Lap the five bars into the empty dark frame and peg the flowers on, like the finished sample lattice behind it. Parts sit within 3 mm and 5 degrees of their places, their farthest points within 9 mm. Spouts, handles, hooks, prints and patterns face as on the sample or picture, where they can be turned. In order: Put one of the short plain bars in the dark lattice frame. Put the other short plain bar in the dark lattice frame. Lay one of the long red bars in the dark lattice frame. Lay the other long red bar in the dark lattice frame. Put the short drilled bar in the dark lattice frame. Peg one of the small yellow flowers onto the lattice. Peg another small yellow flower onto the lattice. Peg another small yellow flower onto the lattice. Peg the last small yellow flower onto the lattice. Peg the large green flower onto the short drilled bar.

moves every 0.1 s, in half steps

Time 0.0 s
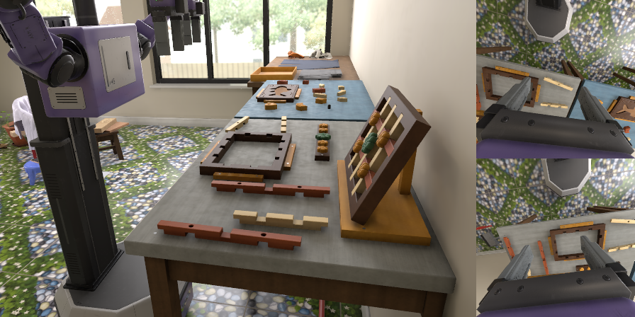C523 R457523477500600500517500599094e397484421 L459524562500600500517500599094e439484642

hold
B500500503
B501500512
B501500525
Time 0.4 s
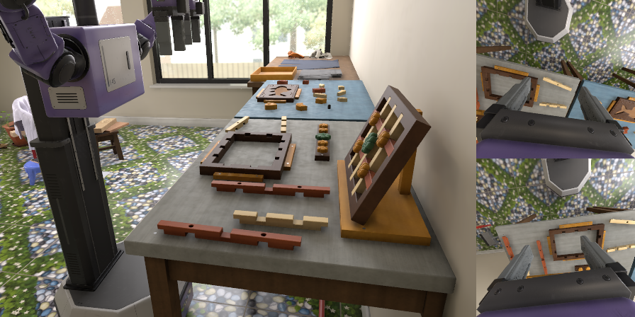C523 R459523479500600500515500599094e399484421 L459524564500600500515500599094e438484643

L500500503 B502500537
R502500504 B502500548
B503500557
B503500565
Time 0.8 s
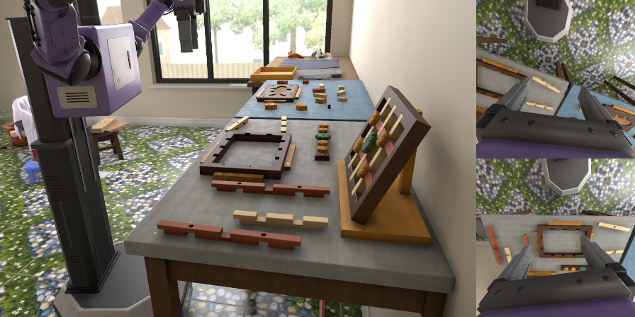C523 R468523493500600500500500600094e416484426 L456524576500600500500500600094e425484651

L499500502 B503500572
B503500577
R500498503 B504500579
B504500579
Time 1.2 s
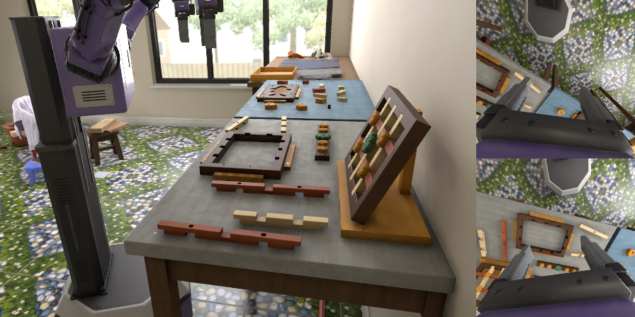C523 R478523516500600500477500597094e441484438 L447524594500600500477500597094e401484660

B504500579
B503500576
R498500499 B503500570
B503500563
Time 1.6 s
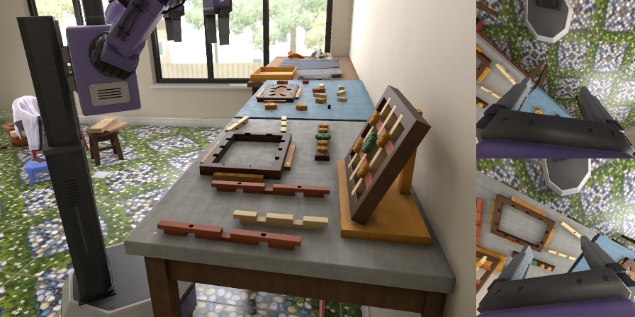C523 R482523539500600500457500590094e464484456 L435524609500600500457500590094e375484663

B503500555
B502500545
R500500497 B501500533
B501500521
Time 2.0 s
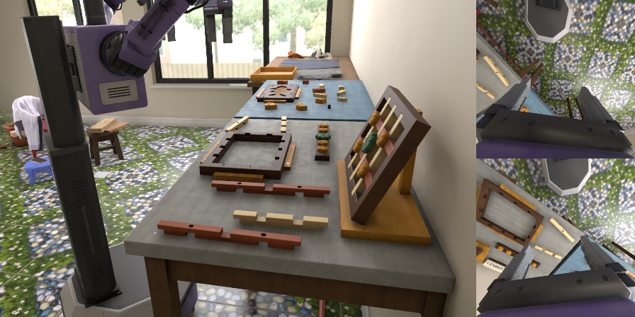C523 R482523553500600500446500584094e476484469 L427524616500600500446500584094e359484662

B501500509
R501500496 L503500497
L504500498
hold
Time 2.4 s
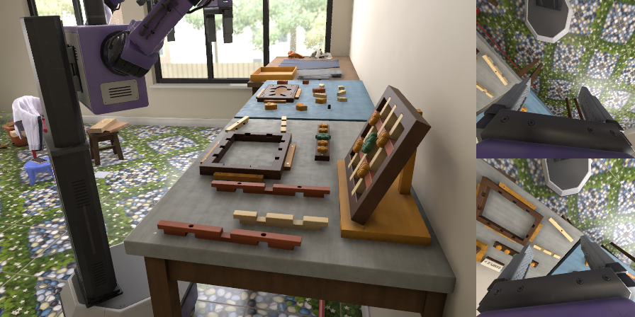C523 R483523553500600500445500584094e477484471 L427524616500600500445500584094e357484662

hold
hold
hold
hold
R506504499500494500500
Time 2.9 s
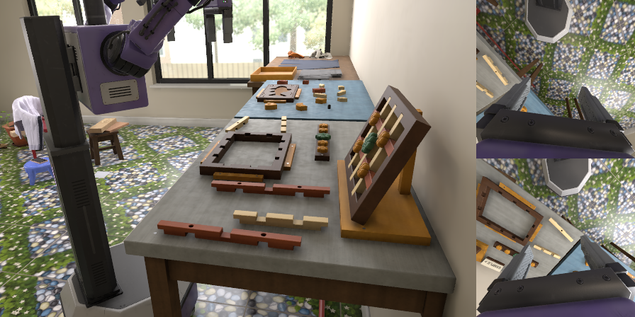C523 R482523553500600500445500584094e477484470 L427524616500600500445500584094e357484662

R514510501500488500500
R538528508500476500500
R561546511500466500460
R585564516500458500460
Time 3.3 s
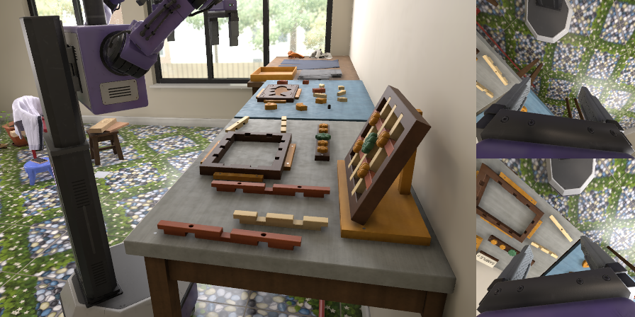C523 R488527554500600500436500577086e479487471 L426524616500600500445500584094e357484662

R600574517500456500460e545554521
R607580518500456500475e545558524
R610582518500456500500e542558527
R610582518501454498500e537554531
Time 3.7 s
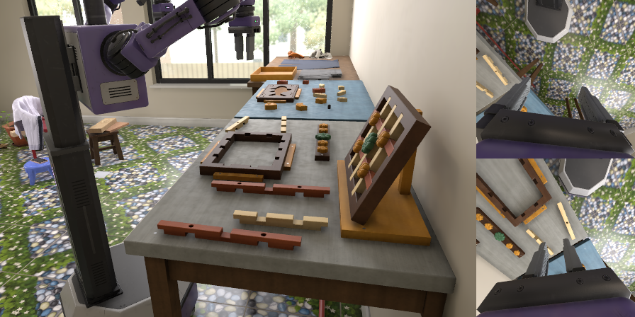C523 R502538556499600500420500561031e487495476 L427524616500600500445500584094e357483662

R610582518501454498500e535554536
R610582518501454498500
R608582519501454498500
R600582517501454498500
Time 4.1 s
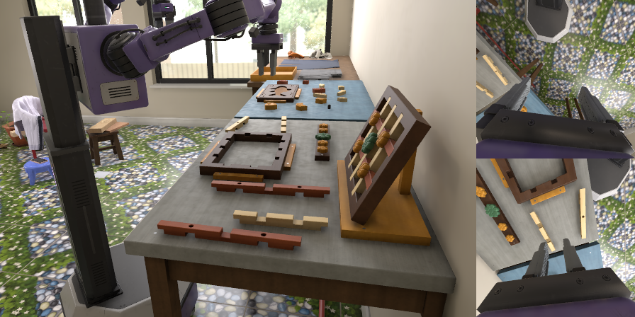C523 R523554560499600500406499534031e492504482 L427524616500600500445500584094e357484662

R585582516501458498500
R559582510500466497500e517548527
R535582505501478496500
R516580503
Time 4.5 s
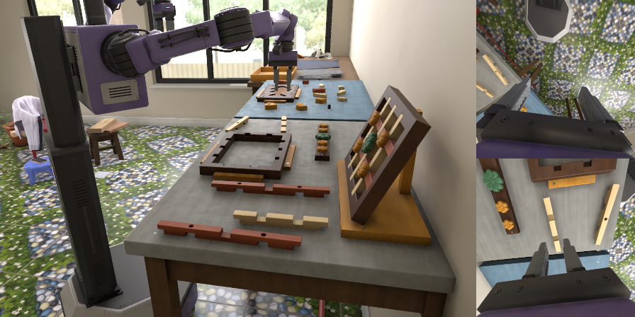C523 R535568562499600499401499513031e496512488 L427524617500600500445500584094e357484662

R506580502501496498500
R502580501
R499580502e504536501
R500574500
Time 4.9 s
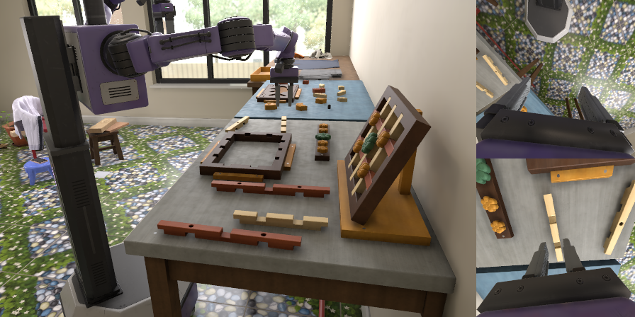C523 R536582562500600500401500512031e497517489 L427524616500600500445500584094e357484662

R500566500
R500546500
R500528500
R497512500
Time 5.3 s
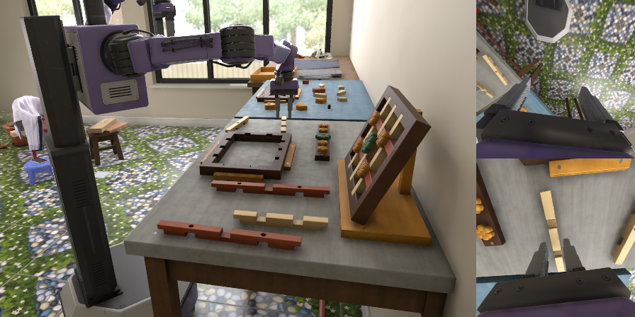C523 R536591562500600500401500512031e497521489 L427524616500600500445500584094e357484662

R498506499
hold
R500500500
hold
hold
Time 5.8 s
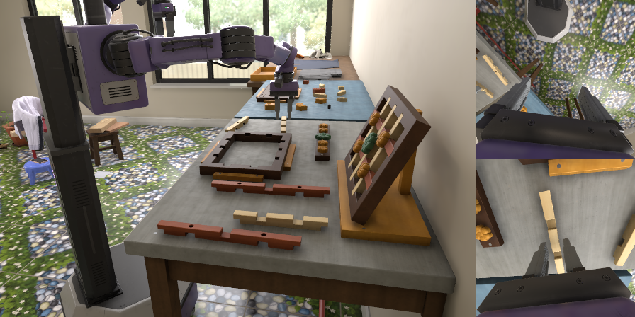C523 R536591562500600500401500512031e497521489 L427524616500600500445500584094e357484662

hold
R501508496
R502520494
R502532491501502498500
R502536494
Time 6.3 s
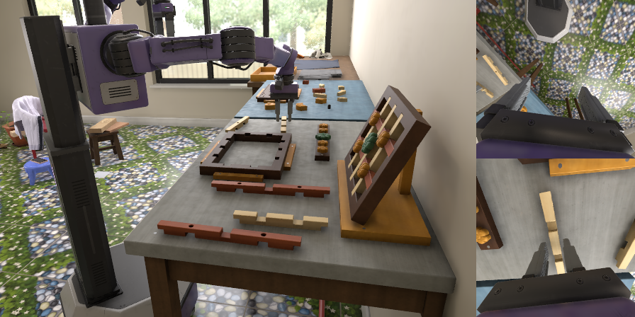C523 R536593562500600500401500512031e497522489 L427524616500600500445500584094e357484662

R501532496
R501526498
R500516500
R500510500
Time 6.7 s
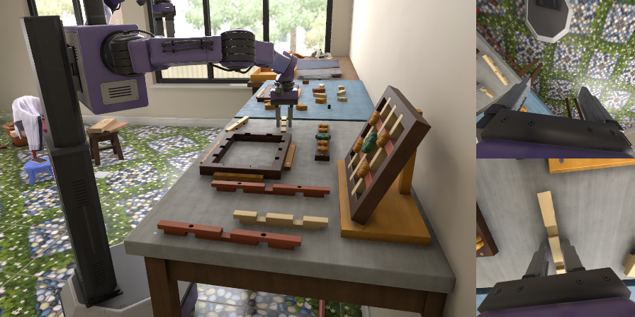C523 R536599561501600500401500513031e497524489 L427524616500600500445500584094e357484662

hold
hold
hold
R500500500500500500469
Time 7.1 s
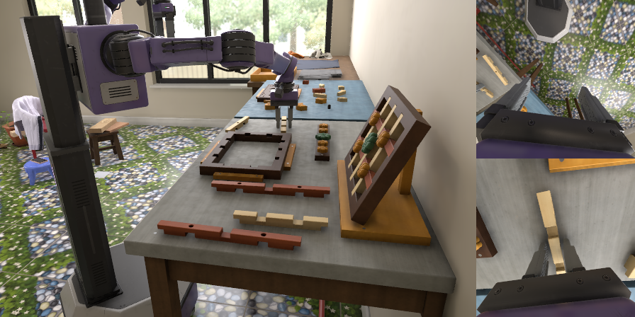C523 R536599561501600500401501513031e497524489 L427524616500600500445500584094e357484662

hold
hold
hold
R500494500
R500484500
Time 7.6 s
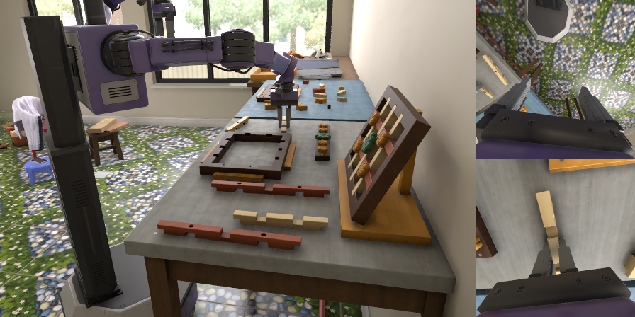C523 R536599561501600500401501513017e497524489 L427524616500600500445500584094e357484662

R498466499500502500500e499492494
R497444497500506500500e498482490
R493438489500516500500e497478485
R487450479499528502500e493476474
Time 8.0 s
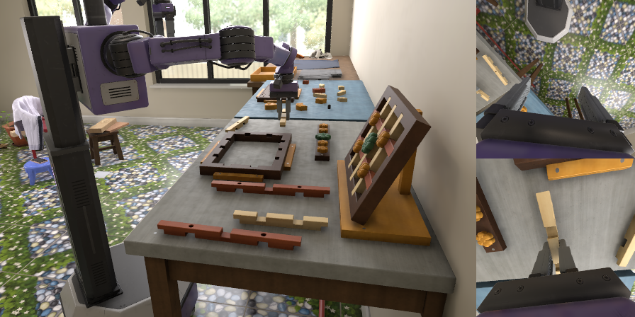C523 R536592560501600500401501516017e497522487 L427524616500600500445500584094e357484662

R481472466499540502500e491486461
R474488456499546502500
R471498450500548500500
R469500446500550500500
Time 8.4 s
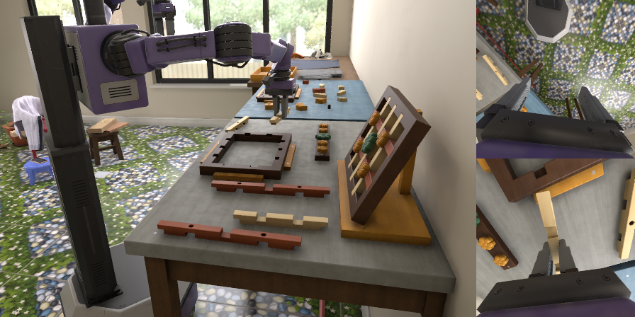C523 R531588553501600500410501543017e495519480 L427524616500600500445500584094e357484662

R468500448500550500500
R468500448499550502500
R468500448499550502500
R469500446499550502500
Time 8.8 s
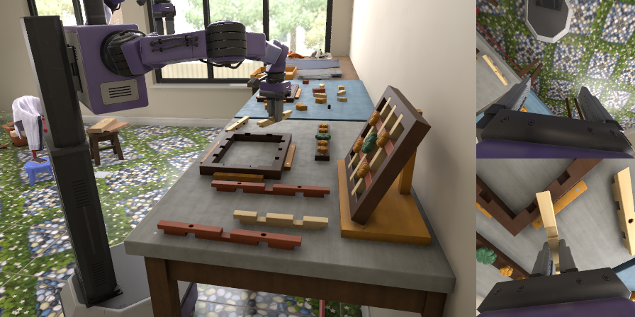C523 R526588544501600500426501568017e491518470 L427524616500600500445500584094e357484662

R469500446500550500500
R469500446500548500500
R469500446500548500500
R469500446500548503500
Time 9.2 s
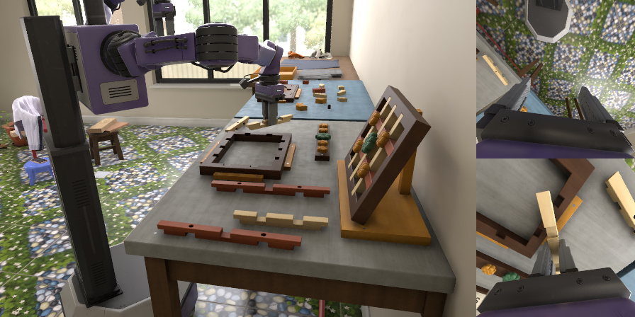C523 R522588536501600500446501584017e486519461 L427524616500600500445500584094e357484662

R469500446500550503500
R468500448499550502500
R468500448500550500500
R468498448500550500500
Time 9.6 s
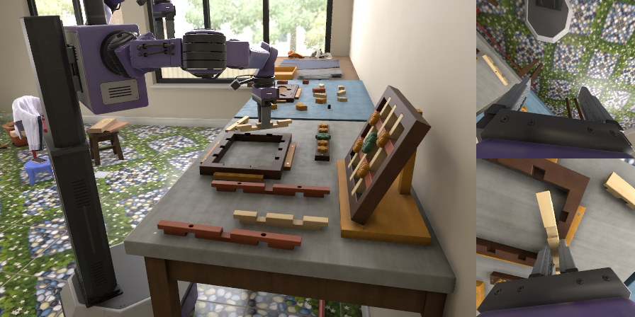C523 R516588527500600500472500596017e480521452 L427524616500600500445500584094e357484662

R471498447500550500500
R471500447499550502500
R471504450499548502500
R474510456499548502500
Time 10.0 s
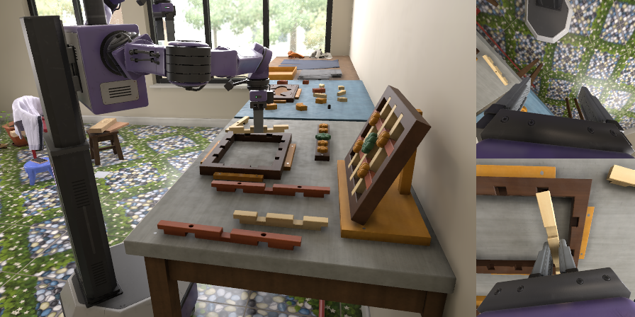C523 R511589517500600500505500600017e472526444 L427524616500600500445500584094e357484662

R480514465500540500500
R487520479500528500500
R493518489500516500500
hold
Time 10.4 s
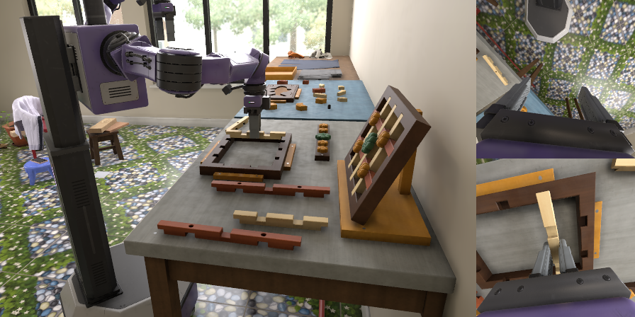C523 R508591513500600500521500598017e467529440 L427524616500600500445500584094e357484662

hold
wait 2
R499502502
R497504500498500499500
R497508500
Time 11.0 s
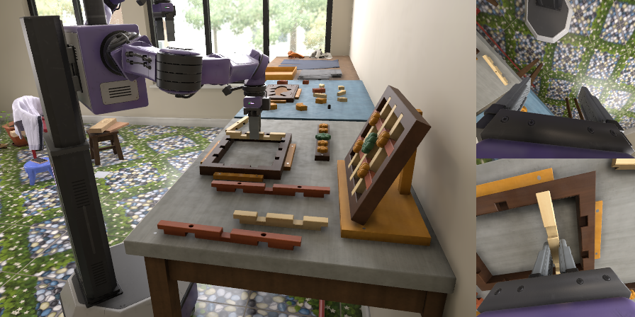C523 R508592513500600500522500598017e467529440 L427524616500600500445500584094e357484662

R497510500
R498512499
R498514496
R499514494
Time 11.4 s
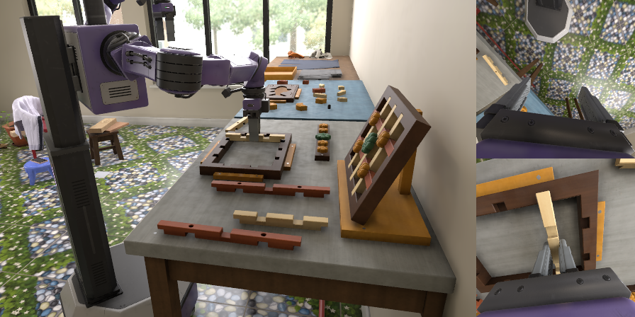C523 R508594513501600500522500598017e467529440 L427524616500600500445500584094e357483662

R499516494
R498518496
R498522496
R500522497
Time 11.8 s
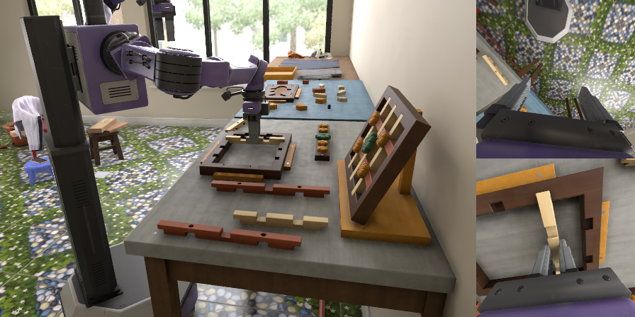C523 R508596512501600500522500598017e467529440 L426524616500600500445500584094e357483662

R498524499
R500522500
R500516500
hold
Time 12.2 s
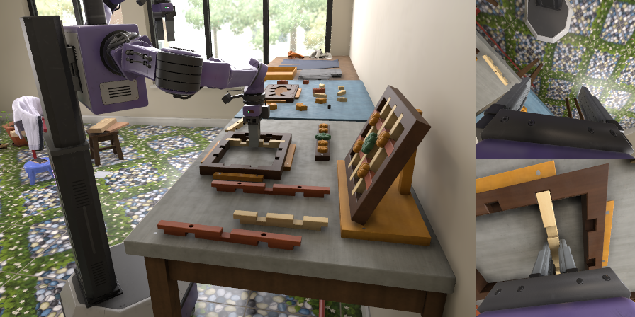C523 R508598512501600500522500598017e467529440 L426524616500600500445500584094e358483662

hold
R500510500
R500506500
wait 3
R500504500
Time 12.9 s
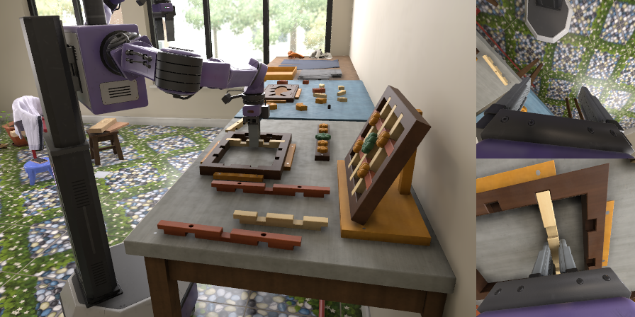C523 R508598512501600500522500598017e467529440 L426524616500600500445500584094e357484662

R500502500500500500514
hold
hold
hold
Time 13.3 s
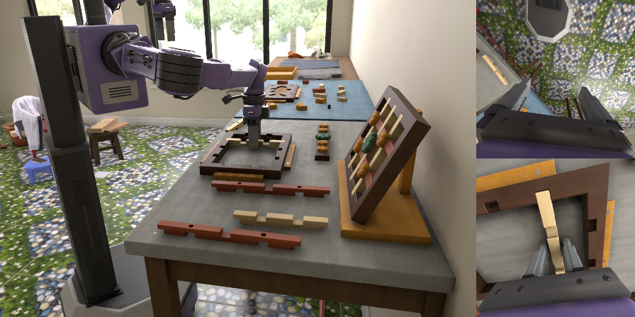C523 R508598512501600500522500598031e467529440 L427524616500600500445500584094e357484662

hold
R500490500
R500478500
R501460493
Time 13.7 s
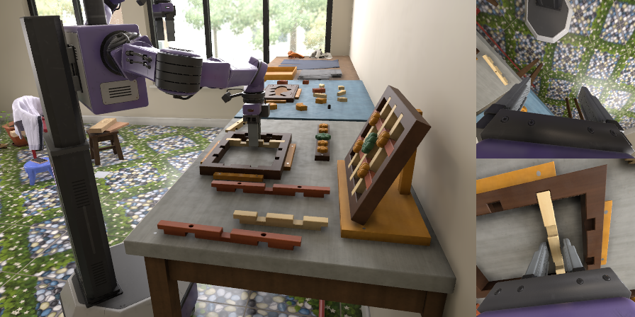C523 R508596512501600500522500598031e467529440 L427524616500600500445500584094e357483662

R500448482
R503454453
R505470424e438520465
R508486395e421530464
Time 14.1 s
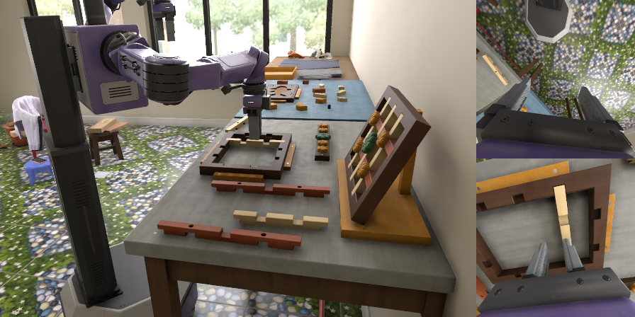C523 R508589506501600500522500598031e461532436 L427524617500600500445500584094e357484662

R508496377499500502500e413530464
R509498370e410536470
R508502367
R510500368
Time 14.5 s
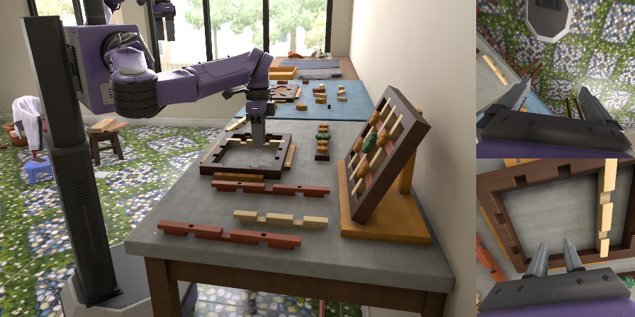C523 R510589485501600500522500598031e445538431 L427524616500600500445500584094e357484662

R510502368
R510500368
R511500367e450526498
R510500368e465526502
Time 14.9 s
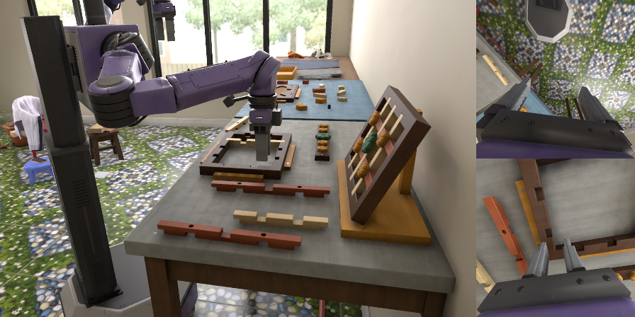C523 R512589460500600500522500598031e435542429 L427524616500600500445500584094e357484662

R510502368
R510502368
R508502367500500500500
R510500366e499514504
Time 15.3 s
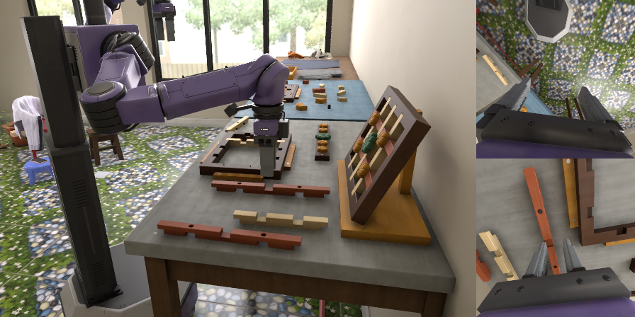C523 R513589440500600500522500598031e431545430 L427524616500600500445500584094e357484662

R510500368e509514505
R511500367e519512505
R512500370e527506504
R511502377e535504505
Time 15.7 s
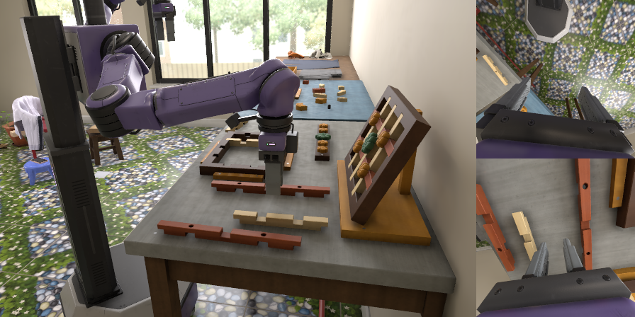C523 R515589415500600501522499598031e433547430 L427524616500600500445500584094e357484662

R509506391
R508512421
R505514450
R505512475
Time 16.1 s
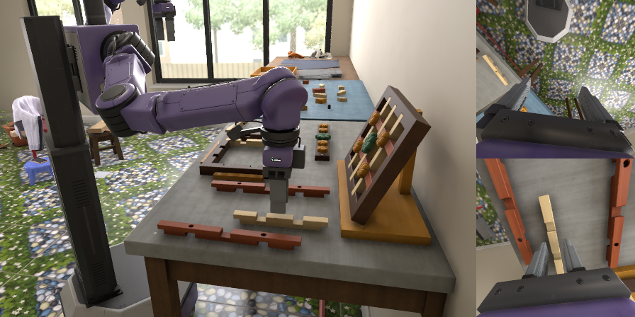C523 R516591402500600501522499598031e438547431 L427524616500600500445500584094e357484662

hold
hold
R500500500
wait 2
R499508502
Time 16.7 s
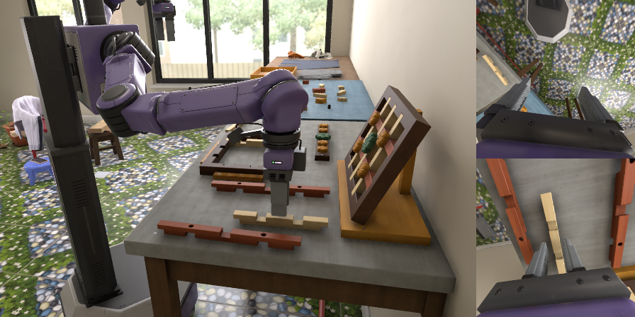C523 R516592401500600500522500598031e438547431 L427524616500600500445500584094e357484662

R499518502499500502500
R499530502
R500534500
R500532500
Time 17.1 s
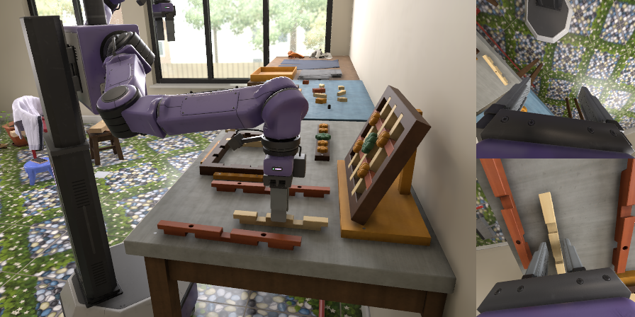C523 R516596401500600500522500598031e438548431 L427524616500600500445500584094e357484662

R500526500
R499516502
R499508502
hold
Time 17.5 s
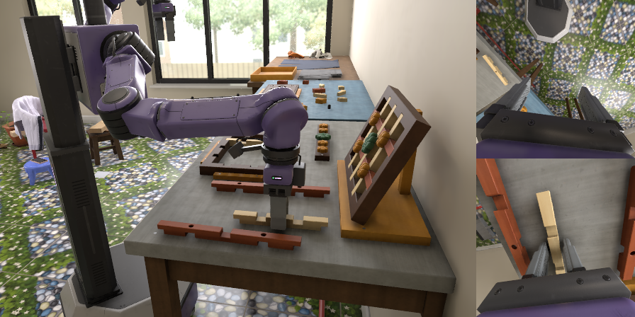C523 R516599401499600500522501598031e438549432 L427524616500600500445500584094e357484662

R500502500
R500500500500500500469
hold
hold
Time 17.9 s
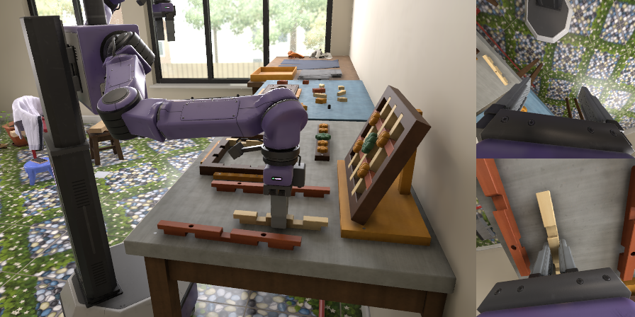C523 R516599401500600500522500598017e438549432 L427524616500600500445500584094e357484662

hold
R500498500
R500490500e502504501
R500476500
R499454504
R497438513
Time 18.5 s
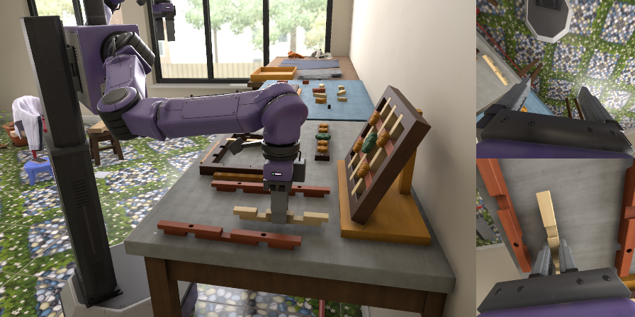C523 R516596402500600500522500598017e438548432 L427524616500600500445500584094e357484662

R491444539
R484462570e468498495
R477482600e456506497
R473494621e453506497
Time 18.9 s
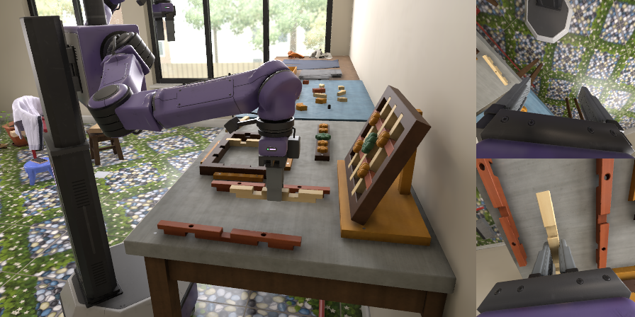C523 R514588411500600499522501598017e433547430 L427524616500600500445500584094e358484662

R472498632e456500497
R471502636e463492495
R471502639e473490496
R471502639e478488495
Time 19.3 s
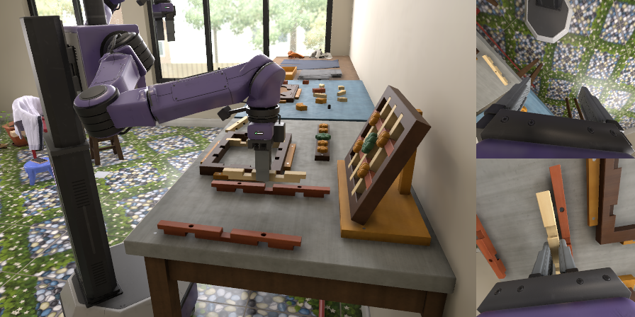C523 R509588433500600499522501598017e427547430 L427524616500600500445500584094e358484662

R469500638e490488497
R469500638e501484496
R469500638e509482495
R471502636e522482495
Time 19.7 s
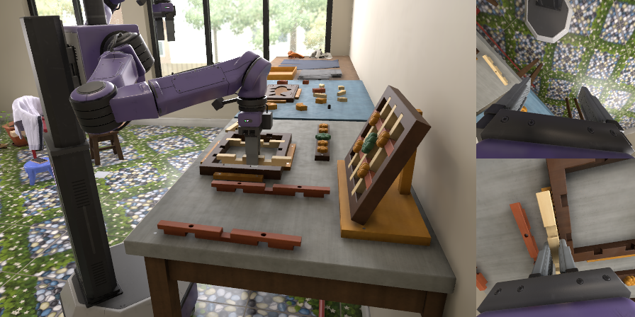C523 R505588453500600499522501598017e426544429 L427524616500600500445500584094e358484662

R472508625
R478514606
R484518573
R491520542
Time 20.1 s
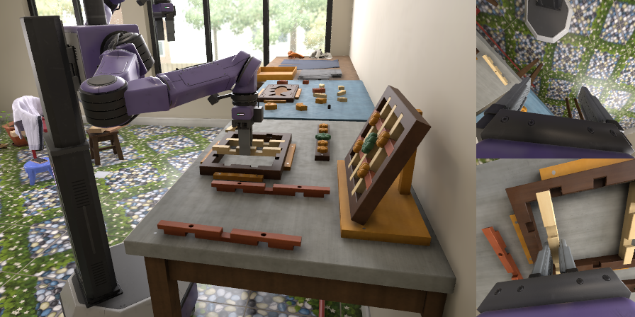C523 R501590475500600499522501598017e431541429 L427524616500600500445500584094e357484662

R496514517
hold
hold
hold
R499504502501500498500
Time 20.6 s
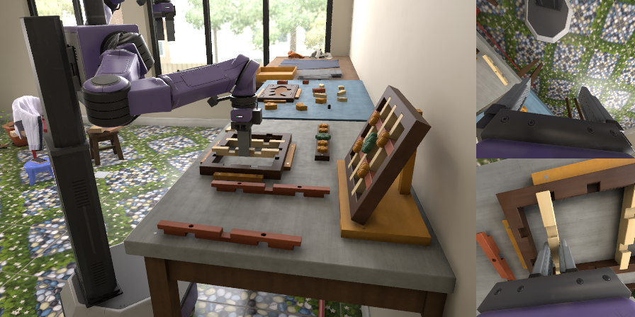C523 R500592477500600500522500598017e432541429 L427524616500600500445500584094e357484662

R499506502
R499510502
R502512501
R500512503
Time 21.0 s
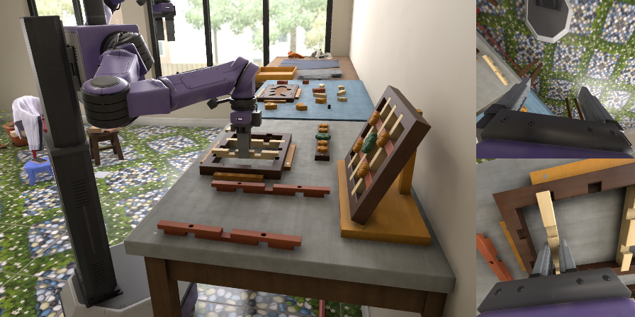C523 R500593477500600500522500598017e431542429 L427524616500600500445500584094e357484662

R502512504
R501514506
R501516506
R502520504
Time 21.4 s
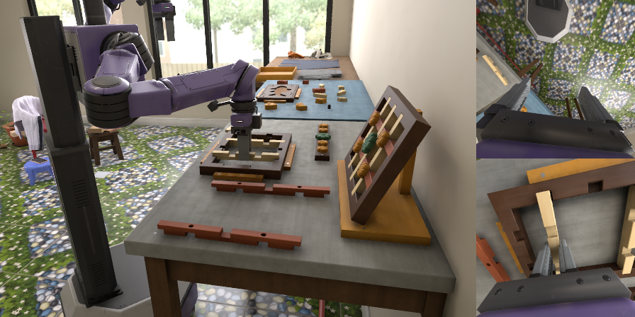C523 R500595478500600500522500598017e432542429 L426524616500600500445500584094e357484662

R500520503
R500520500
R500520500e496512502
R500518500
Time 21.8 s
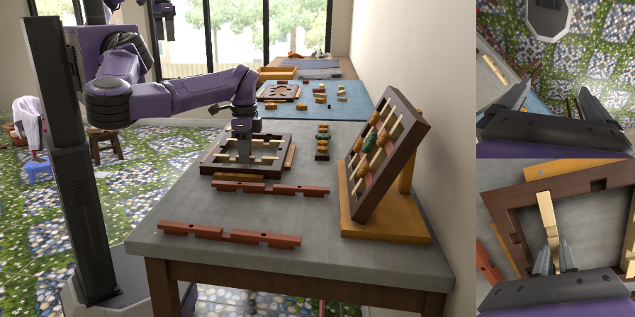C523 R500598478500600500522500598017e432543429 L426524616500600500445500584094e357484662

R500516500
hold
hold
R500510500
R500508500
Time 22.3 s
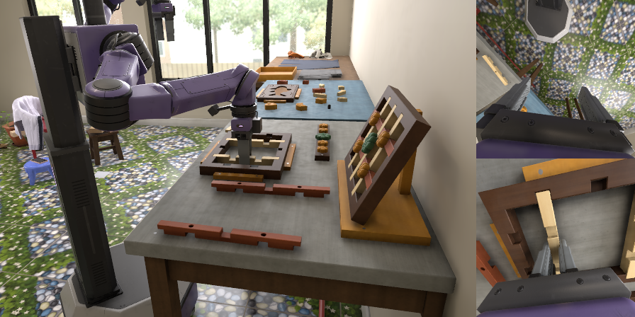C523 R500598478501600500522500598017e432543429 L426524617500600500445500584094e357484662

R500506500
hold
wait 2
R500500500500500500500
hold
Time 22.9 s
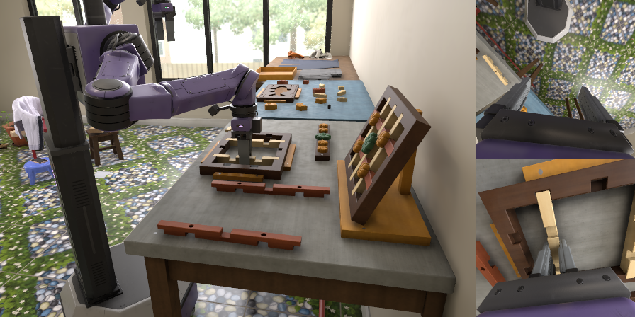C523 R500598478501600500522500598017e432543429 L426524616500600500445500584094e357484662

hold
hold
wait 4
R500500500500500500514
hold
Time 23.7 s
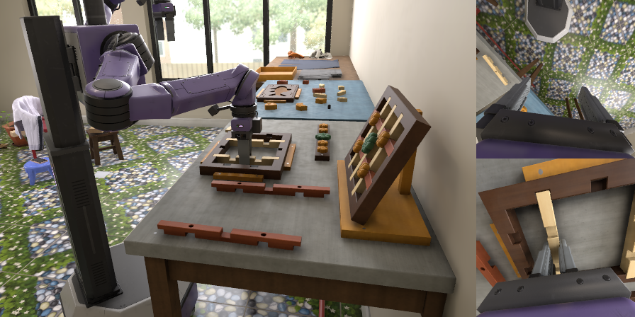C523 R500598478501600500522500598025e432543429 L427524616500600500445500584094e357484662

hold
hold
R500498500
R500492500
R498482499
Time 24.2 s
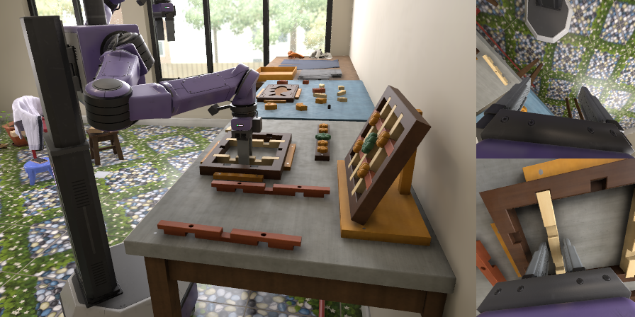C523 R500598478501600500522500598031e432543429 L427524616500600500445500584094e357484662

R501462493
R505448481
R514454455
R523470425e486504501
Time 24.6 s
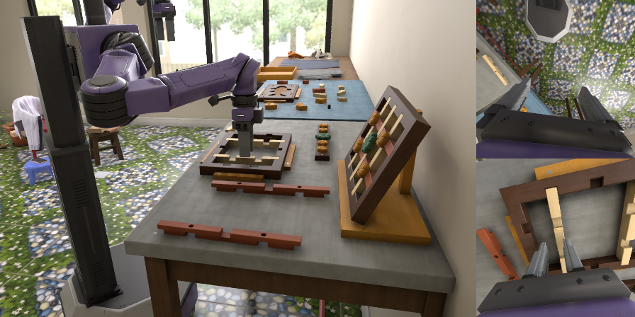C523 R502590474501600500522500598031e431542429 L427524617500600500445500584094e357484662

R531486399e480514502
R537496383e486518504
R539500374500498500500e493518505
R539502374e502514504
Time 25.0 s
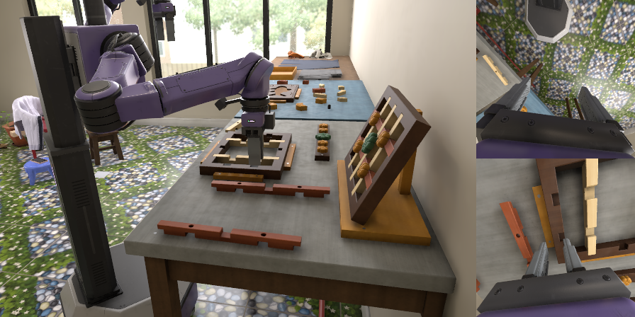C523 R507589457500600500522499598031e428544429 L427524616500600500445500584094e357484662

R537504380e512512505
R532508395499498502500e515512504
R522512423
R514516452
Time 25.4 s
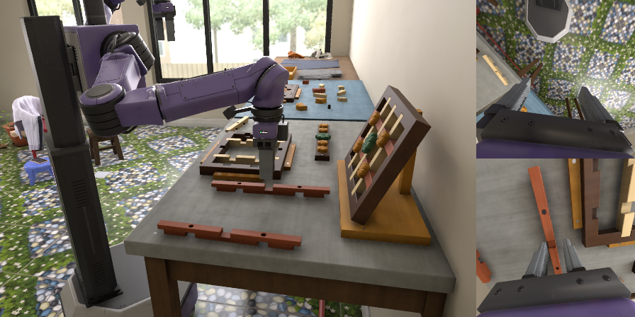C523 R513590439500600501521499598031e430546430 L427524616500600500445500584094e357484662

hold
hold
R501500498498500499500
hold
hold
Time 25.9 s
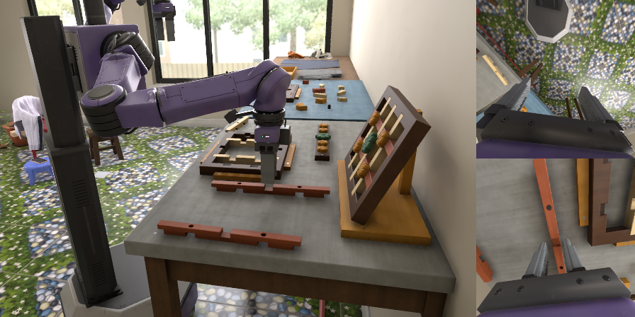C523 R513591436500600500520500598031e430547430 L427524616500600500445500584094e357484662

R500510500
R500520503
R499532502
R499536502
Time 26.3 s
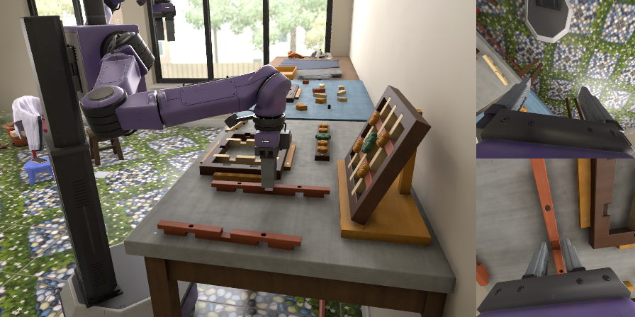C523 R513595436500600500520500598031e430548430 L427524616500600500445500584094e357484662

R500534500
R500526500
R500516500
R500508500
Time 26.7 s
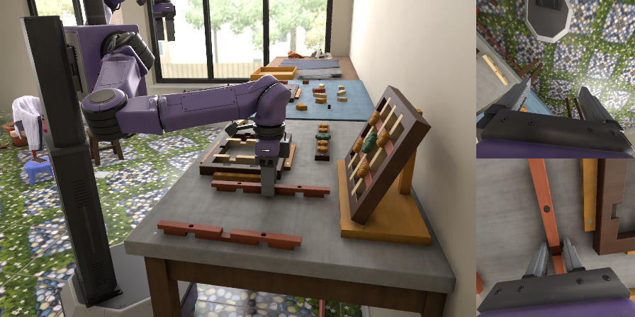C523 R513599436500600500520500598031e430549431 L427524616500600500445500584094e357484662

hold
hold
R500500500
R500500500498500499469
hold
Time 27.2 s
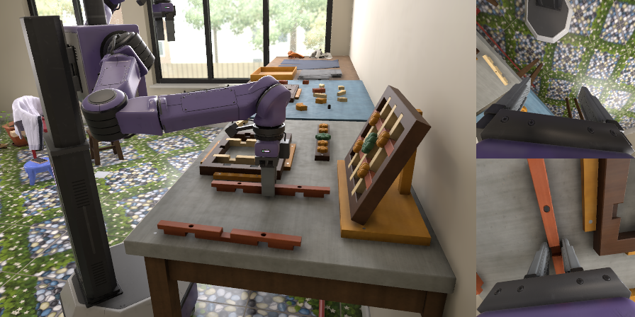C523 R513599436500600500520500598027e430549431 L427524616500600500445500584094e357484662

hold
hold
R500496500
R500486500e500502500
R500468503e501496498
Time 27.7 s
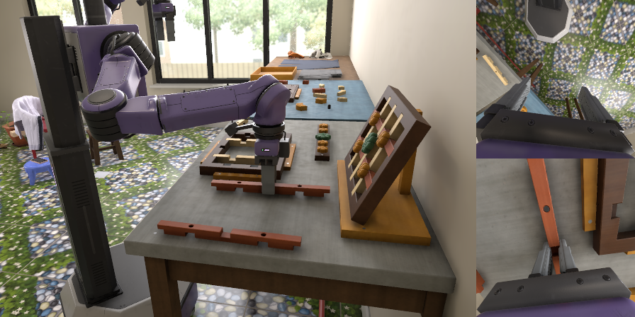C523 R513598436500600499520501598018e430549431 L427524616500600500445500584094e357484662

R500446503500496500500e504486495
R500440510502488501500e507482495
R499448523500476500500
R499468538500464500500
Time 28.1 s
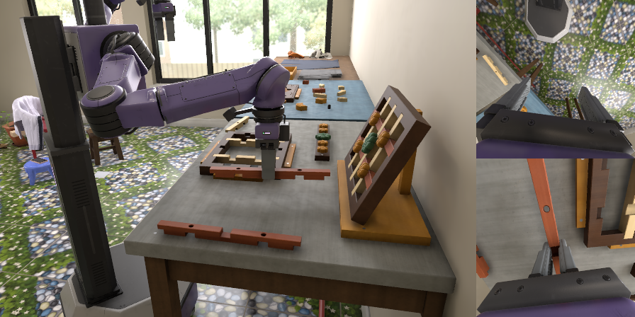C523 R513590437501600500515500599018e430547430 L427524616500600500445500584094e358484662

R499486551500456500500
R500494560502454501500
R499498564502454501500
R499498564500454500500
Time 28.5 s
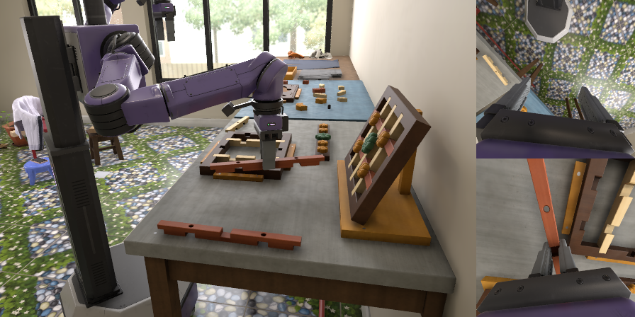C523 R513588448500600500485500599018e432546430 L427524616500600500445500584094e357484662

R498500566500452500500e515508504
R498500566500452500500
R499500567500452500500
R501500565500454500500
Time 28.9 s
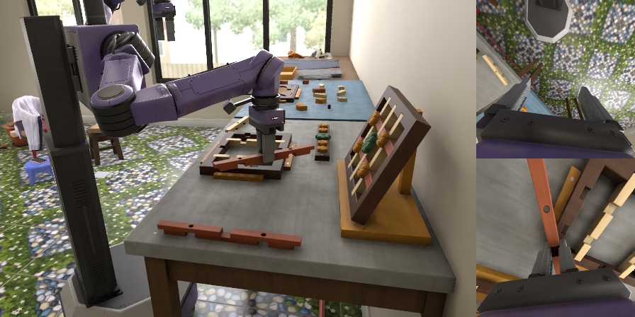C523 R513588459500600499458501591018e435547431 L427524616500600500445500584094e357483662

R501500565500454500500
R499498564502454501500
R498498566502452501500
R498498566500452500500e529502506
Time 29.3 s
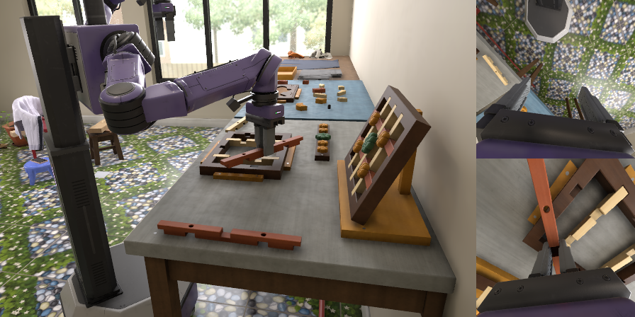C523 R513588470500600500435500576018e439546431 L427524616500600500445500584094e357483662

R498500566501452498500
R501500565501454498500
R501500565500454500500
R499500564500454500500
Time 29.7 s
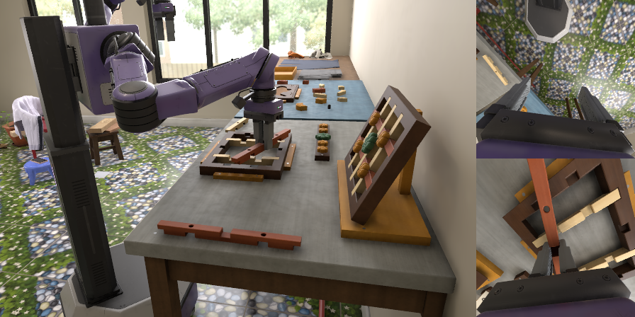C523 R513588481500600500417501555018e445545432 L427524616500600500445500584094e357484662

R499498564500452500500
R500502560502454501500
R498510553500456500500
R499516538500464500500
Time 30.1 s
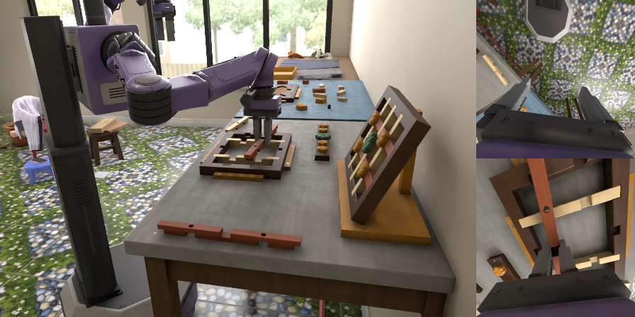C523 R513589490500600500406500534018e451542434 L427524616500600500445500584094e357484662

R499520523501474498500
R500516510
R499510504
hold
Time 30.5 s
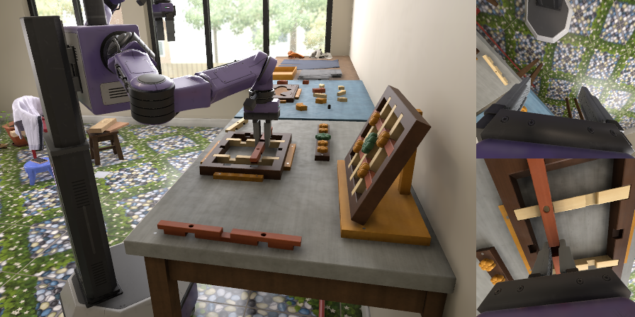C523 R513592493501600500403501523018e453542434 L427524616500600500445500584094e357484662

hold
hold
R500502500499498502500
R500504500
R500508500
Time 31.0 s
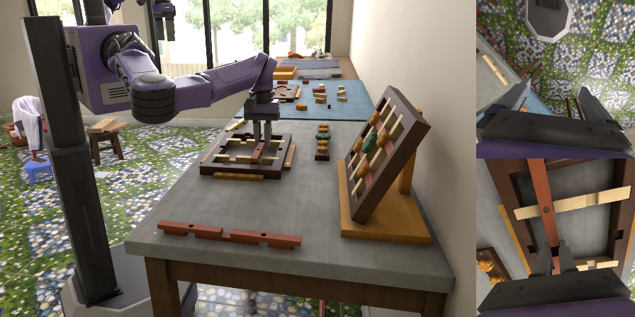C523 R513592493500600500402500522018e453542434 L427524616500600500445500584094e357484662

R500512500
R500514500
R500512500
hold
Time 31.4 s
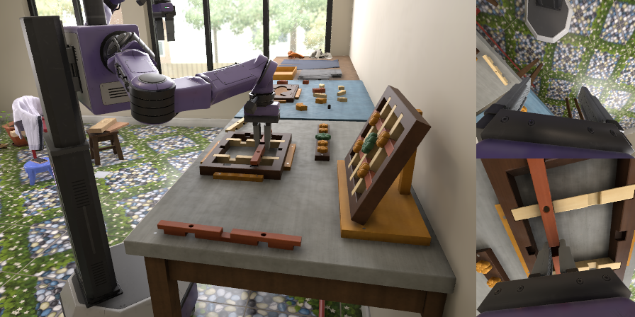C523 R513594493500600500402500522018e453542434 L426524616500600500445500584094e357484662

hold
hold
R501508498
R500510500
R501514498
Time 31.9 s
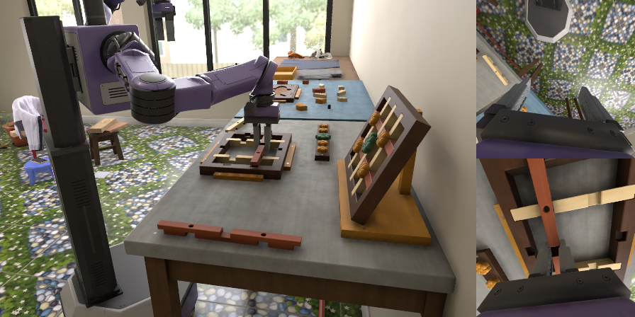C523 R513595493500600500402500522018e453542434 L426524616500600500445500584094e357484662

R501516498e499508502
R501516498
R500516500
hold
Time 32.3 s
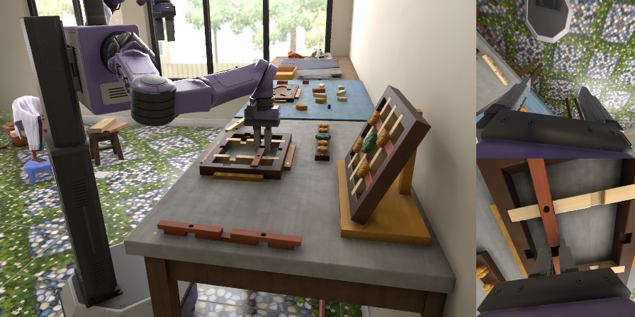C523 R513597493500600500402500522018e453543435 L427524616500600500445500584094e357484662

R500506500
hold
hold
hold
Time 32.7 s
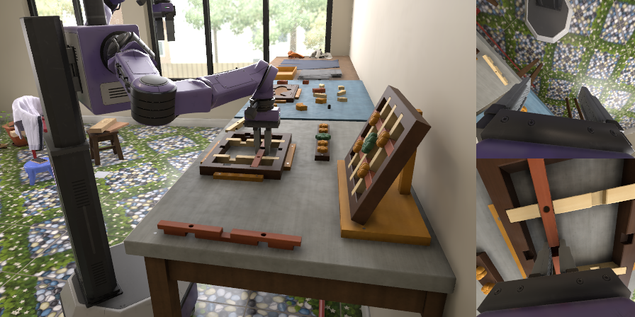C523 R513598493500600500402500522018e453543435 L427524616500600500445500584094e357484662

R500500500500500500513
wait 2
R500500500
R500496500
R500488500
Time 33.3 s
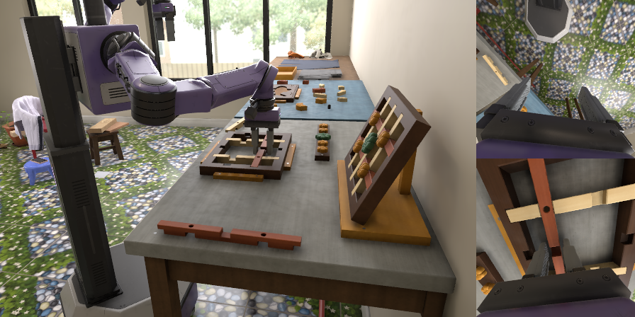C523 R513598493500600500402500522031e453543435 L427524616500600500445500584094e357484662

R500476500
R500466503
R503468518
R510478542
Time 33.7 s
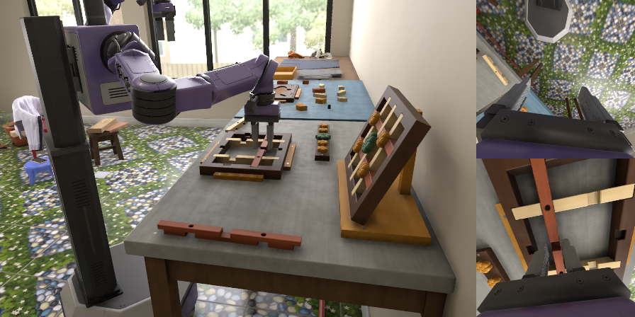C523 R513593494500600500402500522031e454542435 L427524616500600500445500584094e357484662

R515490564
R518498579
R516500575
R511502556501500498500
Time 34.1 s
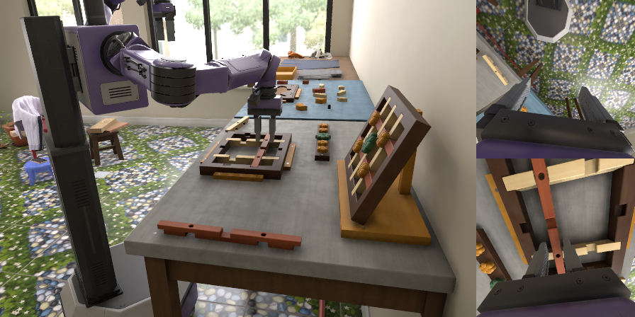C523 R516592506499600500402499522031e465533439 L427524616500600500445500584094e357484662

R507502532
hold
hold
hold
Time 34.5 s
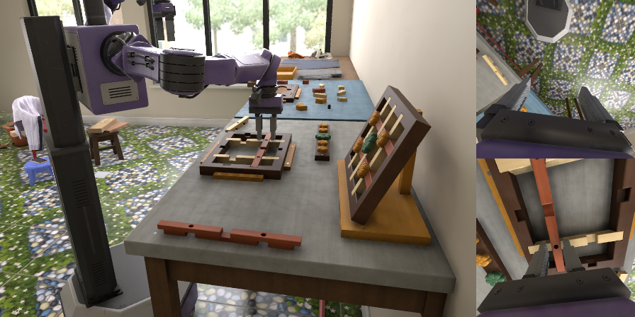C523 R517592510500600500402500522031e469529441 L427524616500600500445500584094e357484662

R499500502500500500469
R499500502
hold
hold
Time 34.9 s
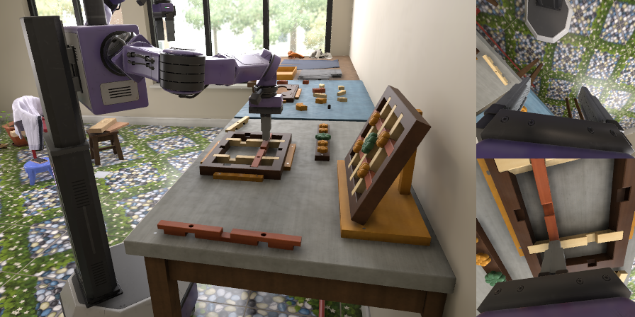C523 R517592510500600500402500522000e469529441 L427524616500600500445500584094e357484662

R500504500
R500510500
R500516497
R499518494
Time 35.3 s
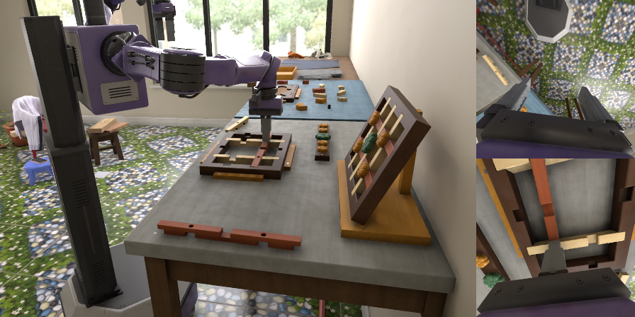C523 R517593510500600500402500522000e469529441 L427524616500600500445500584094e357484662

R498518493
R498522490
R499524489
R499524489
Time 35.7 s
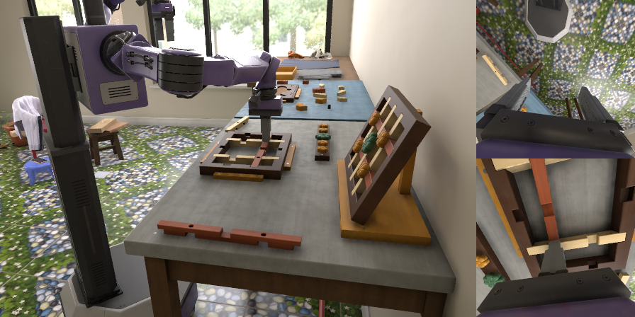C523 R517594510501600500402501522000e468530441 L426524617500600500445500584094e357484662

hold
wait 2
R499520492
R499514494
R500506497
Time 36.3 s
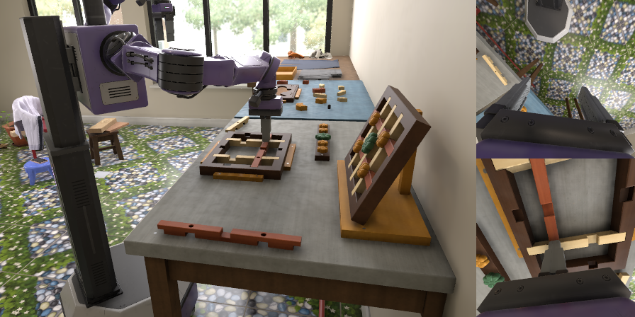C523 R517594510501600500402500522000e468530441 L426524617500600500445500584094e357484662

R500500497
R499490494500504500500
R497480485500508500500
R492472462500520500500
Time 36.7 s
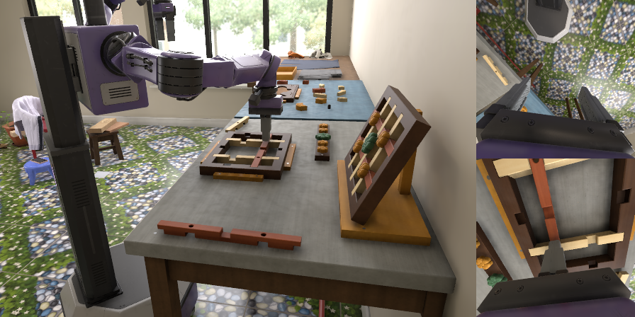C523 R517593509500600500403500524000e467531441 L427524616500600500445500584094e358484662

R485472436500532500531
R480482408500542500500
R475492386500546500500
R471498372499548502500
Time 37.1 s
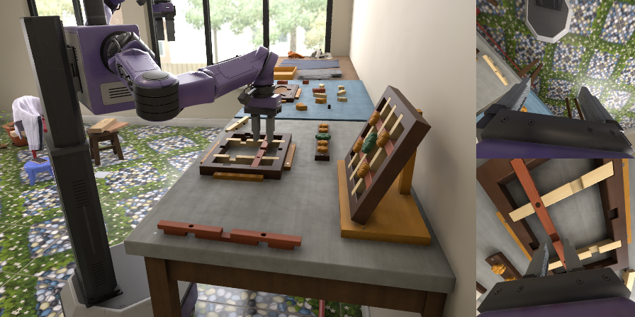C523 R513589493500600501411500546031e455541435 L427524616500600500445500584094e357484662

R470500366497548500500e390562479
R470500366497548500500
R470502366497548500500
R470502366499548502500
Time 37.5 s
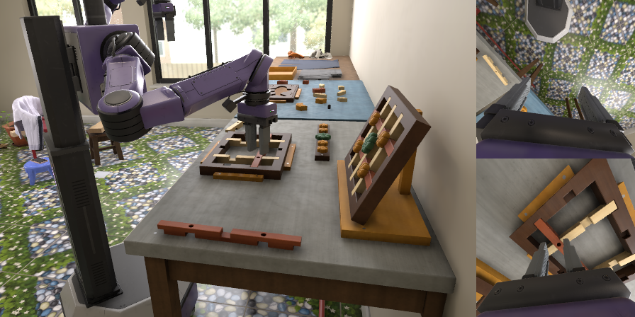C523 R508589471501600501428500569031e437550432 L427524616500600500445500584094e357484662

R470502366499548502500
R470500366499548502500e428516503
R470500366499548502500e437514505
R470500366499548502500e447512505
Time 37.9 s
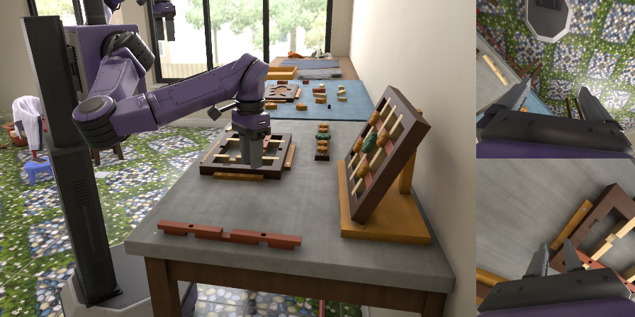C523 R503589448500600501449499586031e424553432 L427524616500600500445500584094e357484662

R470500366499548502500e455506504
R470500366497548500500e463502504
R470500366497548500500e473502504
R469500368497548500500e482502503
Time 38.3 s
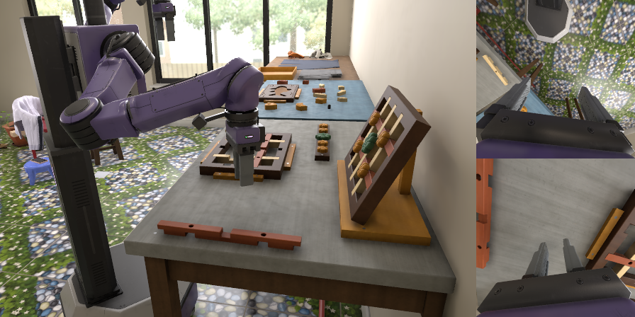C523 R498589426500600500475500597031e417554433 L427524616500600500445500584094e357484662

R470500369500548500500e492500501
R472500368500548500500e500500500
R470502369500548500500e507496498
R472504376497548500500e514494496
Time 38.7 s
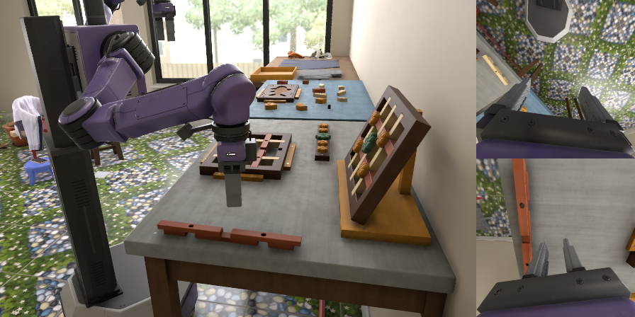C523 R493589404500600501503499600031e417554433 L427524616500600500445500584094e357484662

R475506389497546500500e518496497
R484510419497538500500
R491514448498528499500
R495512475
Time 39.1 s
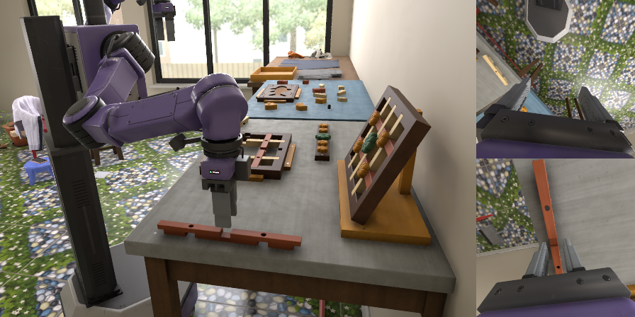C523 R490591391500600501523499597031e420553432 L427524616500600500445500584094e357484662

hold
hold
hold
hold
R502510501499500502500
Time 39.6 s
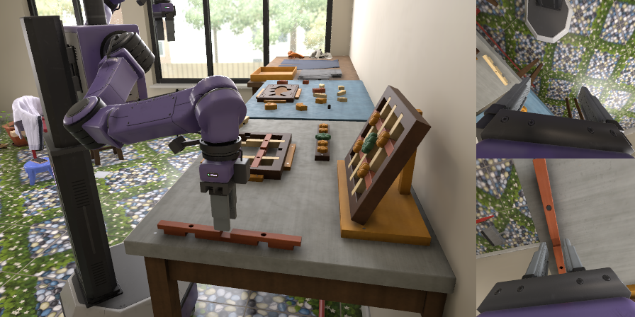C523 R490591390500600500525500597031e420554433 L427524616500600500445500584094e357484662

R502520501
R502530501
R502534501
R500532500e504520508
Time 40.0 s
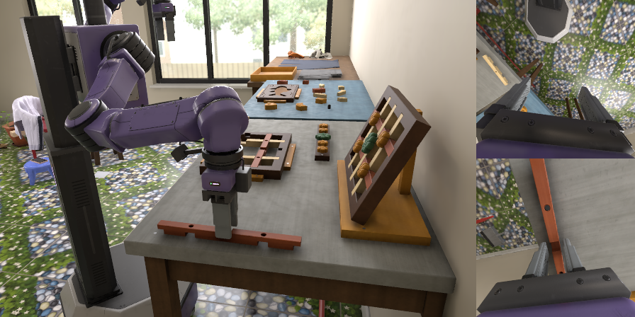C523 R491596390500600500525500597031e420555433 L427524616500600500445500584094e357484662

R500526500
R500518500
hold
hold
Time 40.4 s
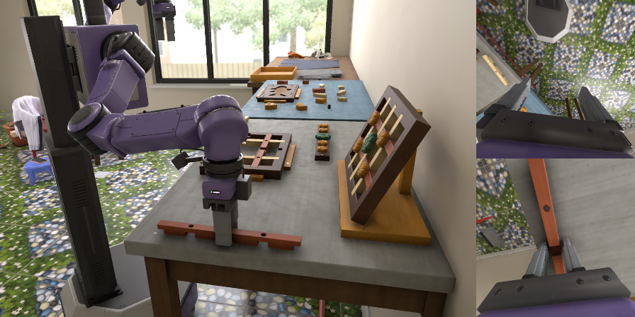C523 R490599390500600500525500597031e420557434 L427524616500600500445500584094e357484662

hold
R500500500500500500469
hold
hold
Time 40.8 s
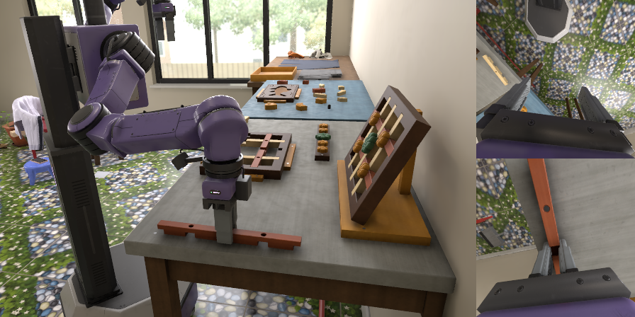C523 R490599390500600500525500597018e420558434 L427524616500600500445500584094e357484662

hold
R500498500
R500490500
R499478502
R499456504500498500500
R501440511500492500500e496474489
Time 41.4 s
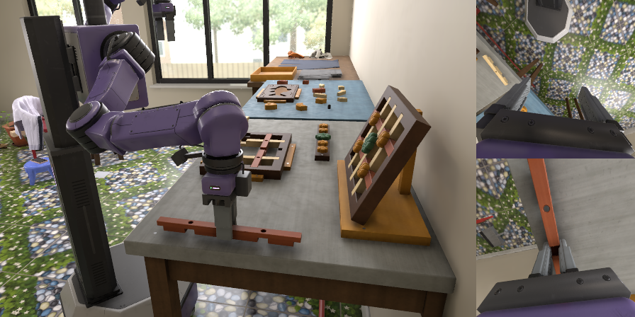C523 R490598390500600500525500597018e420556433 L427524616500600500445500584094e357484662

R502442533500480500500e488480493
R503460557500468500500e480492499
R503478585500458500500e472500503
R504492605502454501500e469506506
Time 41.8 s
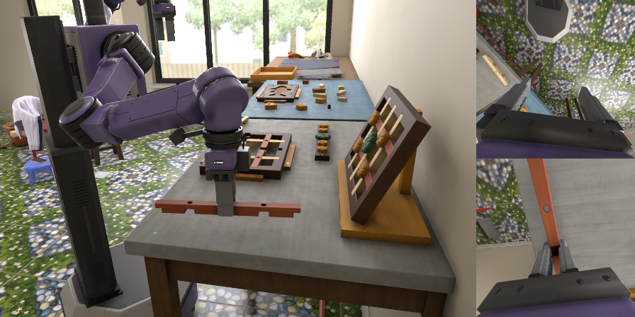C523 R491589398500600499510501599018e417554433 L427524616500600500445500584094e358484662

R504498618502452501500e471506507
R505500620502452501500e472494503
R505500623502452501500e476482498
R506500622503450500500
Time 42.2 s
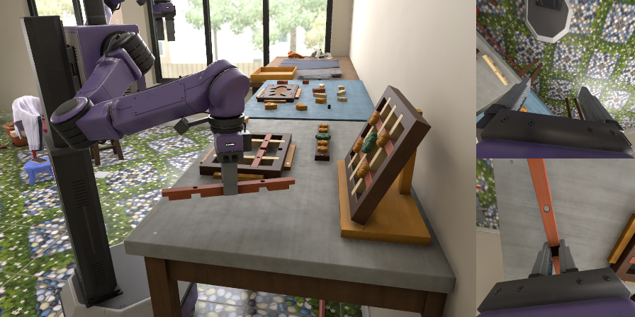C523 R492588418500600499482501598018e412553434 L427524616500600500445500584094e358484662

R505502623503450500500
R505502623503450500500
R503502622502452501500e510498498
R506500622502452501500e519500495
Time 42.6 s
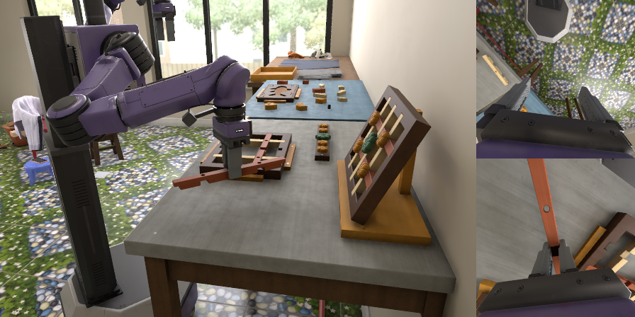C523 R493588438500600499455501589018e411552433 L427524616500600500445500584094e358484662

R506500622502452501500e528500494
R506500622502450501500e539498493
R505500620502450501500
R505500620503452500500
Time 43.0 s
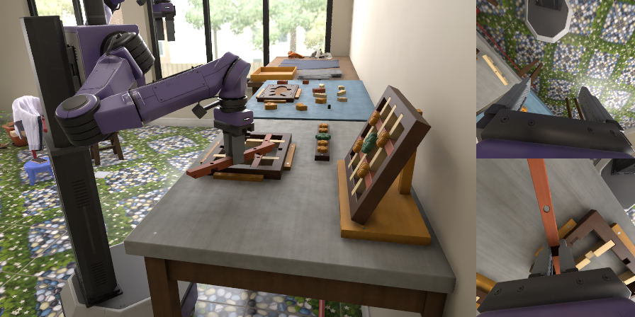C523 R494588456500600499434501575018e417552432 L427524616500600500445500584094e357484662

R506498622503452500500
R506498622501452498500e572490494
R506498622500452500500e585488497
R504500618500452500500
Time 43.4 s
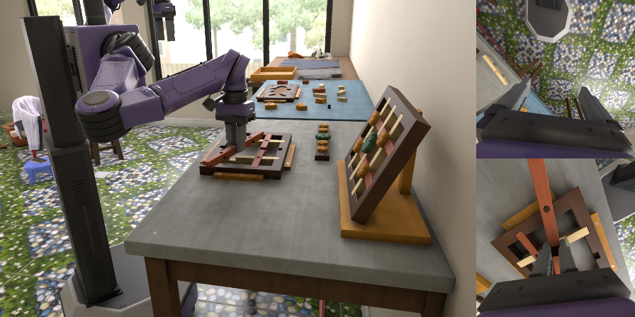C523 R495588479500600499414500551018e428549431 L427524616500600500445500584094e357484662

R505506608502452501500
R503512591503454500500
R503516562503466500500
R502518535501478498500
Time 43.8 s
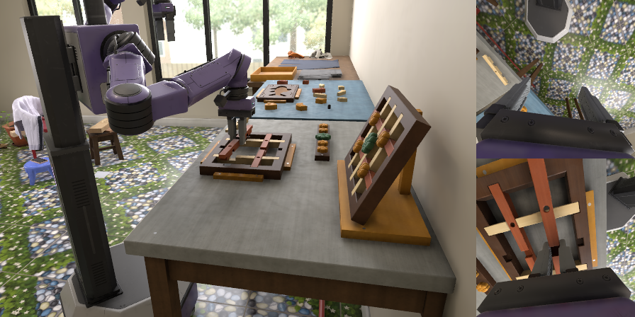C523 R495590495499600499404500526018e442546432 L427524616500600500445500584094e357483662

hold
R501506506
hold
hold
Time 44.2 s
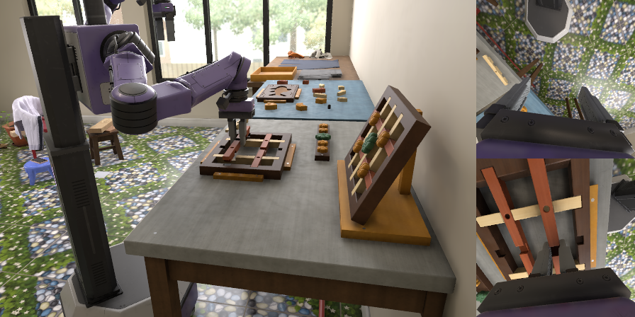C523 R495592497500600500402500522018e443546432 L427524616500600500445500584094e357483662

R500500500
hold
R500502500
R500504500
R502508501
R503512500
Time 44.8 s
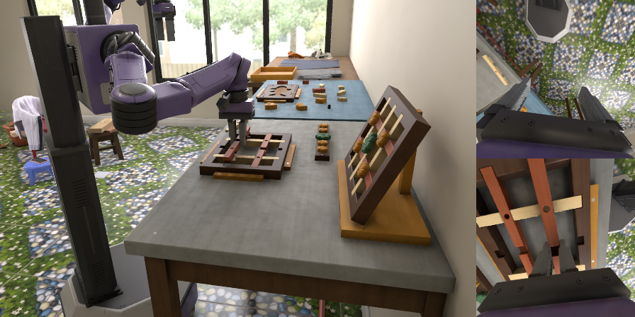C523 R495592497500600500403500522018e443547432 L427524616500600500445500584094e357483662

R500514500
R500514500
R498512499
hold
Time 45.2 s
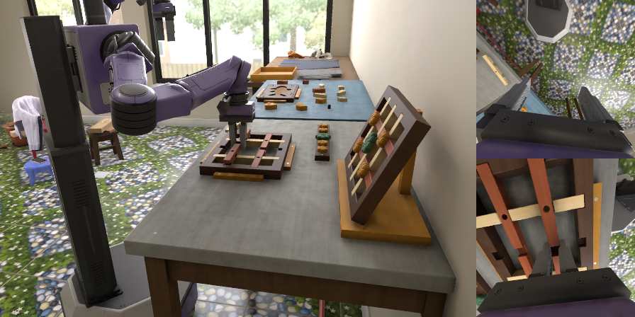C523 R496594497500600500403500522018e443547432 L427524616500600500445500584094e357483662

hold
R500504500
hold
hold
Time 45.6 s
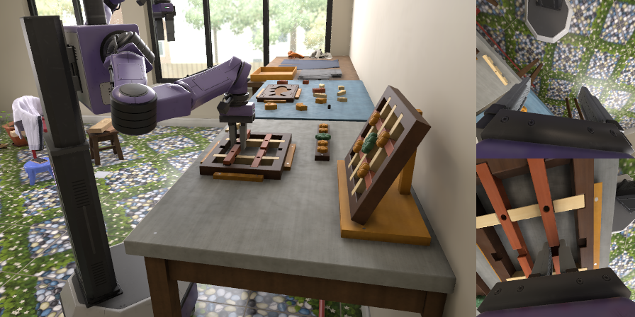C523 R496595497500600499403500522018e443547432 L426524617500600500445500584094e357484662

R500504500
R500508500
R500510500
R500514500
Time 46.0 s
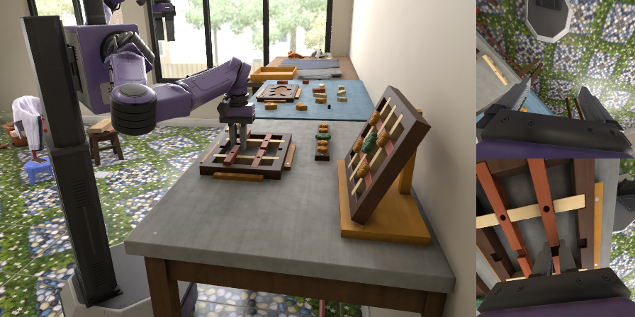C523 R496595497500600500403500522018e443547432 L426524616500600500445500584094e357483662

R500514500
R500516500499500502500e500510503
Re502506501
hold
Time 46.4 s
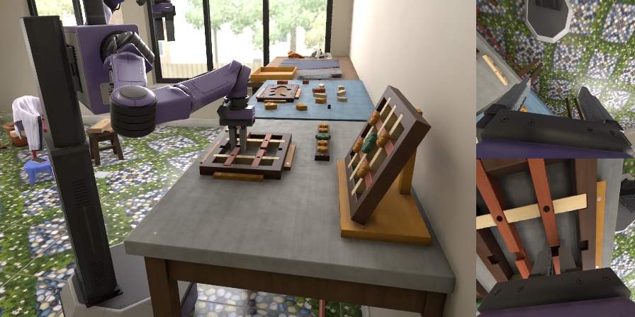C523 R495597497500600500403500522018e443548433 L426524616500600500445500584094e357484662

hold
hold
R500500500
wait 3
R500500500500500500513
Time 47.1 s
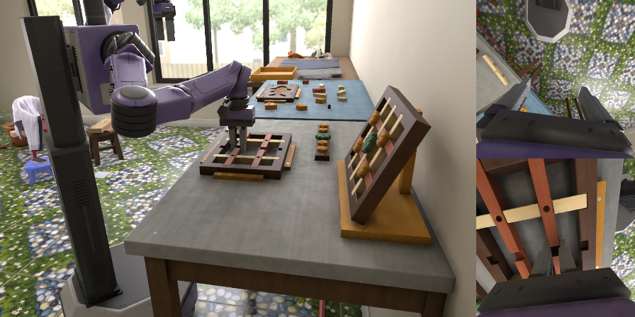C523 R495597497500600500403500522018e443548433 L427524616500600500445500584094e357484662

hold
hold
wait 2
R500494500
R500486500
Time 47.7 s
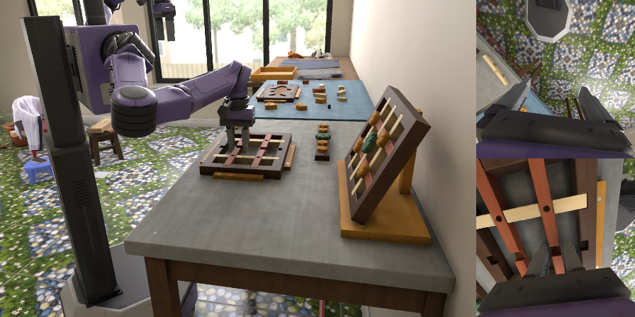C523 R496597497500600500403500522031e443548433 L427524616500600500445500584094e357484662

R500476503
R501466506
R507470524
R512482546
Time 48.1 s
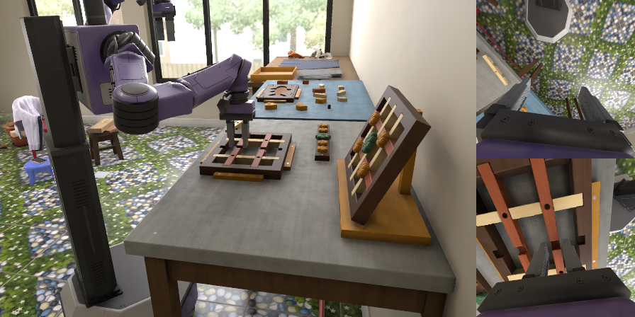C523 R496592498500600500402500522031e445546432 L427524616500600500445500584094e357484662

R517494568
R519498581
R515502570
R511502550
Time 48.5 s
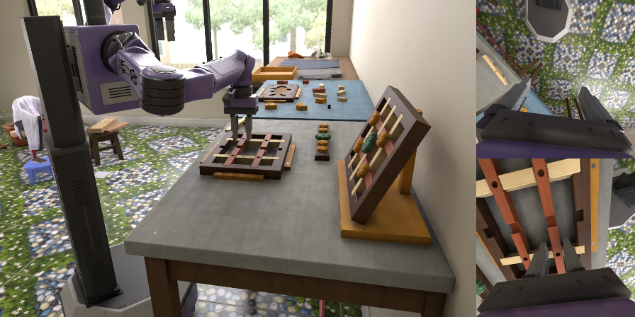C523 R498592509500600499402500522031e460537436 L427524616500600500445500584094e357484662

R505504525
hold
R500500503
R499500502501500498469
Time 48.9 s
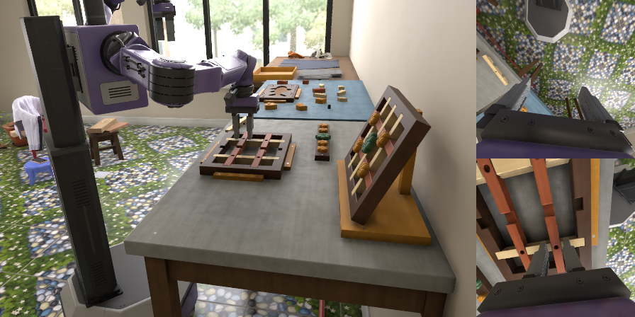C523 R499592513500600499403500522031e463534438 L427524616500600500445500584094e357484662

hold
R500500500
hold
hold
R500506500
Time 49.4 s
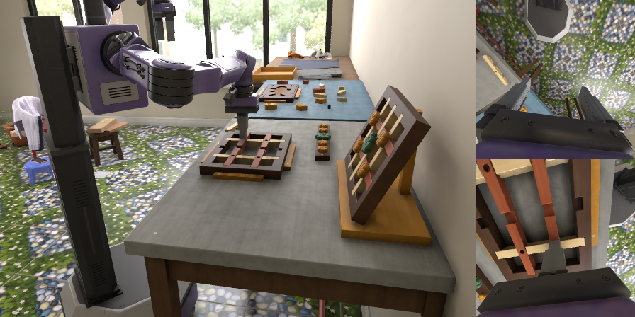C523 R499592513500600500402500522000e463534438 L427524616500600500445500584094e357484662

R500512500
R498516499
R498516496
R498518493
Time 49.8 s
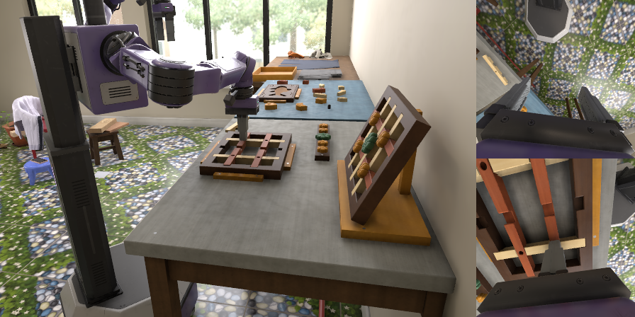C523 R499593514501600500402501522000e463534438 L426524617500600500445500584094e357484662

R498522490
R498522490
R499522489
hold
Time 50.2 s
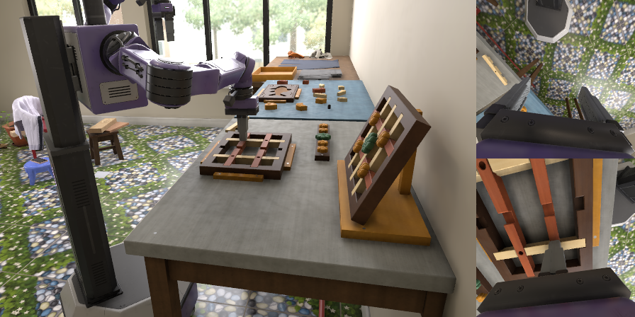C523 R499594514501600500402501522000e462535438 L426524617500600500445500584094e357484662

hold
R497524485
R496526483
R497528482
R495530481
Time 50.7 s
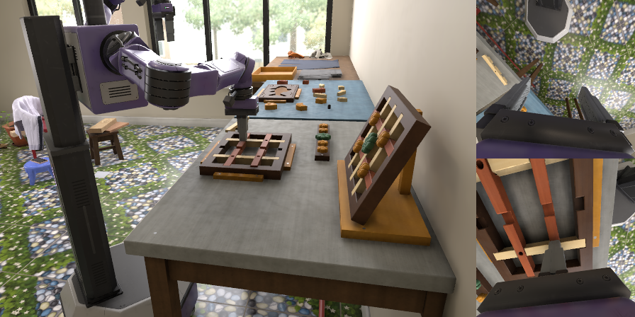C523 R499594513501600501402501522000e461536437 L426524617500600500445501584094e357484662

hold
hold
hold
R499524486
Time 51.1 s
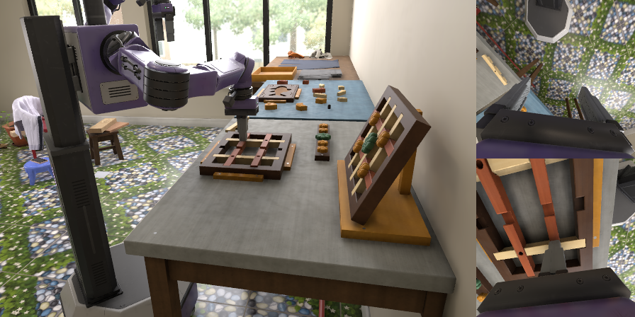C523 R499594513502600501402501522000e461536437 L426525618500600500445501584094e357484662

R498518490
R499510494
R500500500497500503500
R500490503
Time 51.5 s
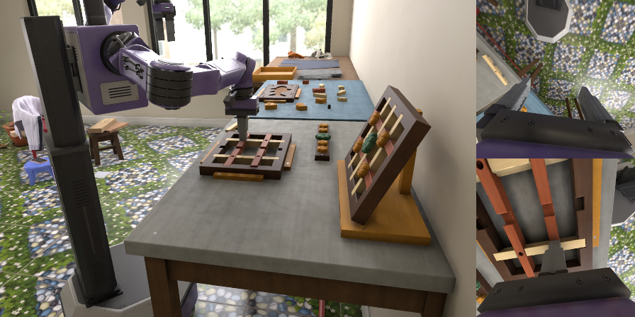C523 R499594513500600500403500522000e462535437 L427524617500600500446500584094e358484662

R500480510
R496472536500504500500
R494472567500508500531
R492482597500510500500
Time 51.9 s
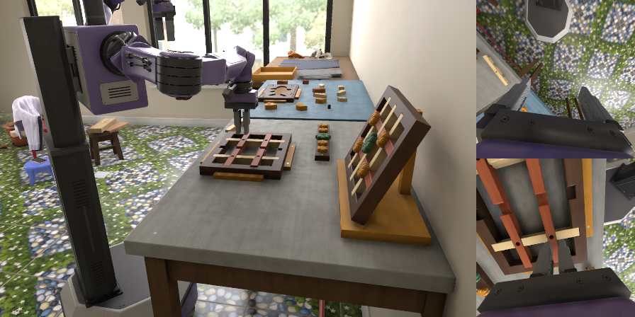C523 R499590518500600500403500524015e467530440 L427524616500600500446500584094e358484662

R491492617500510500500
R490498629500510500500
R487500632500512500500
R487500635500512500500
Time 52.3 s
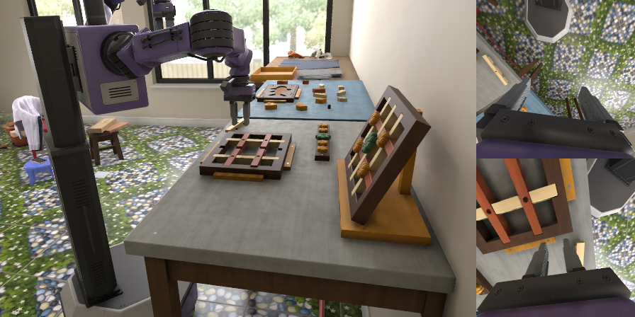C523 R497589538500600499405500530031e484513459 L427524616500600500445500584094e358484662

R487500635503512500500
R487502629503512500500
R488506615503510500500e530478618
R491512586503508500500
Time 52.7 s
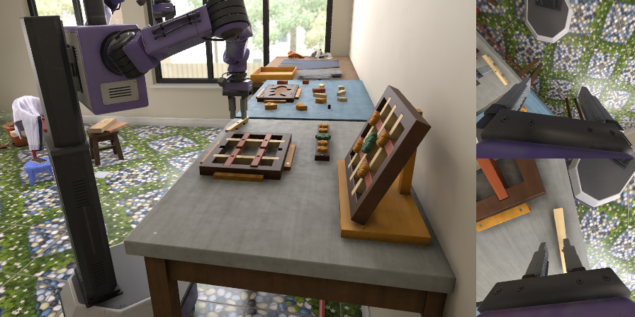C523 R495589562500600499407501537031e492503483 L427524617500600500445500584094e357484662

R494516555503506500500
R497512526
hold
R500502503
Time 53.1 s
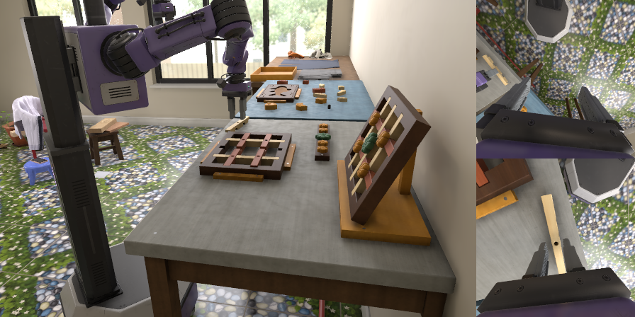C523 R494591567500600500408500539031e494504490 L427524616500600500445500584094e357484662

hold
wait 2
R500510500
R500520500
R500530500
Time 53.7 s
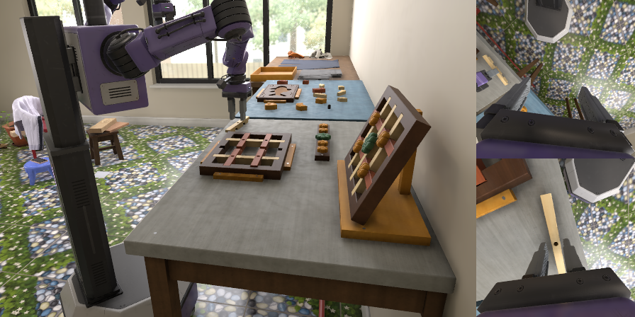C523 R494593567500600500408500539031e494504490 L427524616500600500445500584094e357484662

R500536503
R499534502
R500526500
R500516500
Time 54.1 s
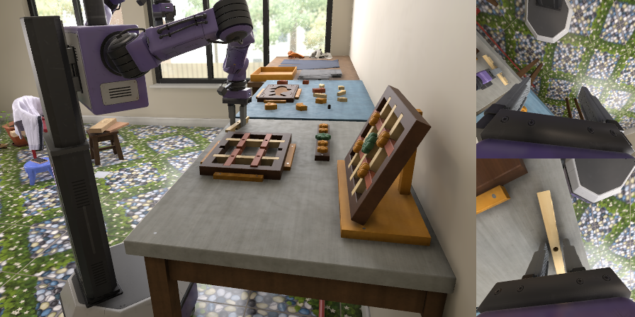C523 R494598567500600500408500539031e495506492 L427524617500600500445500584094e357484662

R500510500
R500504500
hold
hold
R500500500500500500469
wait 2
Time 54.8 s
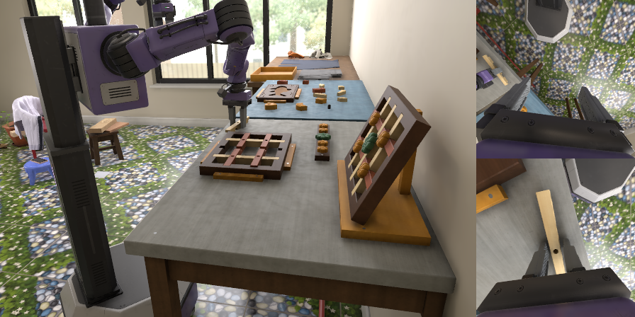C523 R495599567500600500408500539031e495507492 L427524616500600500445500584094e357484662

hold
hold
hold
R500494500
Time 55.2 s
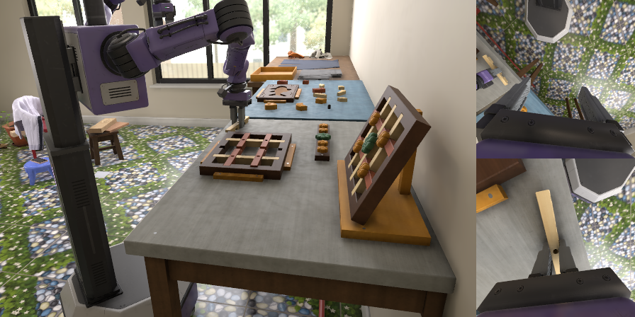C523 R495599567500600500408500539018e495507492 L427524616500600500445500584094e357484662

R500486500
R498470499500502500500e497492487
R500448497500504500500
R501442486502512501500
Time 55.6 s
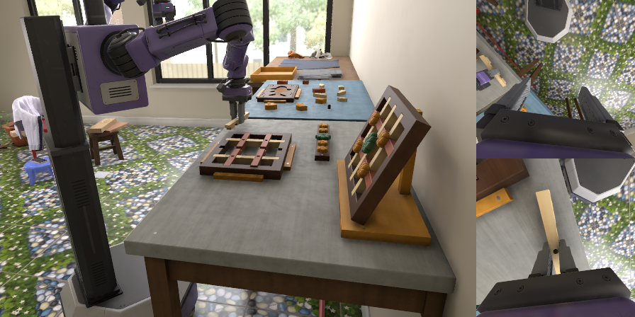C523 R495594567500600500409500540018e494505491 L427524616500600500445500584094e357484662

R504448470500524500500
R506468448499536502500
R508484431499542502500e482500428
R512496416499546502500
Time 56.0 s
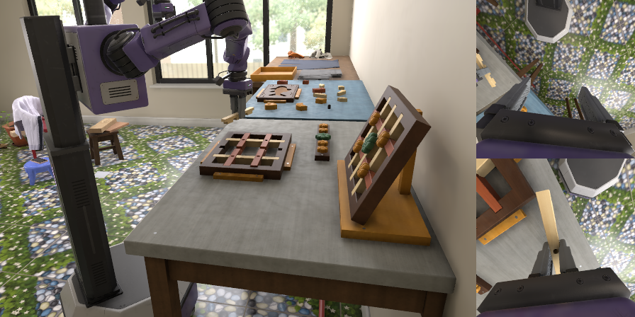C523 R496588558500600500418500558018e492502482 L427524617500600500445500584094e357484662

R513500409500546500500
R513500409500546500500
R511500408498546499500
R511500408497546500500
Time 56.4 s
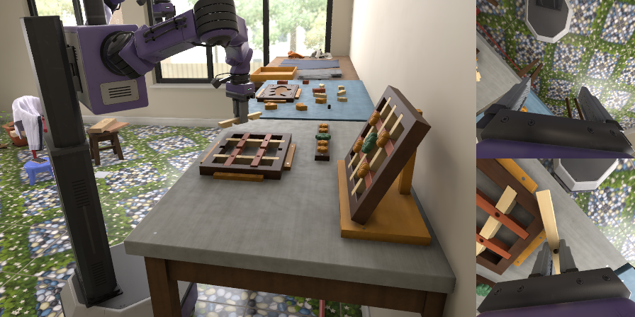C523 R498588545500600501435499576018e486505466 L427524616500600500445500584094e357484662

R511500408497546500500e453554407
R511500408499546502500
R512500406499548502500
R514500408498546499500
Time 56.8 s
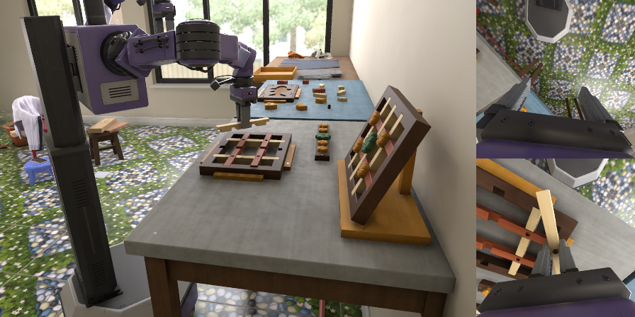C523 R500588527499600501461499592018e477517449 L427524616500600500445500584094e357484662

R513502409497546500500
R511502411497546500500
R513502409497546500500
R512500406497548500500
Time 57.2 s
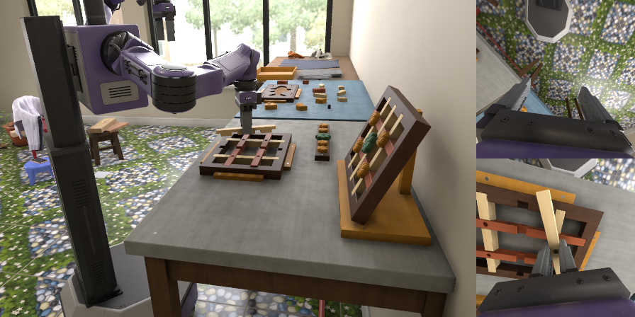C523 R502588514499600501483499599018e464538439 L427524616500600500445500584094e357484662

R514500405497548500500
R511504411497546500500
R510512422497544500500
R507518441497538500500
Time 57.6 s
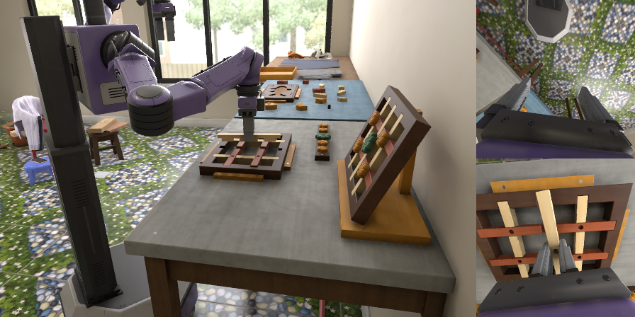C523 R504589498499600501513499599018e451549435 L427524616500600500445500584094e357484662

R506520464498526499500
R504516483498514499500
hold
hold
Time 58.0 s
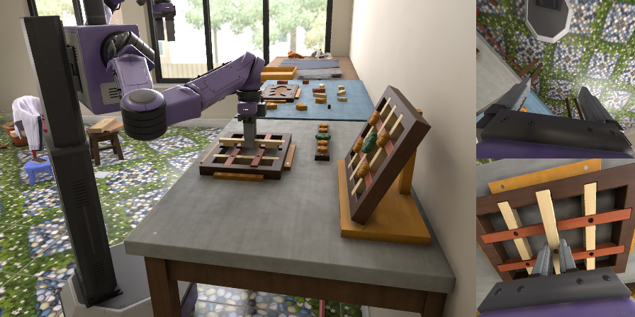C523 R504592495500600500522500598018e447551435 L427524616500600500445500584094e357484662

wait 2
R500502500
R500506500
R500510500
R500514500
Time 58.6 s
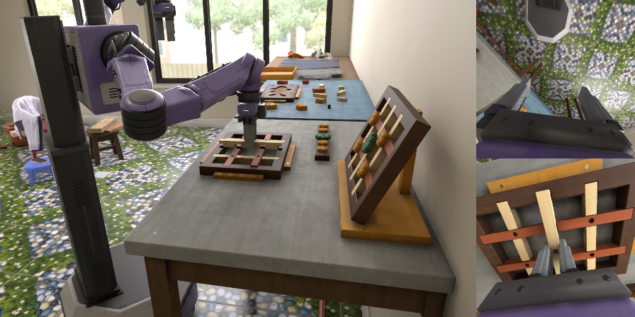C523 R504593495500600500522500598018e447551435 L427524616500600500445500584094e357484662

R498514499e495512503
R498514499e495512503
Re497510503
R500510500
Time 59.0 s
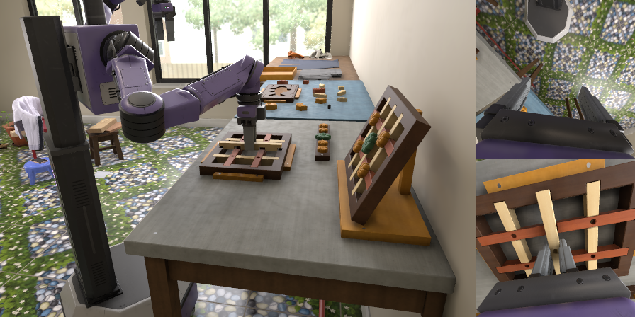C523 R504594495500600500522500598018e446552435 L426524617500600500445500584094e357484662

hold
hold
hold
R501506498499500494500
R501506498500500490500
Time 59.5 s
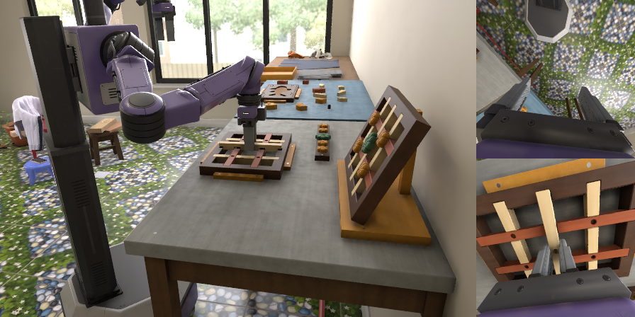C523 R504594495500600500522500598018e446553435 L426524616500600500445500584094e357484662

R501508498
R501508498501500493500
R500510500
R500512500
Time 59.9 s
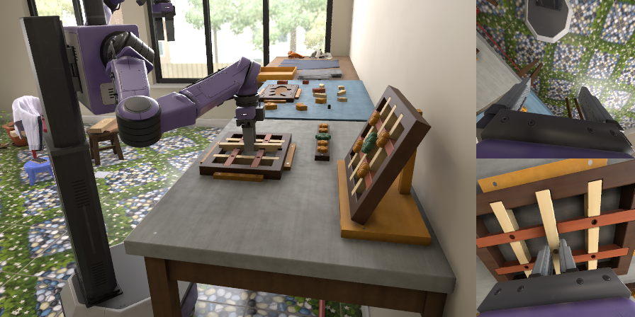C523 R504595495505600501522498598018e444555435 L426524617500600500445500584094e357484662

R497516500
R497518500
R500520500499500502500
R504522498
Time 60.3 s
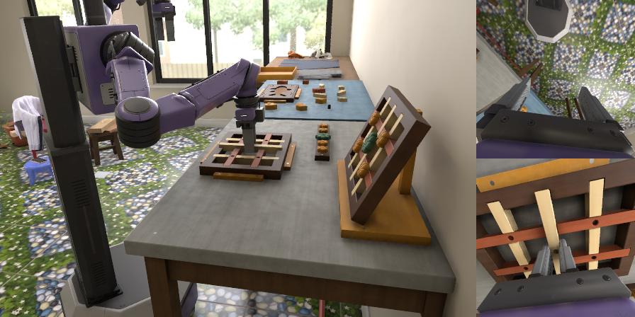C523 R504596495505600501522498598018e444555435 L426524616500600500445500584094e358484662

R507526498
R510530498
R511526496
R508516496
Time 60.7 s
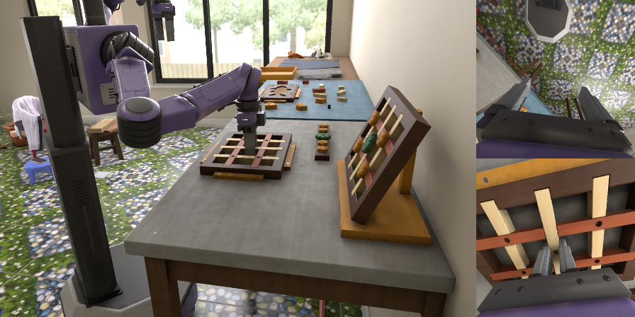C523 R505599495504600500522499598018e444555436 L426524616500600500445500584094e357484662

R508512496500500500500
R508510496
R504506498
R498502499500500503500
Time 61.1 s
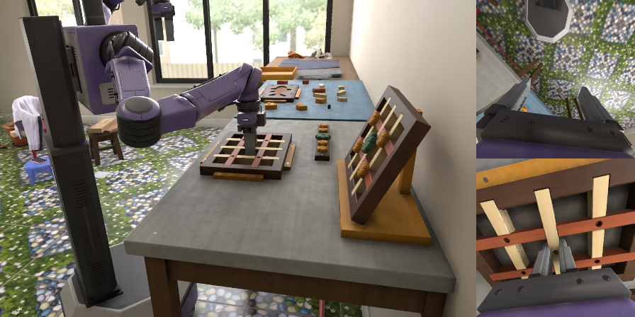C523 R505599495504600500522499598018e444555436 L426524617500600500445500584094e357484662

hold
hold
hold
hold
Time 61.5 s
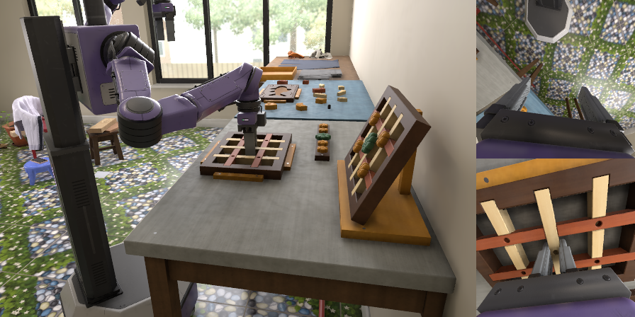C523 R505599495503600501522499598018e444555436 L427524616500600500445500584094e357484662

R498502499500500500513
hold
hold
R500500500
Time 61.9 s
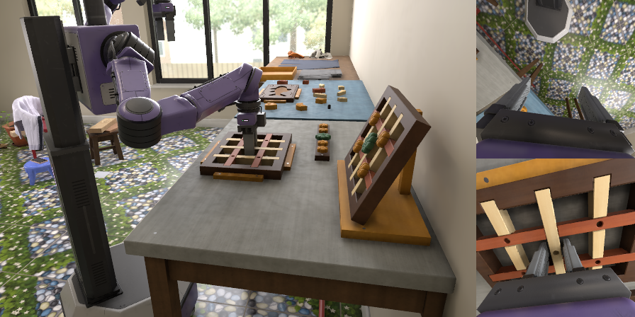C523 R505599495503600501522499598031e444555436 L427524616500600500445500584094e357484662

R500494500
R500486500e503500503
R502472501e510492500
R506452505e520480498
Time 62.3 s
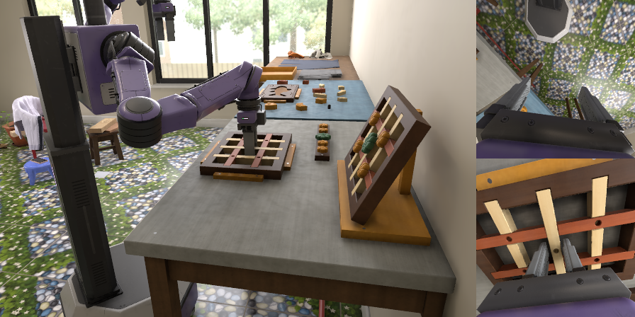C523 R505598495503600500522499598031e444555436 L427524616500600500445500584094e357484662

R520446514500500500511e541464500
R541456526e566450508
R567474542500500503500e589432514
R586488556e609406528
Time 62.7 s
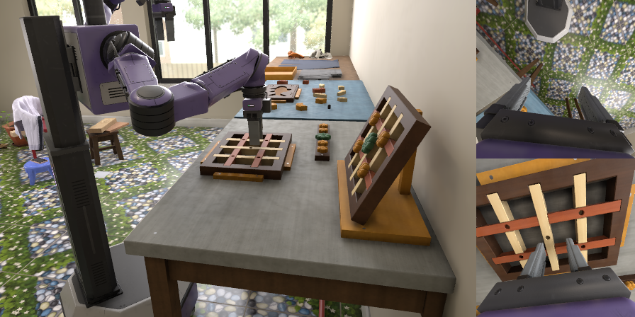C523 R509590497503600500522499598042e454547436 L426524616500600500445500584094e357484662

R600496564500500503500
R606498564
R608498563
R610496565
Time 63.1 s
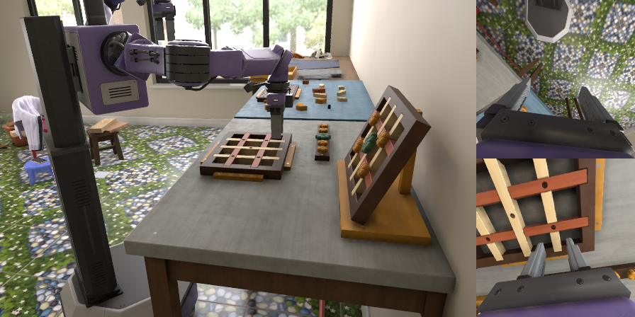C523 R527589509500600500522500598042e474522446 L427524616500600500445500584094e357484662

R612498569e584394621
R612500572501500498500e575436626
R611502573e568470628
R608502573e561494628
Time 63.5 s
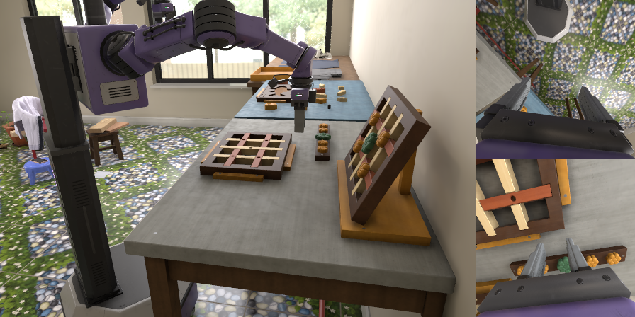C523 R546589520500600499522501597042e487507467 L427524616500600500445500584094e357484662

R603500570501500498500e552512623
R596502563
R575506551
R550512536
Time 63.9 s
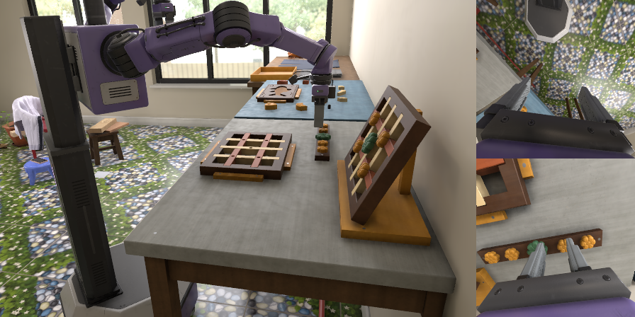C523 R562589531500600500522500597042e495510487 L427524617500600500445500584094e357484662

R528512520
hold
R504502501500500500500
hold
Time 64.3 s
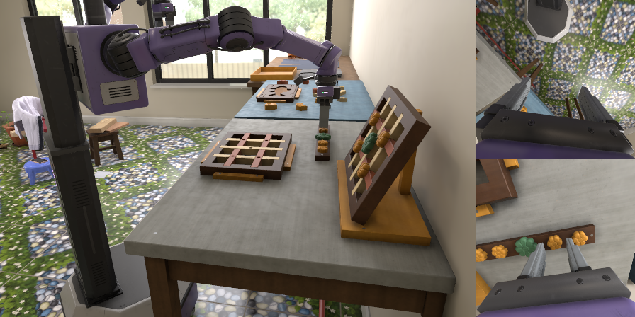C523 R565590534500600500522500597042e496512492 L427524616500600500445500584094e357484662

hold
hold
R498508499
R500514497
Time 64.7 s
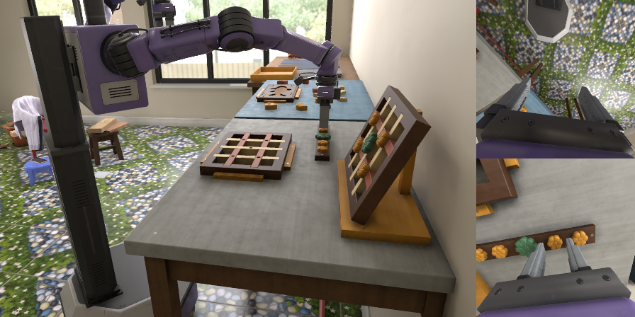C523 R565590534500600500522500597042e496512492 L427524616500600500445500584094e357484662

R498522496
R500524497
R498522499
R500518500
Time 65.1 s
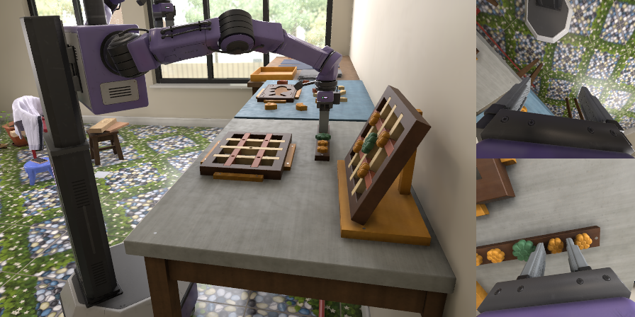C523 R565595533500600500522500597042e497514493 L427524616500600500445500584094e357484662

hold
R500506500
hold
R500500500501500498460
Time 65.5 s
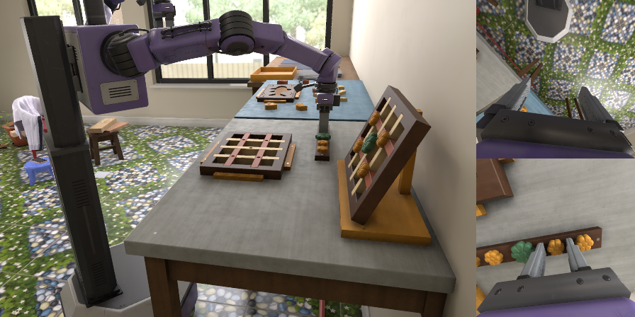C523 R565596533500600500522500597042e497514493 L427524616500600500445500584094e357484662

R500500500501500498460
R500500500500500500463
hold
R500498500
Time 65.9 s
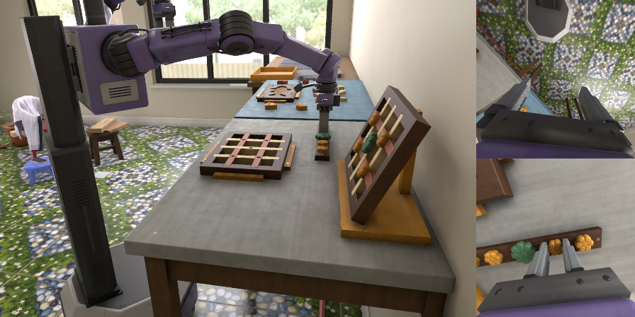C523 R565596533500600500522500597028e497514493 L427524616500600500445500584094e357484662

R500488500
R497476500
R490458497
R478448492
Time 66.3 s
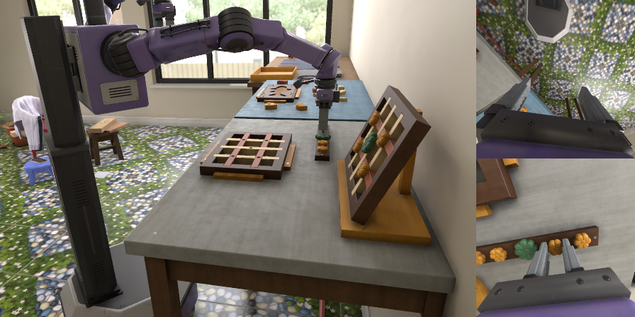C523 R565591533500600500522500597028e496512492 L427524616500600500445500584094e357484662

R450454485e480462437
R418472477e470464411
R392488468e460468392
R376496462e454480387
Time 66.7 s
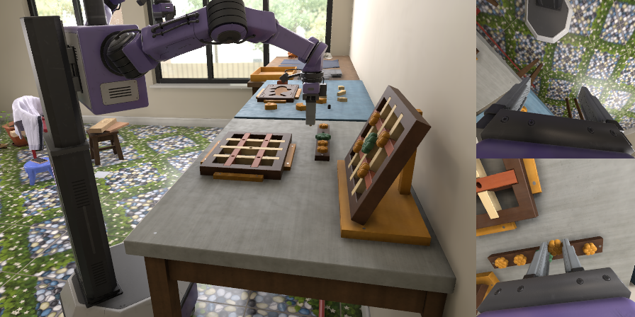C523 R551587529501600500522500597028e492506479 L427524616500600500445500584094e357484662

R368498462e449498386
R363502462e445514390
R363502462e441532392
R364502461e436558393
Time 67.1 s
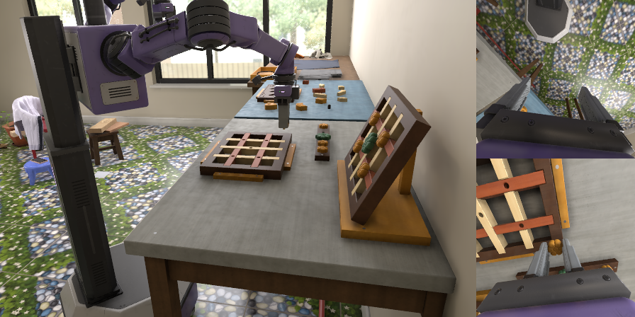C523 R529586522501600500522500597028e482507459 L427524616500600500445500584094e358484662

R364502463e432602394
R365502466500498503500
R376506468e423654426
R395510470e427634453
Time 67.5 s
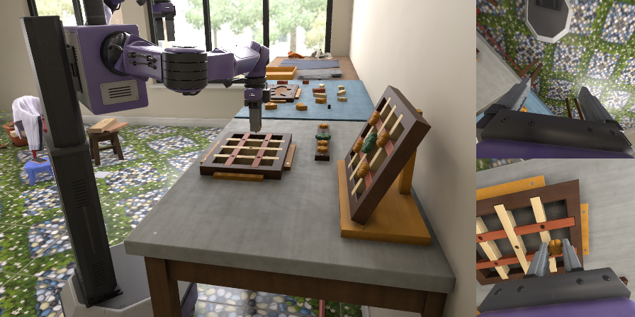C523 R507587517500600501521499598028e470528442 L427524616500600500445500584094e357484662

R427516476e445586473
R457518486497502500500e464550484
R481514492
R493510496
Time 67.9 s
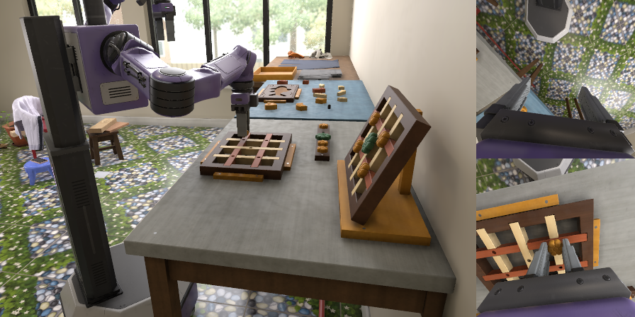C523 R500589514500600500522500598028e463540439 L426524616500600500445500584094e357484662

hold
hold
hold
R501502498
R501506498
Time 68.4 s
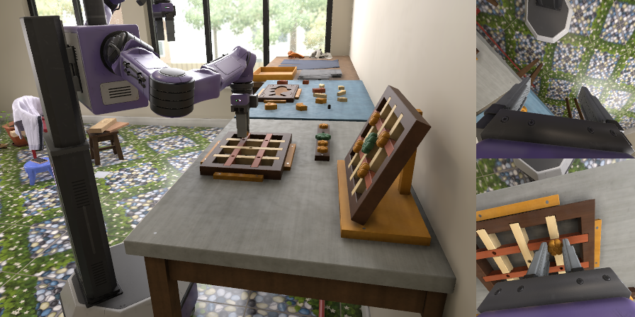C523 R499590514500600500522500598028e462540439 L427524616500600500445500584094e357484662

R501510498
R500512500
R500512500
R499514502
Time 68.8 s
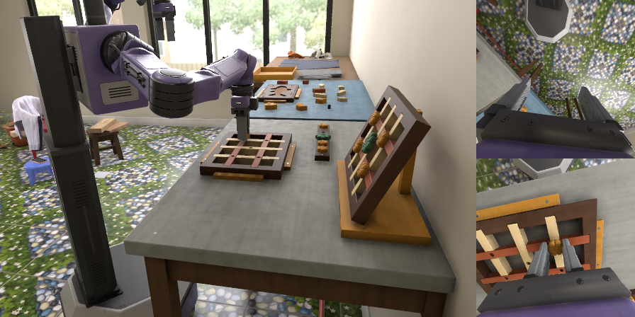C523 R499592514500600500522500598028e462541439 L427524616500600500445500584094e357484662

R500514500
R500518500
R501518498
R500518500
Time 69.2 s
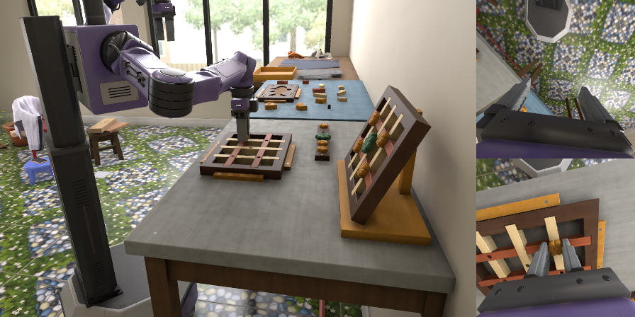C523 R499593514500600500522500598029e462540439 L426524616500600500445500584094e357484662

R500514500
hold
R500510500
R500506500
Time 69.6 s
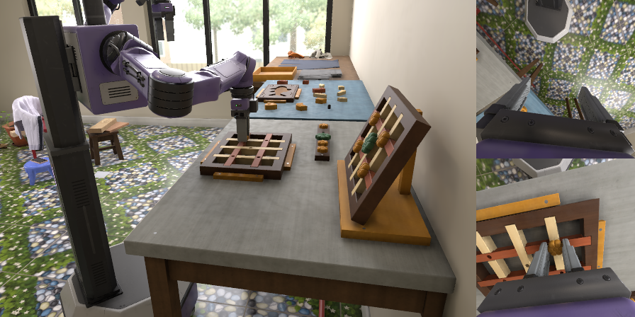C523 R499593514501600500522500598029e462540439 L426524616500600500445500584094e358484662

R500504500
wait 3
R500500500
hold
hold
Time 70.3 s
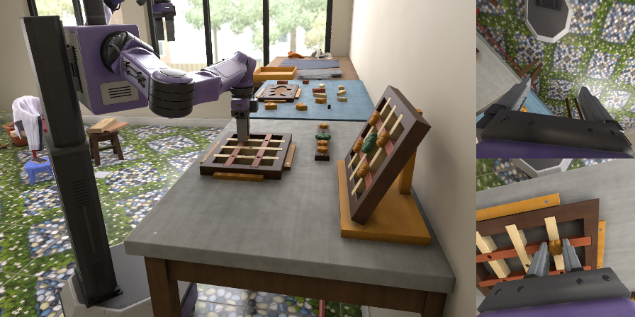C523 R499593514500600500522500598028e462541439 L427524616500600500445500584094e357484662

hold
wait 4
R500500500500500500514
hold
hold
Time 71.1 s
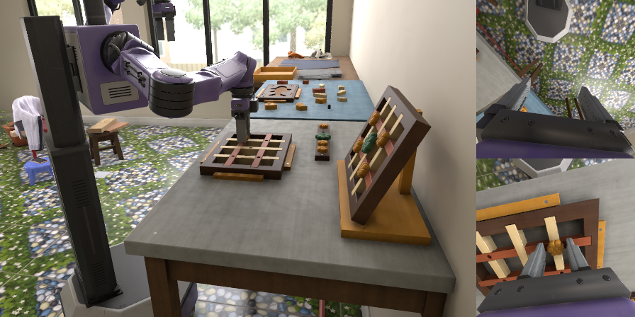C523 R499593514500600500522500598042e462540439 L427524616500600500445500584094e357484662

hold
R500498500
R500492500
R503482500
R512468505
R528458513
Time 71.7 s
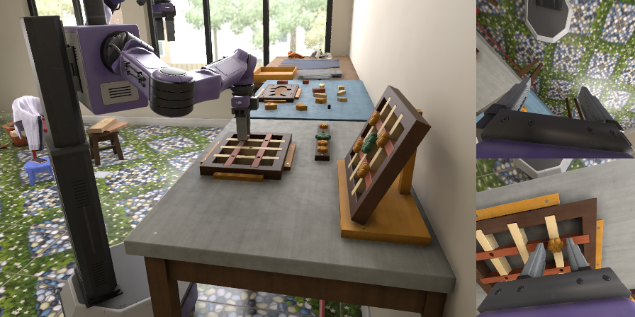C523 R500591514500600500522500598042e463540439 L427524616500600500445500584094e357484662

R556466526
R582480539
R604492547
R616496551
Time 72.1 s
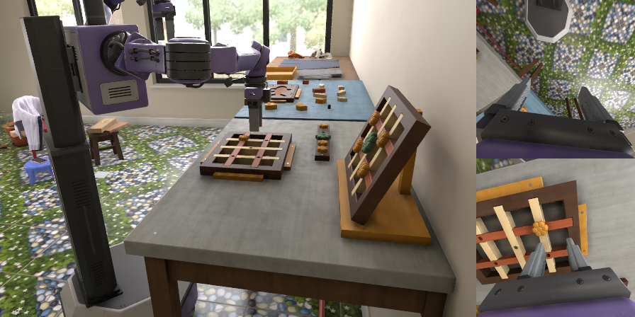C523 R509587518500600500522500598042e474521446 L427524616500600500445500584094e357484662

R620498555
R621498558e564432607
R619500559e559462608
R618502558e555482610
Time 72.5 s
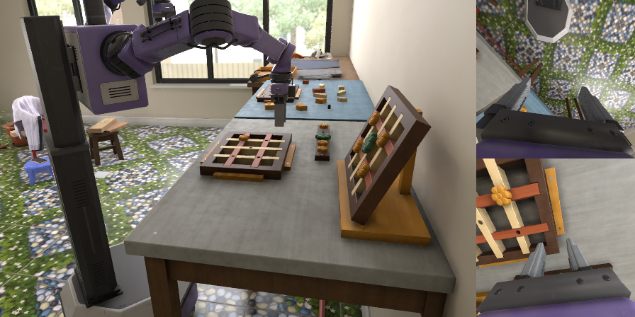C523 R532586528500600499522501597042e485506464 L427524616500600500445500584094e357484662

R619502557e549494613
R619500557e545510615
R619500557e541526620
R615504556e536542623
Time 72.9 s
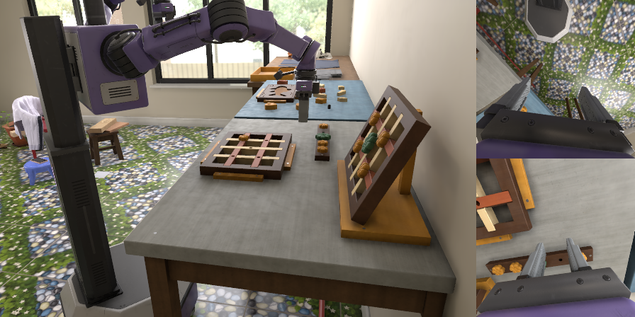C523 R552586538499600499522501598042e493506484 L427524616500600500445500584094e357484662

R603512548
R582520539
R554524526
R528522513
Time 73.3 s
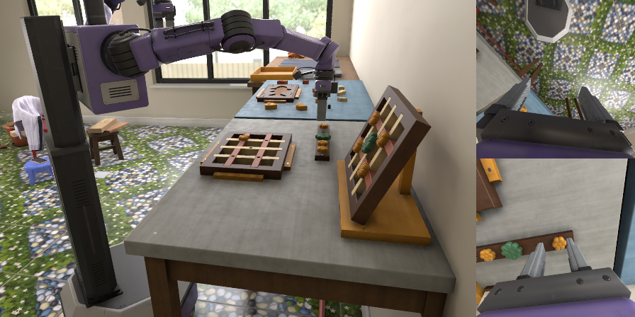C523 R566588545499600500522500598042e497515502 L427524617500600500445500584094e357484662

hold
R504508498
hold
hold
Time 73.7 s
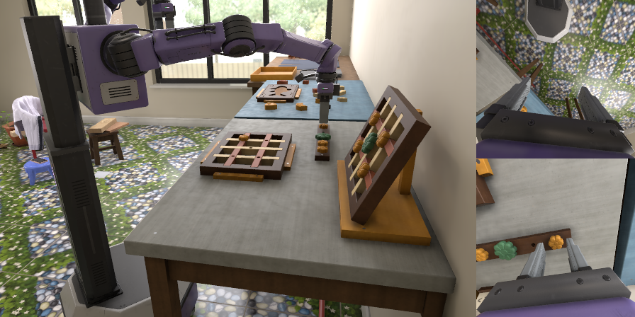C523 R568590546500600500522500598042e497517505 L427524616500600500445500584094e357484662

hold
hold
R500506500
R502512501
R500522503
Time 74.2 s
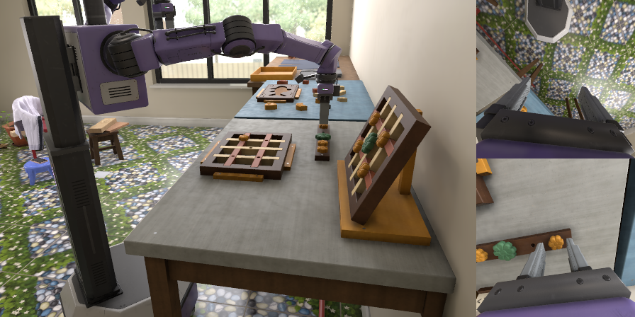C523 R568591546500600500522500598042e497517505 L427524616500600500445500584094e357484662

R500524503
R500522500
R500518500
R500512500
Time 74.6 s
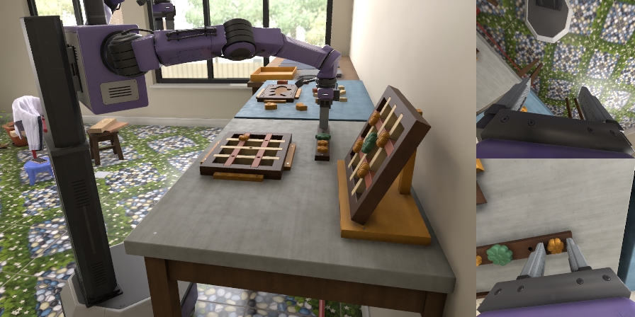C523 R568595546500600500522500598042e497519506 L427524616500600500445500584094e357484662

R500506500
hold
hold
R500500500500500500460
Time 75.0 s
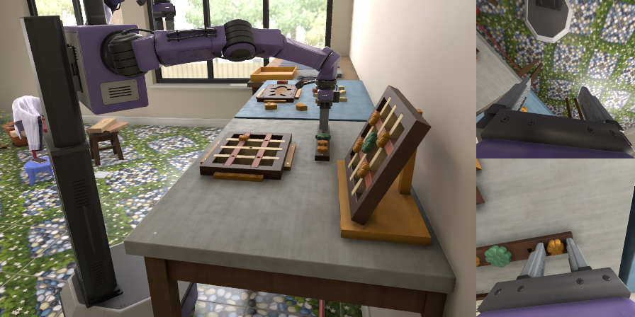C523 R568596546500600500522500598042e497520506 L427524616500600500445500584094e357484662

R500500500500500500460
R500500500500500500460
hold
R500496500
R500488500
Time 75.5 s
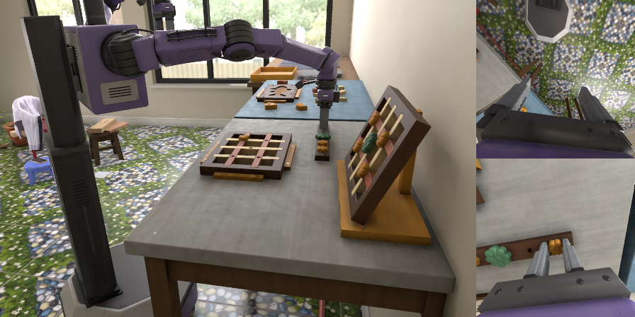C523 R568596546500600500522500598028e497520506 L427524616500600500445500584094e357484662

R498470499
R497446497
R485438490
R468444479e493452440
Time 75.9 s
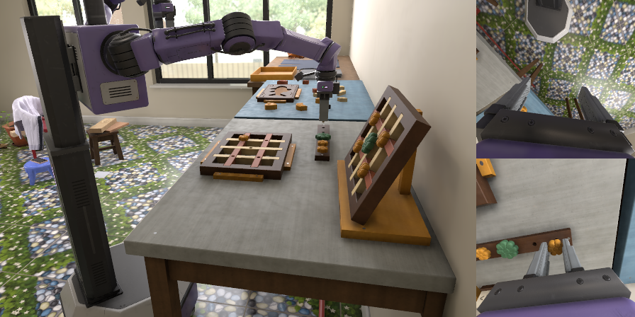C523 R567587545501600500522500598028e497515504 L427524617500600500445500584094e357484662

R445464460e488450407
R422480444e477450383
R404492431e469458371
R392498427e460474366
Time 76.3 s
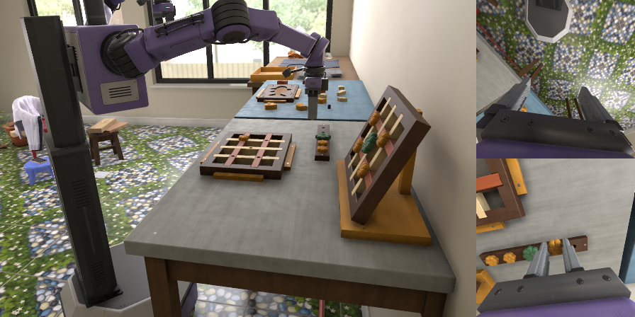C523 R557584537501600500522500598028e494506486 L427524616500600500445500584094e357484662

R389502424e453492368
R390502425e447508373
R390502425e440526375
R390502425e434550378
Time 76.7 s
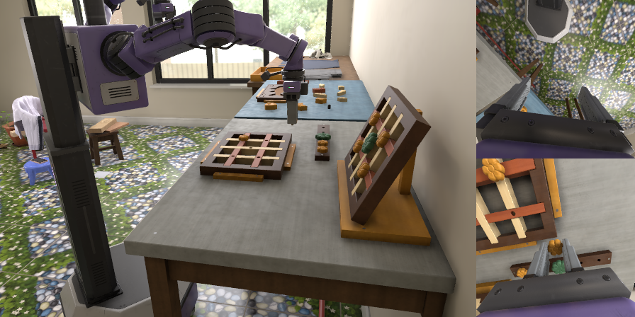C523 R539584525501600500522499598028e485507463 L427524616500600500445500584094e357484662

R392502427e429578385
R398504432
R416512444
R439526460
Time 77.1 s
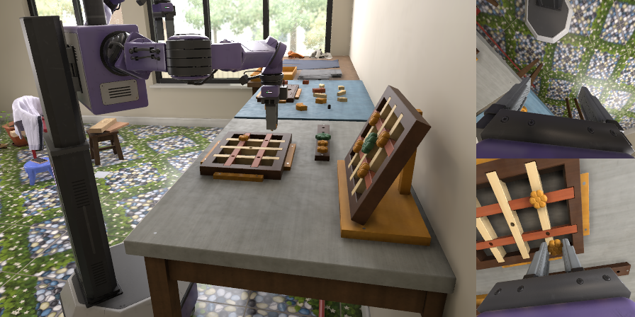C523 R521584513501600501522499598028e473523444 L427524616500600500445500584094e357484662

R465534476
R482532488
R494522495
hold
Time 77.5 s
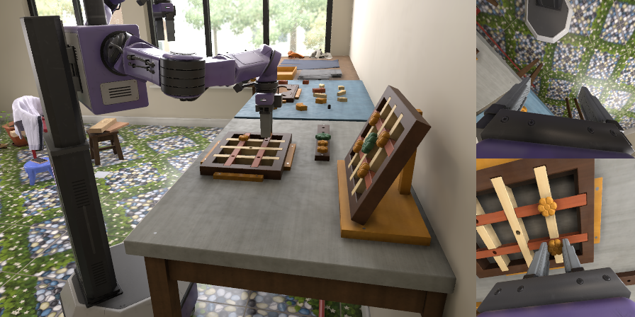C523 R517590510500600500522500598028e469531441 L427524616500600500445500584094e357484662

hold
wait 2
R500502500
R500504500
R500508500
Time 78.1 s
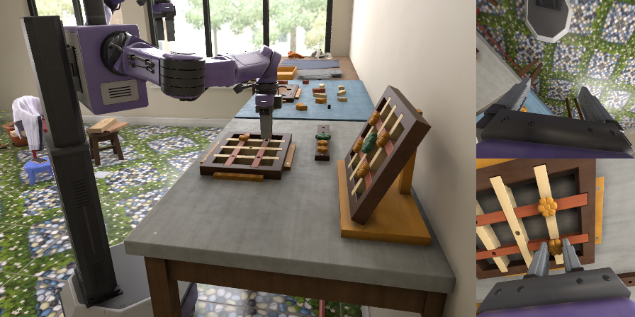C523 R517590510500600500522500598028e469531441 L427524616500600500445500584094e357484662

R500510500
R500512500
R500514500
R500514500
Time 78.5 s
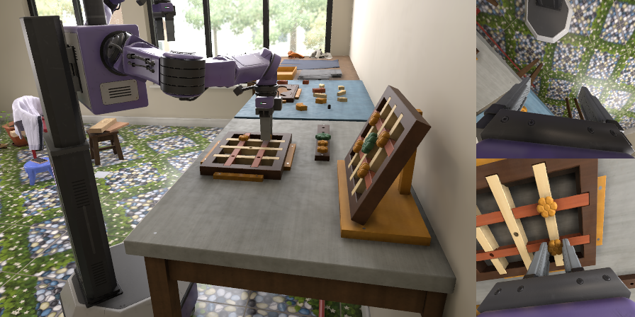C523 R517592510500600500522500598028e469531442 L426524616500600500445500584094e357484662

R500518500
R500520500
R498520499
hold
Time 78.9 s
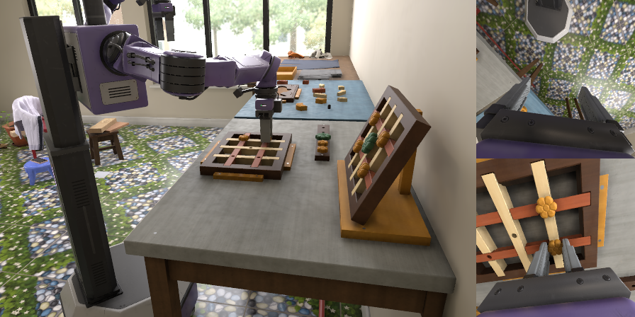C523 R517593510501600500522500598029e469531442 L426524616500600500445500584094e357484662

hold
R498510499
R498506499
hold
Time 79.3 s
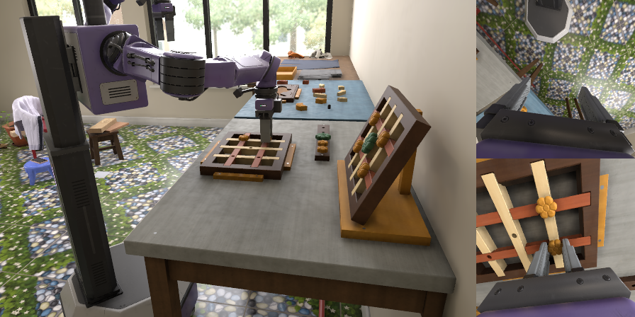C523 R517593510501600500522500598028e469531442 L426524616500600500445500584094e357484662

R500504500
hold
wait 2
R500500500500500500500
hold
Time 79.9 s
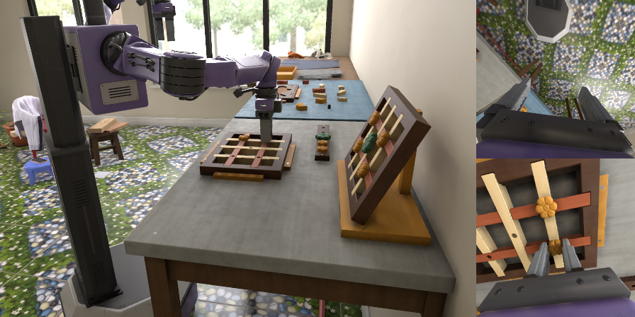C523 R517593510501600500522500598028e469531442 L426524616500600500445500584094e357484662

hold
hold
R500500500500500500514
hold
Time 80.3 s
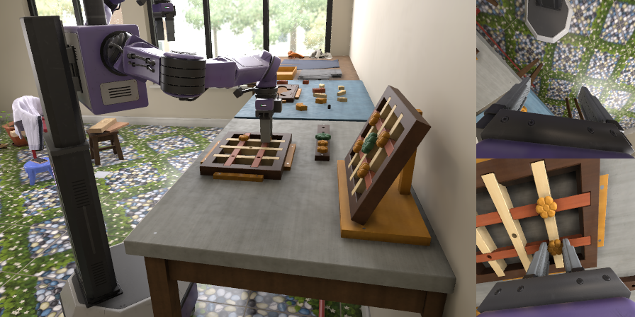C523 R517593510501600500522500598029e469531442 L427524616500600500445500584094e357484662

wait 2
R500498500
R500492500
R504480498502498501500
R515464497
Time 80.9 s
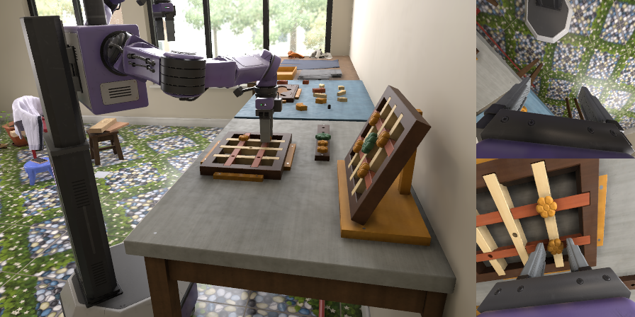C523 R517592510500600500522500598042e469531442 L427524616500600500445500584094e357484662

R536458494
R567468488
R594484484
R613494482500502500500
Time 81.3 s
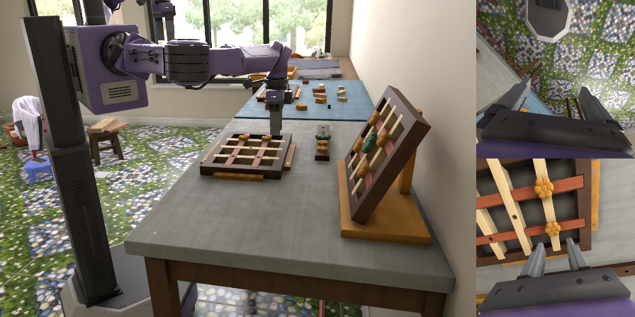C523 R526587508500600501521500598042e473523444 L426524616500600500445500584094e357484662

R625498481
R627498481
R622502481500500497500
R606510484
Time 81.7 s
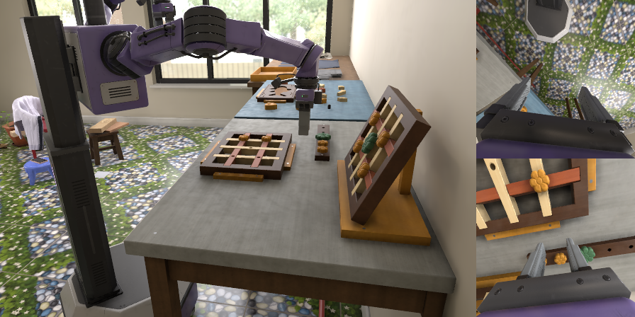C523 R547586505499600500522500598042e482510457 L427524616500600500445500584094e357484662

R583518488
R553522492
R527520496
hold
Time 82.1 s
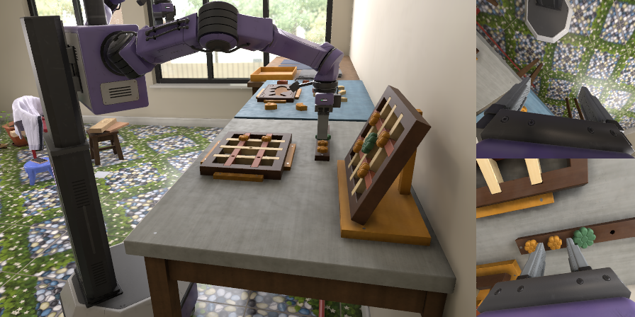C523 R558590503500600500522500598042e487509466 L427524616500600500445500584094e357484662

hold
hold
R500508497e501510496
R501514496
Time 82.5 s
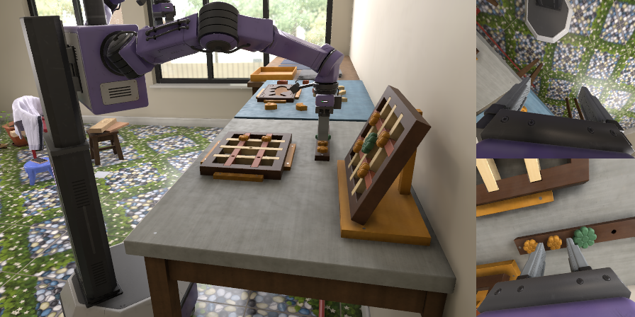C523 R558590503500600500522500598042e488510466 L427524616500600500445500584094e357484662

R499522494
R500524497
R498522499
R500518500
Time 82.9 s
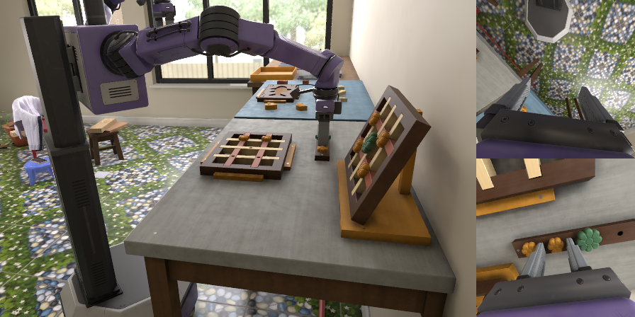C523 R558594503500600500522500598042e488512466 L427524616500600500445500584094e357484662

hold
R500506500
hold
R500500500500500500460
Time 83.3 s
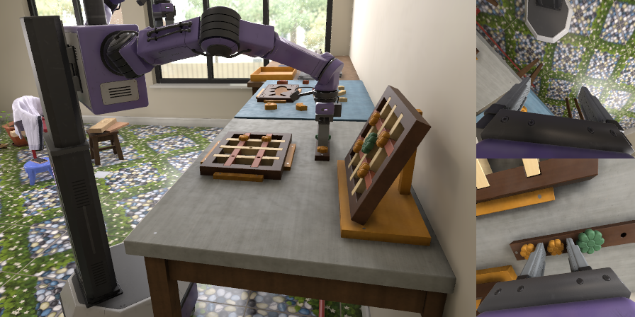C523 R558596503500600500522500598042e488512466 L427524616500600500445500584094e357484662

R500500500500500500460
R500500500500500500471
hold
R500498500
R500490500
R498478499
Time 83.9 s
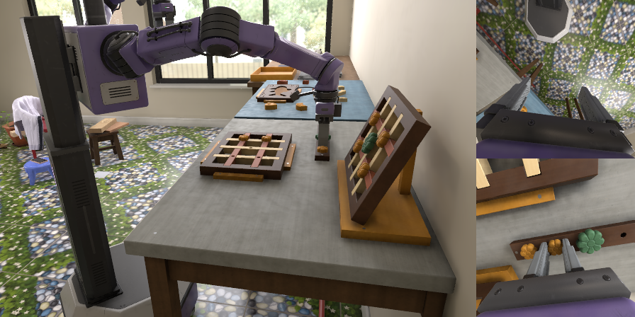C523 R558596503500600500522500598028e488512466 L427524616500600500445500584094e357484662

R496456499
R491438495
R471440484
R446456468e455510429
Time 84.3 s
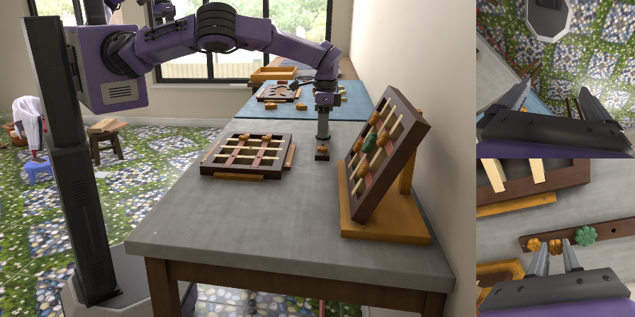C523 R557587502501600500522500598028e486509463 L427524617500600500445500584094e357484662

R417478453e436548401
R395492445e416600384
R384500443e404652393
R379502442
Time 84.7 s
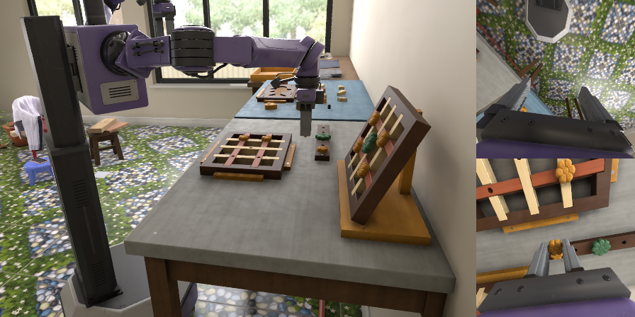C523 R544584494501600501522499598028e472523444 L427524616500600500445500584094e358484662

R380502438
R381500433
R384502433497500503500
R392504437e390570479
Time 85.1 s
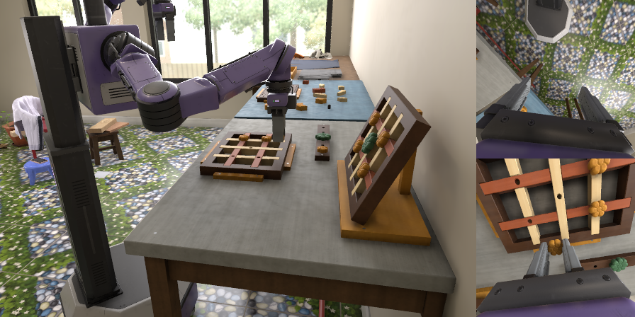C523 R521584483501600501522498598028e453549436 L427524616500600500445500584094e357484662

R414516450
R441528464
R467532480
R486528491
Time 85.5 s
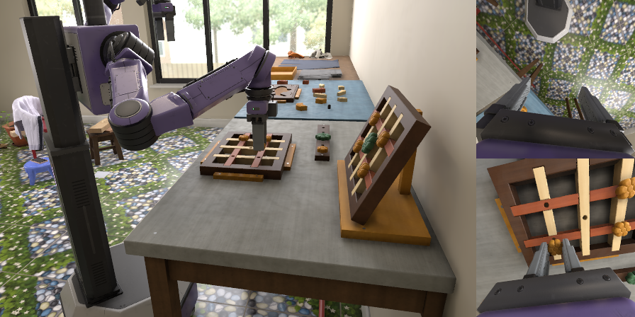C523 R510588476500600501522499598028e440557435 L426524616500600500445500584094e357484662

R494518498
hold
hold
hold
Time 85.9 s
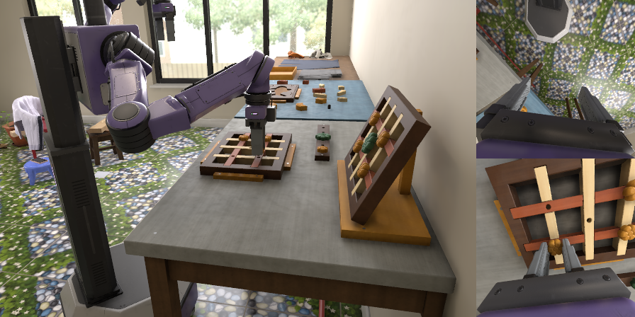C523 R509590476500600500522500598028e439558436 L427524616500600500445500584094e357484662

R500502500
R501506498498500499500
R501510498
R500512500
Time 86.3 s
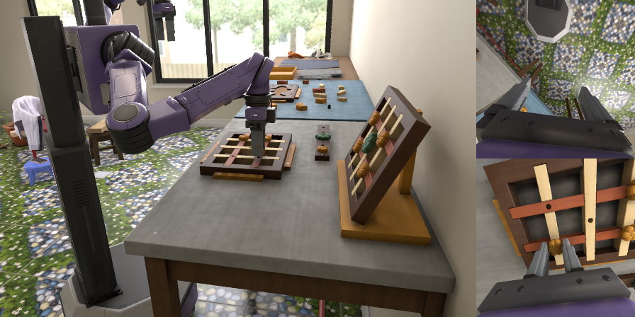C523 R509591476500600500522500598028e439558436 L427524616500600500445500584094e357484662

R500512500
R500512500
R500514500e495518509
R500518500e495518509
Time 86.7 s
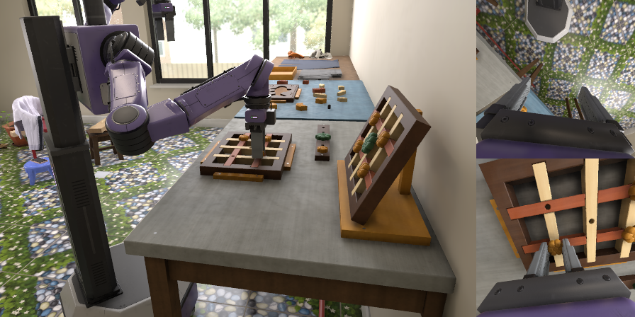C523 R509592476501600500522500598028e439559436 L426524617500600500445500584094e357484662

R500520500
R500520500
hold
hold
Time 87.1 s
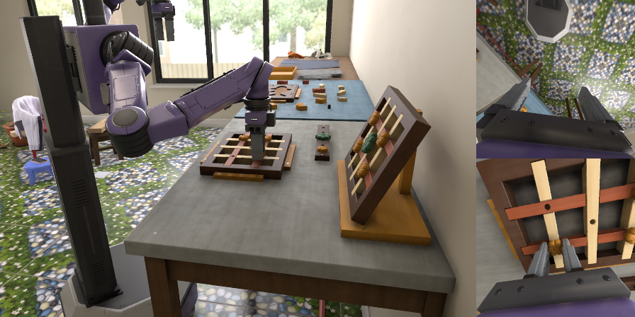C523 R509593476501600499522500598028e438561437 L426524617500600500445500584094e357484662

R500510500
R500506500
hold
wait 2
R500504500
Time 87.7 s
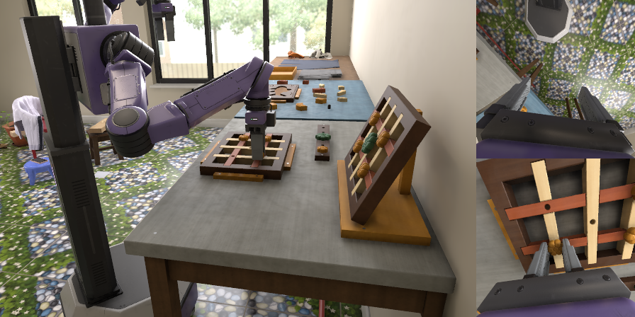C523 R509593476501600500522500598028e438561437 L426524616500600500445500584094e357484662

R500502500500500500514
hold
hold
hold
R500498500
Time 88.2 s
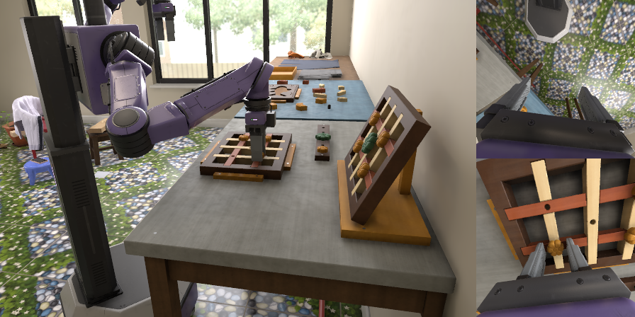C523 R509594476501600500522500598042e438561437 L427524616500600500445500584094e357484662

R500488500
R504478501
R519464505
R537460512
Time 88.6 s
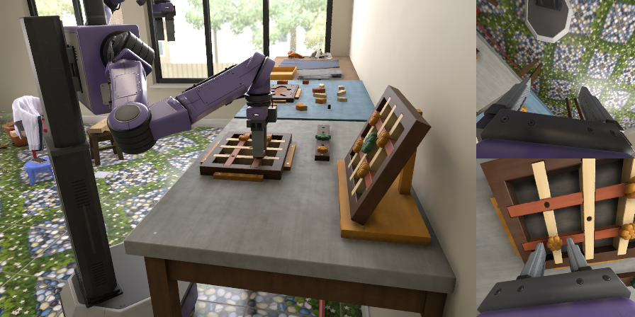C523 R511590476501600500522500598042e440558436 L427524616500600500445500584094e357484662

R570468522e577456504
R598482532502500501500e599450515
R620494537
R629498539e615390524
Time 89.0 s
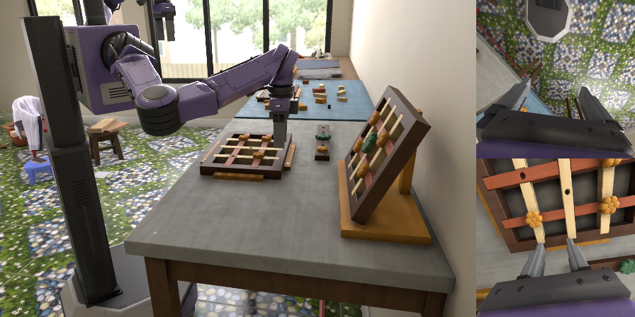C523 R524587481499600500521500598042e455549437 L427524616500600500445500584094e357484662

R630498537e615344533
R630498534500502497500e609314559
R621506532e599332581
R606512528
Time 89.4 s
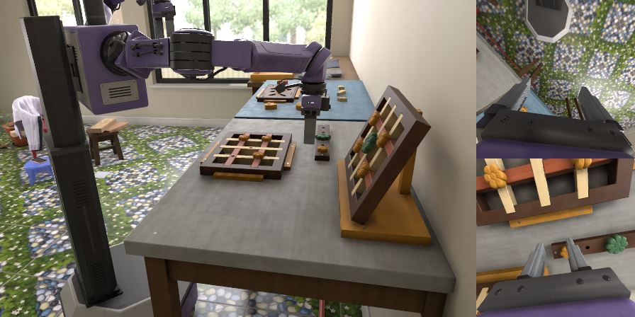C523 R545587487498600500522501598042e474521446 L427524616500600500445500584094e357484662

R576520521
R544522513
R519516505
hold
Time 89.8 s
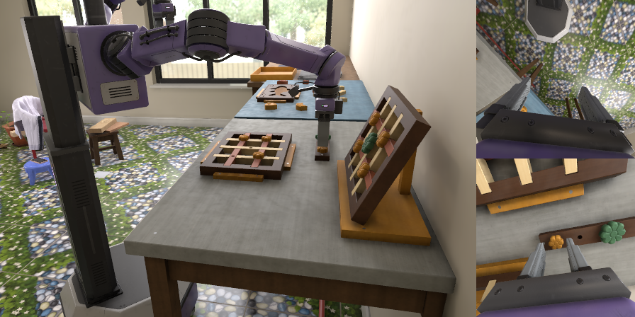C523 R555590490499600500522500597042e482513456 L427524616500600500445500584094e357484662

hold
hold
hold
R500508500
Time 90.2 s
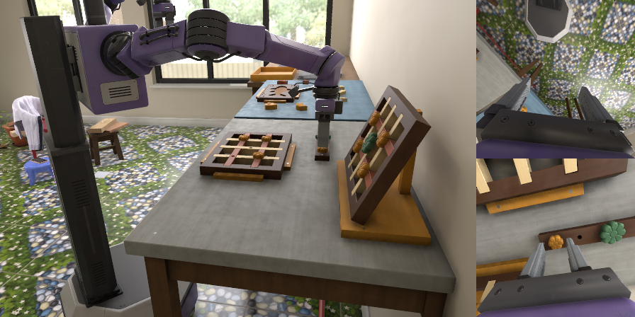C523 R556590490500600500522500598042e482513456 L427524616500600500445500584094e357484662

R499514502
R499522502
R499524502500500497500
R500522500
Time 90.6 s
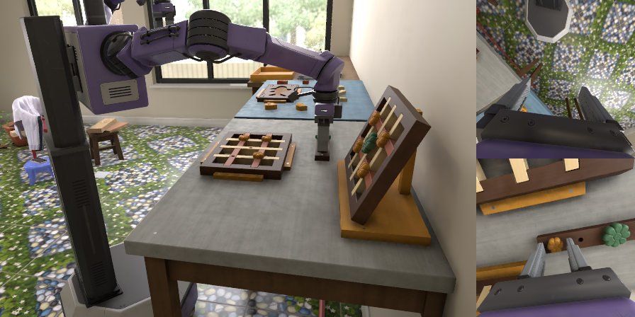C523 R555594490500600500522500597042e483513457 L427524616500600500445500584094e357484662

R500518500
R500512500500500500500
hold
hold
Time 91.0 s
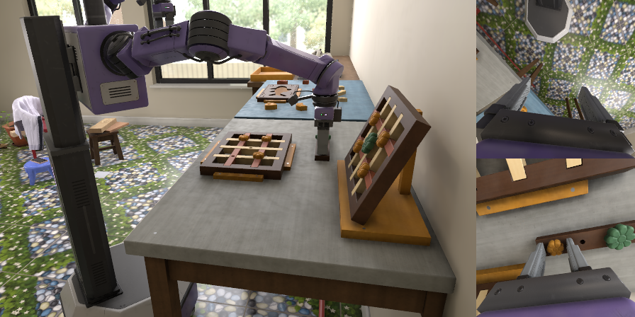C523 R555596490501600500522500597042e483514457 L427524616500600500445500584094e357484662

hold
R500500500500500500460
R500500500500500500460
R500500500500500500471
hold
R500498500
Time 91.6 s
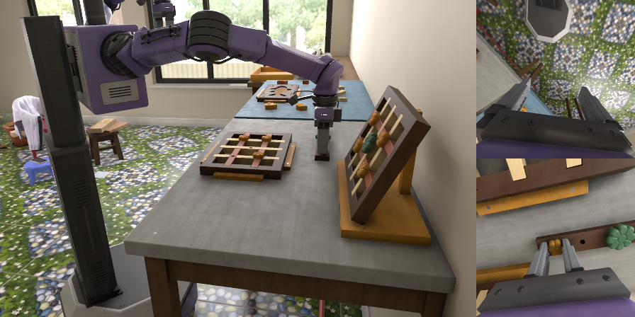C523 R555596490501600500522500597028e483514457 L427524616500600500445500584094e357484662

R500492500
R500480500
R497456500
R491438498
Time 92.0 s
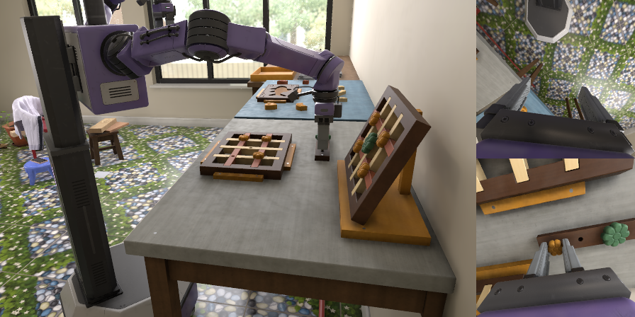C523 R555591490501600500522500598028e482513456 L427524616500600500445500584094e357484662

R468440495
R442456489e453542438
R412478487500500503500e435596418
R389492484e420646421
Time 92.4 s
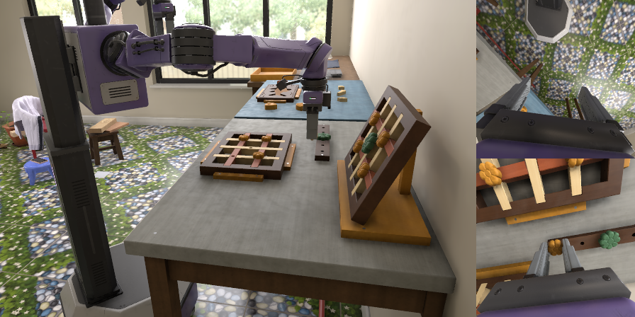C523 R545584488500600500522499598028e475519447 L427524616500600500445500584094e357484662

R376498484e410666439
R370498478
R369498477
R368500474497500500500
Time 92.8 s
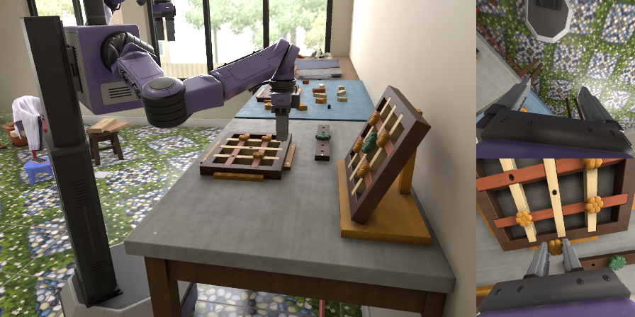C523 R524584486501600501522499598028e459545438 L427524616500600500445500584094e357484662

R368500474
R368500474e386548481
R371502477e385536486
R382506480e388512485
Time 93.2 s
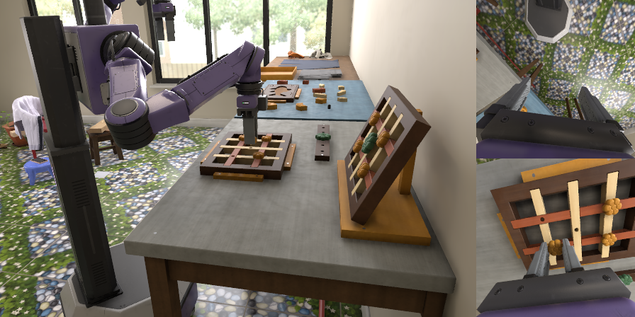C523 R502584482502600500522499598028e439555435 L427524616500600500445500584094e358484662

R409518485e408496486
R438528490e431490490
R468532495e458492494
R487526497e477494497
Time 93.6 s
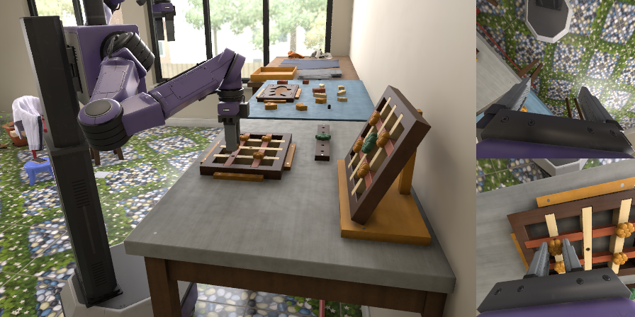C523 R492588480501600500522500598028e426555433 L427524616500600500445500584094e357484662

R496516499e491496498
Re496498499
hold
R500500500
hold
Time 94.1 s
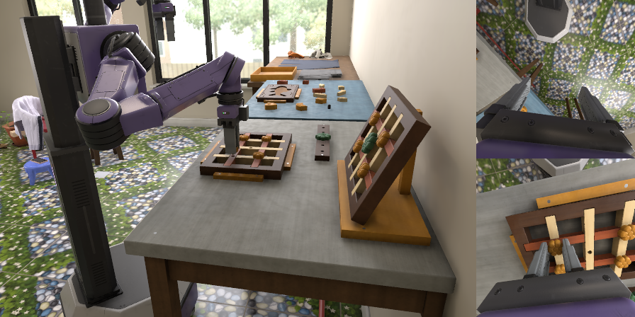C523 R492590480500600500522500598028e425554433 L427524616500600500445500584094e357484662

hold
R500502500
R500504500
R500508500
R500512500
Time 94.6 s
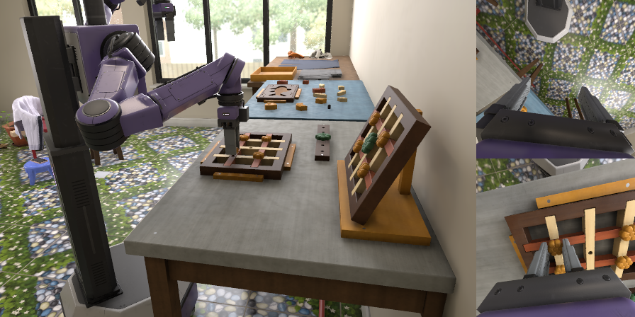C523 R492591480500600500522500598028e425555433 L427524616500600500445500584094e357484662

R500514500
R500514500
R500516500
R500518500e496498499
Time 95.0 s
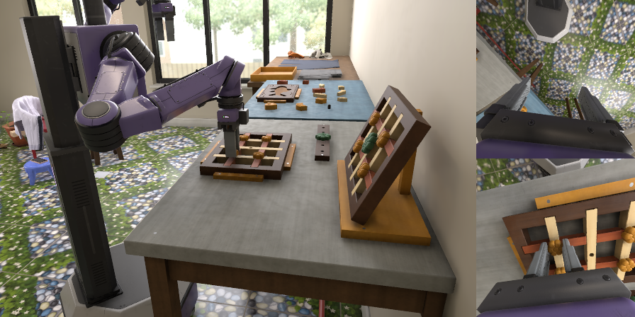C523 R492593480501600500522500598028e424556433 L426524616500600500445500584094e357484662

R500518500e495492496
R500518500e497488495
Re497494497
hold
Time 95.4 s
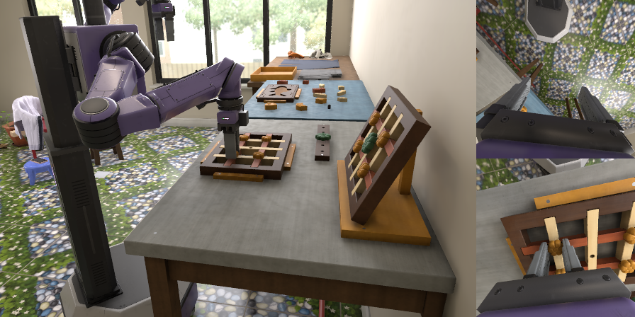C523 R492593480501600500522500598029e424554432 L426524617500600500445500584094e357484662

R500510500
R500506500
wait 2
R500504500
hold
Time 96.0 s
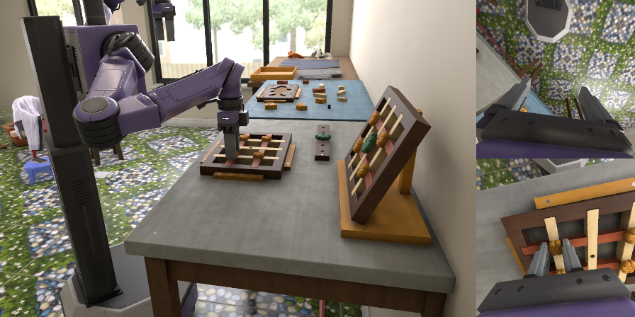C523 R492593480501600500522500598028e424553432 L426524616500600500445500584094e357484662

hold
R500500500500500500500
hold
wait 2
R500500500500500500514
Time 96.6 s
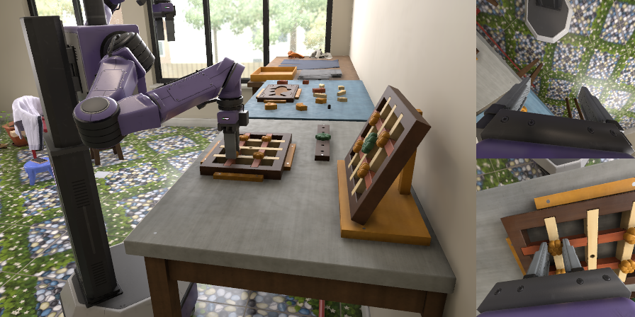C523 R492593480501600500522500598028e424553432 L427524616500600500445500584094e357484662

hold
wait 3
R500494500
R502486501
R511470506502500501500
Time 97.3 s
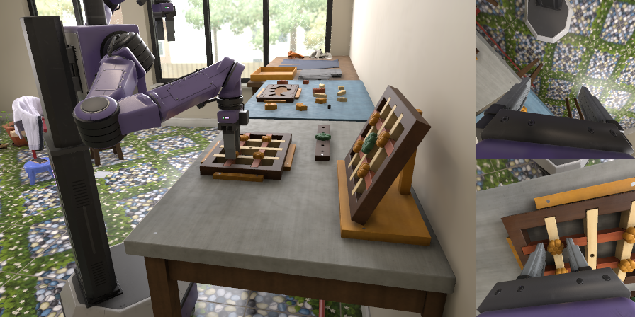C523 R492593480501600500522500598042e424553432 L427524616500600500445500584094e357484662

R524458512500500503515
R552462528
R579476542500500500500e610462502
R602492555e628462515
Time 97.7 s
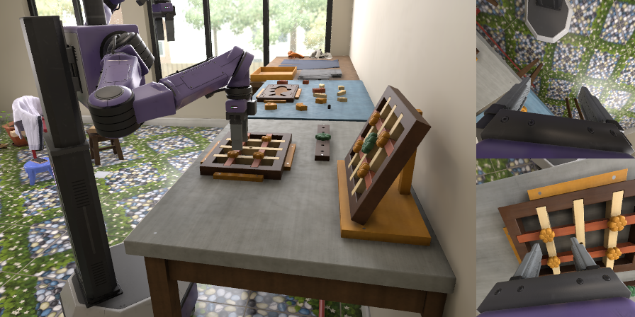C523 R497587483500600500522500598057e436547431 L426524616500600500445500584094e357484662

R613498562e632454526
R618498564
R618498564
R620498565
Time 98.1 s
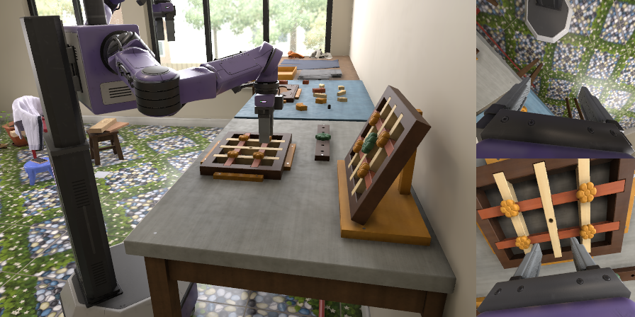C523 R518587494499600500522501598057e459537436 L427524616500600500445500584094e357484662

R621500564
R621500564
R621500564
R621500564
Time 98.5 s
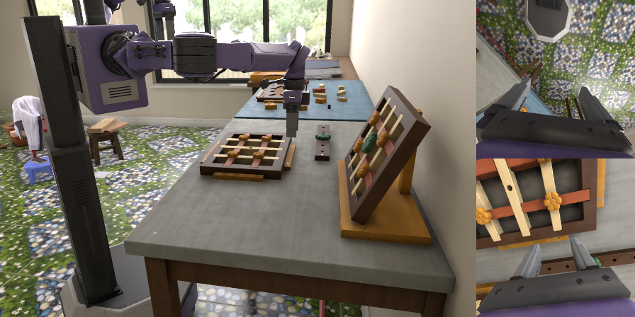C523 R538587505499600499522501598057e477520449 L427524616500600500445500584094e357484662

R620500565e581454616
R609506559
R595516552
R566522536
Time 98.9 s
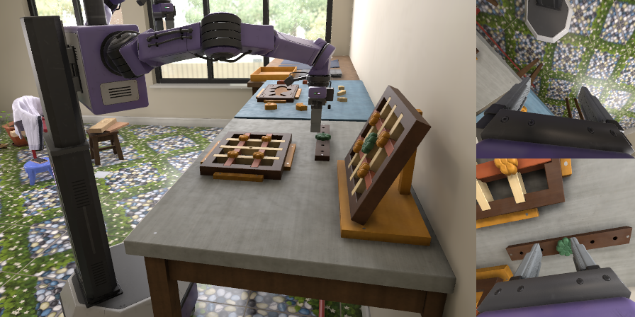C523 R557587515499600500522501598057e490514469 L427524617500600500445500584094e357484662

R539522522
R516516508
hold
hold
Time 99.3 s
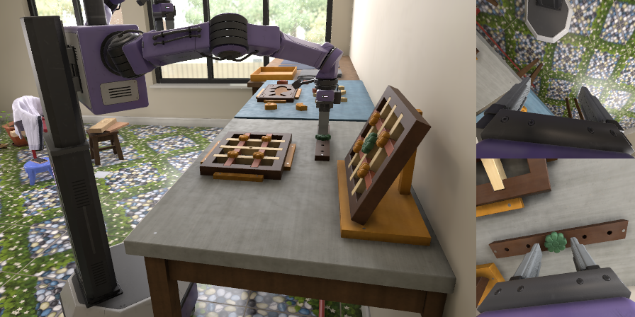C523 R562590518500600500522500598057e493515475 L427524616500600500445500584094e357484662

hold
hold
R501506498
R501512498
R500520500
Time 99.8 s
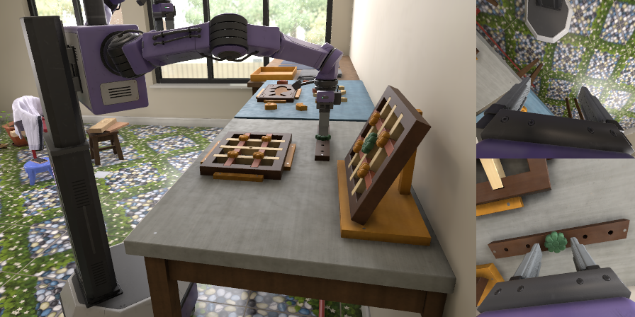C523 R562591518500600500522500598057e493515475 L427524616500600500445500584094e357484662

R500524500
R500524500
R500518500
R500510500
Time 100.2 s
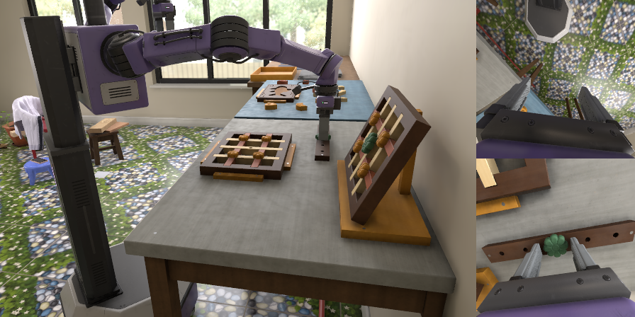C523 R562595518500600500522500598057e493516476 L427524616500600500445500584094e357484662

R498506499
hold
hold
hold
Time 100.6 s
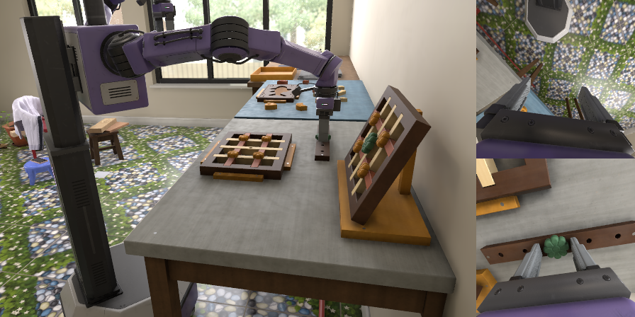C523 R562596518500600500522500598057e493517476 L427524616500600500445500584094e357484662

R500500500500500500460
R499500502500500500460
R499500502500500500460
R500500500500500500490
R500498500500500500490
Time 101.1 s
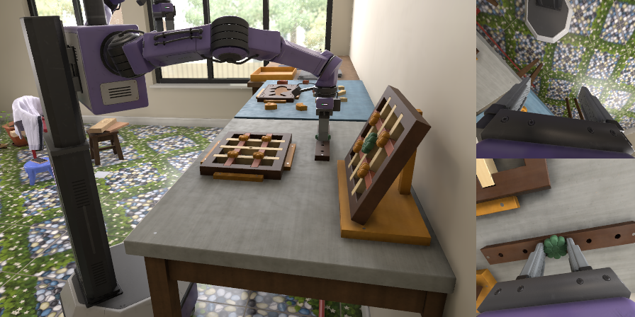C523 R562596518500600500522500598043e493517476 L427524616500600500445500584094e357484662

R500492500500500500490
R500480500
R498458499
R494440498
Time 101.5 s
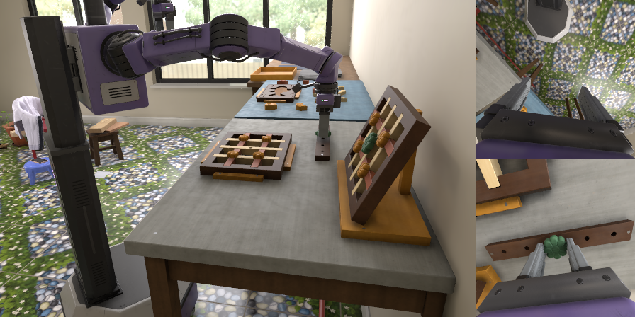C523 R562592518500600500522500598043e493516475 L427524616500600500445500584094e357484662

R474440491
R451454481e471490440
R423474468e458504413
R401488460e445522397
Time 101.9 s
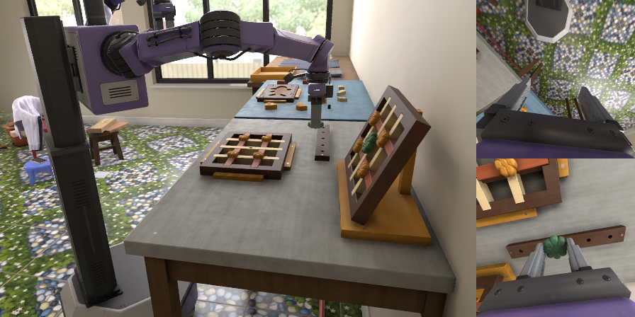C523 R553584514501600500522500598043e488513466 L427524617500600500445500584094e357484662

R386496456
R380500453
R378500454
R378502454
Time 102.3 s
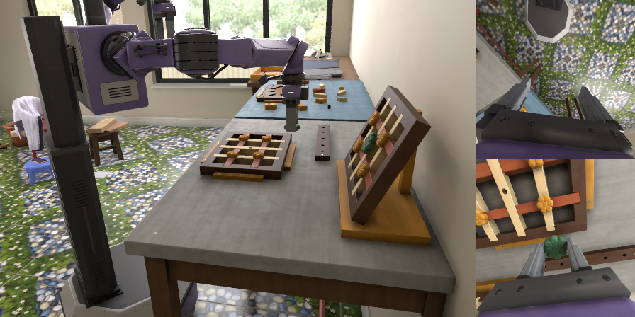C523 R533584506501600500522499598043e476521448 L427524616500600500445500584094e358484662

R376502452
R379502452
R385502454
R397506459
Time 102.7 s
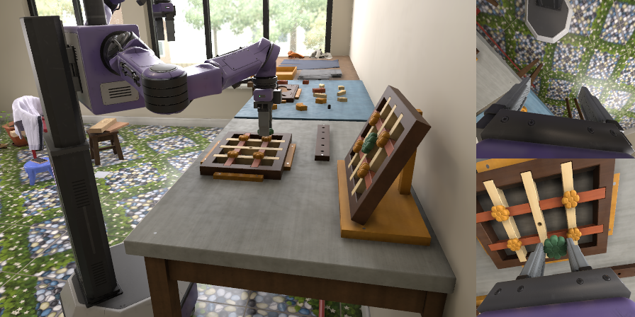C523 R516584499501600501522499598043e460538437 L427524616500600500445500584094e357484662

R420518468
R448530478
R473532488
R489528494
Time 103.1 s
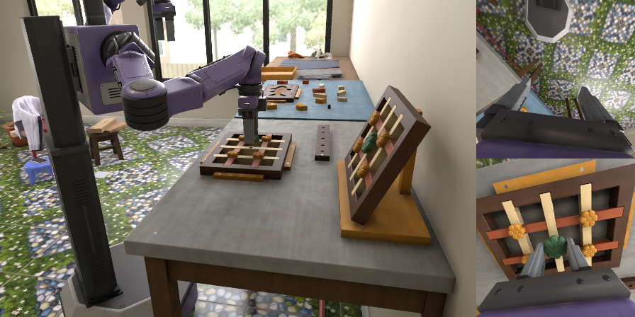C523 R505588495500600500522500598043e449545434 L426524616500600500445500584094e357484662

R497516497
hold
hold
hold
R497502500
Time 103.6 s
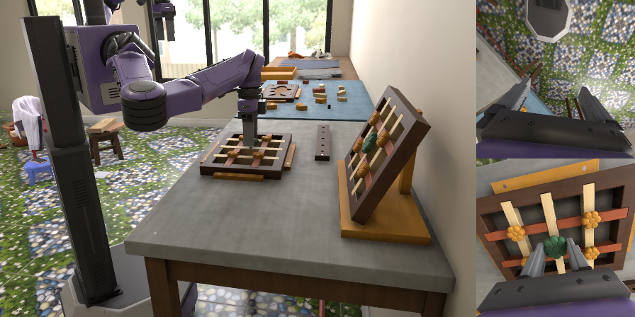C523 R505590495500600500522500598043e448546433 L427524616500600500445500584094e357484662

R497504500
R497506500
R500510500
R500512500
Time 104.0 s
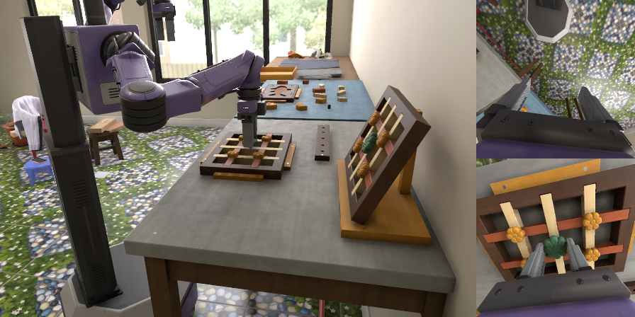C523 R504591495500600500522500598043e448546433 L427524616500600500445500584094e357484662

R500514500
R500514500
R500518500
R500520500
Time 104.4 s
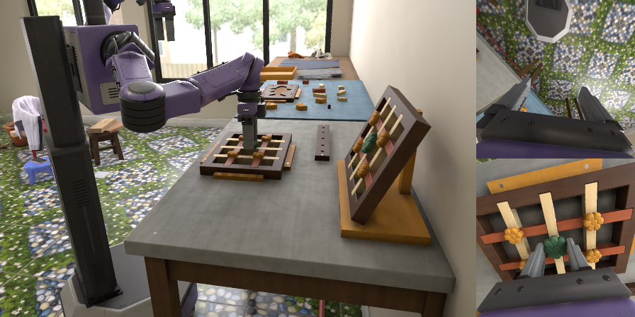C523 R504592495501600500522500598043e448546433 L426524616500600500445500584094e357484662

R500520500
hold
hold
R498508499
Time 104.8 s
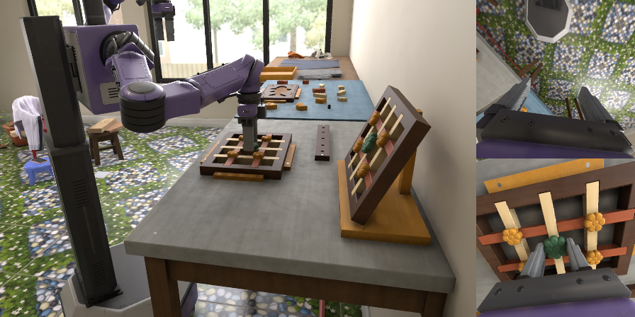C523 R504593495501600500522500598043e448546434 L426524617500600500445500584094e357484662

R498504499
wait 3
R500500500500500500500
hold
hold
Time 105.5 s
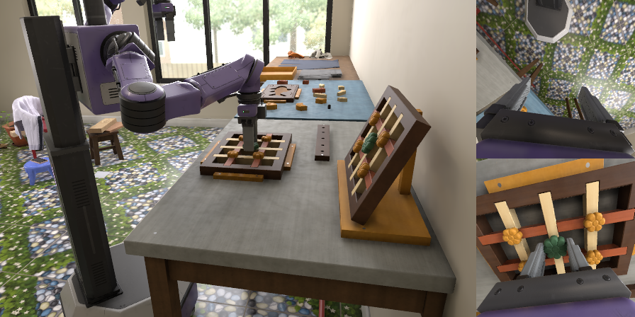C523 R504593495501600500522500598043e448546433 L427524616500600500445500584094e357484662

hold
R500500500500500500514
hold
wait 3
R500496500
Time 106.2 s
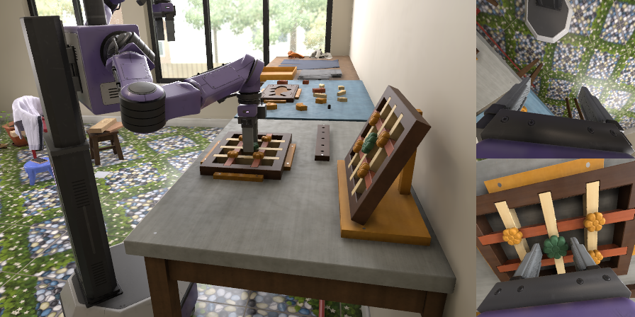C523 R504593495501600500522500598057e448546433 L427524616500600500445500584094e357484662

R500488500
R498468499500500503500
R498446499
R500428500
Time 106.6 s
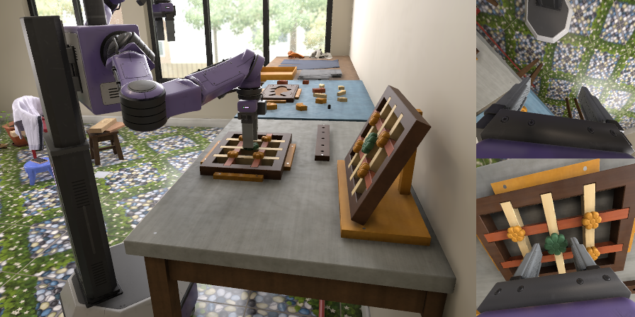C523 R504589495500600500522500598057e448545433 L427524616500600500445500584094e357484662

R499422502
R499436502
R500454500
R500476500500500500500
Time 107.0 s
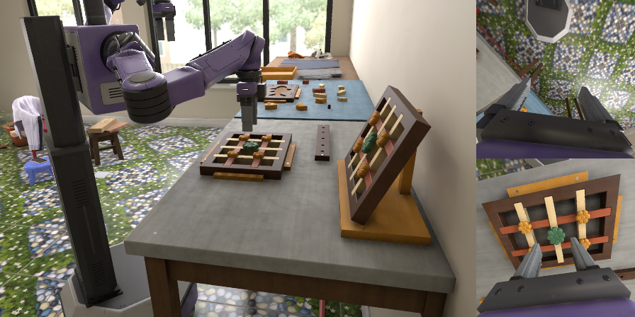C523 R504578495500600500522500598057e451541433 L427524616500600500445500584094e357484662

hold
hold
hold
hold
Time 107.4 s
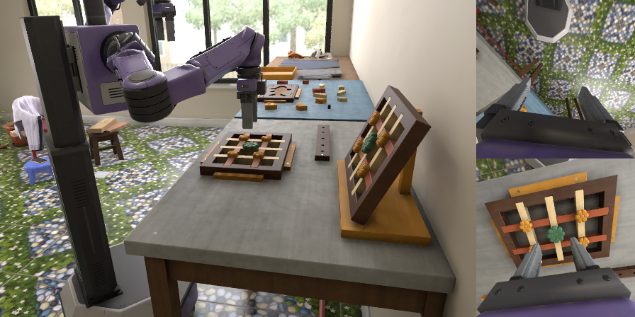C523 R504576495500600500522500598057e451540433 L427524616500600500445500584094e357484662

hold
hold
hold
hold
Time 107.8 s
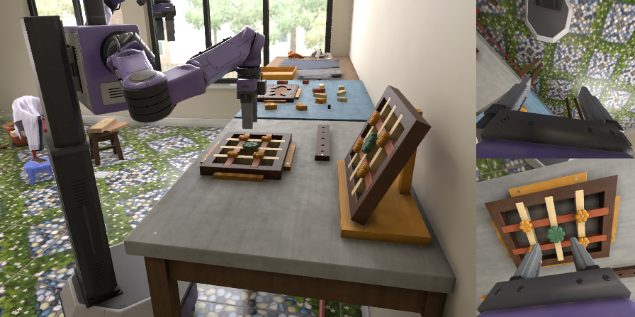C523 R504576495500600500522500598057e451540433 L427524616500600500445500584094e357484662

hold
hold
hold
hold
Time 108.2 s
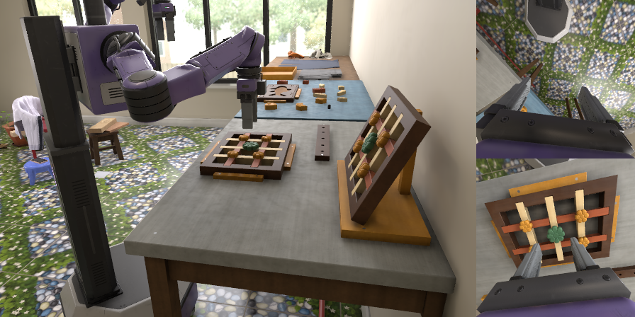C523 R504576495500600500522500598057e451540433 L427524616500600500445500584094e357484662

done
